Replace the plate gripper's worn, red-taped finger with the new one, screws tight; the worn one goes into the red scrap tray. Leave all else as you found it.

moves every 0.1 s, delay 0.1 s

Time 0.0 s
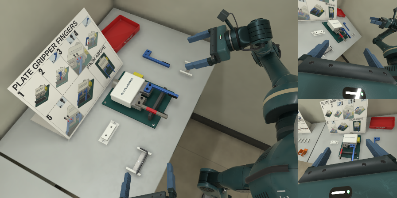C560 R533659388415552510516506599110e614689413 L502667296506536593591460510110e527700198

hold
R500498500 L500498500
R500491500e500491500 L500491500e500491500
R500483500e500483500 L500483500e500482500
R500476500e500476501 L500476500e499477500
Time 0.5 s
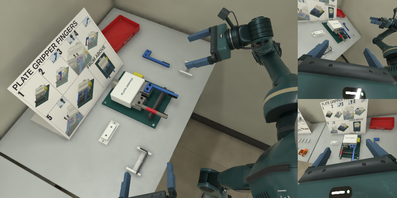C560 R533656388415552510516506599110e614687414 L502665296506536593591460510110e527699198

R500474500e500472502 L500474500e498476501
R500475500e500474502 L500475500e498477501
R500479500e500479500 L500479500e500479500
R500480500e500480499 L500480500e501480500
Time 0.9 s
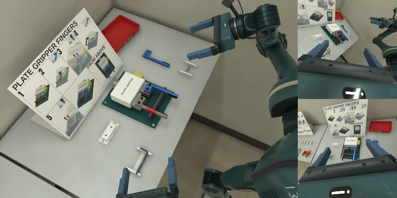C560 R533646388415552510516506599110e614677414 L502654296506536593591460510110e526689199

R500478500e500479500 L500479500e501478500
R500480500e500482499 L501481500e501479499
R500488500e500490497 L501488500e503485498
L500495500
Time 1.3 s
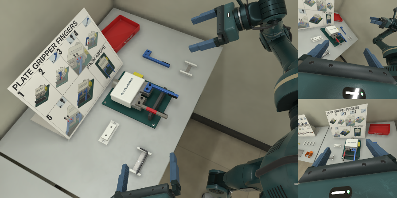C560 R533637388415552510516506599110e614668414 L502646296506536593591460510110e526680199

hold
R500500500
hold
hold
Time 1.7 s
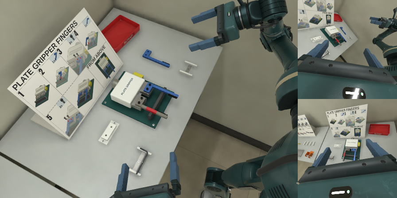C560 R533637388415552510516506599110e614667413 L502646296506536593591460510110e527678198

B501499500
B505494499
B512487498
B520479497
B526472496
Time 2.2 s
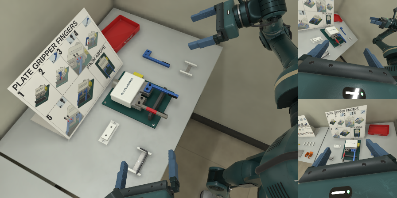C560 R532637390415552511516506599110e613667416 L501645298506536593591460509110e525678201

B529468495
B530467495
B530468495
B528470496
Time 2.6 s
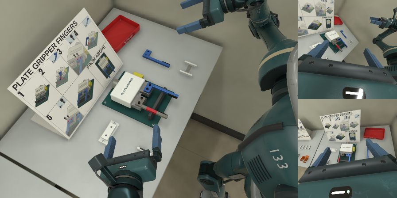C560 R524637407416552512517506598110e606667431 L492645315507536593591460508110e515678217

B524475496
B517481497
B510489498
hold
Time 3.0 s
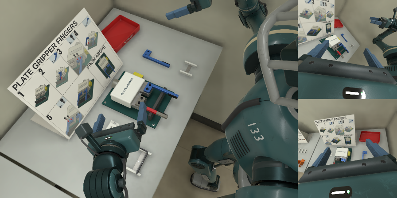C560 R518637421416552512518506598110e600667444 L484646329509536593591460507110e507678231

hold
hold
L500500500
hold
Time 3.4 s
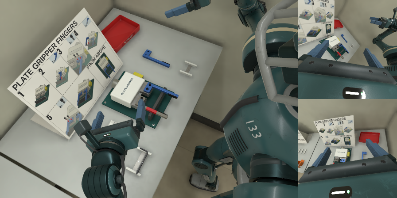C560 R517637421416552513518506598110e600667445 L484645330509536593591460507110e506678232

hold
hold
R489519501501497496460 L504526496491500513460
R479538502502494492460 L508551492483500526460
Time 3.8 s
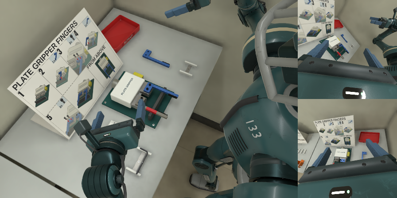C560 R517637422416552513518506598110e600667445 L484646330509536593591460507110e506678232

R477549499502493491460 L510563489478501531460
R481552494502493491460 L510563488476503531460
R483553491501492491460 L510561487474505529460
R484552491501492491460 L510561487473506527460
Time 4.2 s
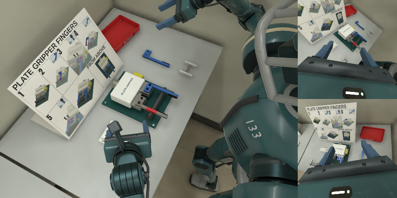C560 R509655421422562507510502599077e601672442 L487669326490561579599502511080e511678224

R483551493501492491460 L510561487472508526460
R481550495502492491460 L510560486470509524466
R480550495501492491464 L511559486469509521500
R481549495501491492500 L510557487469510518500
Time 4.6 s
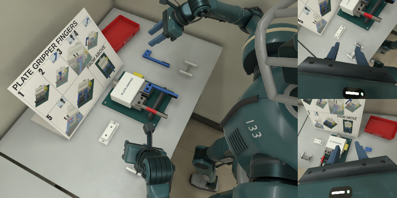C560 R501677418430572499498499600041e601674441 L492695321470580552591541491044e513680223

R481549495501491492500 L508552489473509514500
R480549496501491492500 L506546491480506510500
R480549495500491492500 L504538495489503505500
R482546495500492493500 L502531498
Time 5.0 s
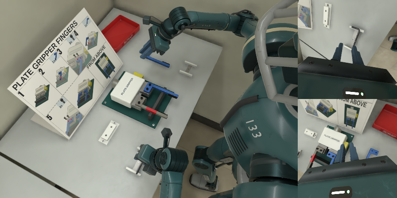C560 R493698416440580492486499599014e594678440 L495717317456586525578551463028e513685229

R489529497500495495500 L500519500
R496510499 L500508500
L500502500
hold
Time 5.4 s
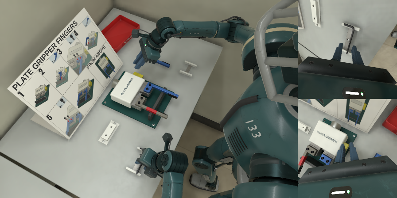C560 R488710415447584488478500597014e588683437 L496726316455586522577550461028e515687229

L500500500
hold
hold
L500503500500500500484
L500506501501501500500
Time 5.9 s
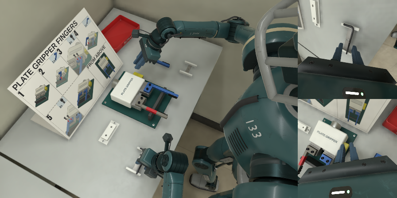C560 R488710415447584488478500598014e588683437 L496726316455586523577550461028e515687229

L500508501
L499507501
L498507501
L498506502
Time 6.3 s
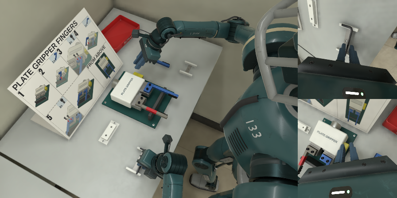C560 R488710415447584488478500598014e588683437 L495729316455586524577551461012e516688228

L498504501
L499501501500500500488
L500500500
hold
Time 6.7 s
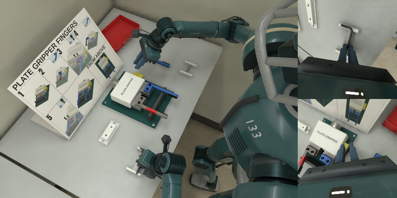C560 R488710415447584488478500598014e588683437 L495730317455586524577550461005e516688229

hold
hold
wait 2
Le494494500
Le489489500
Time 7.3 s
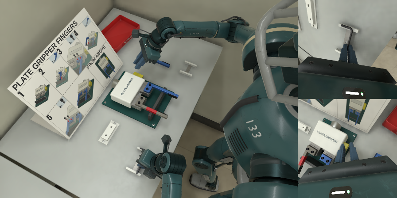C560 R488710415447584488478500598014e588683437 L495730317455586524577550461004e516688229

L499498500e488487500
L500489500e490489500
L501480502503500498500
L502475509513502493500
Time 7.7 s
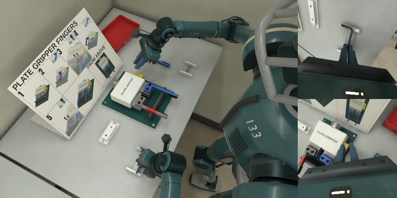C560 R488710415447584488478500598014e588683437 L495728317456586524577550461004e512683229

L504474516522504488500
L506474521526503482500
L507474524527500478500
L507474526527497475500
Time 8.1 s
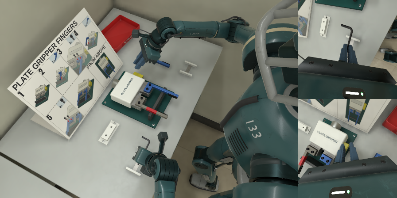C560 R488710415447584488478500598014e588683437 L497717324474582551586544473004e513679222

L507475527527495473500
L507476528528493470500
L507476530528491468500
L507477531528489465500
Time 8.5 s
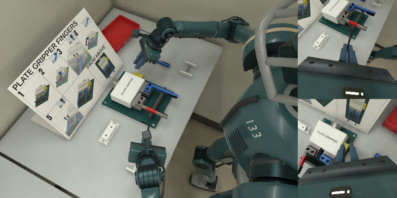C560 R488710415447584488478500598014e589683437 L500706335499562579599512492004e515679218

L506478531528487462500
L504479531528486460500
L503480531527485457500
L503482531526484455500
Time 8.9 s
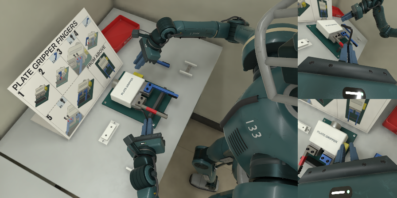C560 R488710415447584488478500598014e588683437 L502697348506524597590457504004e521688223

L502485530525484454500
L501487529523484452500
L499490528522484452500
L498493527519484459500
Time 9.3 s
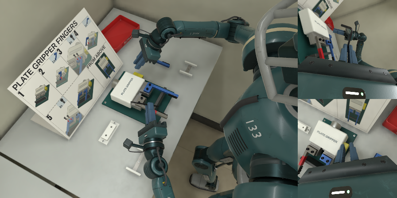C560 R488710415447584488478500598014e588683437 L502691360488490599542409496004e533703234

L498495526516482466500e498508528
L498498524508481474500e487502529
L498504523500481480500e485500533
L498508522490484485500e479495534
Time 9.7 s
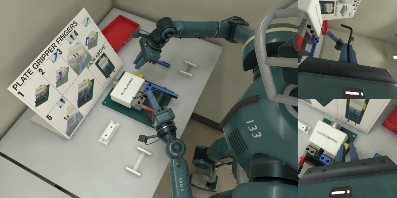C560 R488710415447584488478500598014e588683437 L501689371457485589499401483004e533707246

L499510521483487488500
L500513519475492491500
L501516516471497491500
L502519513468502488500
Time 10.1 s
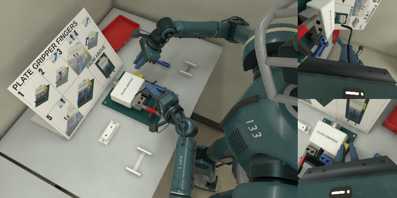C560 R488710415447584488478500598014e588683437 L501694380443516580485402509004e524704261

L504521510471504486500
L504521506482504490500
L502519502
L500514499499500499500
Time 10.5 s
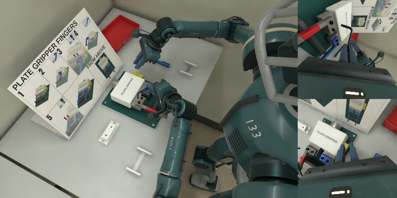C560 R488710415447584488478500598014e588683437 L502703383451550572472413541004e514696273

L500506499
hold
hold
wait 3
L503504497500507500500
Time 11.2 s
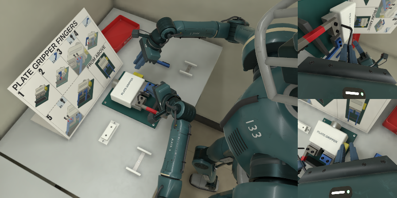C560 R488710415447584488478500598014e588683437 L502705383451550572472413541004e515697272

L506507494501512500500
L504508494501510501500
L502506498
L500505501500498500500
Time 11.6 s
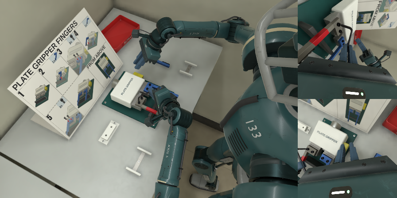C560 R488710415447584488478500598014e588683437 L504707381459549577477413543004e513696266

L499504502500495499500
L498502503500493500500
L498503503500492500500
L497503503500491500500
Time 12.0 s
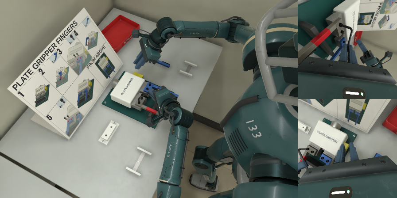C560 R488710415447584488478500598014e589683437 L504709382455549575475413542004e515697268

L498501502500493500500
L498500501500495500500
L499500500
hold
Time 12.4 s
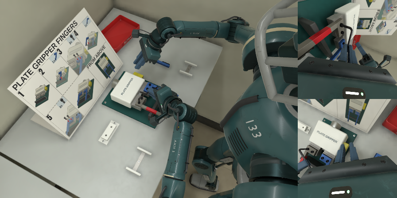C560 R488710415447584488478500598014e588683437 L503709383448549570471413539004e519699272

hold
L497500502500492500500
L494500505500483500500
L491500507499478500500
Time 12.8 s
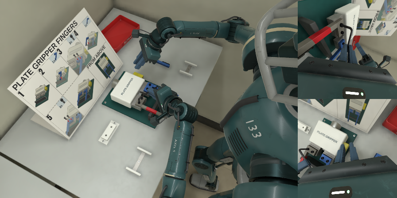C560 R488710415447584488478500598014e588683437 L503709383445549568469413538004e520700274

L491500506500478500500
L490500505500479500500e515498532
L491500504500481500500e512495529
hold
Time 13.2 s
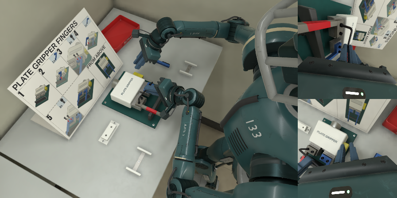C560 R488710415447584488478500598014e588683437 L499709386427549547459413527004e528701288

L500500499501501500500
L501498499
L501496499
L501494500499502500500
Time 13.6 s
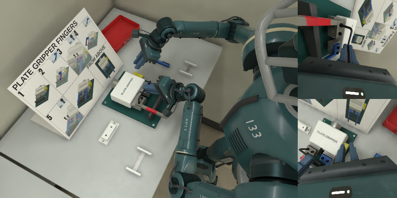C560 R488710415447584488478500598014e588683437 L498709386424549543457413523004e529701291

L502492501499505500500
L508492503500516500500
L515493504500526499500
L518495503500530500500
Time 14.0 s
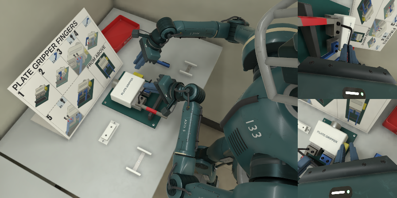C560 R488710415447584488478500598014e588683437 L499706387429549550459413528004e527700288

L516496503501527500500
L510499502501517500500
L503501501
L501502501
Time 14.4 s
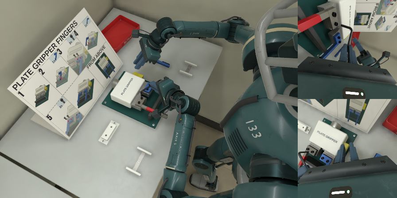C560 R488710415447584488478500598014e588683437 L505705388450549572472413540004e519699277

hold
hold
hold
hold
L503504496501506501500
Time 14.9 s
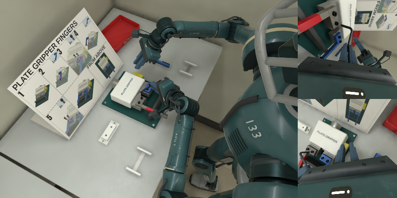C560 R488710415447584488478500598014e588683437 L506705388451549572472413540004e519699277

L505507493501512502500
L503508494501510502500
L501506499500503501500
L500505502500498500500
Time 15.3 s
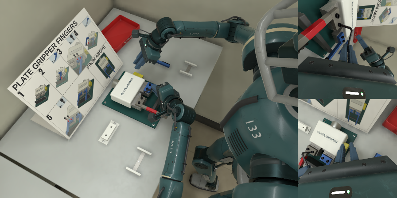C560 R488710415447584488478500598014e588683437 L507708386459547578479412542004e517698271

L499503502500495500500
L498503502500493500500
L498503503500492500500
L498502503500492500500
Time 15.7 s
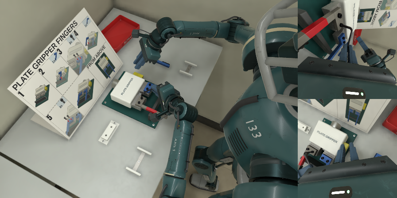C560 R488710415447584488478500598014e588683437 L506709387453547574476412540004e519700273

L498501502500493500500
hold
L500501500500498499500
L500501500
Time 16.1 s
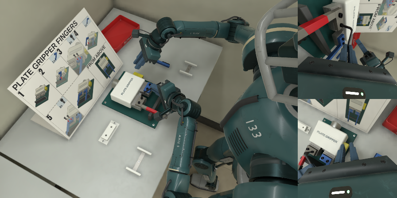C560 R488710415447584488478500598014e588683437 L506709388447547571473412538004e522701277

hold
L500501501500499499500
L497501503500492499500
L494501506500484500500
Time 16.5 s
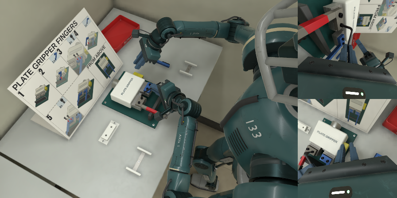C560 R488710415447584488478500598014e588683437 L506709388445547569472412538004e523701277

L492501507500479500500
L492500506500478499500
L491500505500478499500
L492500504501480500500
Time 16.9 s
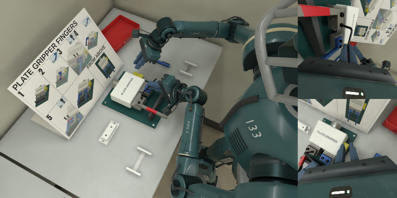C560 R488710415447584488478500598014e588683437 L502709391427547550462412528004e531702289

L496500502501490500500
L500500500501500500500
L502497499500504499500
L501494500
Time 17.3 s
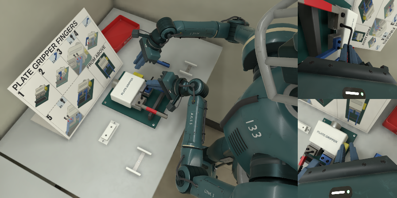C560 R488710415447584488478500598014e588683437 L501709392422547542459412523004e535701296

L500489500500500500500
L499485497
L496486482500501500500e489501486
L491489465500502500500
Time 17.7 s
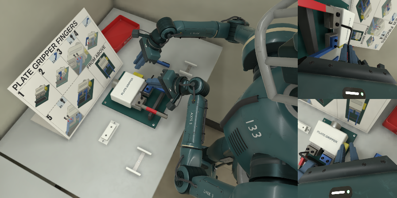C560 R488710415447584488478500598014e588683437 L501705390423547543459412524004e534701296

L486495447500502500500
L484500437500502500500
L484503432500503500500
R500500498499503499500 L483503431500503500500
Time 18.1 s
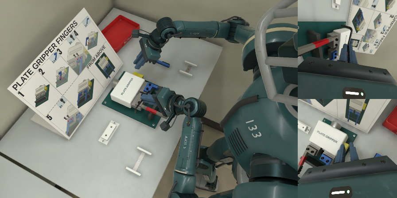C560 R488710415447584488478500598014e589683437 L496703368425547546460412525004e528704277

R501500486492518492500 L483504431500503500500
R502500472484534485500 L483504432500503500500e497485420
R502499465481543482500e462525473 L483504432500502500500e500476419
R503499463483547481500 L484505434500502500500
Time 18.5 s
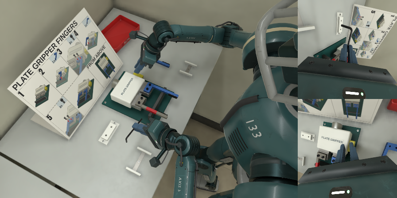C560 R489711407456589490511516598014e583686433 L488704339427547549461412527004e525702245

R503499463485548481500e460510477 L489516453500502500500
R503499464488548482500e462493490 L494526473
R503499465490550483500e462483498 L497522489
R504499465493551483500e462480498
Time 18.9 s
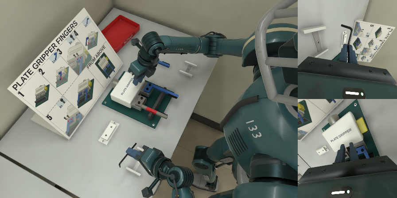C560 R490710392475597495575522563014e567691424 L484712322428547551461412528004e529693220

R504499465495551484500e462478495
R503499466497549485500e464478492
R503505473499539489500e473482493 L500500500
R502511482501527493500e484488496
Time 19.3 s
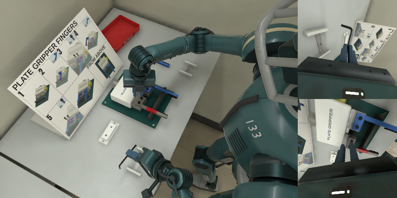C560 R491710378495600499600505497014e551682422 L484713322428547551461412528004e530693219

R501511492500514496500e493492500
R500506497e498495502
R500502500499501500500e500497503
hold
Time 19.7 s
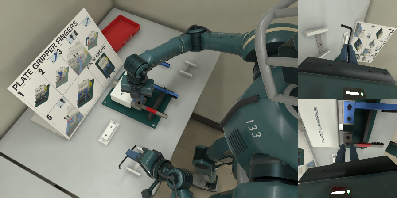C560 R492714374500600500598500480014e547678422 L484713322428547551461412528004e530693219

hold
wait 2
R501504500500501500500
R501507499500502500500
R501508499500502500500
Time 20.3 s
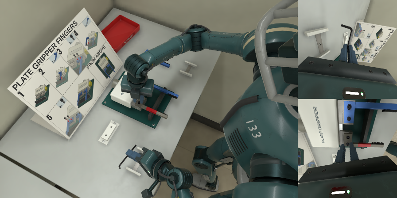C560 R492714374500600500598500479014e547678422 L484713322428547551461412528004e530693219

R500507500
hold
R500502500
hold
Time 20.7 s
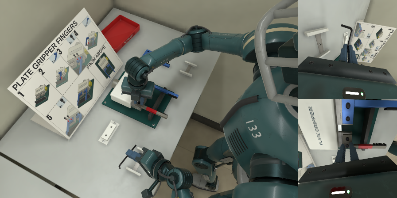C560 R492717374500600500597500477014e548679422 L484713322428547550461412528004e530693219

hold
hold
R500500500500499500485
R500500500500494500500
R500500500500474500500e496487507
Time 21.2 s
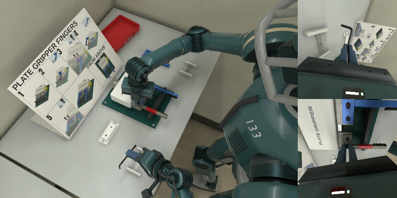C560 R492717374500600500598500478009e548679422 L484713322428547551461412528004e530693219

R500500500500453500500
R500500500500442500500e495481509
R500500500500440500500
R500500500500439500500
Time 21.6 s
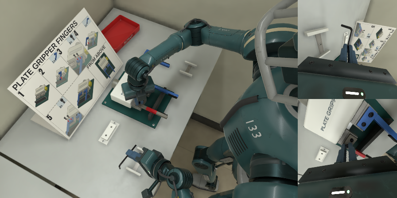C560 R492717374500600500590500543008e546673425 L484713322428547551462412528004e530693219

R500500500500439500500
R500500500500439500500
R500500500499439500500
R500500500499439499500
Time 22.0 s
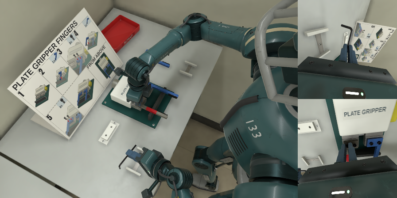C560 R492717374500600500524500597008e545668427 L484713322428547550461412528004e530693219

R500500500500439500500
R500500500500439500500
R500500500500439500500
R500500500500439500500
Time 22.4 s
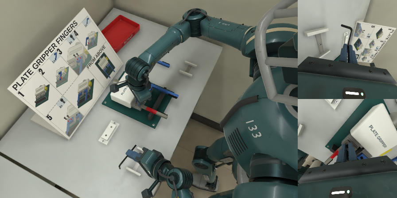C560 R492717374500600500441500581008e544665428 L484713322428547551461412528004e530693219

R500500500499439500500
R500500500499439499500
R500500500500439499500
R500500500500439500500
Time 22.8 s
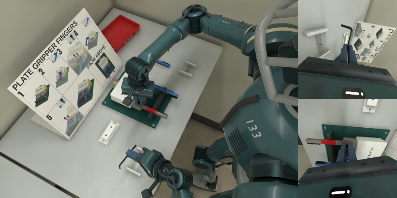C560 R492717374500600500400500506008e543661429 L484713322428547550461412528004e530693219

R500500500500439500500
R500500500500439500500
R500500500500439500500
R500500500500439499500
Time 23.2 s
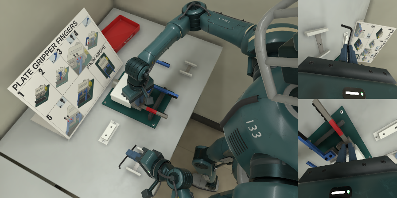C560 R492717374499600500432500427008e542658429 L484713322428547551461412528004e530693219

R500500500500439499500
R500500500499439499500
R500500501499443500500
R500500501500464500500
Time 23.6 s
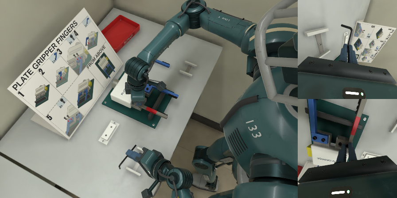C560 R492717374500600500513500401008e542655430 L484713322428547551461412528004e530693219

R500500501501486500500
hold
R500500501500500500500
hold
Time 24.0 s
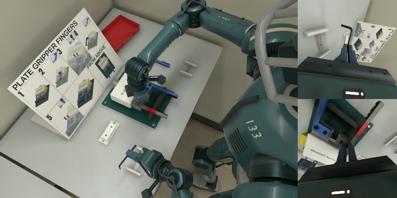C560 R492717374500600500534500406007e541654430 L484713322428547551461412528004e530693219

R500500500500501500514
R500497501500503500507
R500494500500508500500
R500494500500527500500
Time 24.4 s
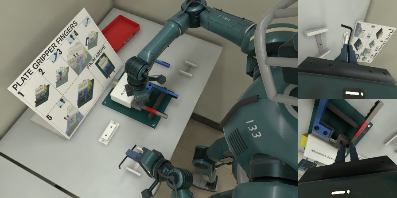C560 R492716374500600500531500405014e542654430 L484713322428547551461412528004e530693219

R500498499500547500500
R500500500501558500500
R500500500501559500500
R500500500500560500500
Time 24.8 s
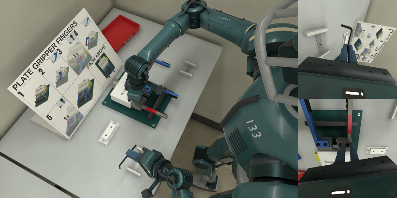C560 R492715374500600500466500406014e542655430 L484713322428547550461412528004e530693219

R500500500500559501500
R500500500501560501500
R500500500501560500500
R500500500500560500500
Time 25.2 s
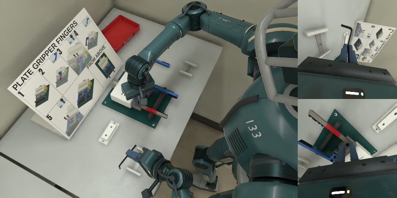C560 R492715374500600500407500464014e543658430 L484713322428547550461412528004e530693219

R500500500500560500500
R500501500500559500500
R500500500500559500500
R500500500501560500500
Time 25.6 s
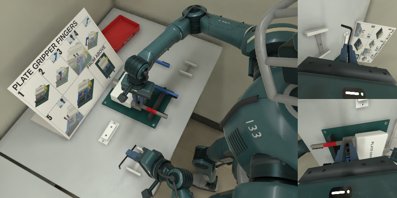C560 R492715374500600500412500548014e543661429 L484713322428547551461412528004e530693219

R500500500501560500500e501504499
R500501500501560500500
R500500500500560501500
R500500500500560501500
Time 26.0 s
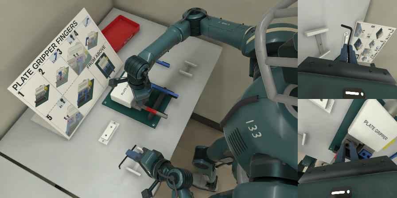C560 R492715374500600500479500598014e544664428 L484713322428547551461412528004e530693219

R500500500501559500500
R500500500501560500500
R500500499500560500500
R500500500500559500500
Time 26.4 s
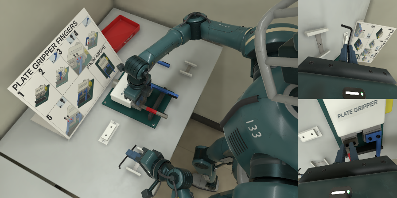C560 R492715374500600500561500579014e545668427 L484713322428547550461412528004e530693219

R500501500500559500500
R500502500501557500500
R500503499500551500500
R500504500500539500500
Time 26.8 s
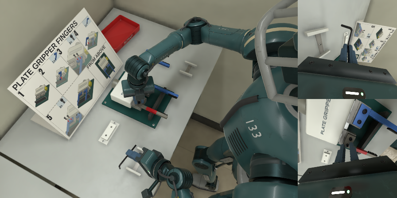C560 R492715374500600500600500509014e546672425 L484713322428547550461412528004e530693219

R500504500500527500500
R500503500501514500500
hold
hold
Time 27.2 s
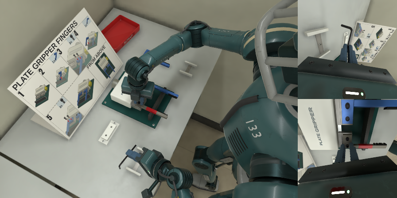C560 R492717374500600500597500475014e546675424 L484713322428547550461412528004e530693219

hold
R500500500500499500485
R500500500499494500500
R500500500499474500500
R500500500500452500500
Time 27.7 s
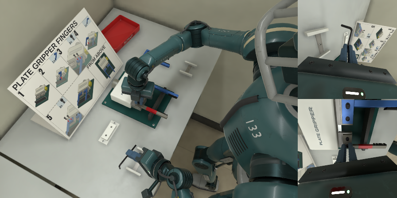C560 R492717374500600500598500479008e546675424 L484713322428547551461412528004e530693219

R500500500500441500500
R500500501500439500500
R500500501500438500500
R500500501500438500500
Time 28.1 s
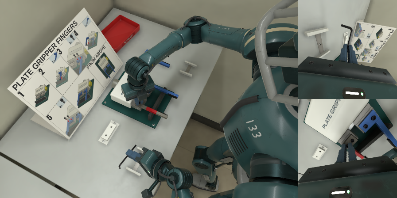C560 R492717374500600500585500552007e545671426 L484713322428547551461412528004e530693219

R500500500500438500500
R500500500500438500500
R500500501500438500500
R500500501500438500500
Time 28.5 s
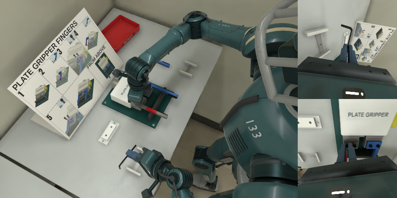C560 R492717374500600500513500599007e544666428 L484713322428547551461412528004e530693219

R500500501500439499500
R500500501500439499500
R500500501500438500500
R500500501499439500500
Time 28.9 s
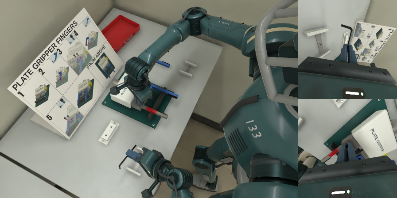C560 R492717374500600500431500573007e543663429 L484713322428547551461412528004e530693219

R500500501500438500500
R500500501500439500500
R500500501500438500500
R500500501500439500500
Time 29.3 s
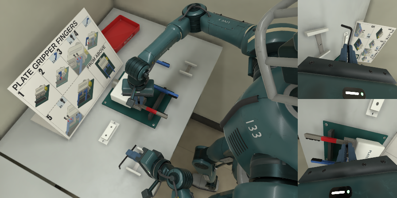C560 R492717374500600500400500492007e543659429 L484713322428547551461412528004e530693219

R500500501500438500500
R500500501500438499500
R500500501500439499500
R500500501500439500500
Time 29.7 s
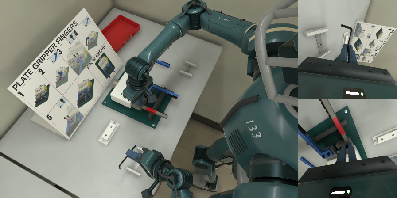C560 R492717374500600500444500417007e542657430 L484713322428547551461412528004e530693219

R500500500500438500500
R500500500500442500500
R500500500500463500500
R500500500500486500500
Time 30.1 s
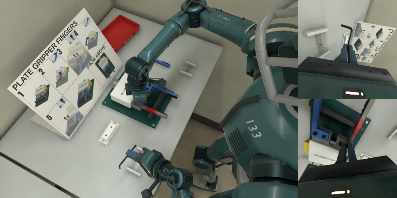C560 R492717374500600500526500403007e542654430 L484713322428547551461412528004e530693219

hold
hold
R500496500500503500514
R500493500500509500507
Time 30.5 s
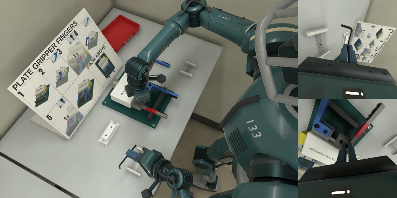C560 R492717374500600500538500407007e542654430 L484713322428547551461412528004e530693219

R500493500500528500500
R500498500501547500500
R500501501501558500500
R500501500500560500500
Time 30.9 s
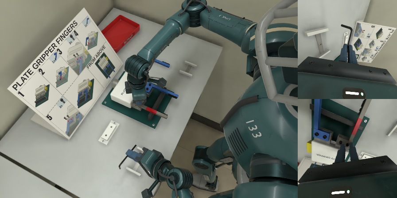C560 R492715374500600500502500400014e542654430 L484713322428547551461412528004e530693219

R500500500500561500500
R500500500500561500500e501503500
R500500500501560501500
R500500500501560501500
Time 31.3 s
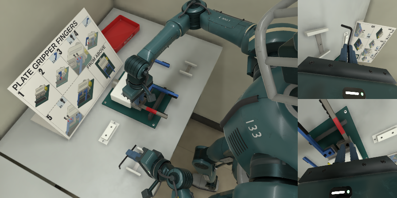C560 R492715374500600500425500434014e542656430 L484713322428547550461412528004e530693219

R500500500500560500500
R500501500500560500500
R500501500500560500500
R500500500500560500500
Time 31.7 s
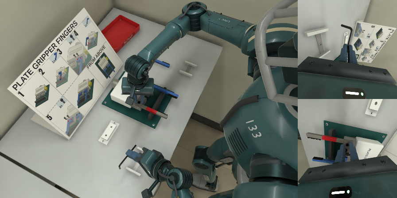C560 R492715374500600500401500515014e543659429 L484713322428547551461412528004e530693219

R500500500500560500500
R500500500501560500500
R500500500501561500500
R500500500501560500500
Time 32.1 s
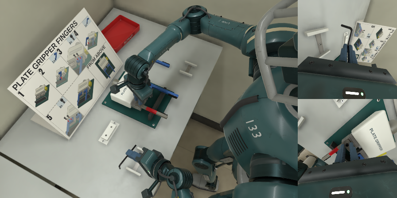C560 R492715374500600500448500585014e543662429 L484713322428547551461412528004e530693219

R500501500500560500500
R500501500500561501500
R500501500501560500500
R500500500501560500500
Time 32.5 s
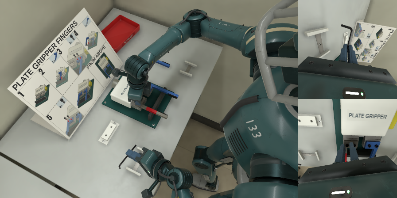C560 R492715374500600500531500595014e545666428 L484713322428547551461412528004e530693219

R500500500501561500500
R501500500500560500500
R500501500500557500500
R500503500500551500500
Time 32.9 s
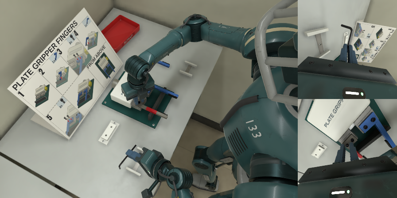C560 R492715374500600500593500537014e545670426 L484713322428547551461412528004e530693219

R500505500501539500500
R500505500501527500500
R500503500500514500500
hold
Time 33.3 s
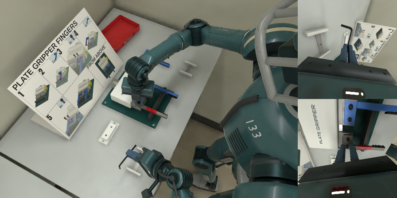C560 R492717374500600500598500479014e546674425 L484713322428547550461412528004e530693219

hold
hold
R500500500500499500485
R500500500500494500500
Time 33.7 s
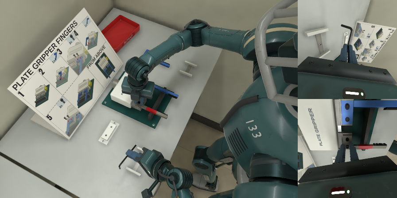C560 R492717374500600500597500475014e547674425 L484713322428547551461412528004e530693219

R500500500500473500500
R500500499500452500500
R500500499500441500500
R500500500499439500500
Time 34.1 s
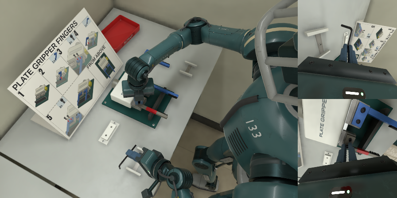C560 R492717374500600500598500521008e546672425 L484713322428547550461412528004e530693219

R501500500499438500500
R501499500500438500500
R501499500500439500500
R501499500500438499500
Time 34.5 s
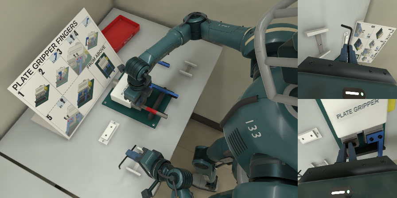C560 R491717374499600500545500589008e545668427 L484713322428547550461412528004e530693219

R501499500500438499500
R501499500500439500500
R501499501500438500500 L500500500500501500500
R501499501500438499500
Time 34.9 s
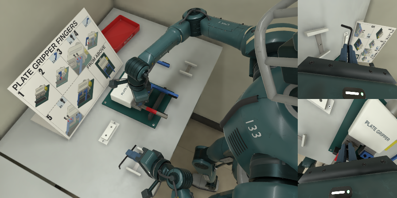C560 R491717374499600500459500591008e544664428 L484713322428547551461412528004e530693219

R501499501500438499500
R501499501500439500500
R501499502500438500500
R500499502500439500500
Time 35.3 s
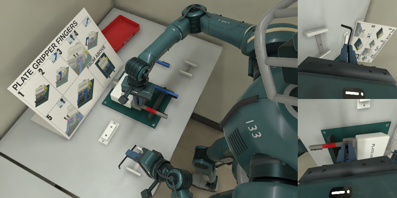C560 R492717374499600500403500526008e543661429 L484713322428547551462412528004e530692219

R500499502500438500500
R500499502500438500500
R500499502501439500500
R499499502501438500500
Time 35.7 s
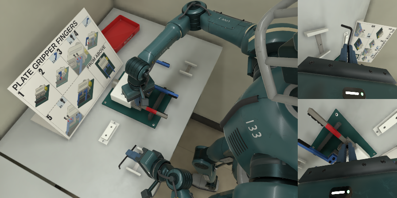C560 R492717374500600499419499441008e543658430 L484713322428547551462412528004e530692219

R499499501500438500500
R499499501500439500500
R499499501500439500500
R499499501500443500500e497490500
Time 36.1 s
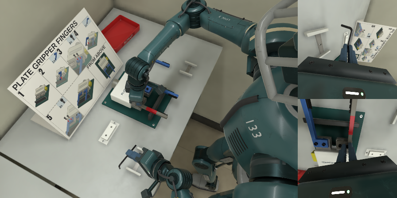C560 R492717374500600500495500400008e542655430 L484713322428547551462412528004e530692219

R499499501500463500500
hold
R499499500500498501500
hold
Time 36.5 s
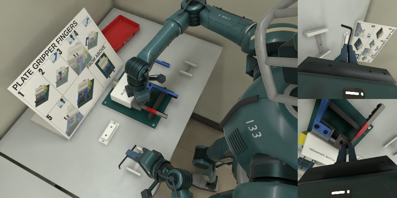C560 R492717374500600500538500408008e541653430 L484713322428547551462412528004e530692219

R499499500500500500500
hold
hold
R499495500500503501514
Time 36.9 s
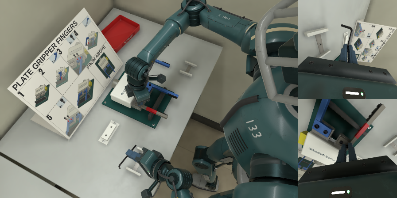C560 R492717374501600500538500408008e541653430 L484713322428547551462412528004e530692219

R499492500500509501506
R500493500500528500500
R501499500500547500500
R500501500500558500500
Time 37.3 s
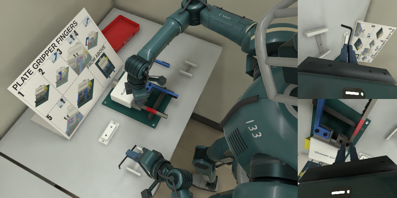C560 R492714374500600500512500401014e541652430 L484713322428547551462412528004e530692219

R500501500500559500500
R500500500500560500500
R501500500501561500500
R500500500501560500500
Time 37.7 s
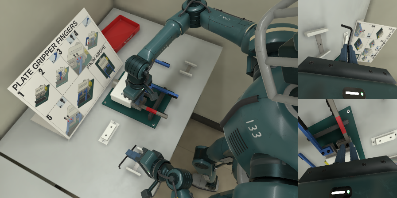C560 R492715374500600500432500427014e542655430 L484713322428547551462412528004e530692219

R500501500500560500500
R500500500500561500500
R500500500500561500500
R500500500500560500500
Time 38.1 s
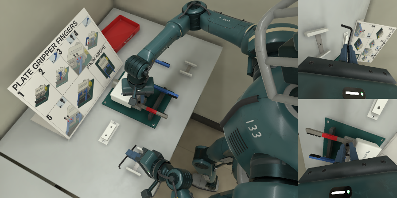C560 R492715374500600500400500504014e542657430 L484713322428547551462412528004e530692219

R500500500501560500500
R500500500501560500500
R500500500500560501500
R501500501500560501500
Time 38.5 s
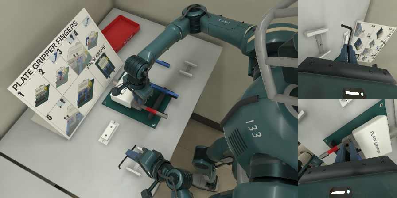C560 R492715374500600500438500579014e543661429 L484713322428547551462412528004e530692219

R500500500501560500500e501505499
R500500500501560500500
R500500500500561500500
R501500500500561500500
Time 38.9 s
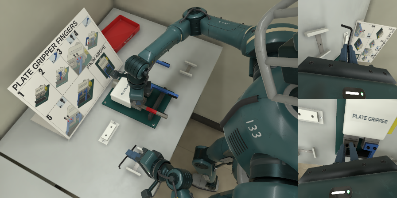C560 R492715374500600500520500598014e544663428 L484713322428548551462412528004e530692219

R500500500500561500500
R500500500501560500500
R500501500501559500500
R500502500500557500500
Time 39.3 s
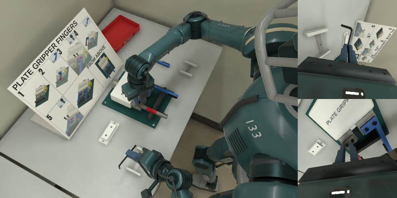C560 R492715375500600500588500548014e545667427 L484713322428547551462412528004e530692219

R500503499500552500500
R500504500500539500500
R500505500500527500500
R500503500500514500500
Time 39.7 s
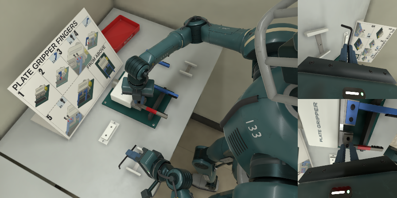C560 R492716374500600500599500484014e546671426 L484713322428547551462412528004e530692219

R500501500
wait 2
R500500500500499500486
R499500499500494500500
R499500499500474500500
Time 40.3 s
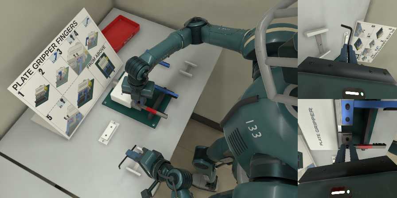C560 R492717374500600500597500476013e546672426 L484713322428547551462412528004e530692219

R500500499500452500500
R500500499500440500500
R500500499500438500500
R500500499499438500500
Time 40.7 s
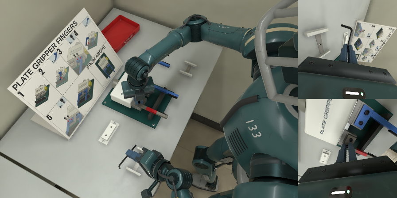C560 R492717374500600500594500533008e545669427 L484713322428547551462412528004e530692219

R500500499499438500500
R501500500499438499500
R501500500500438500500
R501500500500438500500
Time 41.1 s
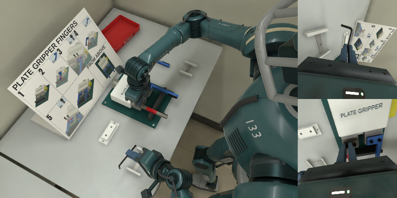C560 R491717374500600500534500594008e544665428 L484713322428548551462412528004e530692219

R501500500500438500500
R501500500500438499500
R501499501500438499500
R501499501500438499500
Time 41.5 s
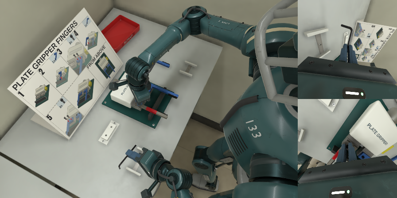C560 R492717374499600500448499586008e543662429 L484713322428547551462412528004e530692219

R501499501500439499500
R501499501500439500500
R500499501500439500500
R500499501500438499500
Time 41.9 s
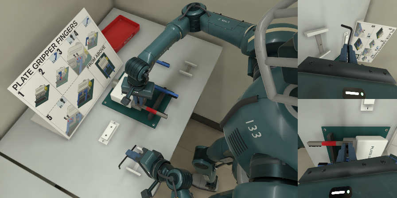C560 R492716374499600500401499513008e543659429 L484713322428547551462412528004e530692219

R500499501500438499500
R499499501500438500500
R499499501500438500500
R499499501500438500500e498490501
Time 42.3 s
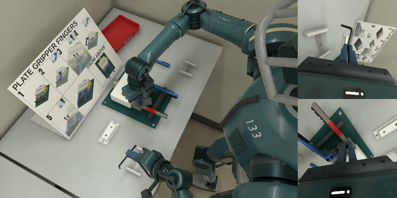C560 R492716374500600500427500431008e542656430 L484713322428547551462412528004e530692219

R499499501500439500500
R499499501500438500500
R499499500499443500500
R499499500499463500500
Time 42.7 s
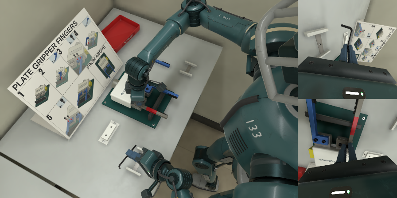C560 R492716374500600500508500400008e541653430 L484713322428547551462412528004e530692219

hold
hold
hold
R499496500500502501514
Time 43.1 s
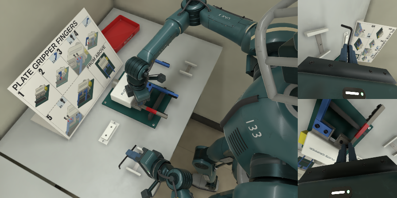C560 R492716374500600500539500408008e541652430 L484713322428547551462412528004e530692219

R499493500500508501506
R499493500500527500500
R501498500500546500500
R501501500501555500500
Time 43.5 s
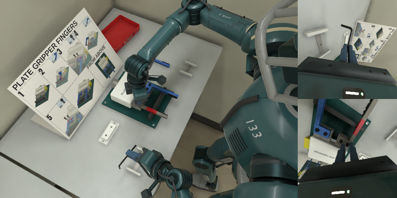C560 R492714374500600500515500401014e541652430 L484713322428547551462412528004e530692219

R500500500501557500500
R499500500500557500500
R500501500500557500500
R501501500500557500500
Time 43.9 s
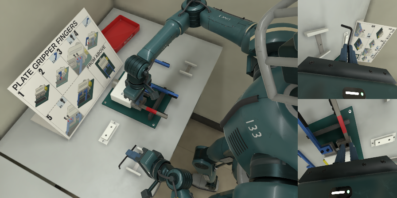C560 R492714374500600500437500422014e542654430 L484713322428547551462412528004e530692219

R500500500500557500500
R500500500500557500500e501501501
R500500500501557500500
R500499500501557500500
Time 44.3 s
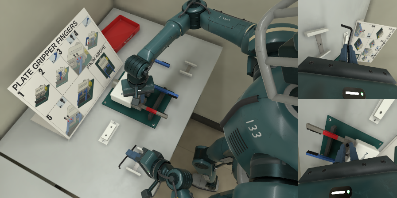C560 R492715374500600500400500493014e542656430 L484713322428548551462412528004e530692219

R500500500500557500500
R500500500500557501500
R501501500501557500500
R500500500501557500500
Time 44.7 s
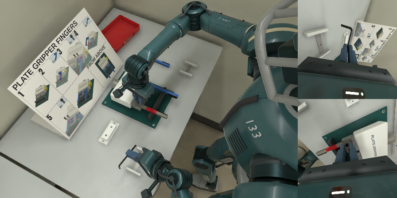C560 R492714374500600500427500568014e543658430 L484713322428547551462412528004e530692219

R500500500500557500500
R500500500500557500500
R500500501501558500500
R500500500501557500500
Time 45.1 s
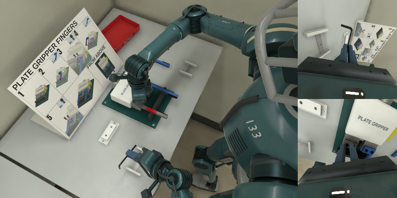C560 R492714374500600500501500600014e543661429 L484713322428547551462412528004e530692219

R500500500501557500500
R500500500500557501500
R500501500500557501500
R500502500500555500500
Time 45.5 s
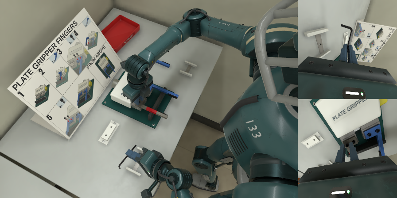C560 R492714374499600500574501567014e544665428 L484713322428547551462412528004e530692219

R500503500500551500500
R500504500501540500500
R500504500500527500500
R500504500500514500500
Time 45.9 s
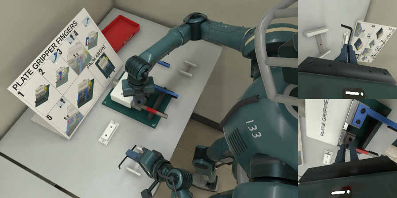C560 R492716374500600500600500509014e545668427 L484713322428547551462412528004e530692219

R500502500
hold
hold
R500499500500498500486
R500499500500494500500
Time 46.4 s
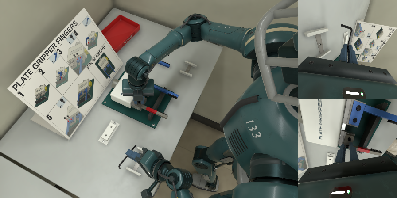C560 R492717374500600500600500501014e545669427 L484713322428547551462412528004e530692219

R500500500500475500500
R500500500500454499500
R500500500500443499500
R500500500500442500500
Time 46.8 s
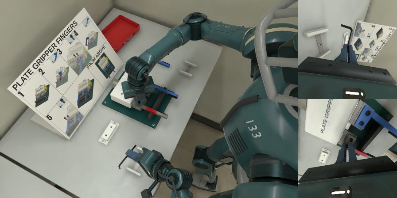C560 R492716374500600500594500535008e545668427 L484713322428547551462412528004e530692219

R501500500499441500500
R501500500499441500500
R501500500500441500500
R501500500500442500500
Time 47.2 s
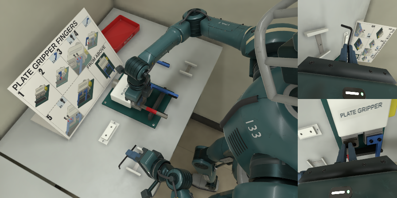C560 R492716374500600500535500594008e544664428 L484713322428548551462412528004e530692219

R501500501500441499500
R501500501500441499500
R501500501500441499500
R501500501500441500500
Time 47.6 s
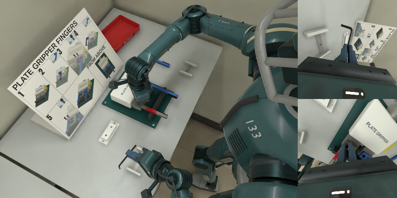C560 R492716374500600500453500589008e543661429 L484713322428547551462412528004e530692219

R501500501500441500500
R501500501500441499500
R501500502500441499500
R500500502500442499500e497489501
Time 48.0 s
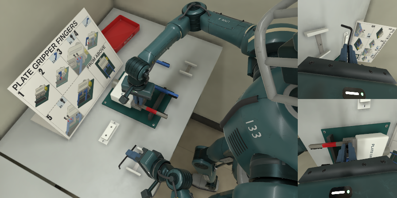C560 R492716374499600500403500523008e543658430 L484713322428547551462412528004e530692219

R500500502500441500500
R500500502500441500500
R500500501500441500500
R500499501500441500500
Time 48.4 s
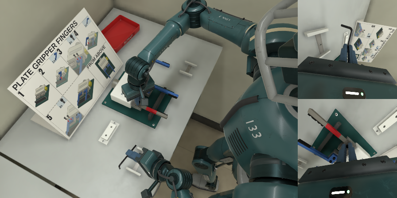C560 R492716374500600499418500443008e542655430 L484713322428547551462412528004e530692219

R500499501500441500500
R499498501500441500500
R499498501500441500500
R500498501500445500500
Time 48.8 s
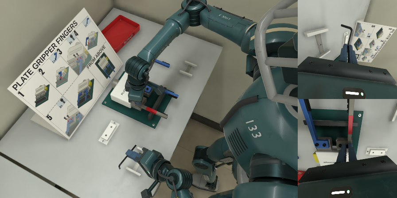C560 R492716374500600500490500401008e541652430 L484713322428547551462412528004e530692219

R500499500500465500500
R500499499500486500500
hold
hold
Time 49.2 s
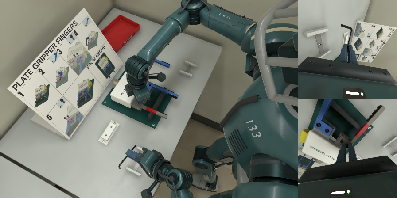C560 R492715374500600500541500409008e541651430 L484713322428547551462412528004e530692219

R500495500
R500488500
R499481499500503500500
R497479497500509500500
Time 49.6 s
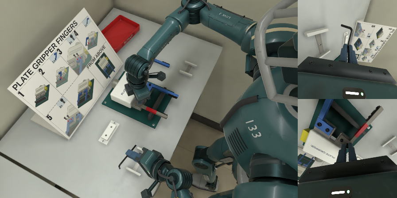C560 R492713374500600500541500409008e541650430 L484713322428547551462412528004e530692219

R489485490500527500500
R482494484501545500500
R478499480501555500500
R478500479500557500500
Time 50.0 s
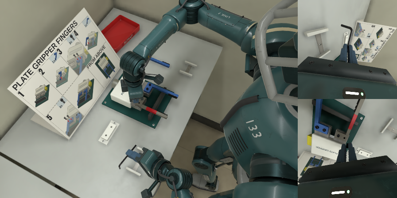C560 R488707370500600500506500400008e537648427 L484713322428547551462412528004e530692219

R478500479500558501500
R477500479500558501500
R477500480501557501500
R478500480501557501500
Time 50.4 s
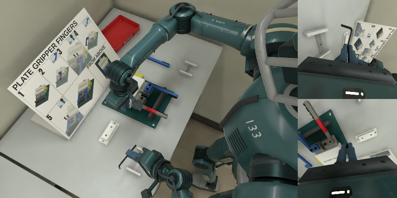C560 R478707362500600500430500429008e529650417 L484713322428548551462412528004e530692219

R478500479500558501500
R478500479500558501500
R478500479500558501500
R478501480500556501500
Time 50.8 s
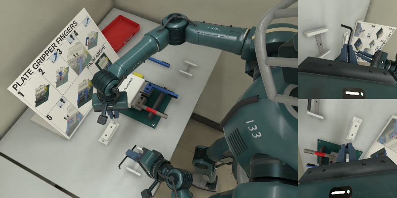C560 R469707353500600500400500504008e523652405 L484713322428548551462412528004e530692219

R481504482500550501500
R484510485500541500500
R490519491500525500500
R496528497500511501500
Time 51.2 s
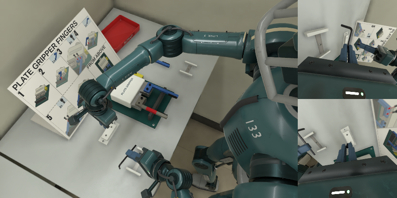C560 R461709345501600500428501569008e519653393 L484713322428547551462412528004e530692219

R500532500
R500530500
R500520499
R500510500
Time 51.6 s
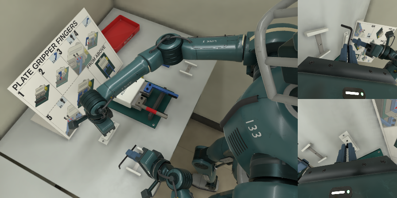C560 R460721345500600500435500576008e519659390 L484713322428548551462412528004e530692219

hold
hold
hold
hold
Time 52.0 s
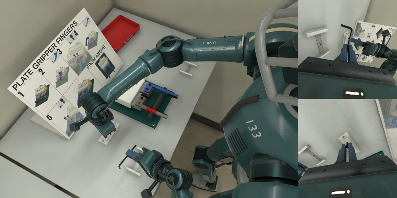C560 R460724345500600500435500576008e519660390 L484713322428547551462412528004e530692219

hold
R500503500
R500505499
R500506499
R499505500
R500506500
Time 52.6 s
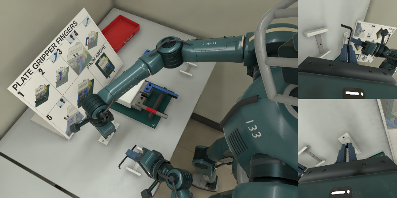C560 R460725344500600500434500576008e520661389 L484713322428548551462412528004e530692219

R500507500
R500505500
R500502500
hold
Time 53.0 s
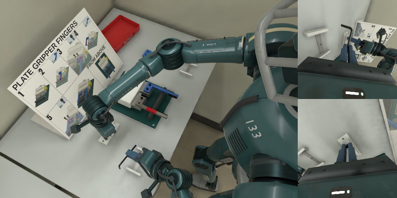C560 R460728344500600500435500576008e520662389 L484713322428547551462412528004e530692219

hold
R500500500500500500514
R500500500500500500507
hold
hold
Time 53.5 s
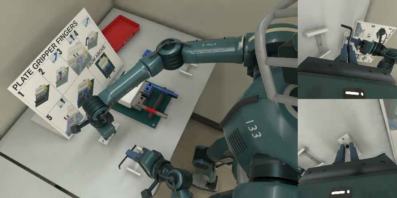C560 R460728344500600500434500576015e520662389 L484713322428547551462412528004e530692219

R500496500
R500489500
R500477500
R500463500
R503460504500508500500
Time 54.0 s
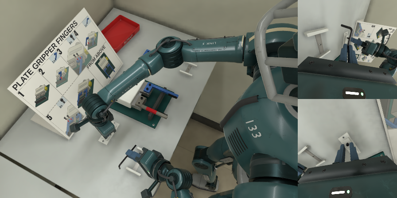C560 R460723344500600500434500576015e519660390 L484713322428547551462412528004e530692219

R510469510500521500500
R518484519500536499500
R524493525500547499500
R527499528501554499500
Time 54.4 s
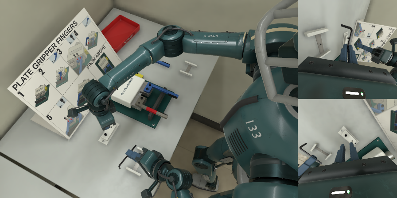C560 R464710348499600500458500591015e520655398 L484713322428547551462412528004e530692219

R527500527501556500500
R528501527500557500500
R527501527500557500500
R527501528500557499500
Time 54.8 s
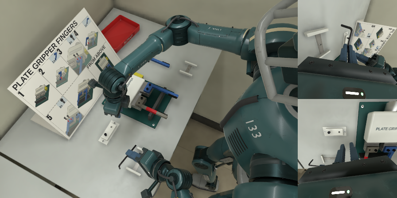C560 R475710360499600500535500594015e528658413 L484713322428547551462412528004e530692219

R527500528500557499500
R528500528500557499500
R528500528500557500500
R524504524500549500500
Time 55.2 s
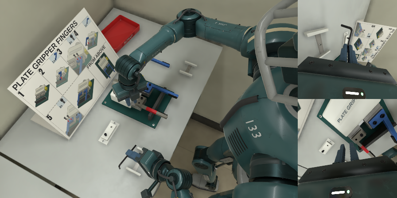C560 R486710371499600500592501538015e539661425 L484713322428547551462412528004e530692219

R517510518500536499500
R510512510500522499500
R504509504
R501504501501502500500
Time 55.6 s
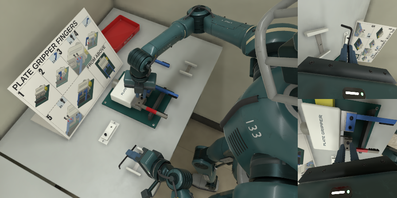C560 R494713379500600500599500485015e548664432 L484713322428548551462412528004e530692219

hold
hold
hold
hold
hold
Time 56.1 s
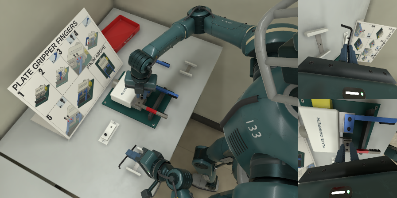C560 R494714380500600500599501483015e548664432 L484713322428547551462412528004e530692219

R500504499
R500507499
R500508499
R500507500
hold
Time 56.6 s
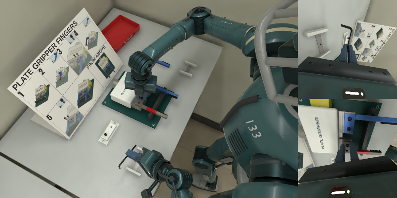C560 R494716379500600500599500483015e548665431 L484713322428547551462412528004e530692219

hold
hold
R500500501
R501500502500500500485
hold
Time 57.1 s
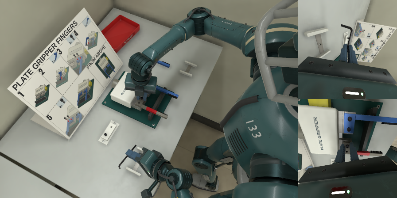C560 R494717379500600500599500483015e549666431 L484713322428547551462412528004e530692219

R501500500500494500500
R501500500500474499500
R501500500500453499500
R501500500499441499500e498489503
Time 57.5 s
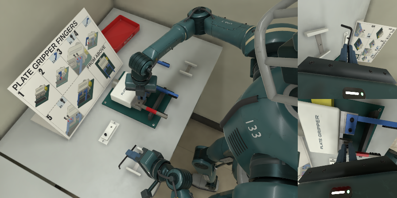C560 R494717380500600500600500497008e549665432 L484713322428548551462412528004e530692219

R501500500499438500500
R502500500500438500500
R502500501500439500500 L501500500
R502500501500439499500
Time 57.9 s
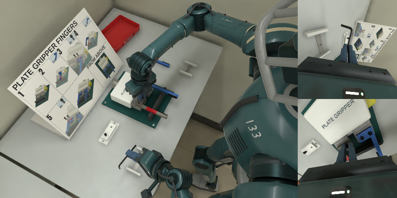C560 R494717380499600500567501574008e548661433 L484713322428547551462412528004e530692219

R502500501500439499500
R503500501501439499500
R503500502501439499500
R503500502501439499500
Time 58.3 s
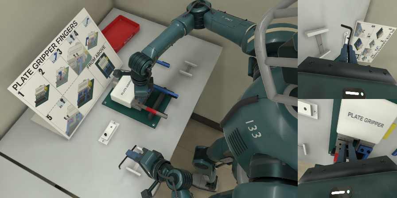C560 R494717379499600499486500599008e547659433 L484713322428548551462412528004e530692219

R503500502500438499500
R502500503500438499500
R502500503501439499500e497489501
R502499503501440499500
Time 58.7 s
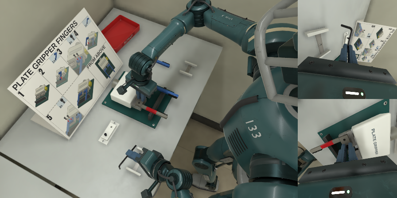C560 R494717379499600499414500551008e547657433 L484713322428548551462412528004e530692219

R502499503501439499500
R501499503501438500500
R501499503501438500500
R501499503501439500500
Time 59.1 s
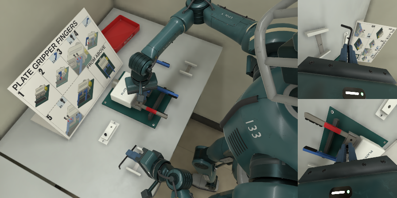C560 R494717379499600499406499467008e546653434 L484713322428548551462412528004e530692219

R500499503500440499500
R500499503500439499500
R500499503501439500500
R500499502501439501500
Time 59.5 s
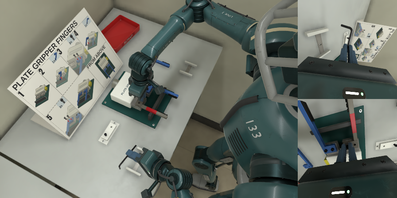C560 R495717379500600499465499406008e546652434 L484713322428547551462412528004e530692219

R500499502500443500500
R500499502500463500500
hold
hold
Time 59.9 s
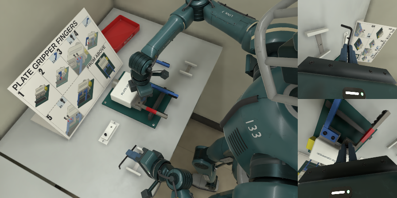C560 R495717379500600499538499407008e545650434 L484713322428547551462412528004e530692219

R500499501501500500500
R500499501501500500514
R500496501501503500506
R500493501500509500500
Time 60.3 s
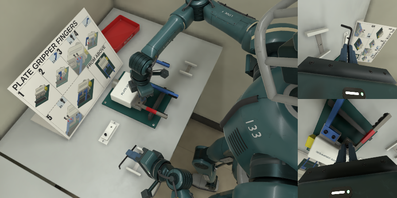C560 R495717379500600500540500408014e545650434 L484713322428548551462412528004e530692219

R500495500500528500500e500495501
R500498500500548500500e500499500
R500500500500558500500
R500500500500561500500
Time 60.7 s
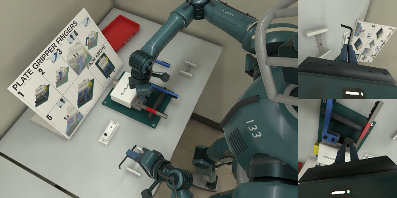C560 R495715380500600500503500400014e545649434 L484713322428547551462412528004e530692219

R500500500501561500500
R500500500501561500500
R500500500500561500500
R500501500500561500500
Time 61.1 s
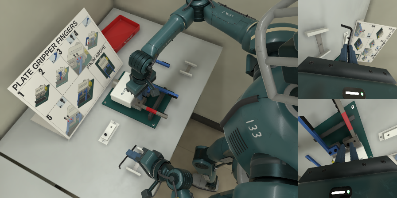C560 R495715380500600500425500434014e546651434 L484713322428548551462412528004e530692219

R499500500500561500500
R499500500501560500500e500502500
R500500500501560500500
R500500500501561501500
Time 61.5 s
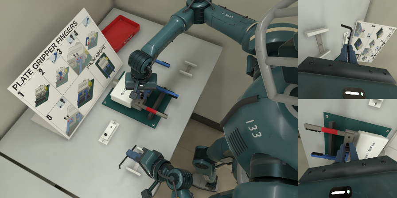C560 R495715380500600500401500514014e546654434 L484713322428548551462412528004e530692219

R501500499500561501500
R500500500500561500500
R500500500500561500500
R500500500501561500500
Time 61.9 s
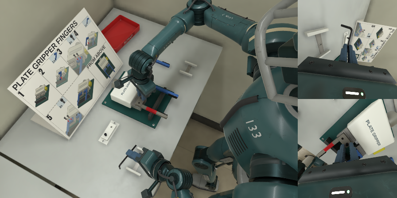C560 R495715380500600500448500585014e547656434 L484713322428547551462412528004e530692219

R500500500501561500500
R500500500500561500500
R500501500500561500500e502504500
R500501500501561500500
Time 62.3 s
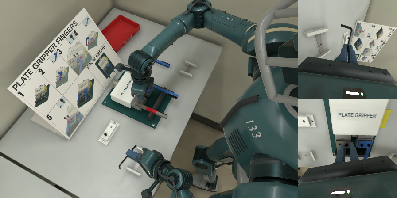C560 R495715380500600500533500595014e547659433 L484713322428547551462412528004e530692219

R499500500501560500500
R500500499500560500500
R500501500500557500500
R500503500501552500500
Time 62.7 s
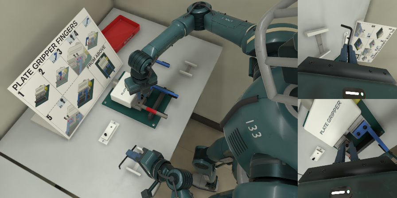C560 R494715380500600500593500536014e548661433 L484713322428547551462412528004e530692219

R500504500501540500500
R501505500500527500500
R500503500500514500500
hold
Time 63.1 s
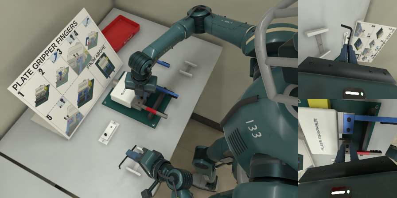C560 R495717380500600500597500477014e549664432 L484713322428548551462412528004e530692219

hold
hold
hold
R500500499500500500485
R499500499500499500500
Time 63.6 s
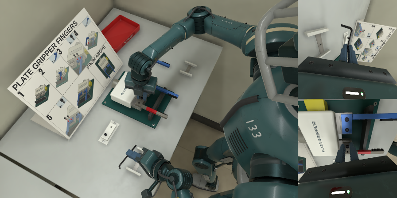C560 R495717380500600500596500474014e548665432 L484713322428547551462412528004e530692219

R499500500500494500500
R500500500500474500500
R500500500500452500500
R500500500499440500500e498489503
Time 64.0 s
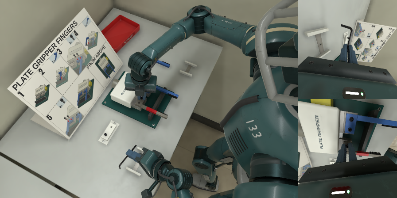C560 R494717379500600500600500498008e548664432 L484713322428547551462412528004e530692219

R500500500499438500500
R500500500500438500500
R500500500500438500500
R500500500499438500500
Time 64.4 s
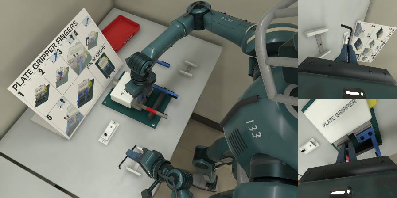C560 R494717379500600500564500577008e547660433 L484713322428547551462412528004e530692219

R500500500499438500500
R501500500500437500500
R501500500500438500500
R501500500500438500500
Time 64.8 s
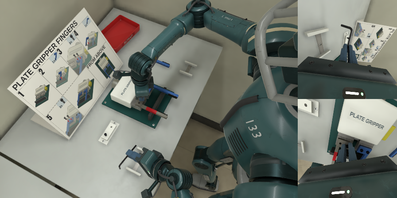C560 R494717379500600500480500598008e547658433 L484713322428548551462412528004e530692219

R500500501500438499500
R500500501500438499500e498492501
R500500501500438500500
R500500501500438500500
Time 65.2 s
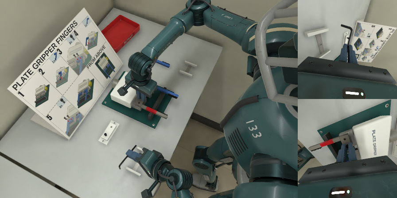C560 R494717379500600500411500546008e546655433 L484713322428547551462412528004e530692219

R500500501500438500500
R500500501500437499500
R500500501500438499500
R500500501500438500500
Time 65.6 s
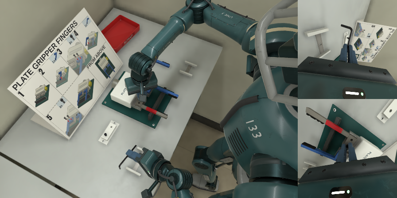C560 R494717379500600500409500459008e546653433 L484713322428547551462412528004e530692219

R500500501500437500500e498493500
R500500501500438500500
R500500501500438500500
R499500500500438500500
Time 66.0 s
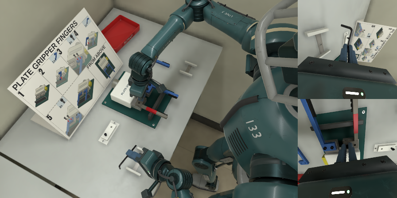C560 R494717379500600500475500403008e545651434 L484713322428547551462412528004e530692219

R499500500500441499500
R499500500500462499500
hold
hold
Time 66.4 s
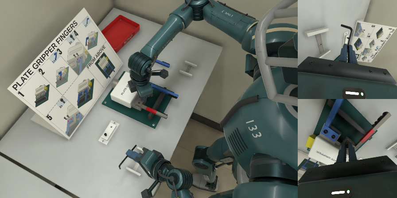C560 R494717379501600500540500409008e544649433 L484713322428547551462412528004e530692219

R500500500500500501500
hold
hold
R499496500500503500515
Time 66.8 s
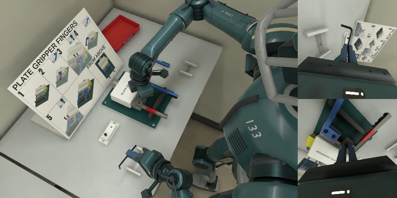C560 R494717379500600500541500409008e545649434 L484713322428547551462412528004e530692219

R499493500500509500506
R500494500500528500500
R501498500500547500500e501499501
R500501500500559500500
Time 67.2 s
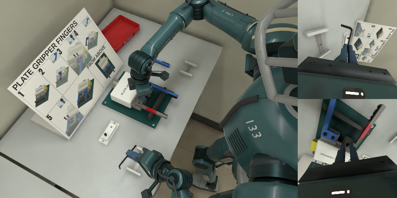C560 R494715379500600500514500401014e545649434 L484713322428547551462412528004e530692219

R500501500500561500500
R500501500500561500500
R500500501501560500500
R500500500501561500500
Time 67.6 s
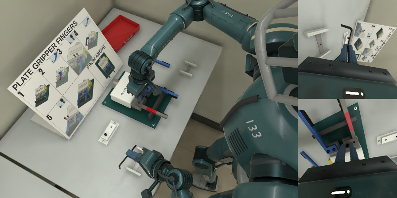C560 R494715379500600500433500425014e545650434 L484713322428547551462412528004e530692219

R500500500500560500500
R500500500500560500500
R500500500500561500500e501503500
R500500500501561501500
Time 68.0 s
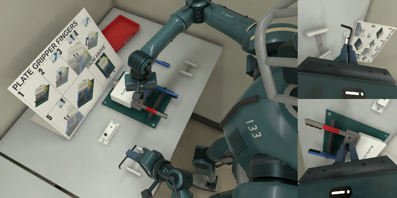C560 R494715379500600500400500503014e546653434 L484713322428547551462412528004e530692219

R501501500501561501500
R501501500500561500500
R500500500500561500500
R500500501501561500500
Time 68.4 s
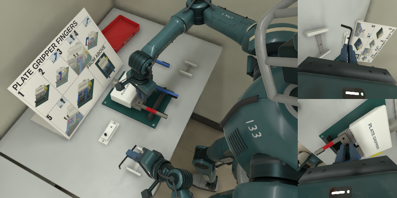C560 R494715379500600500439500579014e546654434 L484713322428547551462412528004e530692219

R500500500501560500500e500503499
R500500500500560500500
R500500500500561500500
R500501500500562500500
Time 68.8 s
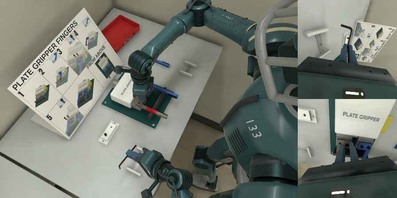C560 R494715379500600500520500598014e547656433 L484713322428547551462412528004e530692219

R499500500501562500500
R500500500501561500500
R500500500501559500500
R500502500500557500500e501505499
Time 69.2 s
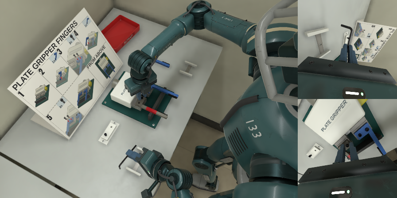C560 R494715380500600500589500546014e547660433 L484713322428548551462412528004e530692219

R500503500500552500500
R500505500501540500500
R500505500501527500500
R500503500500514500500
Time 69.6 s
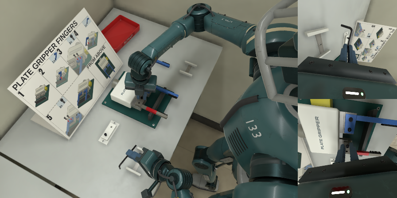C560 R494717380500600500598500481014e548662432 L484713322428548551462412528004e530692219

hold
hold
hold
R500500499500498500485
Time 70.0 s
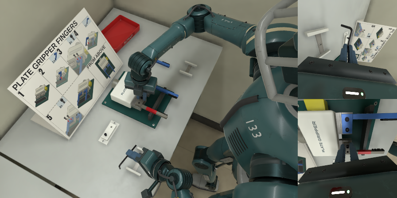C560 R494717380500600500597500474014e548663432 L484713322428547551462412528004e530692219

R500500499500494500500
R500500499500473500500
R500500499500452500500
R500500499499441500500
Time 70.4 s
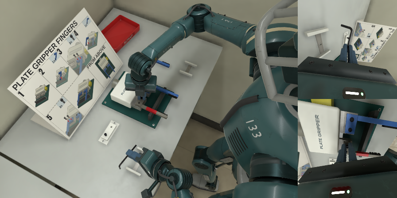C560 R494717379500600500600500499008e548662432 L484713322428547551462412528004e530692219

R501500499499438500500
R501500499499437500500
R501500499500437500500e497491501
R501500499500438500500
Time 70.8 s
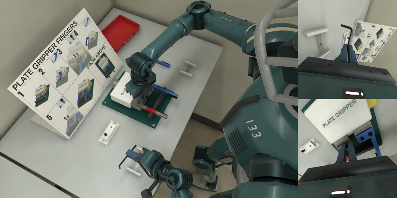C560 R494717379500600500563500577008e547660433 L484713322428548551462412528004e530692219

R501500499499438499500
R501500499499437499500
R501500500500437499500
R501500500500438500500
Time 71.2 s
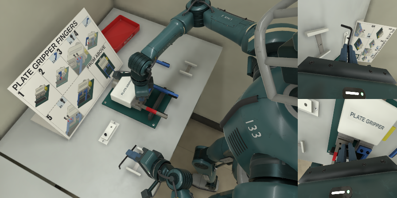C560 R494717379500600500479500598008e546657433 L484713322428548551462412528004e530692219

R501500500500438500500
R501500500500438499500e498491501
R501500500500437499500
R501500500500438499500
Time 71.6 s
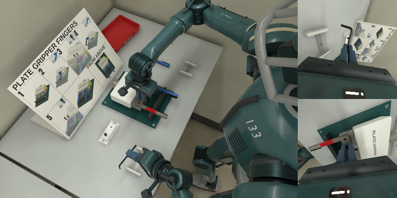C560 R494717379500600500411500545008e546654433 L484713322428547551462412528004e530692219

R501500501499438499500
R501500501499438499500
R500500501500438500500
R500500500500438500500
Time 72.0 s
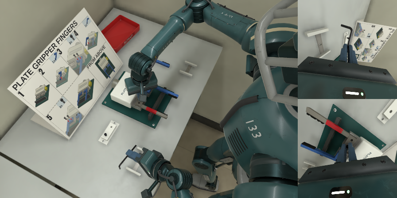C560 R494717379500600500409500458008e545652434 L484713322428547551462412528004e530692219

R500500500500438500500
R500500500500438500500e498492500
R500500500500437500500
R500500500500437499500
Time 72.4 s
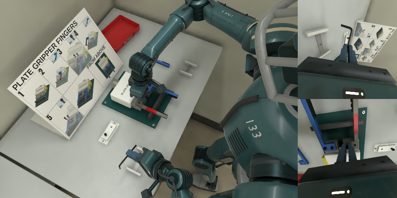C560 R495717379500600500476500403008e545650434 L484713322428547551462412528004e530692219

R500499500500442499500
R500500499500463500500
R500500499499485500500
hold
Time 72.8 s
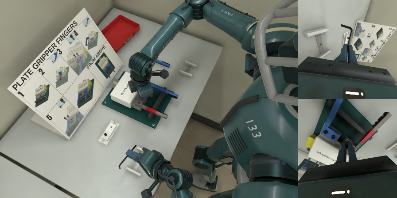C560 R495717379500600501541501409008e544648434 L484713322428548551462412528004e530692219

R500500499500500500500
hold
hold
R500496499500503500515
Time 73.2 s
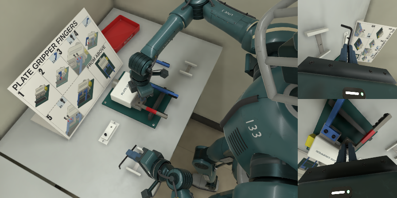C560 R495717379500600500541500409008e544648433 L484713322428548551462412528004e530692219

R500493499500509500506
R500494500500528500500
R500498501500548500500
R500500501500558500500
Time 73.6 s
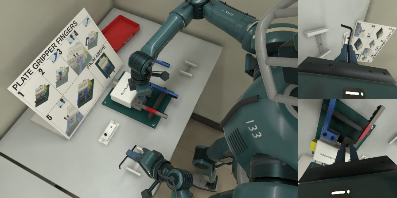C560 R495715379500600500515500401014e544648434 L484713322428547551462412528004e530692219

R499500500500561500500
R499500500501561500500e500501500
R500500500501561500500
R500500500501561501500
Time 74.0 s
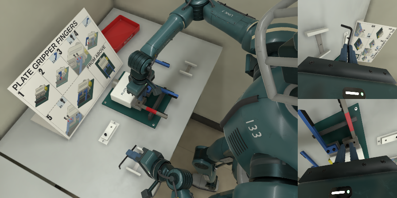C560 R494715379500600500434500425014e545649434 L484713322428547551462412528004e530692219

R500500500500561501500
R500500500500561500500
R500500500500561500500
R500500500500561500500
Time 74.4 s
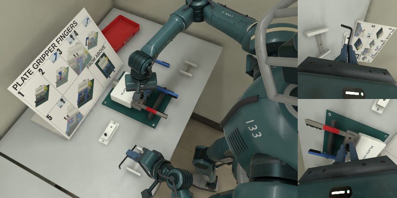C560 R494715379500600500400500503014e545651434 L484713322428547551462412528004e530692219

R500500500501561500500
R500500501501561500500e500501500
R500501500501561500500
R500500500500560501500
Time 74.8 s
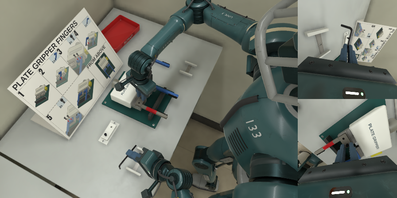C560 R494715379500600500438500578014e546653433 L484713322428548551462412528004e530692219

R500500500500561501500
R500500500500561500500
R500500500501561500500
R500500500501561500500
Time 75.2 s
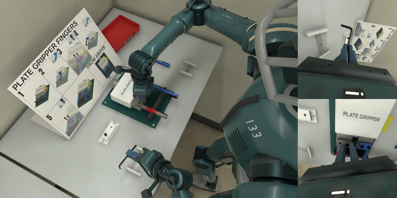C560 R494715379500600500521500598014e546655434 L484713322428547551462412528004e530692219

R500500500500560500500
R500500500500560500500
R500500500500560500500e501502500
R500502500501557500500
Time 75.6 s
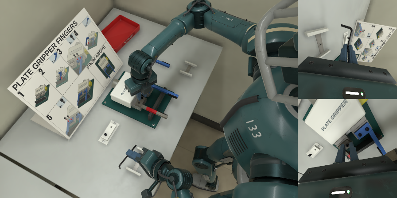C560 R494715379500600500588500547014e547659433 L484713322428547551462412528004e530692219

R500503500501552500500
R500505500500540500500 L500500500
R500504500500527500500
R500503500500514500500
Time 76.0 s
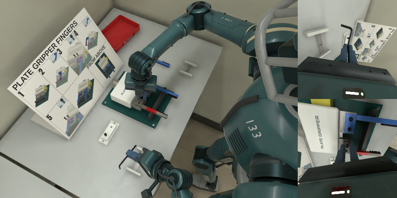C560 R494716379500600500598500482014e547660433 L484713322428548551462412528004e530692219

hold
hold
hold
R500500500500499500486
R500500500500494500500
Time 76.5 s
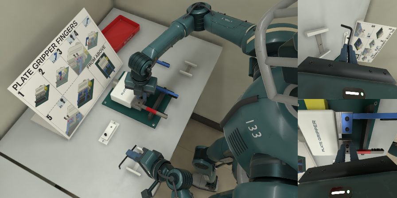C560 R494717379500600500597500475014e548661432 L484713322428547551462412528004e530692219

R500500500500473500500
R500500500500452500500
R500500500500440500500
R500500500500437500500
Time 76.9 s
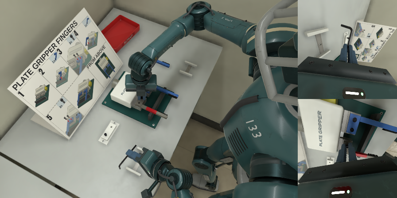C560 R494717379500600500600500510008e547660433 L484713322428547551462412528004e530692219

R500500500499437500500
R500500500499438499500
R500500500500438500500
R500500500500438500500e498492501
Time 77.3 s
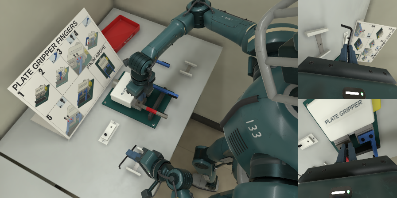C560 R494717379500600500554500584008e547658433 L484713322428547551462412528004e530692219

R500500500500437500500
R500500500500437500500
R500500500499438500500
R500500500499438499500
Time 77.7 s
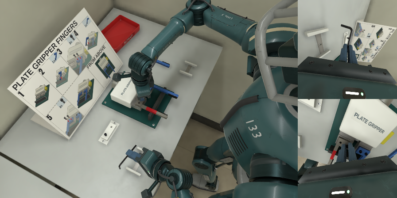C560 R494717379500600500468500595008e546655433 L484713322428547551462412528004e530692219

R500500500500438500500
R500500500500437500500e498491501
R500500500500437500500
R500500500500437500500
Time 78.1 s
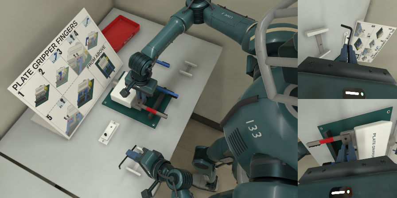C560 R494717379500600500406500534008e545652434 L484713322428547551462412528004e530692219

R500500500499438499500
R500500500500438499500
R500500500500439500500
R500500500500438500500
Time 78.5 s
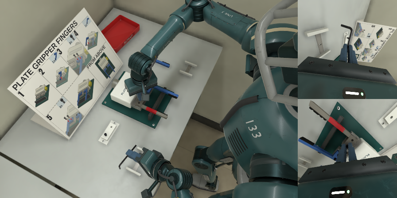C560 R494717379500600500415500448008e545650434 L484713322428547551462412528004e530692219

R500500500499438500500
R500500500499438499500e499494500
R500500500500437500500
R500500500500441500500
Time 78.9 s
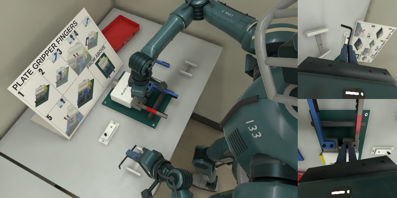C560 R494717379500600500487500401008e545649434 L484713322428547551462412528004e530692219

R500500500500463500500
R500500500500486500500
hold
hold
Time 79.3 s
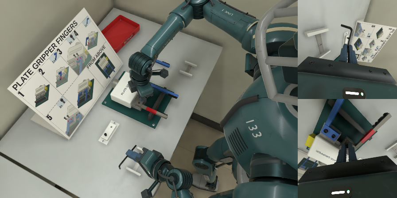C560 R494717379500600500542500409008e544647434 L484713322428548551462412528004e530692219

R500496500500502500514
R500493500500508500506
R500493500500528500500
R500497500500549500500
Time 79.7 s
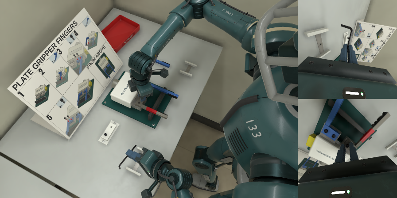C560 R494715379500600500537500407014e544647434 L484713322428548551462412528004e530692219

R500500500501560500500e500502500
R500501500501561500500
R500500500500561500500
R500500500500561500500
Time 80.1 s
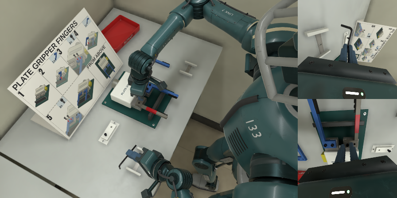C560 R494715379500600501462500408014e544648434 L484713322428548551462412528004e530692219

R500500501500562500500
R500500500500562500500e501503500
R500500500501562500500
R500500500501561500500
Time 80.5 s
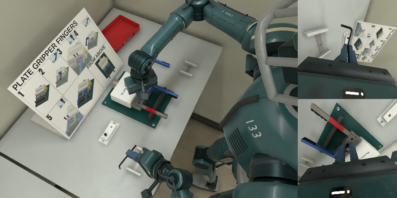C560 R494715379500600500404500471014e545650434 L484713322428547551462412528004e530692219

R500500500500561501500
R500500500500562501500
R500501500501561500500e500502500
R500500500501561500500
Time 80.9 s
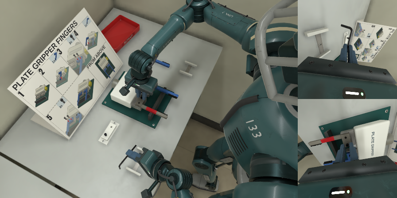C560 R495715379500600500417500556014e546652434 L484713322428547551462412528004e530692219

R500500500500562500500
R500500500500562500500
R500500500500561500500
R500500500501561500500
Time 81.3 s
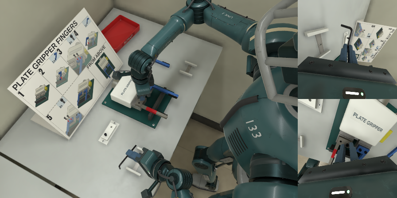C560 R494715379500600500491500600014e546654434 L484713322428547551462412528004e530692219

R500500500501561500500
R500501500501561500500e501503500
R500502500500557500500
R500503500500553500500
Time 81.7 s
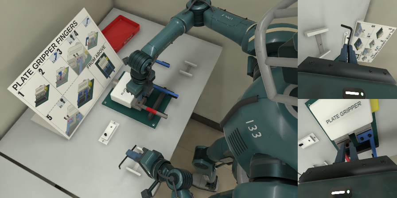C560 R494715379500600500571500571014e546656433 L484713322428547551462412528004e530692219

R500504500500540500500
R500504500501527500500
R500503500500513500500
R500501500500504500500
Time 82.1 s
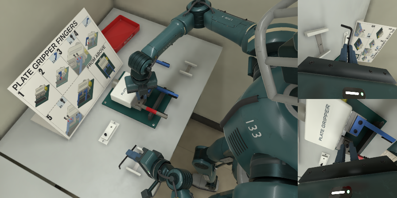C560 R494716379500600500598500518014e547658433 L484713322428547551462412528004e530692219

R500500500
hold
R500500500500500500486
R500500499500499500500
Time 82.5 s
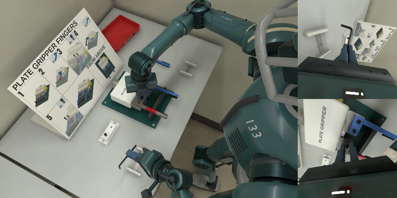C560 R494717379500600500599500514014e547659433 L484713322428547551462412528004e530692219

R500500499500494500500
R500500499500475500500
R500500499500455500500
R500500499499445500500
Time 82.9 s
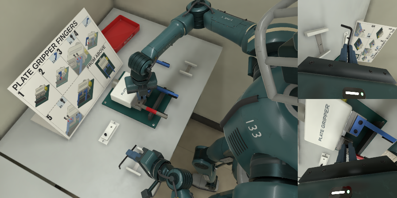C560 R494717379500600500596500529008e547658433 L484713322428547551462412528004e530692219

R500500499499443500500
R500500499499442500500
R500500499500442500500e498491501
R500500499500443500500
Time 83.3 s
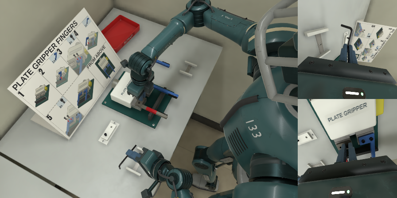C560 R494717379500600500545500589008e546656433 L484713322428547551462412528004e530692219

R501500500499442500500
R501500500499442499500
R501500500500443499500
R500500500500443500500
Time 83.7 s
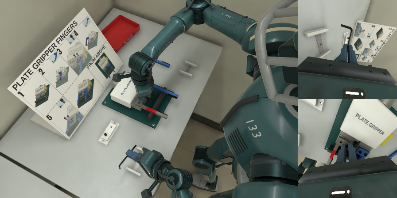C560 R494716379500600500464500593008e546653433 L484713322428548551462412528004e530692219

R500500500499443500500
R500500500500442500500
R500500500500442500500
R500500500500443499500e497491500
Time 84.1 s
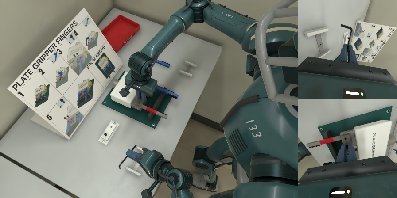C560 R494716379499600500407500537008e545652434 L484713322428547551462412528004e530692219

R500500500500443499500
R500500500500442500500
R500500500499443500500
R500500500500442500500
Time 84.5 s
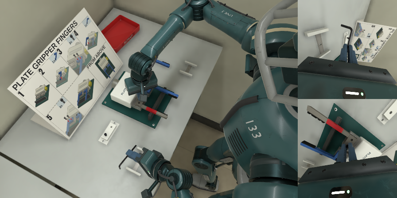C560 R494716379500600500410500457008e545649434 L484713322428547551462412528004e530692219

R500500500500443500500
R500499500500443500500
R500498500500443499500
R500498500500442499500
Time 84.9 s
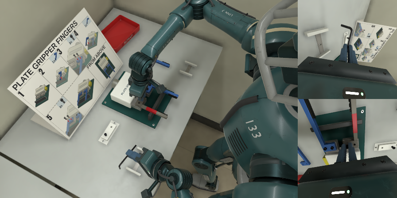C560 R494716379499600500471500404008e544648434 L484713322428547551462412528004e530692219

R500498500500446500500
R500499500499465500500
R500500500500487500500
hold
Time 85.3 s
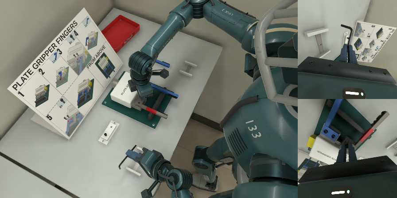C560 R494716379500600500540500408008e544647434 L484713322428547551462412528004e530692219

R500500500
R500499500
R500494500
R500488500
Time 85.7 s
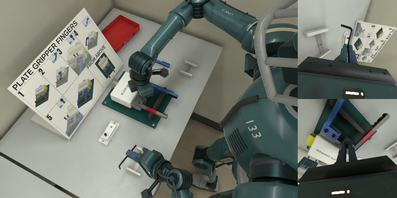C560 R494716379500600500542500409008e544647434 L484713322428547551462412528004e530692219

R499481500500502500500e500489501
R497478498500507500500e498486500
R490484492500525500500
R484494485500544500500
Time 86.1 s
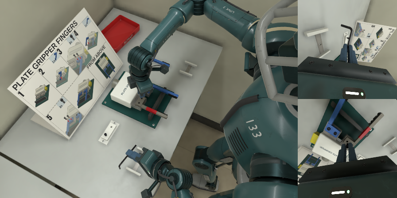C560 R494709379499600500538500407008e544643434 L484713322428547551462412528004e530692219

R479499482500554500500
R479500482500557500500
R479500482500558500500
R479500482500558501500
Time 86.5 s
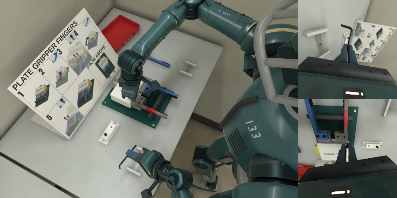C560 R486707372500600500469500405008e537644427 L484713322428547551462412528004e530693219

R479500482501557501500
R479500482501557501500
R479500482500558501500
R479500482500558501500
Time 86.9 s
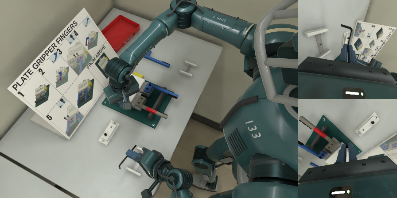C560 R478707365500600500409500459008e529645418 L484713322428547551462412528004e530693219

R479500482500557500500
R480501482500556500500
R482504484500550501500
R485509488501541501500
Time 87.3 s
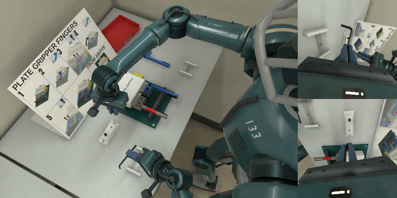C560 R469707357501600500408501540008e523647408 L484713322428548551462412528004e530693219

R491519493501525501500
R496528497500511500500
R499532499
R500530500
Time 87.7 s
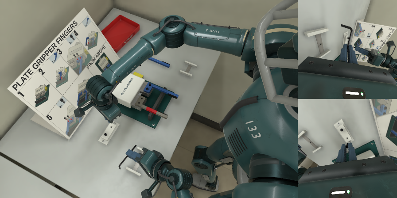C560 R464714353500600500431500572008e521651402 L484713322428547551462412528004e530693219

R500520500
R500509500
hold
hold
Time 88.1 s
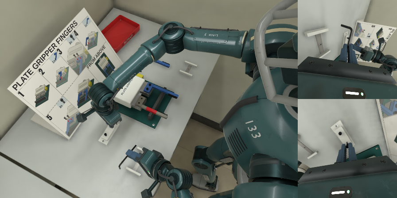C560 R464723353500600500431500572008e521655400 L484713322428547551462412528004e530693219

hold
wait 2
R500503500
R499506500
R500507500
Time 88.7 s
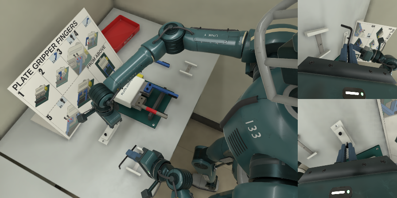C560 R464724353500600500431500572008e521655400 L484713322428547551462412528004e530693219

R500506500
R500506500
R500507500
hold
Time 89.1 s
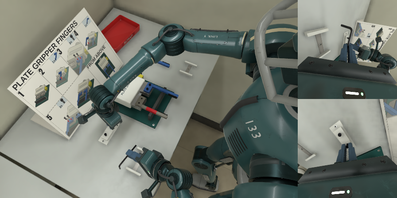C560 R464727353500600500431500572008e521657400 L484713322428547551462412528004e530693219

R500502500
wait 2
R500500500500500500514
R500499500500500500506
hold
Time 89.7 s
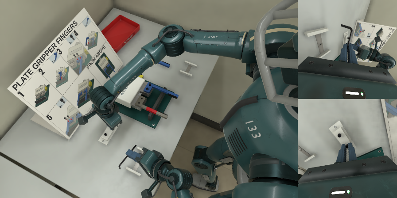C560 R464728353500600500431500572012e521657400 L484713322428547551462412528004e530693219

hold
R500496500
R500490500
R500478500
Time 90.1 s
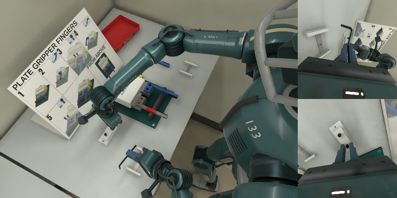C560 R464727353500600500431500572014e521657400 L484713322428547551462412528004e530693219

R500464500
R505461502501506503519e501477513
R516469506503516507500
R529482511504526512500
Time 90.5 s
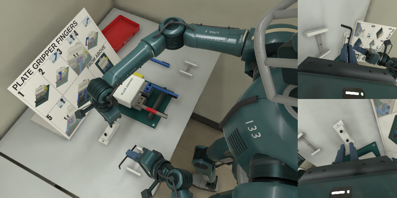C560 R465714354498600500433499574016e521650403 L484713322428547551462412528004e530692219

R537492515503534516500
R543498517501540519500
R545500517499542521500
R546499517497542523500
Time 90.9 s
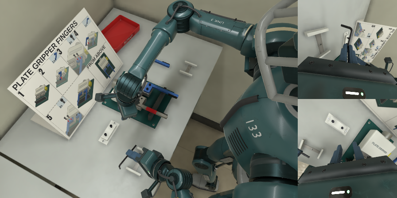C560 R479709359479597510475485596033e529647418 L484713322428547551462412528004e530692219

R547499517494541525500
R541502515493535523500
R529509510494524516500
R516513505496514509500
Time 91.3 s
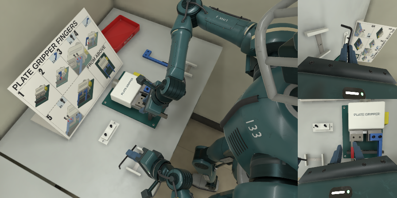C560 R498709366456587521534494594033e538653427 L484713322428547551462412528004e530692219

R506510502
R501505501500502501500
R500502500
hold
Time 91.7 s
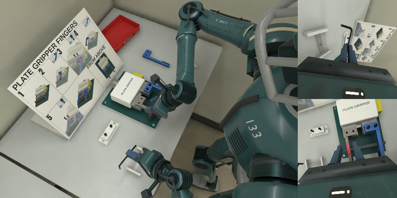C560 R502713368451584524546501589033e541657428 L484713322428547551462412528004e530692219

hold
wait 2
R497506501
R494511503
R492514504501500499500
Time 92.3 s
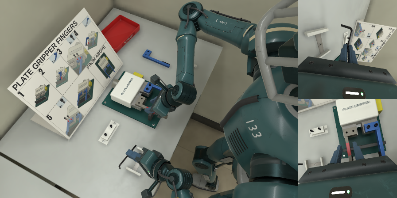C560 R502714368451584524546501589033e541658428 L484713322428547551462412528004e530692219

R493512504501500500466
R496508502500499500500
R499503501
hold
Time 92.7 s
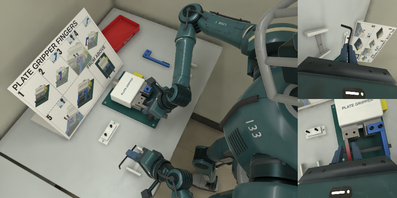C560 R499719369452584525545500589022e541659428 L484713322428548551462412528004e530692219

hold
hold
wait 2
R500494500
R499487501
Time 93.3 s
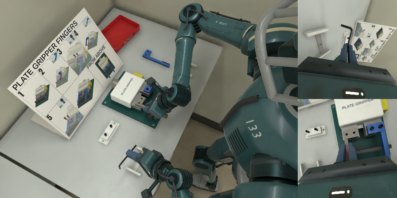C560 R499719369452584524545500589009e541659428 L484713322428547551462412528004e530692219

R496479507500497500500e503483508
R492475516500493499500
R485481529500487498500
R479490541499483498500
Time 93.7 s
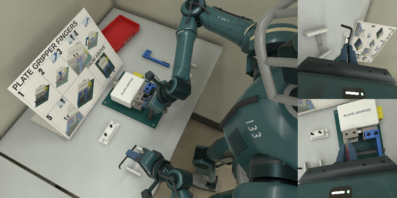C560 R497711372451584522541500591009e543653432 L484713322428547551462412528004e530692219

R476495546499480499500
R476496547499479500500
R476496546500480501500
R476497547500479501500
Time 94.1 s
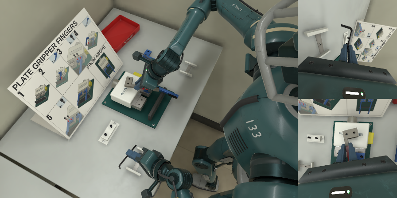C560 R488708390449585507515500599009e561646444 L484713322428547551462412528004e530692219

R476497547500479501500
R478498544500481502500e517491506
R486498528500488503500
hold
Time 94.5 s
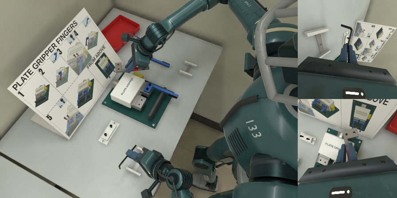C560 R478707409447585492486501599009e571642448 L484713322428547551462412528004e530692219

R500499500
R500499499501499500500
hold
hold
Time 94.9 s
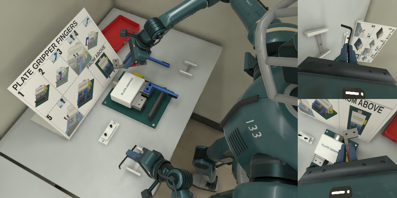C560 R477707412446584490482500598009e572642448 L484713322428547551462412528004e530692219

R501500500
R504500501500501500500 L502500502 B501501502
R508500504 L504500505500501500500 B503501505
R513500508500502500500 L507500507500502500500 B506501509
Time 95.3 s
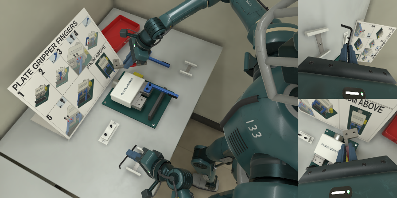C560 R477707412446584490482500598009e572642448 L485713322428548551462412528004e530692219

R518500511500503499500 L509500509500503500500 B509502513
R522500512500504499500 L512500512500503500500 B511502517
R525500513500504500500 L514500513500504500500 B512503519
R528500516500504500500 L515500515500504500500 B513503521
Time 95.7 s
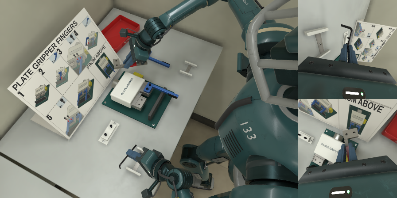C560 R477707412446584491482500598009e572641449 L485713322428547551462412528004e531694219

R530500517500504500500 L516500516500504500500 B514503522
R530500516500504500500 L516500516500505500500 B515503523
R530500516500504500500 L515500516500505500500 B515503522
R528500516500504500500 L515500515500504500500 B514503521
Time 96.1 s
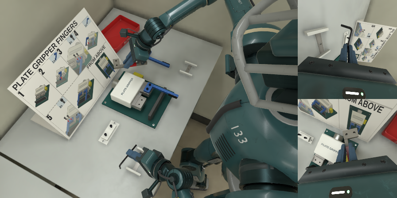C560 R477707412446584490482500598009e571641450 L484713322428547551462412528004e531697220

R526500515500504500500 L514500513500504500500 B512503519
R523500513500504499500 L513500512500503500500 B510503517
R518500509500503499500 L510500509500503500500 B509502513
R513500507500502500500 L507500507 B507501510
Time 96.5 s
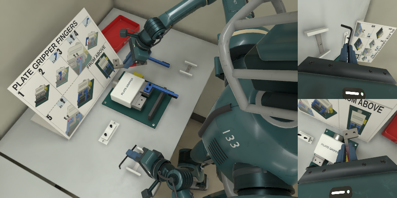C560 R477707412447584491482500598009e571639449 L484713322428548551462412528004e531700220

R508500505 L504500505 B504501506
hold
hold
hold
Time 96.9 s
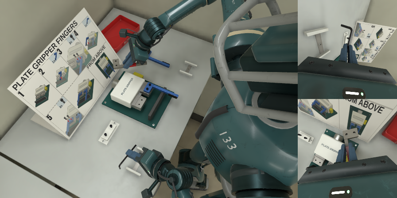C560 R477707412446584490482500598009e571639449 L484713322428547551462412528004e531701220

hold
R493502522500497500500
R486505545500493500500
R482507558500492500500
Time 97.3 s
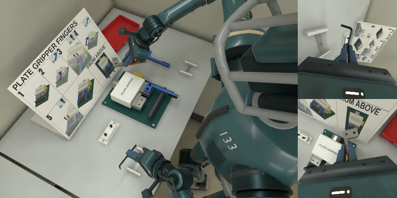C560 R475707417447584489479500598009e571639449 L484713322428547551461412528004e532701220

R481506557500492500500
R482505556500492500500
R482506556501492500500
R482506555501492500500
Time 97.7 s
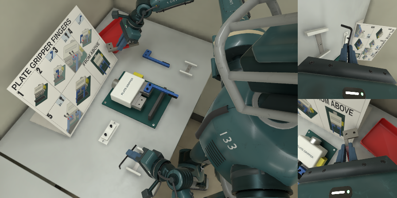C560 R468710441449584482468501595009e568639449 L484713322428547551461412528004e532701220

R482506555500491500500
R483506552500492501500
R484506549501493501500
R489512535501495501500
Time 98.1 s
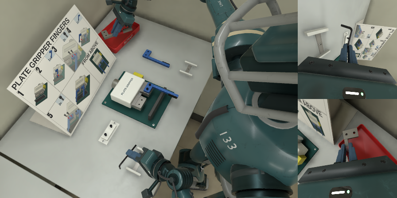C560 R461713463451584476457501590009e554642448 L484713322428548551461412528004e532701220

R494519520e473510493
R499519508
R500509503501500500500
R501504501
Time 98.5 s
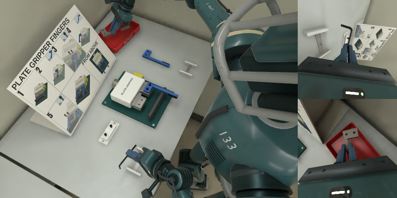C560 R458719471452584474453500588009e543646445 L484713322428548551461412528004e532701220

hold
hold
hold
R501509499
R502519497
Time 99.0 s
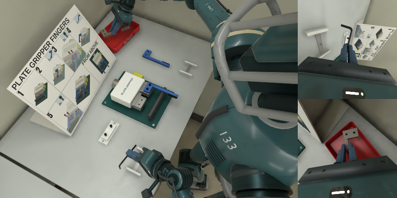C560 R458720471452584475453500588009e543647445 L484713322428548551461412528004e531701220

R502524497
R501521499
R500515501500501500500
R500509500
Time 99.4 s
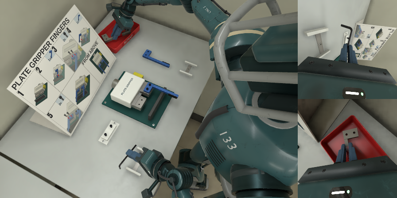C560 R459728470452584475453500588009e541651444 L484713322428548551461412528004e531701220

hold
hold
hold
R500501500500500500514
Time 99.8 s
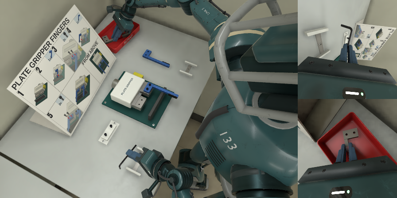C560 R459730470452584475454500589009e540652443 L484713322428547551461412528004e532701220

hold
hold
hold
R500498499
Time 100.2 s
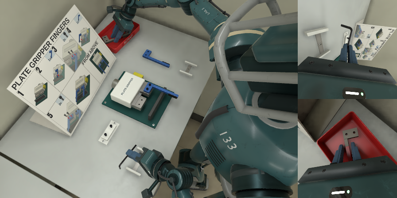C560 R459731470452584475454500589023e540652443 L484713322428548551461412528004e532701220

R500489499
R500477500500500500510
R502463500
R505457497500503499500
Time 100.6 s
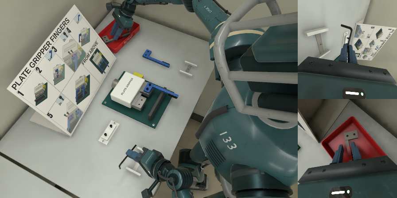C560 R459724470452584475454500589030e542649445 L484713322428547551461412528004e531701220

R517469490500510498500
R529488483500516497500
R538499478501520497500
R542501473501524497500
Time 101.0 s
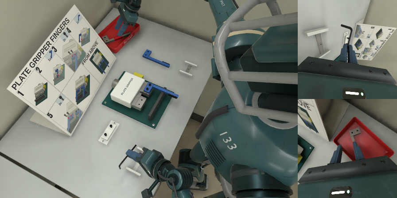C560 R467714465451586484469500595033e557641449 L484713322428547551461412528004e531701220

R545502470500526498500
R546502470500527499500e549490494
R546502470500527500500e545494492
R545502470500526501500e542498489
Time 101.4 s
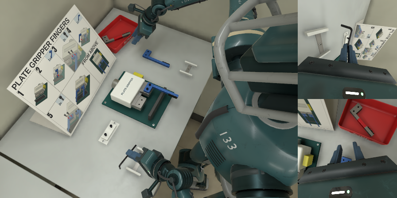C560 R486714453450587504506499600033e580637448 L484713322428548551461412528004e531701220

R546502470500526503500e539499487
R541506474501524503500e532501489
R532511480501519503500e520506492
R519520488500512502500
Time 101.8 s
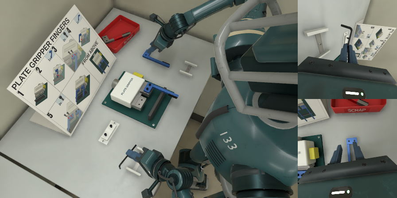C560 R504716442451585522540499592033e596636443 L484712322428547551462412528004e531701220

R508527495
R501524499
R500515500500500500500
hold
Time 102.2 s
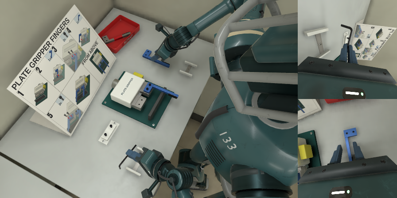C560 R508726440452584525547500588033e596639443 L484713322428548551461412528004e531701220

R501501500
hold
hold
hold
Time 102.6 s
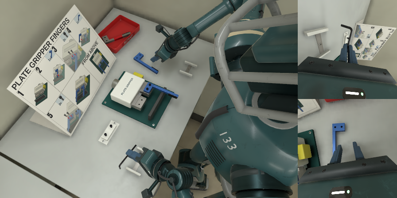C560 R508726440452584525547500588033e595640443 L484713322428547551461412528004e531701220

R496502499
R492505499501501500500
R490507499
R492508500
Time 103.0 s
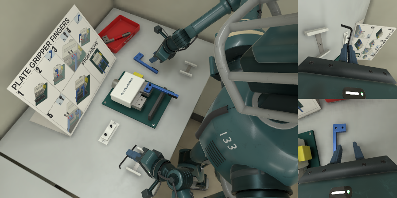C560 R506728439452584526548499588033e593640444 L484713322428548551461412528004e531701220

R493508501
R495509502500501500466
R497506502
R499502501500500500500
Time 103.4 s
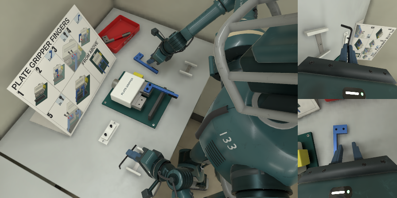C560 R503731440452584527548499588024e587641446 L484713322428548551461412528004e531701220

hold
hold
hold
hold
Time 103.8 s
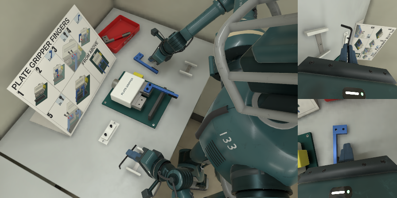C560 R503731440452584527548499588000e587641446 L484713322428547551461412528004e531701220

hold
R500490500500500500534
R499481499
R494482494500504500500
R489490488500509500500
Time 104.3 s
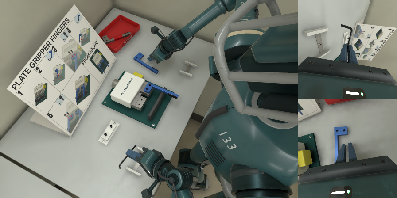C560 R503727440452584527548499588012e589641445 L484713322428547551461412528004e531701220

R484497484500512500500e465501509
R484501483500512500500e457498509
R490503489500508500500e469498506
R496503496e485498503
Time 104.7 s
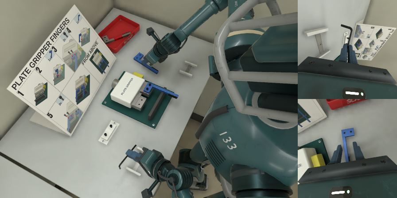C560 R497725434457584533560500580034e577641448 L484713322428547551461412528004e532701220

hold
hold
hold
hold
hold
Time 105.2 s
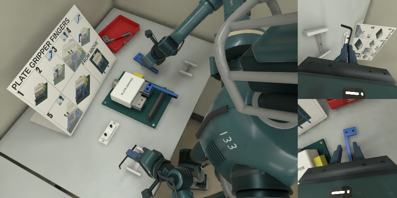C560 R496726433458584534563500578034e574640449 L484713322428548551461412528004e532701220

R497505502
R494511504
R492514505
R493512505500500500466
R497507503
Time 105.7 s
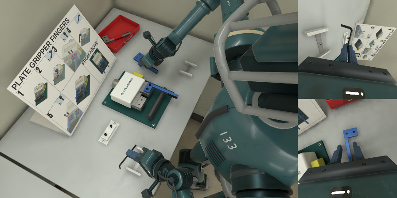C560 R494729434458584534563500578034e570641449 L484713322428548551461412528004e532701220

hold
R500500500
hold
hold
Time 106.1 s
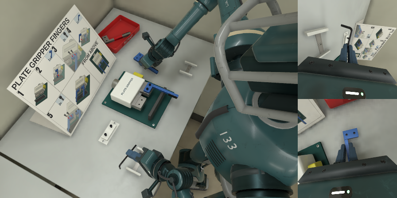C560 R493731435458584534563500578010e568641449 L484713322428547551461412528004e532701220

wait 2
R500495500
R500488499
R500474499
R499462500
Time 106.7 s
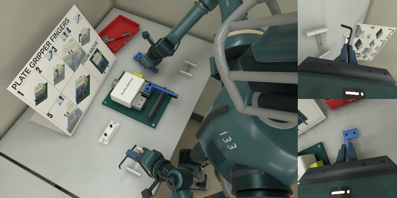C560 R493729435458584534563500578009e569641449 L484713322428548551461412528004e532701220

R499458499500498500500
R496461495500494499500
R488472484499484498500
R480483474498473497500
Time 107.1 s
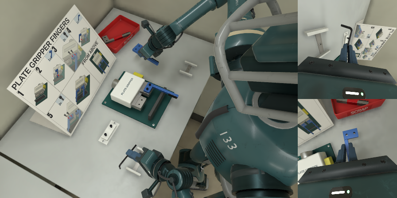C560 R493713434457584533560500580009e579640448 L484713322428547551462412528004e532701220

R475491466498465498500
R474494463499461499500
R474495462499460502500
R475496465499463504500
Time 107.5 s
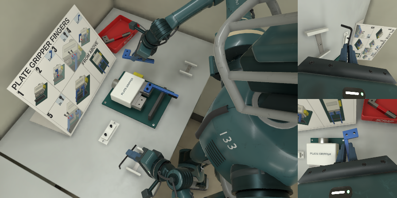C560 R483708421450586509518500598009e575639448 L484713322428548551461412528004e532701220

R484497478500476504500
R494499491
hold
R501500500500500500500
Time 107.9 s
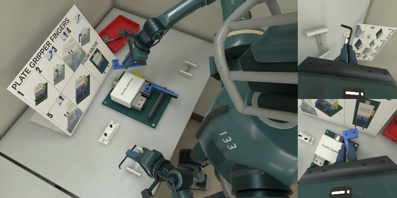C560 R476707411446584491483500598009e570639449 L484713322428548551461412528004e532701220

hold
hold
R499500500
R497500499 L498500498 B499500498
R492500496500499500500 L496500496500499500500 B496499495
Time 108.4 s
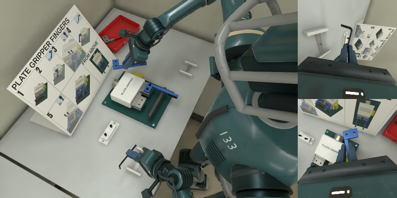C560 R476707411446584491483500598009e570639449 L484713322428548551461412528004e532701220

R488500493500498500500 L493500493500498500500 B493499492
R483499491500497500500 L491500491500497500500 B491498488
R480499488500497500500 L488499489500497500500 B489498485
R476500486500497500500 L486499488500497500500 B487498483
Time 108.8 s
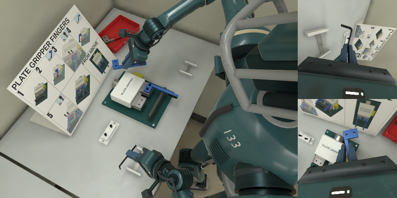C560 R476707411447584490482500598009e570639449 L484713322428548551461412528004e532700220

R474500485500496500500 L485500486500496500500 B486498481
R472499484500496500500 L484500484500495501500 B485498480
R471499484500496501500 L484500485500496501500 B485497479
R471500484500496501500 L484500485500496500500 B485497480
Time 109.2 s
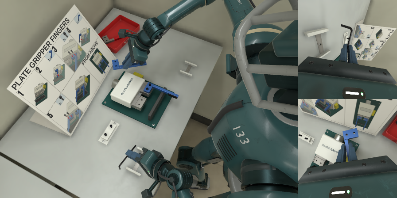C560 R476707411447584490482500598009e570640450 L484713321428547550462412528004e532697220

R472500484500496500500 L484499486500496500500 B485497480
R474500485500496500500e468498493 L485500486500496500500 B486498482
R477499487500497500500 L487500487500497500500 B488498484
R481499490500498500500 L490500490500497500500 B490498486
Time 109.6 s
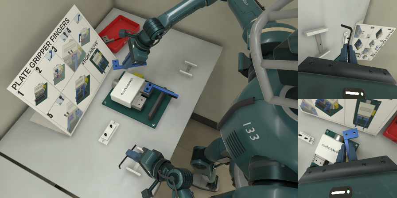C560 R476707411447584490482500598009e571641449 L484713322428547550462412528004e532695219

R485500492500498500500 L492500493 B492499489
R490500495 L495500495 B494499492
R495500496 L497500497500499500500
R498500499
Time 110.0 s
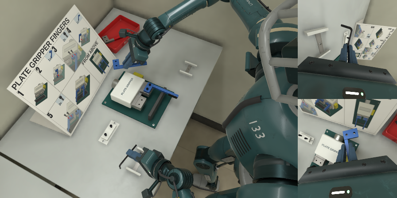C560 R477707412447584490483500599009e572641447 L485713322428547551462412528004e533693219

hold
hold
hold
L500500500
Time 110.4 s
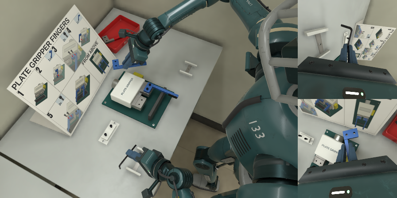C560 R476707411447584490483500599009e571641447 L484713322428547550462412528004e533693220

hold
hold
R502500496500502500500
R511500479500509499500
R521500459501517498500
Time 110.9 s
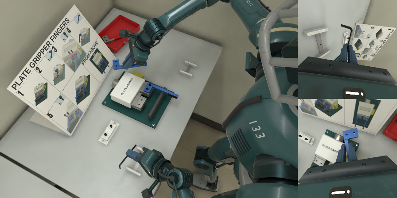C560 R477707410447584492486501599009e571641447 L484713322428547550462412528004e533693220

R527500449501522499500
R528501447501524499500
R527502448500524500500
R527502448500523501500e451512472
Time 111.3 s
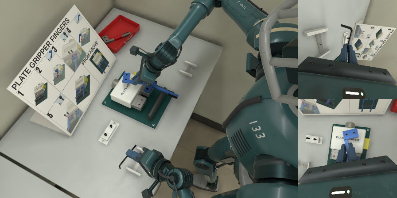C560 R488707390448585509516499599009e563644444 L484713322428547550462412528004e533693219

R526504451501522502500
R523508457501519502500
R515517473500512501500
R506523490500505500500
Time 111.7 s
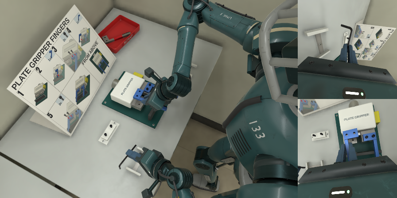C560 R498710370450584524543500590009e543650431 L484713322428547550462412528004e533693220

R501519499500502500500
R500509500
hold
hold
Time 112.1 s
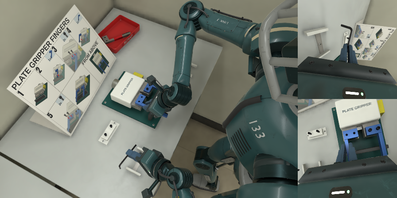C560 R499716369451583526546500589009e541656427 L484713322428547550462412528004e533693220

hold
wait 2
R501501499496499501500
R501501499493499502500
R501502500494500502500
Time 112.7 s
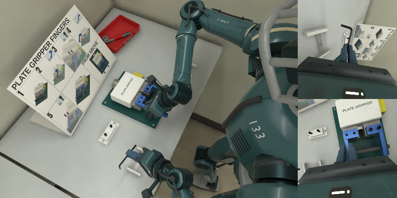C560 R499716369450584522545503589009e542656428 L484713322428547550462412528004e533693219

R501503500496500502500
hold
R500502501
R500501501
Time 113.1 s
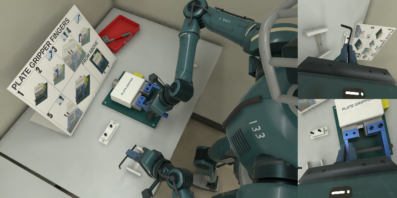C560 R499717369448584518545509589009e545657431 L484713322428547550462412528004e533693219

R501502501502500499500
R501502500505500497500
R500503500507500496500e487498489
R499502501505500497500
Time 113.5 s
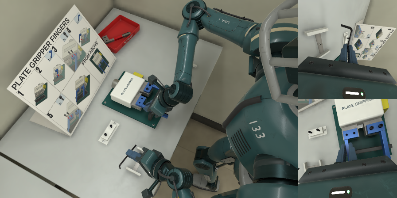C560 R499718369450584521545504589009e544657430 L484713322428547550462412528004e533693219

R499502501
R499501501
R498501501500501501500
hold
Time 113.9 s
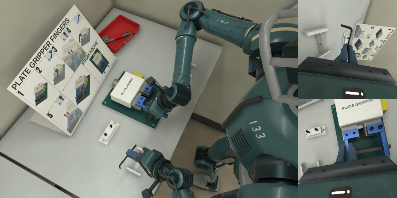C560 R499718369452584524545500589009e541656428 L484713322428547550462412528004e533693219

hold
R499501501500500500514
R499501501500500500512
hold
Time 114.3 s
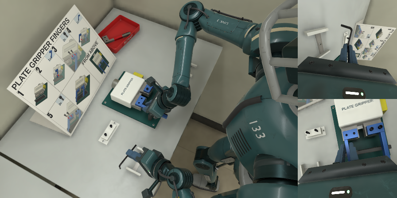C560 R498719369451584525546500589018e541657427 L484713322428547550462412528004e533693219

hold
R500498499
R500489500
R498480499501498499493
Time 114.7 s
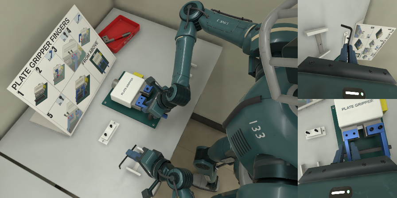C560 R498718369451584525546500589021e541657427 L484713322428547550462412528004e533693219

R489476495503490493500
R479480490505481486500
R466489484506470479500
R459498481506462475500
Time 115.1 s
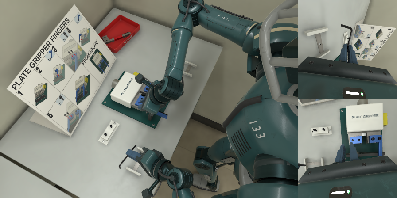C560 R493710367459589521528491596014e538650427 L484713322428547550462412528004e533693219

R457501479504458474500e475481472
R459501480501458476500e474485466
R460501481498459479500
R462502482495460482500
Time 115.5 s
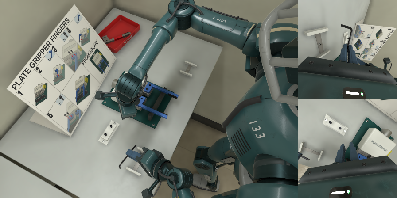C560 R475710358485599508465487593014e528642415 L484713322428547550462412528004e533693220

R472510486495469487500
R485521492497482493500
R495530498500493497500
R499532501
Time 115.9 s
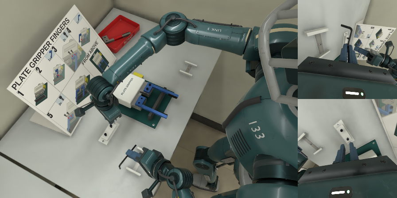C560 R465715353500600500433500574014e521646402 L484713322428547550462412528004e532693220

R500525501
R500514500
R500505500
hold
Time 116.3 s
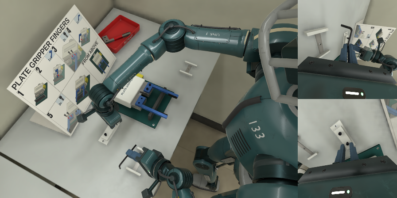C560 R465724353500600500433500574014e521651399 L484713322428547550462412528004e532693220

hold
hold
R500500500
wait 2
R500504500500505500500
R499507500500510500500
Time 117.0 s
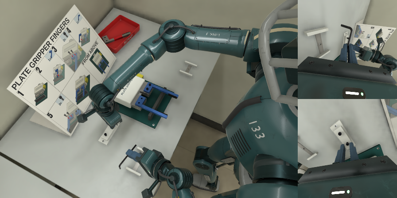C560 R465724353500600500433500574014e521652399 L484713322428547550462412528004e532693219

R499509500500509500500
R500508500
hold
R500502501500500500485
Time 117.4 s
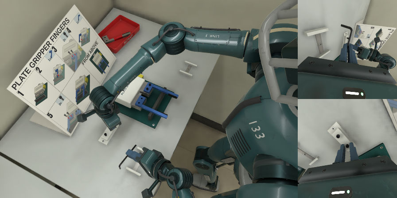C560 R465728353500600500441500580014e521653398 L484713322428547550462412528004e532693219

hold
R500500500
hold
hold
hold
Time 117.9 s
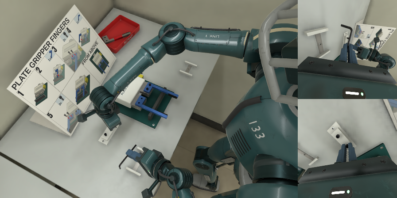C560 R464728354500600500441500580008e521654398 L484713322428547550462412528004e532693219

R500491500
R500481500
R499468500
R500461500500499500500
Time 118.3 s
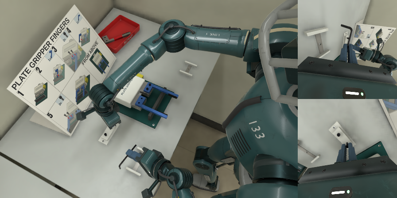C560 R464723354500600500441500580008e521652399 L484713322428547550462412528004e532693220

R502460502499493500500
R506467505500484500500
R511480509500466499500
R516493512500451499500
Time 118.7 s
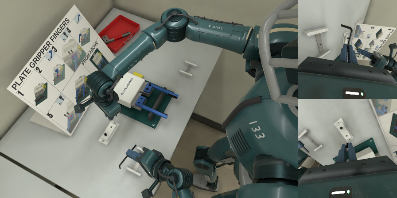C560 R466707355499600500428499569008e522644403 L484713322428547550462412528004e532693219

R519500514499444499500
R519501515499442500500
R519500514500442500500
R519500514500442499500
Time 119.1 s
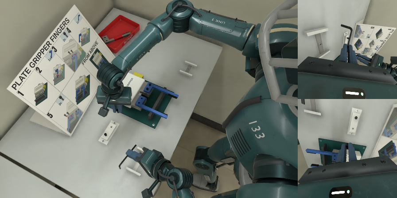C560 R474707361499600500400499495008e526642412 L484713322428547550462412528004e532693219

R519500514500441499500
R519500515500441499500
R519500515500442500500e514494518
R519500515500441499500
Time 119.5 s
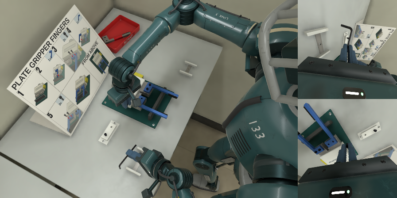C560 R482707367500600500437500422008e532642420 L484713322428547550462412528004e532693219

R519500515500441499500
R519502514500444499500
R515507511499454500500
R511513507499467500500
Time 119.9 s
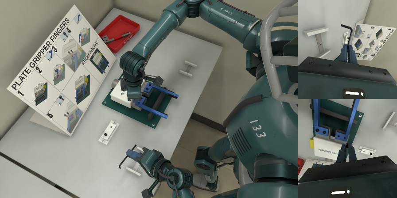C560 R489707373500600500513500401008e538640427 L484713322428547550462412528004e533692219

R506512504500482499500
R501507502
R500502500
hold
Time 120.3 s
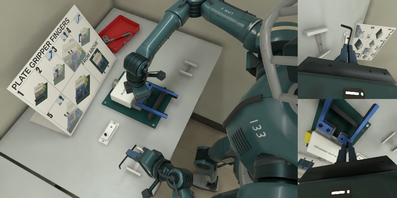C560 R491711374501600500535500406008e540642429 L484713322428547550462412528004e533692219

hold
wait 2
R500504500
R500507499
R501508499
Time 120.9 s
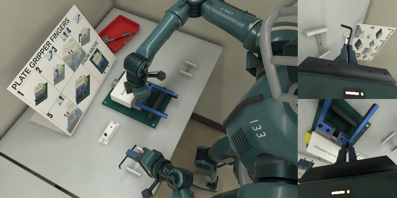C560 R492712374500600500535500406008e540642429 L484713322428547550462412528004e533692219

R500507500
R500509500
R500510500
hold
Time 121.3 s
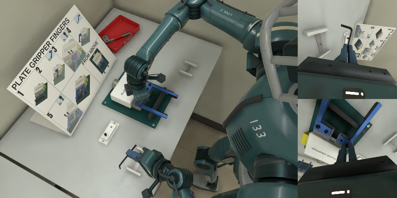C560 R492715374501600500535500406008e540644429 L484713322428547550462412528004e533692219

R500502500500500501500
hold
hold
R500502500500524500500
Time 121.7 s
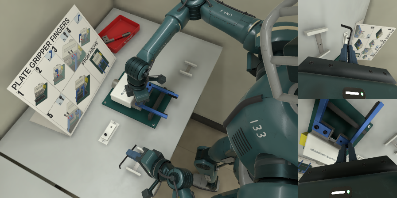C560 R492716374500600500535500406008e540644429 L484713322428547550462412528004e533692219

R500502500500549500500
R500502500500561500500
R500503500500562500500
R500503500500562500500
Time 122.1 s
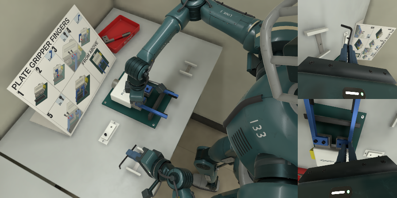C560 R492716374500600500480500402008e540646429 L484713322428547550462412528004e533692219

R500503500500562500500e500504499
R500503500501562500500
R500503500501562500500
R500503500500562500500
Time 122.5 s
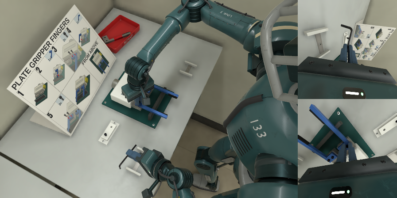C560 R492716374500600500411500454008e541647429 L484712322428547550462412528004e533692219

R499502500500562500500
R499502500500562500500
R499503500501563501500e500504499
R499503500501562501500
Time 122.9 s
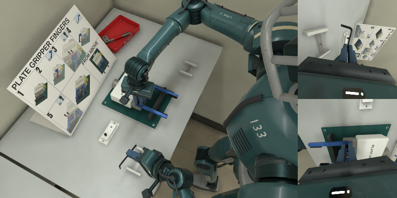C560 R492716374500600500408501539008e541650429 L484713322428547550462412528004e533692219

R499503500501563500500
R499502500500563500500
R499503500500562501500
R499503500500562501500
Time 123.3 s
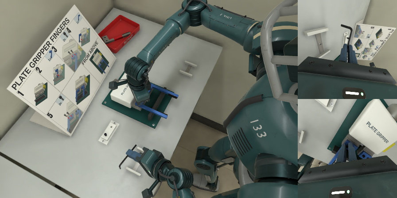C560 R492716374501600500473500596008e542652429 L484713322428547550462412528004e533692219

R499503500501562500500e501504500
R499503500501562500500
R499503500501562500500
R499503500500562501500
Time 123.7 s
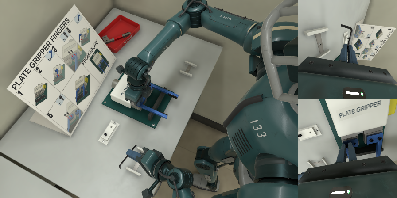C560 R492717374500600500557500582008e542654429 L484713322428547550462412528004e533692219

R500503500500562501500
R500503500500562500500
R500503500500559500500
R499502500500538500500e500502499
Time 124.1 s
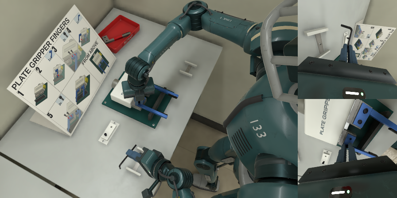C560 R492717374500600500600500507008e543657429 L484713322428547550462412528004e533692219

hold
R500502500500503500500
hold
hold
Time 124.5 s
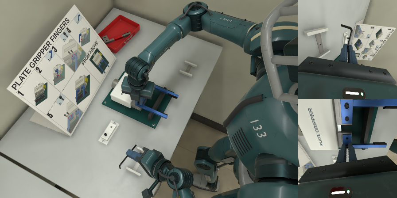C560 R492717374500600500597500474008e543658429 L484713322428547550462412528004e533692219

R500499500500497500515
R500496500500491500506
R500495500500472500500
R500497500500452500500
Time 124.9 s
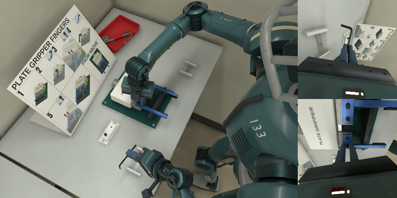C560 R492716374500600500598500479015e543657429 L484713322428547550462412528004e533692219

R499499500500441500500
R499500500500439500500
R500500500500438499500
R500499500500438500500
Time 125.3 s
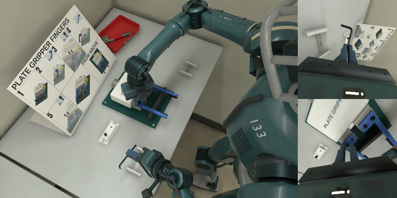C560 R492715374500600500585500553014e543655429 L484713322428547550462412528004e533692219

R500500500499439500500
R501500500499438500500
R500500500500439500500e498491501
R500499500500439500500
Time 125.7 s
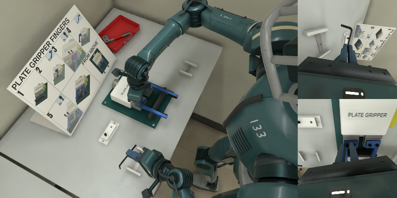C560 R492715374500600500513500599014e542653429 L484713322428547550462412528004e533692219

R500499500500439499500
R500500500499438500500
R500500500499439500500
R500500500500439500500
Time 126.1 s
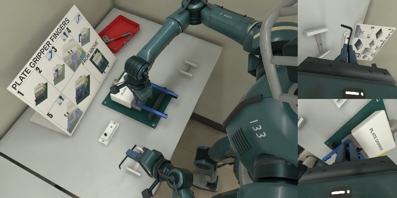C560 R492715374500600500431500572014e541650429 L484713322428547550462412528004e533692219

R500500500500439500500
R500500500500439499500
R500500500500438499500
R500500500499438500500e498494499
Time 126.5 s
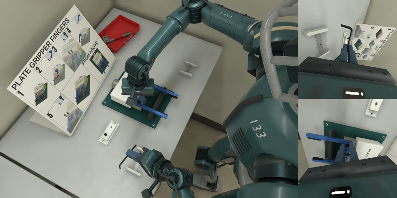C560 R492715374500600500400500493014e541648429 L484713322428547550462412528004e533692219

R500499500499438500500
R500499500499439500500
R500500500500439499500
R500500500500439500500
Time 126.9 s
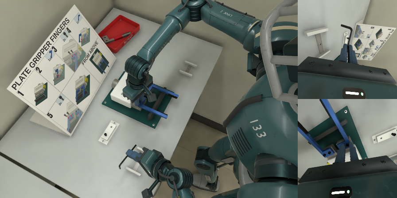C560 R492715374500600500442500418014e541646429 L484713322428547550462412528004e533692219

R500501500500442500500
R500503500500448500500
R500505500500460500500
R500505500500473500500e499496500
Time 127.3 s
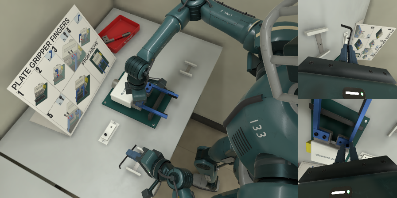C560 R492715374500600500521500402014e540645429 L484713322428547550462412528004e533692219

R500503500500486500500e499496500
hold
hold
hold
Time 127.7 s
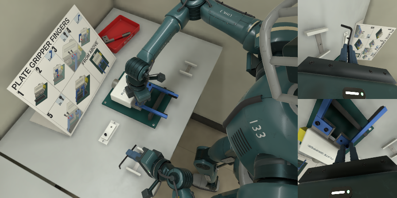C560 R492717374500600500545500411014e540645429 L484713322428547550462412528004e533693219

R500500500500502499486
R500500500500507499500
R500500500500527500500
R500500500500548501500
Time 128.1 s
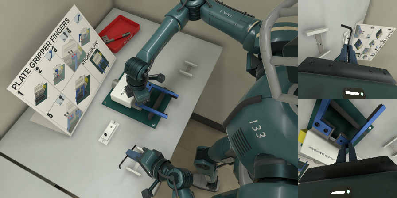C560 R492717374500600500538500407008e540645429 L484713322428547550462412528004e533692219

R500500500500559500500
R500500500500562500500
R500500500501562500500
R500501500501563500500
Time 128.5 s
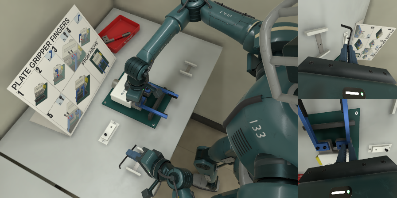C560 R492717374500600500456500410008e540647429 L484713322428547550462412528004e533692219

R500501500500563500500
R500501500500562501500
R499501500501561501500e500503499
R499500499501562500500
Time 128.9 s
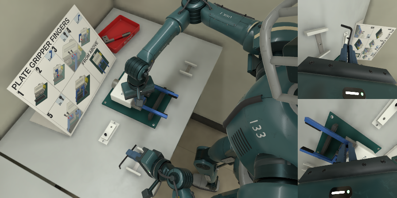C560 R492717374500600500402500478008e541649429 L484713322428547550462412528004e533692219

R499501499500563500500
R499501499500563501500
R499501500500562501500
R499501500500562501500
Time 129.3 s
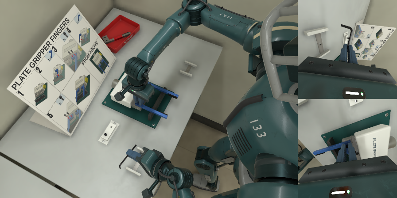C560 R492717374500600500422500563008e541651429 L484713322428547550462412528004e533692219

R499501500500562501500e500503499
R499501500501562500500
R499501500501562500500
R499501500501563501500
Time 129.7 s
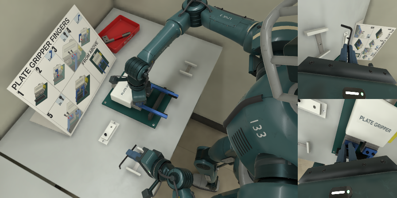C560 R492717374501600500501500600008e542653429 L484713322428547550462412528004e533692219

R499501500501562501500
R499501500500562500500
R499501500500562500500
R499501500501562500500e501505499
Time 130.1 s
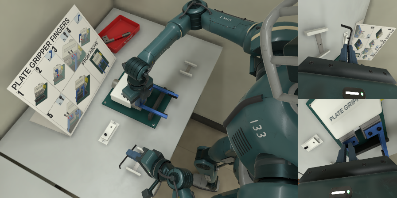C560 R492717374500600500578500562008e543656429 L484713322428547550462412528004e533692219

R499501500501563500500
R499501501501558500500
R499501501500537501500
R499501501500515501500
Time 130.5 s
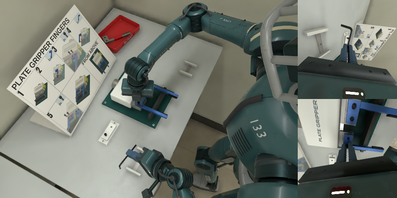C560 R492717374500600500599500483008e543658428 L484713322428547550462412528004e533692219

hold
hold
R499497501500497500515
R499494501500491500506
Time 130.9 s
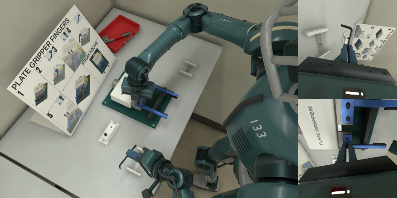C560 R492717374500600500597500477008e544659428 L484713322428547550462412528004e533692219

R499493500500471500500
R501497499500451500500
R500500499500442500500
R500500500500440500500
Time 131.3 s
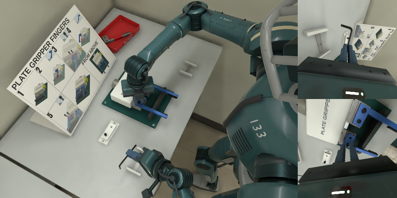C560 R492715374500600500597500526014e543657429 L484713322428547550462412528004e533692219

R500500500500439500500e498490502
R500500500500439500500
R500500500499439500500
R500500500499439499500
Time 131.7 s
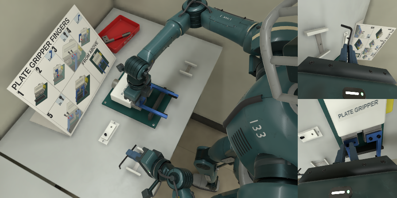C560 R492715374500600500542500591014e542654429 L484713322428547550462412528004e533692219

R500500501500439500500
R500500500500439500500
R500500500499439500500
R500500500499439500500
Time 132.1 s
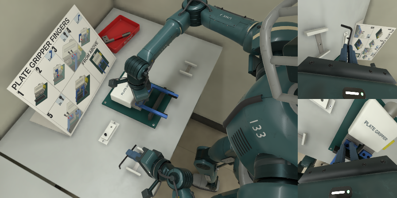C560 R492715374500600500457500590014e542652429 L484713322428547550462412528004e533692219

R500500500500439500500
R500500499500439500500e498492500
R500500499500439500500
R500500500500439499500
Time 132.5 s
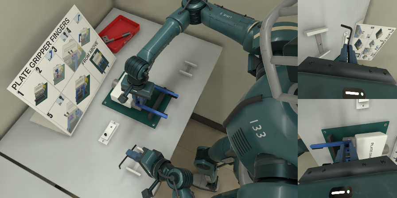C560 R491715374500600500403500525014e541650429 L484713322428547550462412528004e533692219

R501500500499439499500
R500500500499439500500
R500500501499439500500
R500500500500439500500
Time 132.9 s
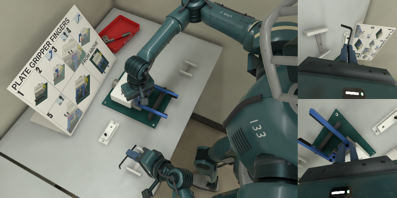C560 R492715374500600500419500441014e541648429 L484713322428547550462412528004e533692219

R500500500500440500500
R500500500500439500500
R500501500500442500500e498494499
R500503500500449500500
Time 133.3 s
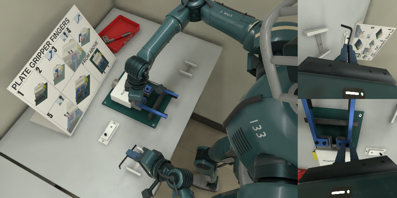C560 R492715374500600500494500400014e541647429 L484713322428547550462412528004e533692219

R500504500500461499500
R500505500500473499500
R500503500500486500500
hold
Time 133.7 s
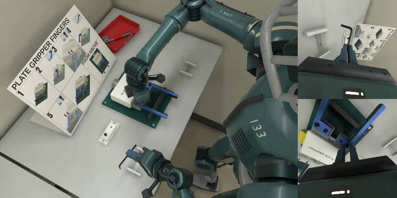C560 R492717374500600500543500410014e540646429 L484713322428547550462412528004e533692219

hold
R501500500
R502500501500501500486
hold
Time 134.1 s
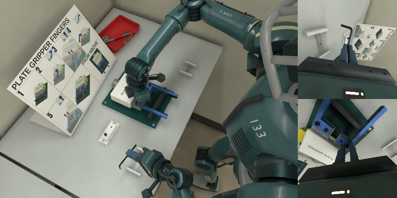C560 R492717374500600500544500410013e540646429 L484713322428547550462412528004e533692219

R501500500500506500500
R501500500500527500500
R501500500500548500500
R501500500500559500500
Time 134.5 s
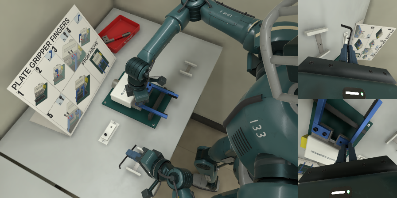C560 R492717374500600500521500402008e541646429 L484713322428547550462412528004e533692219

R501500500500563500500
R501500500500563500500e500501500
R501500501500562500500
R501500501500561499500
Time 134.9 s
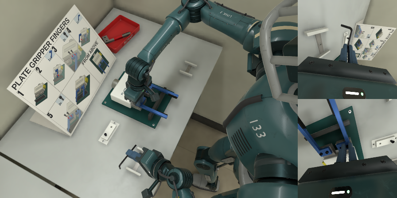C560 R492717374499600500437499423008e541648429 L484713322428547550462412528004e533692219

R501500501501562499500
R501500501501563500500
R501500501501563500500
R501500501500563500500
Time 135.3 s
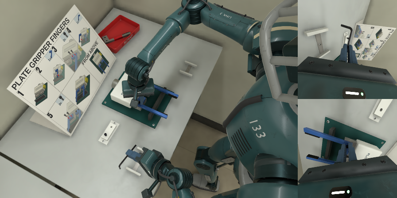C560 R492717374499600500400499501008e541650429 L484713322428547550462412528004e533692219

R502500501500562500500
R502500501501562499500
R502500501501563499500
R502500501501563499500e500503499
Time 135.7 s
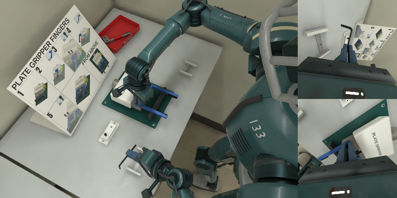C560 R492717374500600500438500578008e542652429 L484713322428547550462412528004e533692219

R502500501501563500500
R502500501501562500500
R502500501500562499500
R502500500500562499500
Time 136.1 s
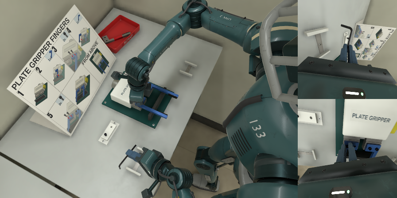C560 R492717374499600500523500597008e543654429 L484713322428547550462412528004e533692219

R502500500501562499500
R502500500501562499500
R502500500500562500500e501505499
R502501500500562500500
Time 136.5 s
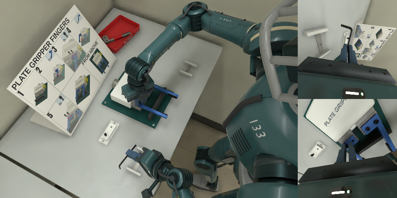C560 R492717374500600500590500543008e543658429 L484713322428547550462412528004e533692219

R502501500500559499500
R502500500500537499500
R501500500500515499500
hold
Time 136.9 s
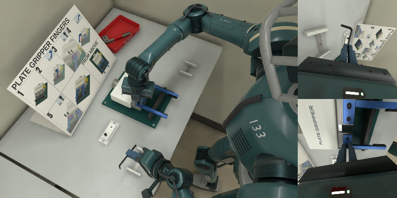C560 R492717374499600500598501478008e544660429 L484713322428547550462412528004e533692219

hold
R501497500500497500514
R501494500500491500506
R501493500500472500500
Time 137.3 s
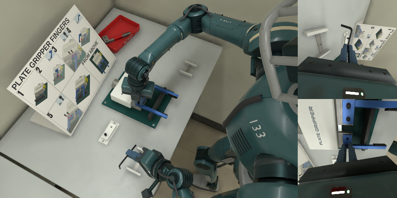C560 R492717374500600500598500480012e544660428 L484713322428547550462412528004e533692219

R500496500500452500500
R500500500500441499500
R500500500500439499500
R500500500500439500500
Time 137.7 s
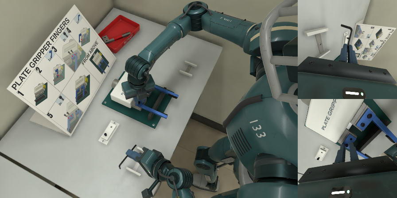C560 R492715374500600500589500546014e544658429 L484713322428547550462412528004e533692219

R500500500499439500500e498491501
R500500500499439500500
R500500500500439500500
R500500500500439500500
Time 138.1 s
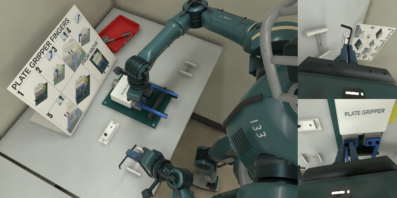C560 R492715374500600500522500598014e543654429 L484713322428547550462412528004e533692219

R500499500499439500500
R500499500499439500500
R500500500499439500500
R500500499500439500500
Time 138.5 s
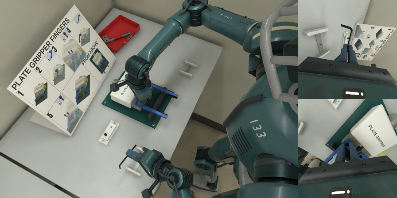C560 R492715374500600500438500579014e542652430 L484713322428547550462412528004e533692219

R500500500500440500500e497493499
R500500500500439500500
R499500500499439500500
R500500500499439499500
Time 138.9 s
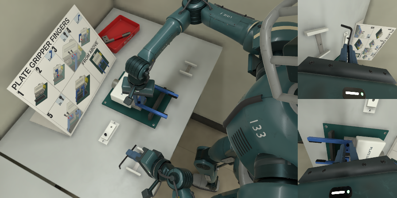C560 R492715374500600500400500503014e542650429 L484713322428547550462412528004e533692219

R500499500500439499500
R500499500500439500500
R500500500499439500500
R500500500499439500500e499494500
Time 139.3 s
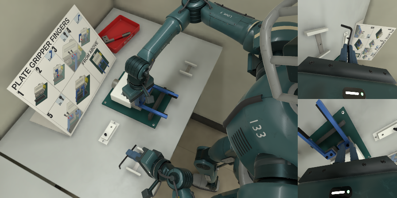C560 R492715374500600500433500425014e541648429 L484713322428547550462412528004e533692219

R500500500500439500500
R500501500500442500500
R500503500500448500500
R500504500500460500500
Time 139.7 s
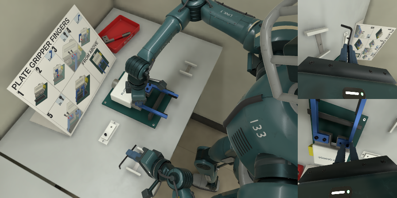C560 R492715374500600500512500401014e541646429 L484713322428547550462412528004e533692219

R500505500500474500500
R500504500500487500500
hold
R500500500
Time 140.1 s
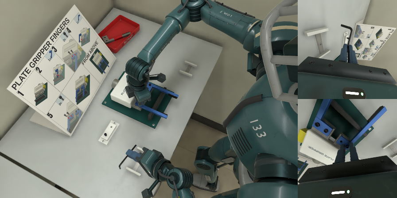C560 R492717374500600500544500410014e541646429 L484713322428547550462412528004e533692219

R500500500500500500500
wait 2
R499500500
R499500500500500500485
R499499500500501500500
R499499500500506500500
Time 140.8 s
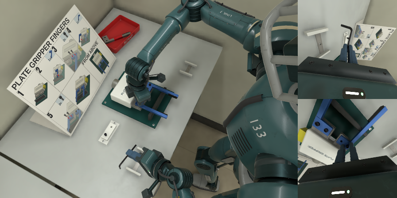C560 R492717374500600500544500410013e541647429 L484713322428547550462412528004e533692219

R499500500500527500500
R499500500500548500500
R499500500500560500500e500501500
R499500500500563500500
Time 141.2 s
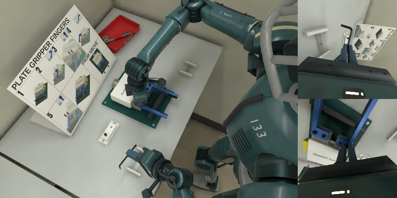C560 R492717374500600500510500401008e541648429 L484713322428547550462412528004e533692219

R499500500501562500500 L500500500
R499500500501562501500
R499500500501562501500
R499500500500563501500
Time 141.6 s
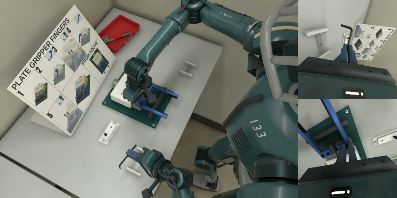C560 R492717374501600500429501430008e541649429 L484713322428547550462412528004e533692219

R499500500500562501500
R499500500500562501500
R499500500500563501500e501503500
R499500500501563500500
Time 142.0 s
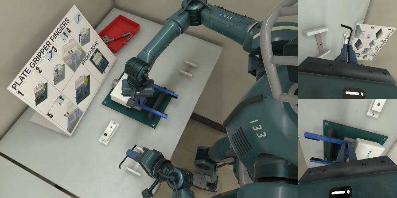C560 R492717374500600500401500512008e542651429 L484713322428547550462412528004e533692219

R499500500501563500500
R499500500501561501500
R499500500500562501500
R499500500500563501500
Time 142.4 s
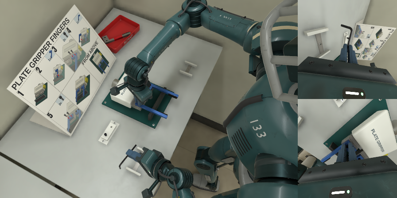C560 R492717374501600500448500585008e542653429 L484713322428547550462412528004e533692219

R499500500501562501500
R499499500501562500500
R499499500501562500500e500504499
R499499500501562501500
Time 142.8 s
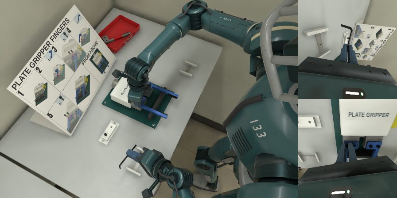C560 R492717374500600500534500594008e543657429 L484713322428547550462412528004e533692219

R499500500501562501500
R499500500500563501500
R499499500500562500500
R499499500500558500500
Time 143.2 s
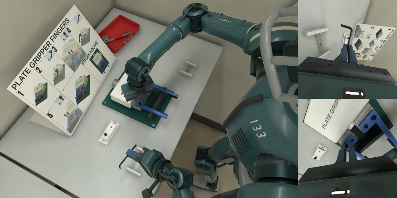C560 R492717374500600500595500532008e544659428 L484713322428547550462412528004e533692220

R499499500501537500500
hold
R499499500500503500500
hold
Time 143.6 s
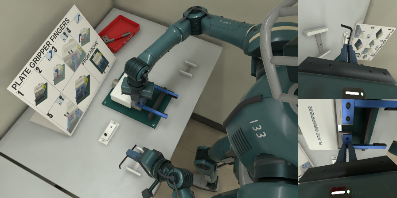C560 R492717374501600500597500477008e544662428 L484713322428547550462412528004e533692219

hold
R499496500500497501514
R499493500500490501506
R500493500500471500500e498490502
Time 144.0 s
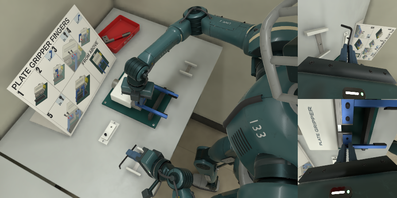C560 R492717374500600500597500477012e544661428 L484713322428547550462412528004e533692219

R501498500500451499500e497488502
R500500500500441500500
R500501500499440500500
R501500500499440500500
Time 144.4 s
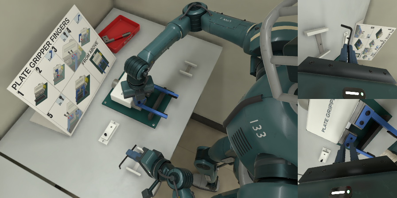C560 R491715374500600500593500536014e543657428 L484713322428547550462412528004e533692219

R500500500500439500500
R500499500500439500500
R500500500500439499500
R500500500499440500500
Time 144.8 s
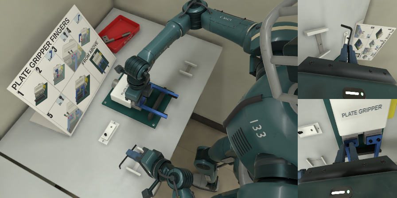C560 R492715374500600500532500595014e543655429 L484713322428547550462412528004e533692219

R500500500499439500500
R501500500500439500500
R500500500500439500500
R500500499499440500500
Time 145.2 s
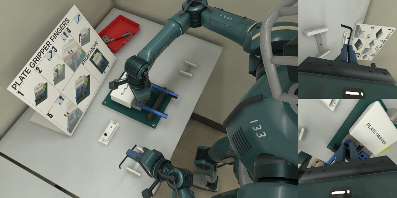C560 R492715374500600500447500585014e542653429 L484713322428547550462412528004e533692220

R500500500499439499500e498493500
R500500500500439500500
R500499500500439500500
R500500500500439500500
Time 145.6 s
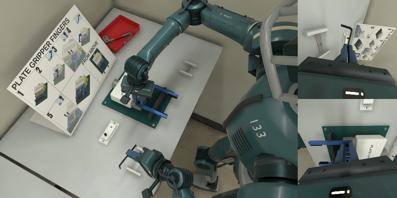C560 R492715374500600500401500514014e542651429 L484713322428547550462412528004e533692220

R500500500499439500500
R500500500499439499500
R500499500500439499500
R500500500500439500500e498492500
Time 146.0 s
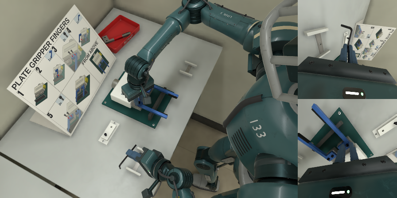C560 R492715374500600500426500433014e541649429 L484713322428547550462412528004e533692220

R500500500499439500500
R500501500499442500500
R500503500500448500500
R500504500500460500500
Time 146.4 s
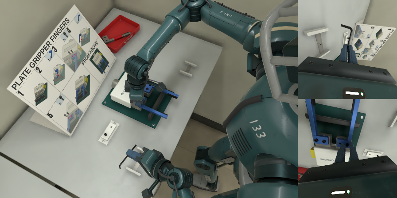C560 R492715374500600500502500400014e541647429 L484713322428547550462412528004e533692219

R500505500500473500500
R500503500500486500500
hold
R500500500
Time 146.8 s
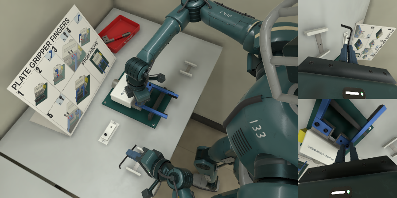C560 R492717374500600500544500410014e540647429 L484713322428547550462412528004e533692220

hold
R500500500500501500485
R500500501500502500500
R500500501500506500500
R500500500500525500500
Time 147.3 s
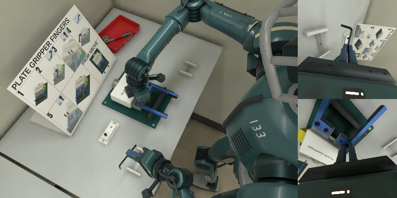C560 R492717374500600500543500410009e540647429 L484713322428547550462412528004e533692219

R500500500500545500500
R500500500500556500500
R500501500501559500500
R500500500501558500500e500503499
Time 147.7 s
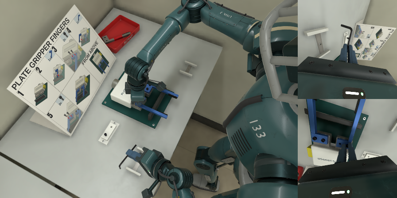C560 R492717374500600500490500401007e541648429 L484713322428547550462412528004e533692219

R500500500500558500500
R500500500500559500500
R500500500500559500500
R500500500501559500500
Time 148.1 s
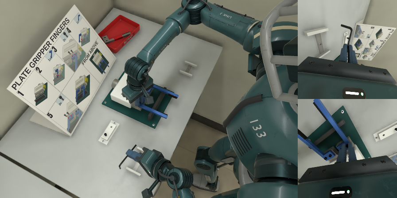C560 R492717374500600500419500441007e541650429 L484713322428547550462412528004e533692219

R500501500501559500500e500501500
R500501500501558501500
R500501500501559501500
R499501500500559500500
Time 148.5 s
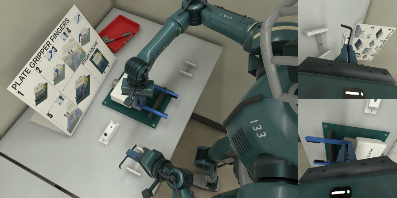C560 R492717374500600500402500522007e542651429 L484713322428547550462412528004e533692220

R499500500500559500500
R499500500500558501500
R499501500501558501500
R499501500501558500500
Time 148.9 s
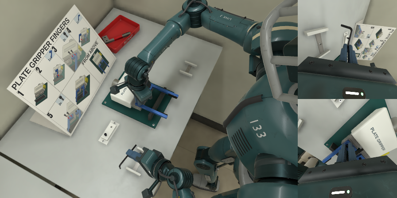C560 R492717374500600500451500587007e542654429 L484713322428547550462412528004e533692219

R499501500501559500500
R499501500500559500500
R499501500500559501500
R499501500501559501500
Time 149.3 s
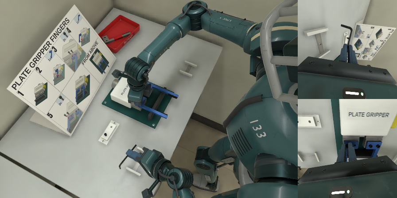C560 R492717374501600500533500594007e543657429 L484713322428547550462412528004e533692219

R499501501501559500500e501504499
R499501501501559500500
R499501501500555500500
R499501500500536500500
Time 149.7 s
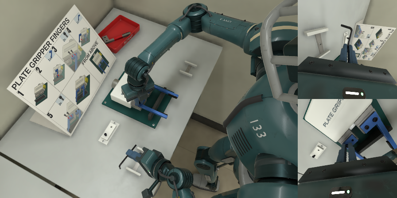C560 R492717374500600500592500538007e544659428 L484713322428547550462412528004e533692219

R500501500500514500500
hold
hold
R500501500500500500515
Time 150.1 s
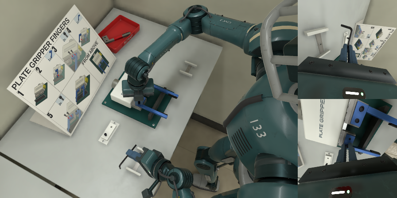C560 R492717374500600500600500508008e544661428 L484713322428547550462412528004e533692220

R500500500500500500506
hold
hold
R500499500
R500493500
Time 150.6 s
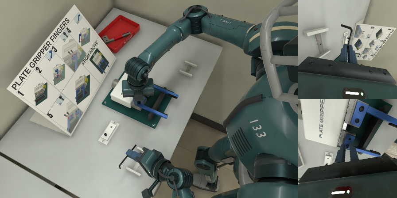C560 R492717374500600500600500508014e544661428 L484713322428547550462412528004e533692219

R498486499500498500500
R492483493500486500500
R485484486500471500500
R478490479500457500500
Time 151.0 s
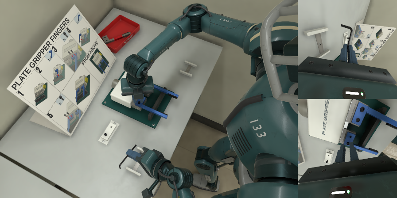C560 R490712373500600500599500515014e542659427 L484713322428547550462412528004e533692220

R474496476500449500500
R472500474500445500500
R472500474499444500500
R472500474499443500500
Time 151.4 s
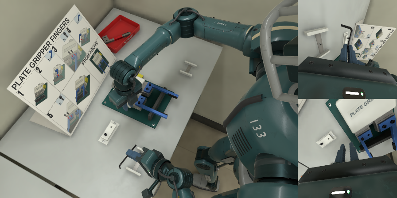C560 R480710364500600500567500574014e533656417 L484713322428547550462412528004e533692220

R472500474500444501500
R472500474500444501500
R472500474499445500500
R475503477499450500500
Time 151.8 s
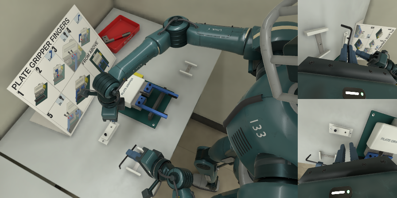C560 R469710353500600500492500600014e524653403 L484713322428547550462412528004e533692220

R480508481500458501500
R488517489500474501500
R495525495500489501500
R499529499
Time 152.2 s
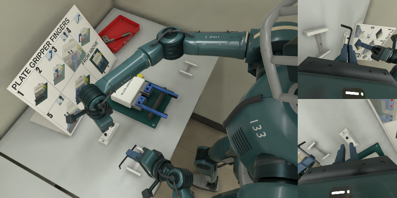C560 R460713345500600500438500579014e519652391 L484713322428547550462412528004e533692220

R500527500
R500518501
R500509500
hold
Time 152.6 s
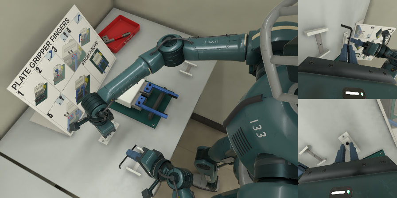C560 R460724345500600500436500577014e520657388 L484713322428547550462412528004e533692220

hold
hold
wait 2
R500504500500499500500
R500507500500498500500
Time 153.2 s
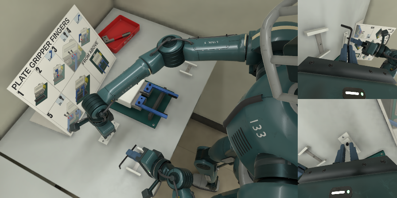C560 R460724345500600500436500577014e520657388 L484713322428547550462412528004e533692219

R500509500
R500507500
R500505500
R500502500500500500485
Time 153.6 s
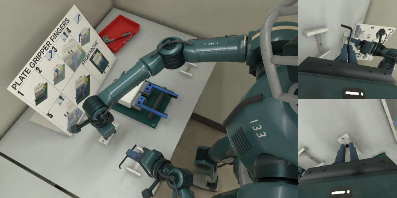C560 R460728345500600500435500576014e520659387 L484713322428547550462412528004e533692219

hold
hold
hold
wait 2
R500491500
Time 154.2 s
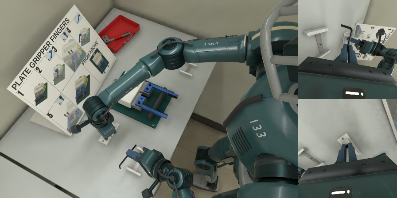C560 R460728345500600500435500576008e520659387 L484713322428547550462412528004e533692219

R500482500
R499469500
R500462501500499499500
R502460503500494499500
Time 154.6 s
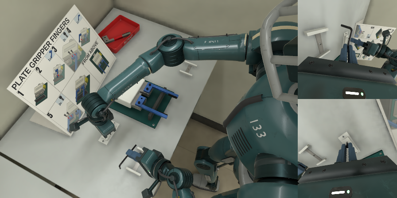C560 R460721345499600500435499576008e520656389 L484713322428547550462412528004e533692219

R507466506500486500500
R514479513500470500500
R520493521500454499500
R524500525500446499500
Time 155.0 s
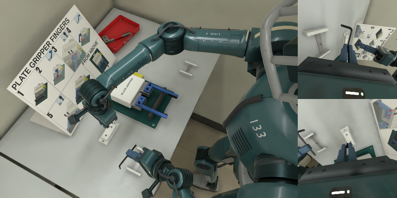C560 R463707347499600500420499559008e520649396 L484713322428547550462412528004e533692219

R525500525499443499500
R525500524499443499500
R525500525500442499500
R525500525500443499500
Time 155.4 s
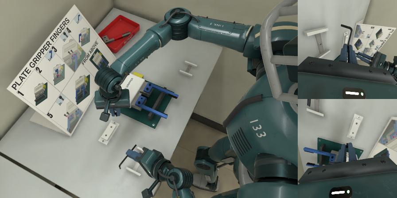C560 R473707358499600500401499483008e526648411 L484713322428547550462412528004e533692219

R525500525500443499500
R525500524500443499500
R525500525500442499500
R525500525500442499500
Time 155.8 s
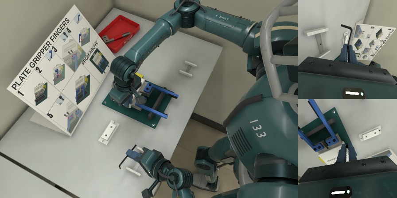C560 R483707368500600500445500416008e535646423 L484713322428547550462412528004e533692219

R523502524500445500500
R518507518500457500500
R513513512500470499500
R507512506500484499500
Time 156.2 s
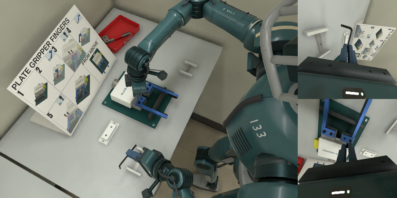C560 R493708377499600500518500402008e544645432 L484713322428547550462412528004e533692219

R502507502
hold
hold
hold
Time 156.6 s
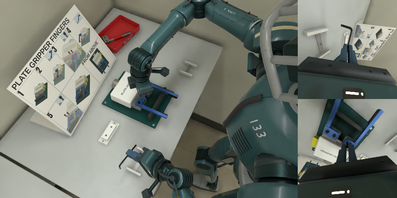C560 R494711379500600500531500405008e545647433 L484713322428547550462412528004e533692219

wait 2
R500504500
R499507500
R500508500
R500508500
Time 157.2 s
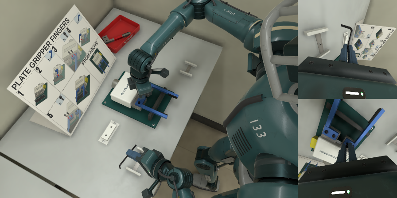C560 R494713379500600500531500405008e545647433 L484713322428547550462412528004e533692220

R500509500
R500510500
hold
R500502500
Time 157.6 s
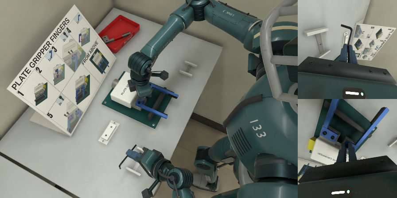C560 R494716379500600500531500405008e545649433 L484713322428547550462412528004e533692220

hold
hold
R500502500500525500500
R500502500500549500500
R500502500500561500500
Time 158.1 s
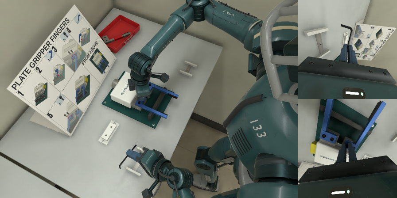C560 R494716379500600500509500400008e545649433 L484713322428547550462412528004e533692219

R500502500501562500500
R500502500501562500500e501504500
R500502499501562500500
R500502499500562501500
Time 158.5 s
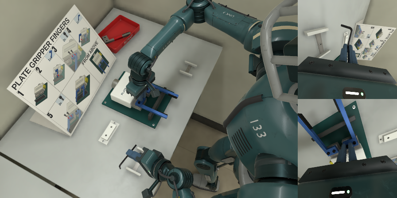C560 R494717379500600500429500430008e546651433 L484713322428547550462412528004e533692219

R500502499500562501500
R499502499500563500500
R499502499500563500500
R499502499500563501500e501504500
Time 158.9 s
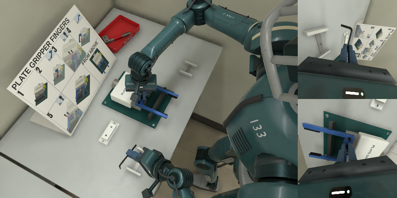C560 R494717379501600500401500511008e546654432 L484713322428547550462412528004e533692219

R499502500500562501500
R499502500500563500500
R499502500500563500500
R499502500501563500500
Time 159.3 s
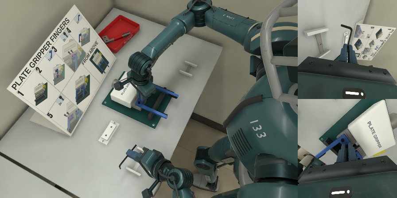C560 R494717379500600500446500584008e547656432 L484713322428547550462412528004e533692219

R499502500501562500500
R499502500501562501500
R499502500501563501500
R499502500500563501500
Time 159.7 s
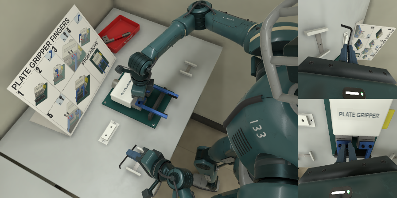C560 R494717379500600500532500595008e548659432 L484713322428547550462412528004e533692219

R499502500500562500500
R499502500500562500500e501506498
R499502500501563500500
R499502500501562500500
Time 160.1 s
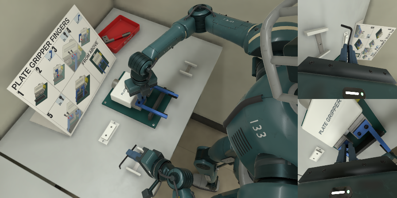C560 R494717379500600500594500535008e549662431 L484713322428547550462412528004e533692219

R499502500500558500500
R500502500500539500500
hold
hold
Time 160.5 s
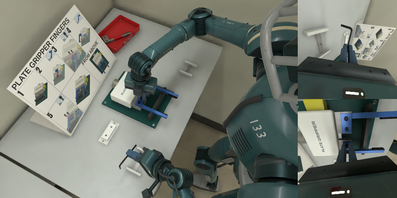C560 R494717379500600500595500470008e549665430 L484713322428547550462412528004e533692219

hold
R500498500500498500514
R500495500500492500506
R499495500500472500500
R500497500500452500500
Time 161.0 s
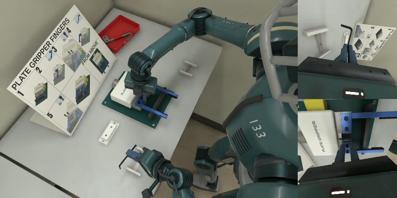C560 R494716379500600500597500474014e549665430 L484713322428547550462412528004e533692219

R500499500499442500500
R500500500499439500500
R500500501500439500500
R500500501500439500500
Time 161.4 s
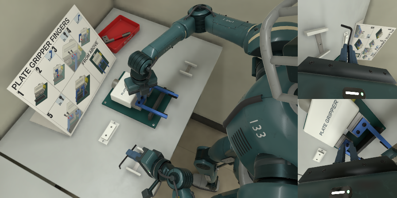C560 R494715379500600500587500549014e548662431 L484713322428547550462412528004e533692220

R500499500499439500500
R500499500499439500500e498490502
R500500500500439500500
R500500500500439500500
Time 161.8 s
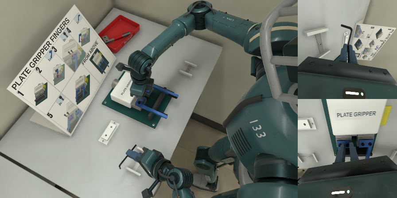C560 R494715379500600500517500598014e548658432 L484713322428547550462412528004e533692219

R500500499499438500500
R500499500499439500500
R500500500500439500500
R500500500500439500500
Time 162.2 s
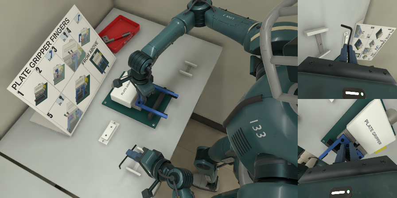C560 R494715379500600500436500577014e547656432 L484713322428547550462412528004e533692219

R500500499500439500500
R500500500500439499500
R500499500499438499500
R500499500499438500500e498490501
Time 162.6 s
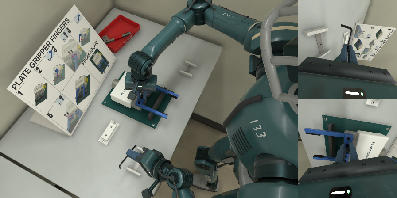C560 R494715379500600500400500500014e546654433 L484713322428547550462412528004e533692220

R500500500499439500500
R500500500500439500500
R500500500500439500500
R500500500500440500500
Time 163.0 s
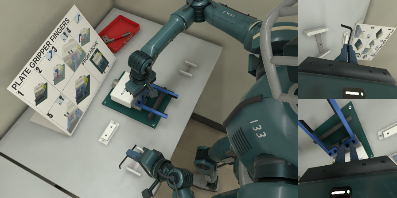C560 R494715379500600500437500422014e546650433 L484713322428547550462412528004e533692219

R500501500500442500500
R500503500500447499500
R500504500500460499500
R500504500499474500500
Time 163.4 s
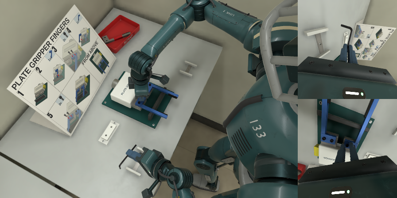C560 R494715379500600500515500401014e545649433 L484713322428547550462412528004e533692219

R500503500499486500500
R500502500500495500500
hold
R500500500
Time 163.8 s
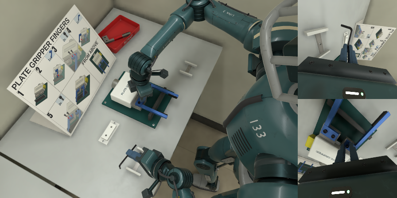C560 R494717379500600500539500408014e545649433 L484713322428547550462412528004e533692219

R500500500500501500486
R501500501
R501500500500506500500
R501500500500527500500
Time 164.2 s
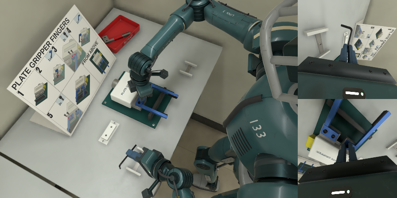C560 R494717379500600500538500408008e545649433 L484713322428547550462412528004e533692219

R501500500500548500500
R501500500500559500500
R501500500501562500500
R501500500501563500500e501503500
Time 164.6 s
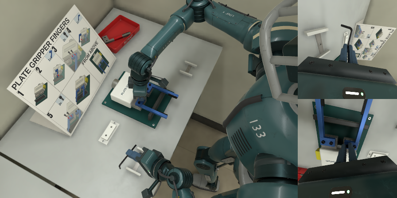C560 R494717379500600500482500402008e546651433 L484713322428547550462412528004e533692219

R501500500500563500500
R501500500500563500500
R501500500500563500500
R501500500500562500500
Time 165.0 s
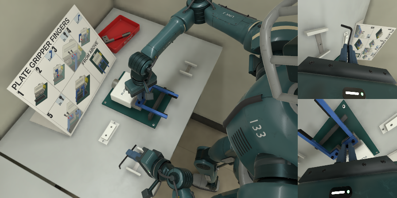C560 R494717379500600500411500454008e546653433 L484713322428547550462412528004e533692219

R501500500500562500500
R501500500500562500500
R500500500501562500500
R500500500501562500500e500503499
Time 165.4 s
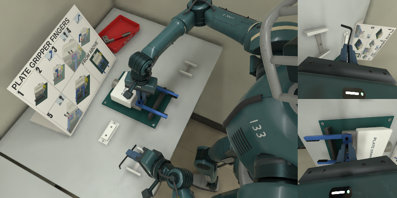C560 R494717379500600500408500540008e547656433 L484713322428547550462412528004e533692219

R500500500501562500500
R500500500500562500500
R500500500501563500500
R500500500501563500500
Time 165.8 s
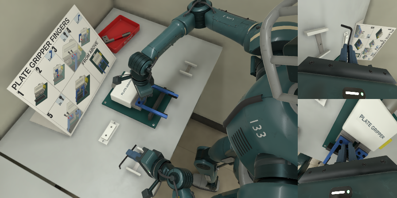C560 R495717379500600500474500596008e548658432 L484713322428547550462412528004e533692219

R500500500501562500500
R500500500501562501500
R500500500501562500500
R500500501500562500500
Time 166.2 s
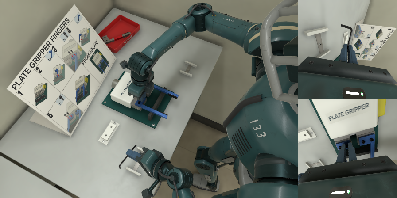C560 R495717379500600500560500580008e549661431 L484713322428547550462412528004e533692219

R500500501500563500500e502506499
R500500501501562500500
R500500501501558500500
R500500501501537500500
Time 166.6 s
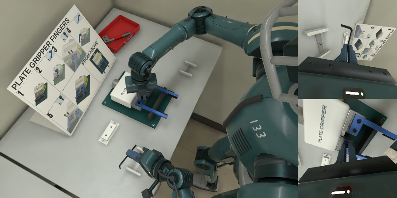C560 R494717379500600500600500504008e549665431 L484713322428547550462412528004e533692219

R501500501500515500500
hold
hold
R501496501501497499514
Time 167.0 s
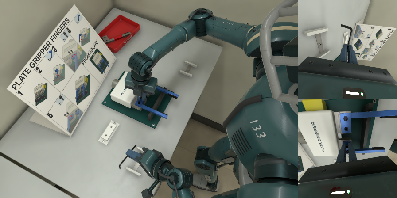C560 R494717379499600499596500471008e550666430 L484713322428547550462412528004e533692219

R501493501501491499506
R500493500500471500500
R500498500499451500500
R500500500499441500500
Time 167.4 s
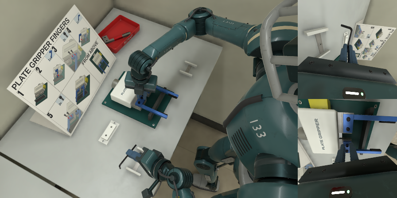C560 R495715379500600500599500488014e549665431 L484713322428547550462412528004e533692220

R500500500500439500500
R500500500500439500500
R500500500500439500500
R500500500499439500500
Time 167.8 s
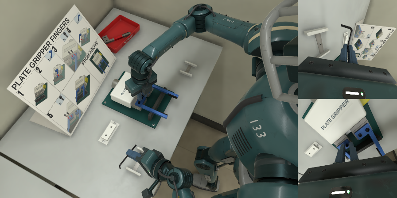C560 R495715379500600500574500568014e549662431 L484713322428547550462412528004e533692220

R500500499499439500500
R500500500500439500500e497491501
R500500500500439500500
R500500500499439500500
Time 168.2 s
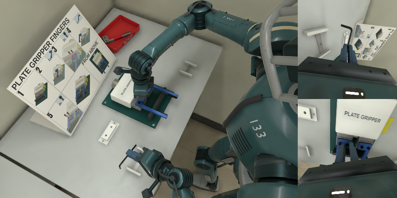C560 R495715379500600500495500600014e548658432 L484713322428547550462412528004e533692219

R500500500499439500500
R499500500500440500500
R500500500500440500500
R500500500500439499500
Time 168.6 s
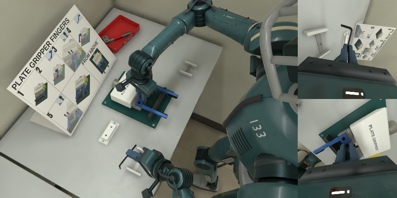C560 R494715379500600500420500560014e547656433 L484713322428547550462412528004e533692219

R500499500500439500500
R500500499499439500500
R500500500499439500500e498491501
R500500500500439499500
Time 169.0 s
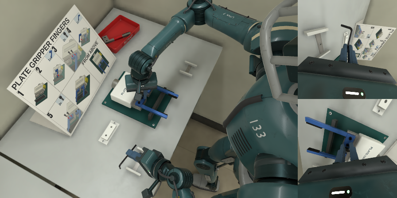C560 R494715379500600500403500476014e547654433 L484713322428547550462412528004e533692219

R500500500500439500500
R500500500499439500500
R500500501500440500500
R500501500500443500500
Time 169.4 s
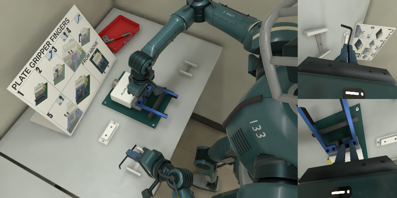C560 R494715379500600500456500410014e546651433 L484713322428547550462412528004e533692220

R500503499500448500500
R500504500500460499500
R500505500500473499500
R500503500500486500500
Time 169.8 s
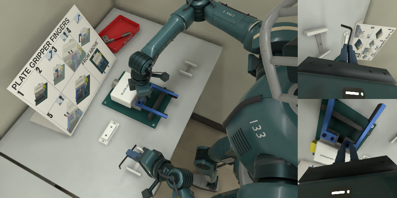C560 R494716379500600500527500404014e546650433 L484713322428547550462412528004e533692220

hold
hold
hold
R500500500500501500486
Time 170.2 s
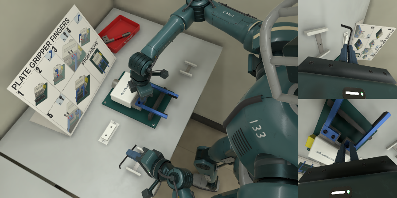C560 R494717379500600500539500408014e545650433 L484713322428547550462412528004e533692220

R500500500500506500500
R500500500500527500500
R500500500500548500500
R500500500500560500500
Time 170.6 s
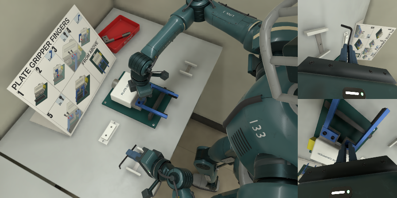C560 R494717379500600500524500403008e546650433 L484713322428547550462412528004e533692220

R500500500500562500500e501502500
R500500500500563500500
R500500500501562500500
R500500500501563500500
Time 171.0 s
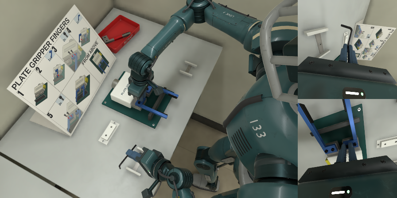C560 R494717379500600500441500419008e546652433 L484713322428547550462412528004e533692219

R500500500501563500500
R501500500500562500500
R501500500501561500500
R501500500501562500500
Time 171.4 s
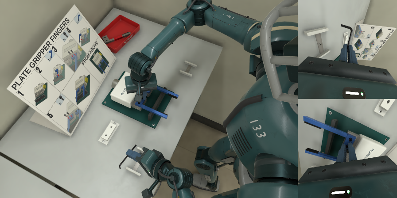C560 R494717379500600500400500496008e547655432 L484713322428547550462412528004e533692219

R501500500501562500500
R501500500500563500500
R501500500500563500500
R501500500501562500500e500503499
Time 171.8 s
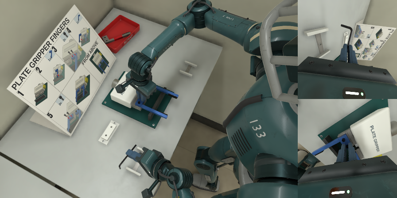C560 R494717379500600500435500576008e548658432 L484713322428547550462412528004e533692219

R501500500501561500500
R501500500501562500500
R501500500500562500500
R501500500500563500500
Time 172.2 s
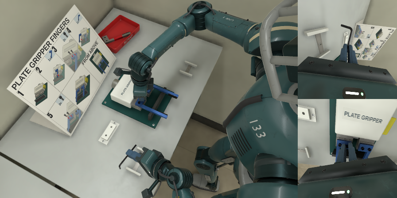C560 R494717379500600500518500598008e548660432 L484713322428547550462412528004e533692219

R501500500500563500500
R501500499501562500500
R501500499501562499500
R501500499500562500500
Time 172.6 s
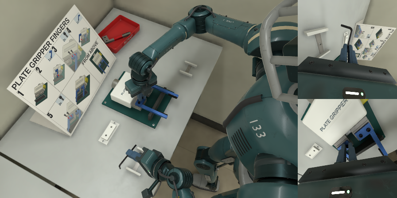C560 R494717379499600500588500547008e549664431 L484713322428547550462412528004e533692219

R501500499500557500500
R501500499500537500500
hold
hold
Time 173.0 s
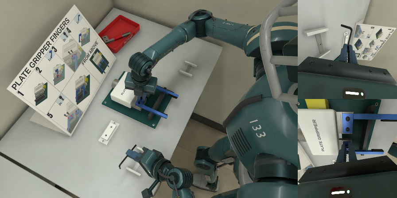C560 R494717379500600500596501474008e550667430 L484713322428547550462412528004e533692219

hold
R501497499500498499514
R501493499499491499506
R499494500499472500500
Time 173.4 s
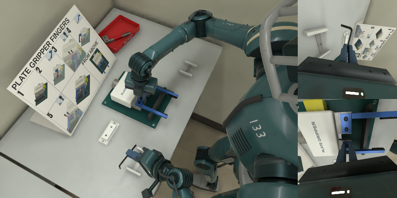C560 R495717379500600500596500472013e550667430 L484713322428547550462412528004e533692219

R499498501500452500500
R500500500500441500500
R500500500499439500500
R500500500499439500500
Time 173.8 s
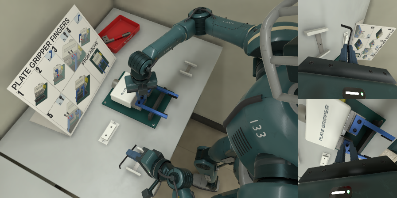C560 R495715379500600500596500530014e549664430 L484713322428547550462412528004e533692219

R500500500500439500500e497488503
R500500500500439500500
R500499500499440500500
R500500500499439500500
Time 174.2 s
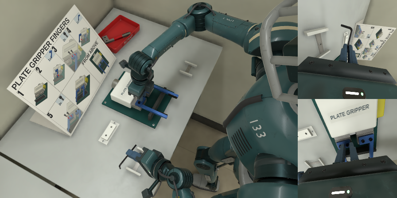C560 R494715379500600500538500593014e548660432 L484713322428547550462412528004e533692219

R500500500499440500500
R500500500500439500500
R500500500500439500500
R500500500500439500500
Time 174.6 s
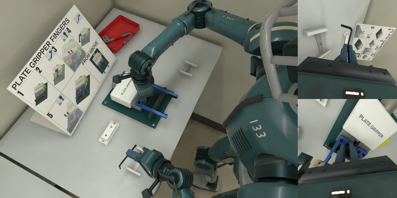C560 R495715379500600500453500588014e548658432 L484713322428547550462412528004e533692219

R500499500499439500500
R500500500499439500500
R500500500500439500500
R500500500500439500500
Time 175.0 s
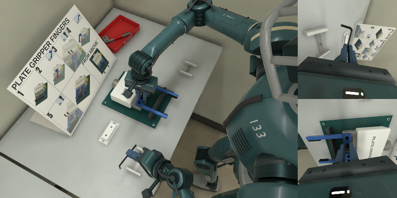C560 R495715379500600500402500520014e547655433 L484713322428547550462412528004e533692219

R500500500500439499500
R500500500500440499500
R500500500499440500500
R500499500499440500500e498490501
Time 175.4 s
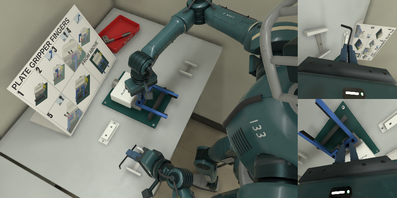C560 R495715379500600500422500438014e546653433 L484713322428547550462412528004e533692219

R500500500500440500500
R500501500500442500500
R500503500500448500500
R500504501500460500500
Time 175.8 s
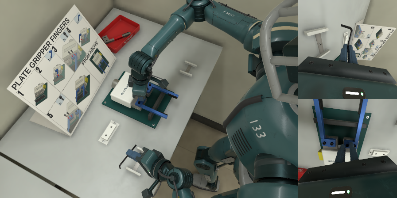C560 R495715379500600500496500400014e546650433 L484713322428547550462412528004e533692219

R500505500500473499500
R500503500500486499500
hold
R500500500
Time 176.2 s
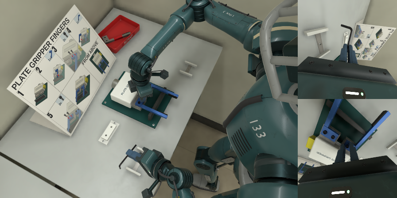C560 R495717379500600500538500407014e545650433 L484713322428547550462412528004e533692219

hold
R500500500500500500485
R499500500500501500500
R499500500500506501500
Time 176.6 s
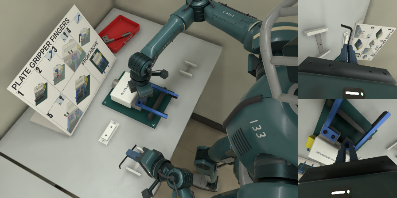C560 R494717379500600500538500408009e545650433 L484713322428547550462412528004e533692219

R499500500500527501500
R499500500500548500500
R499500500500559500500
R499500500501562500500
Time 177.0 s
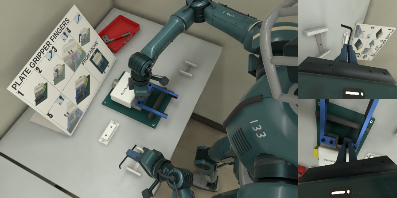C560 R494717379501600500493500400008e546651433 L484713322428547550462412528004e533692219

R500500500501563501500
R500500500501563501500
R500500500500562501500
R500500500500562500500
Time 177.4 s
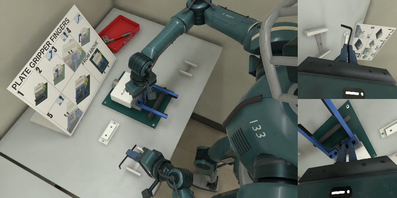C560 R494717379500600500417500444008e546654433 L484713322428547550462412528004e533692219

R500500500500562500500
R500500500500562500500e500502499
R500500500501562500500
R500500500501562500500
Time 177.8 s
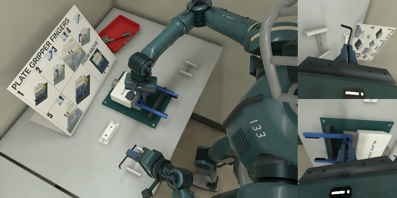C560 R494717379500600500404500530008e547656432 L484713322428547550462412528004e533692219

R500500500501563500500
R500500500500562501500
R500500500500562501500
R500500500501562500500
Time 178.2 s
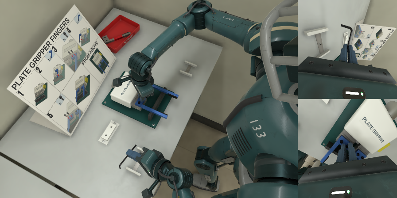C560 R494717379500600500464500593008e548658432 L484713322428547550462412528004e533692219

R500500500501561499500
R500500500500562500500
R500500500500562501500
R500500500501562500500
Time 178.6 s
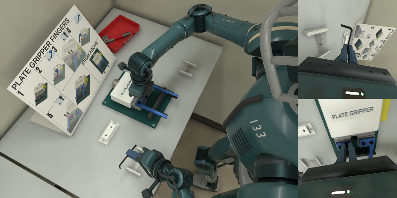C560 R494717379500600500550500586008e549662431 L484713322428547550462412528004e533692219

R500500500501562500500
R500500499500562500500
R500500499500562500500
R500500499500558500500e501506498
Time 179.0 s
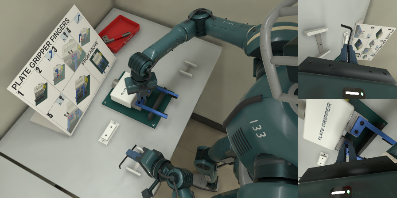C560 R494717379500600500599500515008e550666430 L484713322428547550462412528004e533692219

R500500499500538500500
R500500500500515500500
hold
hold
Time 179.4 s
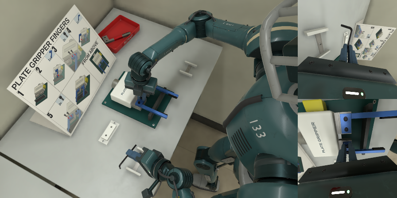C560 R494717379500600500595500470008e550668430 L484713322428547550462412528004e533692220

R500496499500497500515
R500493499500491500506
R500494500500472500500
R500498501500452500500
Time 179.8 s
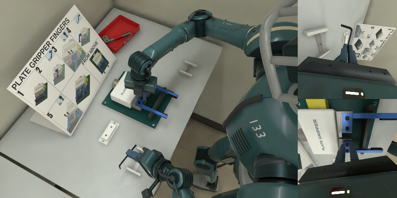C560 R494715379500600500598500480014e549667430 L484713322428547550462412528004e533692219

R500500500499441500500
R500500500499439500500
R500500500500439500500
R500500500500440500500
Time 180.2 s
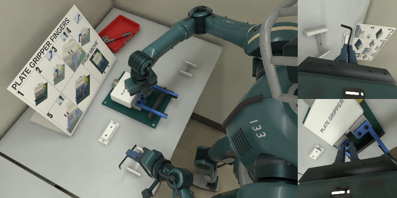C560 R494715379500600500581500559014e549664431 L484713322428547550462412528004e533692219

R500500500500439500500
R500500501500439500500
R500500500499439500500
R500500500499439499500
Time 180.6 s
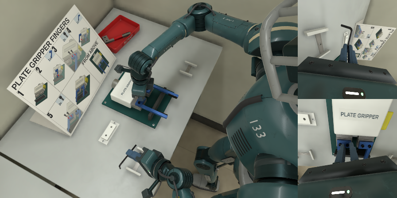C560 R494715379500600500507500600014e548661431 L484713322428547550462412528004e533692219

R500500500500439500500
R500500500500439500500
R500500500500440500500
R500500500499440500500
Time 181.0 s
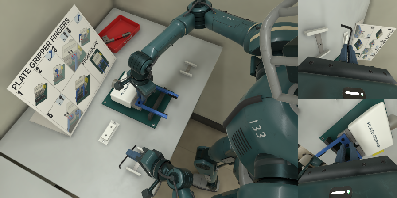C560 R494715379500600500427500569014e547658432 L484713322428547550462412528004e533692219

R500499500499439500500e498491501
R500500500500439500500
R500500500500438500500
R501500499499439499500
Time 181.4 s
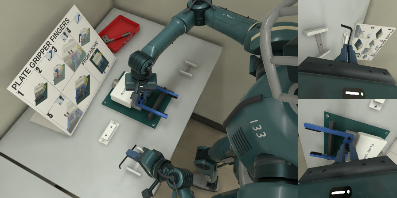C560 R494715379499600500401500488014e547655433 L484713322428547550462412528004e533692219

R500499500499439499500
R500500500500440500500
R500500500500439500500
R500500500500440500500
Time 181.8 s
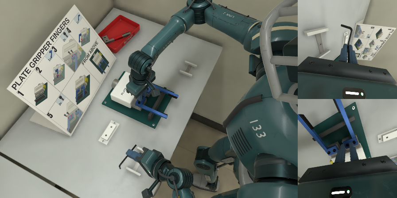C560 R494715379500600500445500416014e546653433 L484713322428547550462412528004e533692219

R500501500500442500500
R500503500499447500500
R500504500499460499500
R500505500500474500500
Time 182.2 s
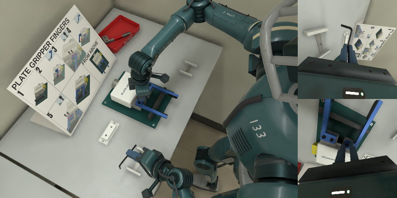C560 R494716379500600500521500402014e546651433 L484713322428547550462412528004e533692219

R500503500500487500500
hold
hold
hold
R500500500500501500485
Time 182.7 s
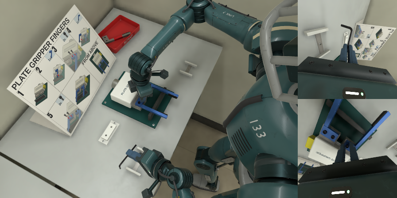C560 R494717379500600500537500407014e546651433 L484713322428547550462412528004e533692219

R500500501500506500500
R500500501501525500500e499497500
R500500500501545500500
R500500500501556500500
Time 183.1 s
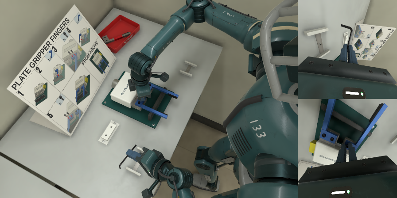C560 R494717379500600500515500401008e546651433 L484713322428547550462412528004e533692219

R500501500500559501500
R500501500500558501500
R500501500500559500500
R500501500500558500500
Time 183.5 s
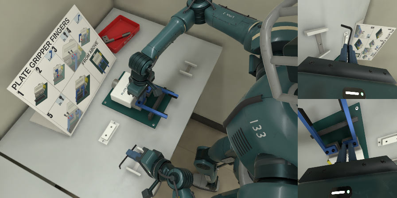C560 R494717379500600500436500423007e546653433 L484713322428547550462412528004e533692219

R500501500501559500500
R500501500501558500500
R500501500500558500500
R500501500500559500500
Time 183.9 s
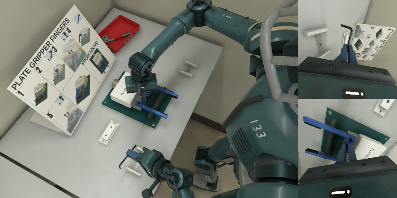C560 R494717379500600500400500496007e547655432 L484713322428547550462412528004e533692219

R500501501500559500500
R500501500500558500500
R500501500501558500500
R500501500501558500500
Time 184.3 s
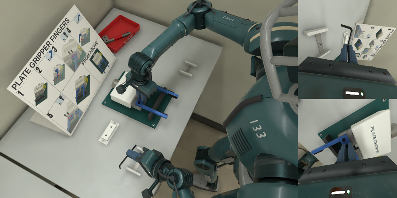C560 R494717379500600500431500572007e548659432 L484713322428547550462412528004e533692219

R501501500501558500500e501504499
R501501500500559500500
R501501500500559500500
R501501500500559500500
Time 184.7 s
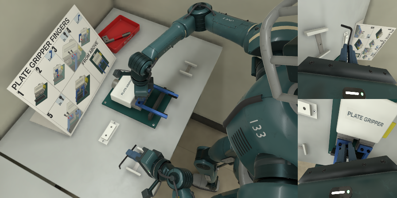C560 R494717379500600500508500600007e548661432 L484713322428547550462412528004e533692219

R501501500501559500500
R501501500501558500500
R500501500500558500500
R500501500500559500500
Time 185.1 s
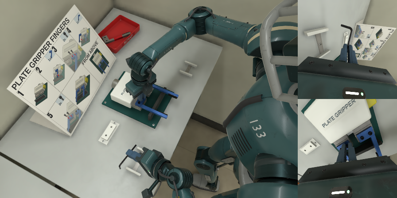C560 R494717379499600500580500561007e549664431 L484713322428547550462412528004e533692219

R500501500500556499500
R500501500500536499500
hold
hold
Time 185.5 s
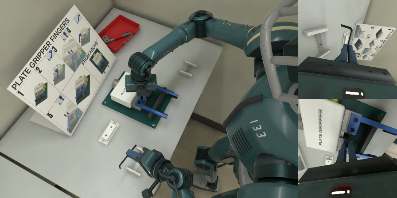C560 R494717379500600500600500502008e550668429 L484713322428547550462412528004e533692219

hold
R500501500500500500515
R500500500500500500506
hold
hold
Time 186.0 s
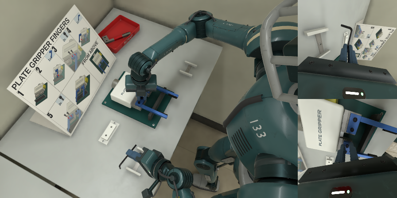C560 R494717379500600500600500501014e550668429 L484713322428547550462412528004e533692220

R500495500
R500488500
R499483506500492503500
R498484516500478507500
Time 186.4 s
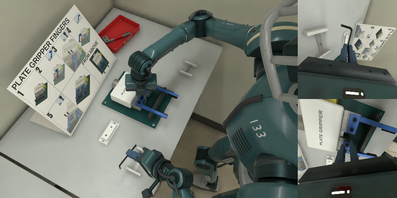C560 R494715379500600500600500501014e550667430 L484713322428547550462412528004e533692220

R496489525500464512500
R495495531501455515500
R495500534504450517500
R495501534507449518500e540484523
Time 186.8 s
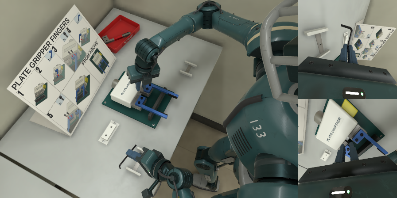C560 R493710388485599497588514546014e559662438 L484713322428547550462412528004e533692219

R495501535510449519500e541481521 L503497513
R495500535513451520500 L508492536
R495500535516452521500 L513489554500499500500
R495500535519453521500 L514487560
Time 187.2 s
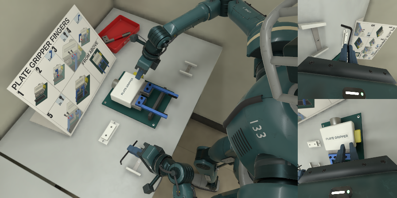C560 R491710403463592492530520593014e576655446 L486711328428547551462412527004e531696226

R497500527516464517500 L515487560
R498500513509482509500 L514487559
R499500503 L514488559
L514488558500499500500e499498564
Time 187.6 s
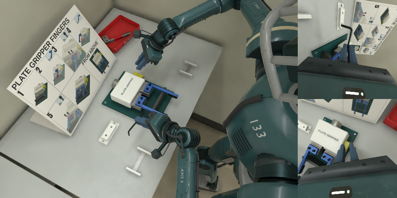C560 R490710414447584488479500598014e587651449 L492706353427547550461412527004e529704255

L515488558
L514487559
L512495548
L507509529
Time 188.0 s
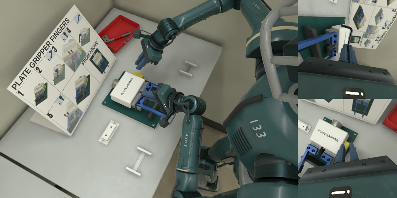C560 R489710414447584489479500598014e587651449 L498701378427548549461412527004e530702281

L503517512
L501512503
L500505500
hold
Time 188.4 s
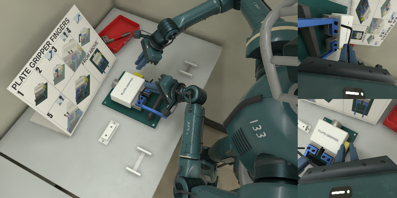C560 R489710414447584489479500598014e587651449 L500705386427547549461412527004e533701287

hold
hold
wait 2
L498503501499494499500
L495507502498489499500
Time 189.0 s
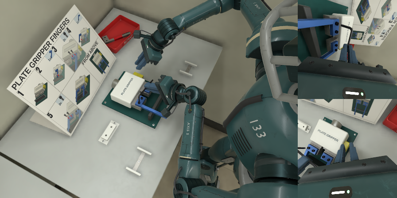C560 R489710414447584489479500598014e587651449 L500705386427547549461412527004e533701287

L496508502499491499500
L499507501
L501504499500502500500
L502503499500505500500
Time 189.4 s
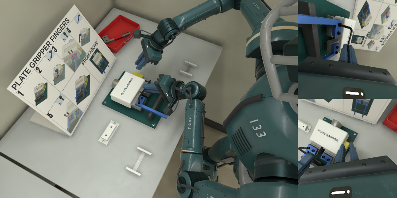C560 R489710414447584489479500598014e587651449 L498708386423549540457413524004e536701292

L503503498500507500500
L504503498500508500500
L503502498500508499500
L503501498500506500500
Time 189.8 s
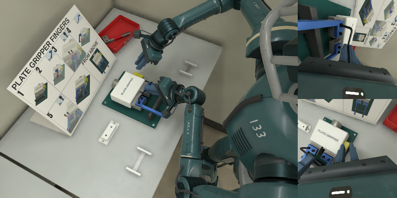C560 R489710414447584489479500598014e587651449 L499709386427549547460413528004e534702287

L502501499500504500500
hold
hold
L503501498500507499500
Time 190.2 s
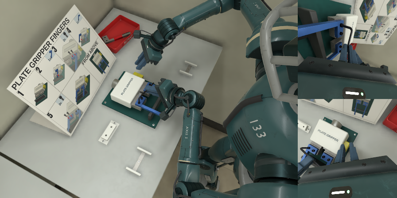C560 R489710414447584489479500598014e587651449 L500709385430549552462413530004e532702284

L505501495500514499500
L507501493500519499500
L507501493499519499500
L507501492499519500500
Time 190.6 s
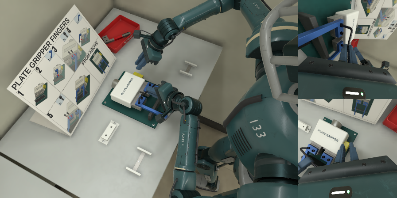C560 R489710414447584489479500598014e587651449 L502709384440549563467413536004e528702277

L506501491499518500500
L506501490499519500500
L505501489499519500500
L504501488499519500500
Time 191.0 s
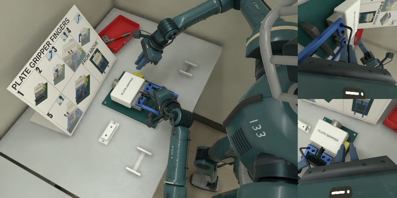C560 R489710414447584489479500598014e587651449 L504709382459549577478413544004e520698266

L503501488499517501500
L502500491499511501500
hold
hold
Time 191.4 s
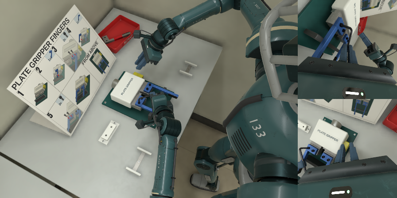C560 R489710414447584489479500598014e587651449 L506709379478548585488412547004e511690257

hold
L500500498
L500500500500499500500
L500500502500496500500
L499500503500492500500
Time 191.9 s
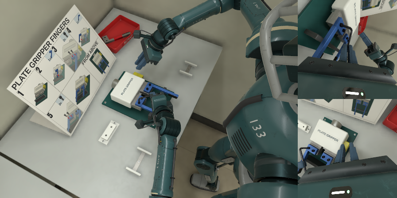C560 R489710414447584489479500598014e587651449 L506709379478549585488413547004e511690258

L499497503500493500500
L500495501
L500493500
L500493501500499500500
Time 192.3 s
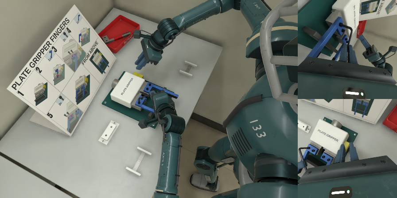C560 R489710414447584489479500598014e587651449 L505709380471549583484413546004e514693260

L498494508499490500500
L497495514498480500500
L497496518498473500500
L496496519499469500500
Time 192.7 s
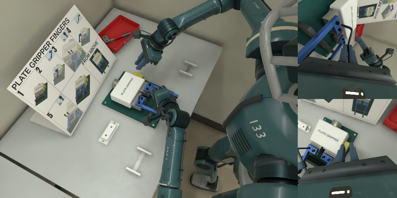C560 R489710414447584489479500598014e587651449 L505706383461550577478413545004e518696267

L496497518500470501500
L498497514501475501500e524500543
L499500508501485501500
hold
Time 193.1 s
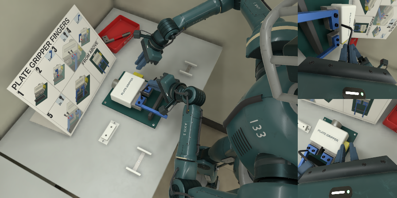C560 R489710414447584489479500598014e587651449 L503705390433550555462413533004e530699288

L500502500
hold
hold
hold
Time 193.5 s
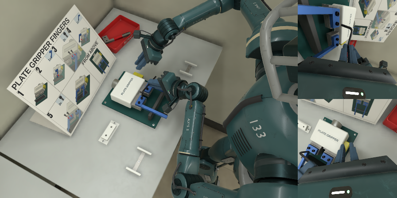C560 R489710414447584489479500598014e587651449 L503705390431549552461413531004e531699290

hold
L497503502501496499500
L496506504502493499500
L497508503502495499500
L499507501
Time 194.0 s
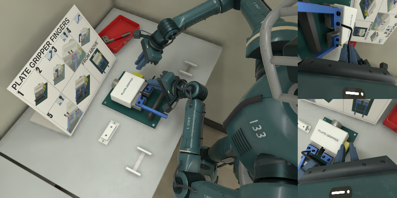C560 R489710414447584489479500598014e587651449 L502707391429550550459413528004e533699292

L500506499500502500500
L502504499500505500500
L503503498500507500500
L504502498500508500500
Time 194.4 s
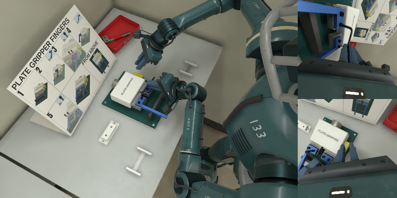C560 R489710414447584489479500598014e587651449 L502709391430549551459413528004e533700290

L504501498500508500500
L503501498500507499500
L502501499500504499500
hold
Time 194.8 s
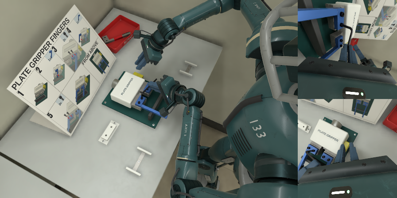C560 R489710414447584489479500598014e587651449 L503709390436549559463413532004e530700285

hold
L503501498500507499500
L505501495500515499500
L507501493500519499500
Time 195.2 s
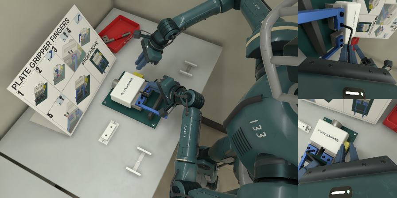C560 R489710414447584489479500598014e587651449 L504709390438549561464413534004e529700284

L507501492500519500500
L506501491499519500500
L506501490499519500500
L505501490499519500500
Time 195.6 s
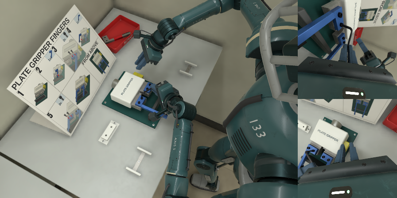C560 R489710414447584489479500598014e587651449 L506709388458549576474413542004e521698272

L504501489499519500500
L504501488499519500500
L502501488499517501500
L501501491499510501500
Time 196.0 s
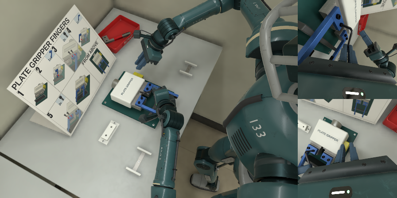C560 R489710414447584489479500598014e587651449 L508709384480549585486413547004e511690263

hold
hold
L500501497499500501500
L500500500500499500500
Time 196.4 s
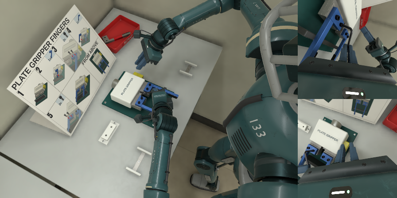C560 R489710414447584489479500598014e587651449 L509709383488548587491412547004e507685261

L500500502500495500500
L500500504500492500500
L499497503500493500500
L500494501
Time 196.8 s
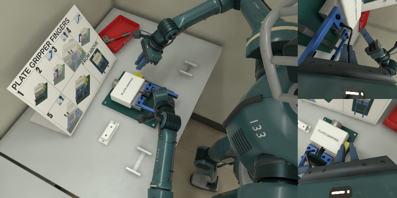C560 R489710414447584489479500598014e587651449 L508710384481548585487413547004e510689262

L500492500
L499490499499501501500
L498482494497503506500
L497476486493506514500
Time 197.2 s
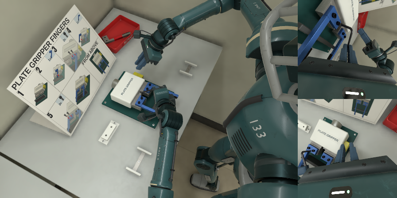C560 R489710414447584489479500598014e587651449 L508706384481549585488413547004e510689263

L495485473485511525500
L492498462477517535500
L490507455473521539500
L489509454472523538500
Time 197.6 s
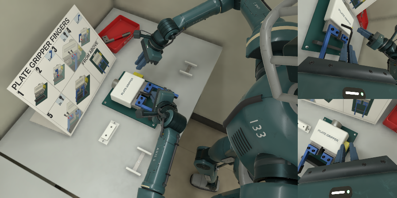C560 R489710414447584489479500598014e587651449 L506701372474559576531430565004e500675259

L490509453470525535500
L490509454469527533500
L490509453468529531500
L490509453467529529500
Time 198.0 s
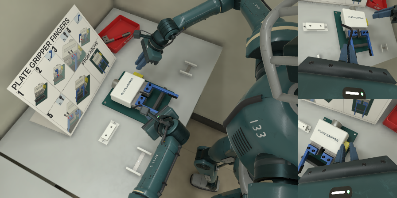C560 R489710414447584489479500598014e587651449 L502705352465572559578487561004e492654252

L491508453466531526500
L491508453465532524500
L491508454465533521500
L492509456466532518500
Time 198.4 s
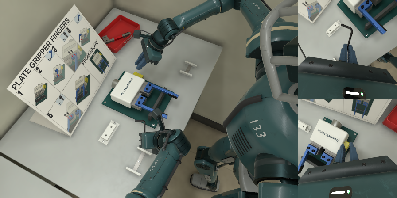C560 R489710414447584489479500598014e587651449 L498708332458582539591540515004e491634250

L493513463471526513500
L494517471477520509500
L497523482485513505500
L499527491492507502500e496515507
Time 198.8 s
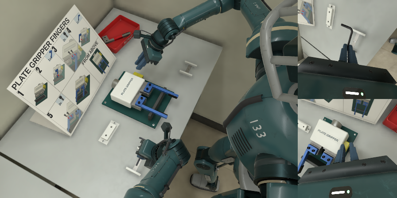C560 R489710414447584489479500598014e587651449 L495714318454586522579551466004e492621253

L500530497
L500528499499501500500
L500519500
L500509500
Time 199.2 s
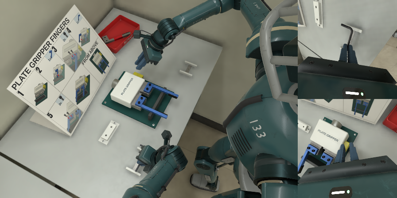C560 R489710414447584489479500598014e587651449 L495726317454586520577550460004e490629256

hold
hold
hold
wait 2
L501504498498498502500
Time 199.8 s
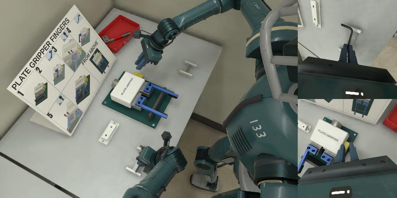C560 R489710414447584489479500598014e587651449 L495727317454586520577550461004e490631256

L501508497496496503500
L501510498497497503500
L500508499
L500505499
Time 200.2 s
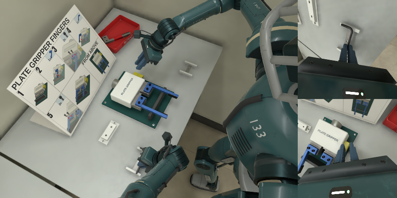C560 R489710414447584489479500598014e587651449 L495730316450585515577552462004e490634260

hold
hold
R500495500500500500540 L500501500500500499515
R500490499500500500540 L501500500500500499508
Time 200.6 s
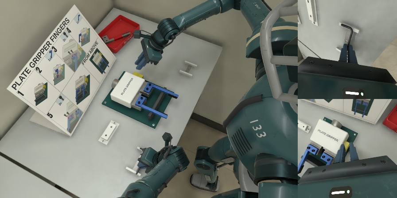C560 R489710414447584489479500598014e587651449 L495730316450585515576552462005e490635260

R500488500500500500540 L502495500500500500500
R500488500500500500540 L503488499500500500540
R500488500500500500533 L502481500500500500540
R500488500 L501475500500500500540
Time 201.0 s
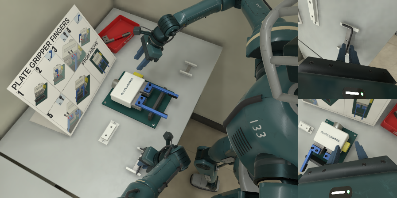C560 R489705414447584489479500598050e587650449 L496727316450585515577551461012e490633260

R500488500 L500470500500500500540
R500489500 L500468500500500500540
R500493500 L500468500500500500540
L500471500500500500539
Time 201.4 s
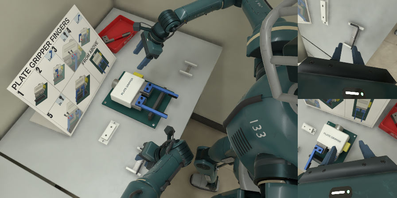C560 R490700414447584489479500598069e587648449 L496715316450585515577552461035e491623257

L500482501
L500493500
hold
hold
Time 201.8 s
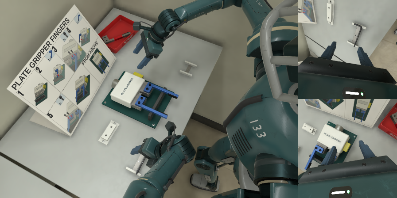C560 R489700414447584489479500598069e587648450 L496708316450585515577551461070e493616255

hold
hold
hold
hold
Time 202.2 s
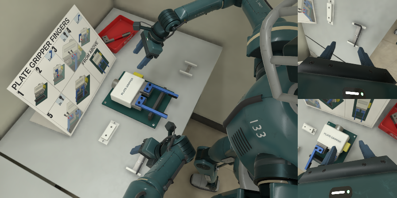C560 R489700414447584489479500598069e587648450 L496708316450585515577552461070e493616255

hold
hold
hold
hold
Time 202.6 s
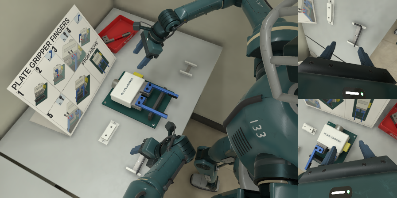C560 R489700414447584489479500598069e587648450 L496708316450585515576552461070e493616255

done
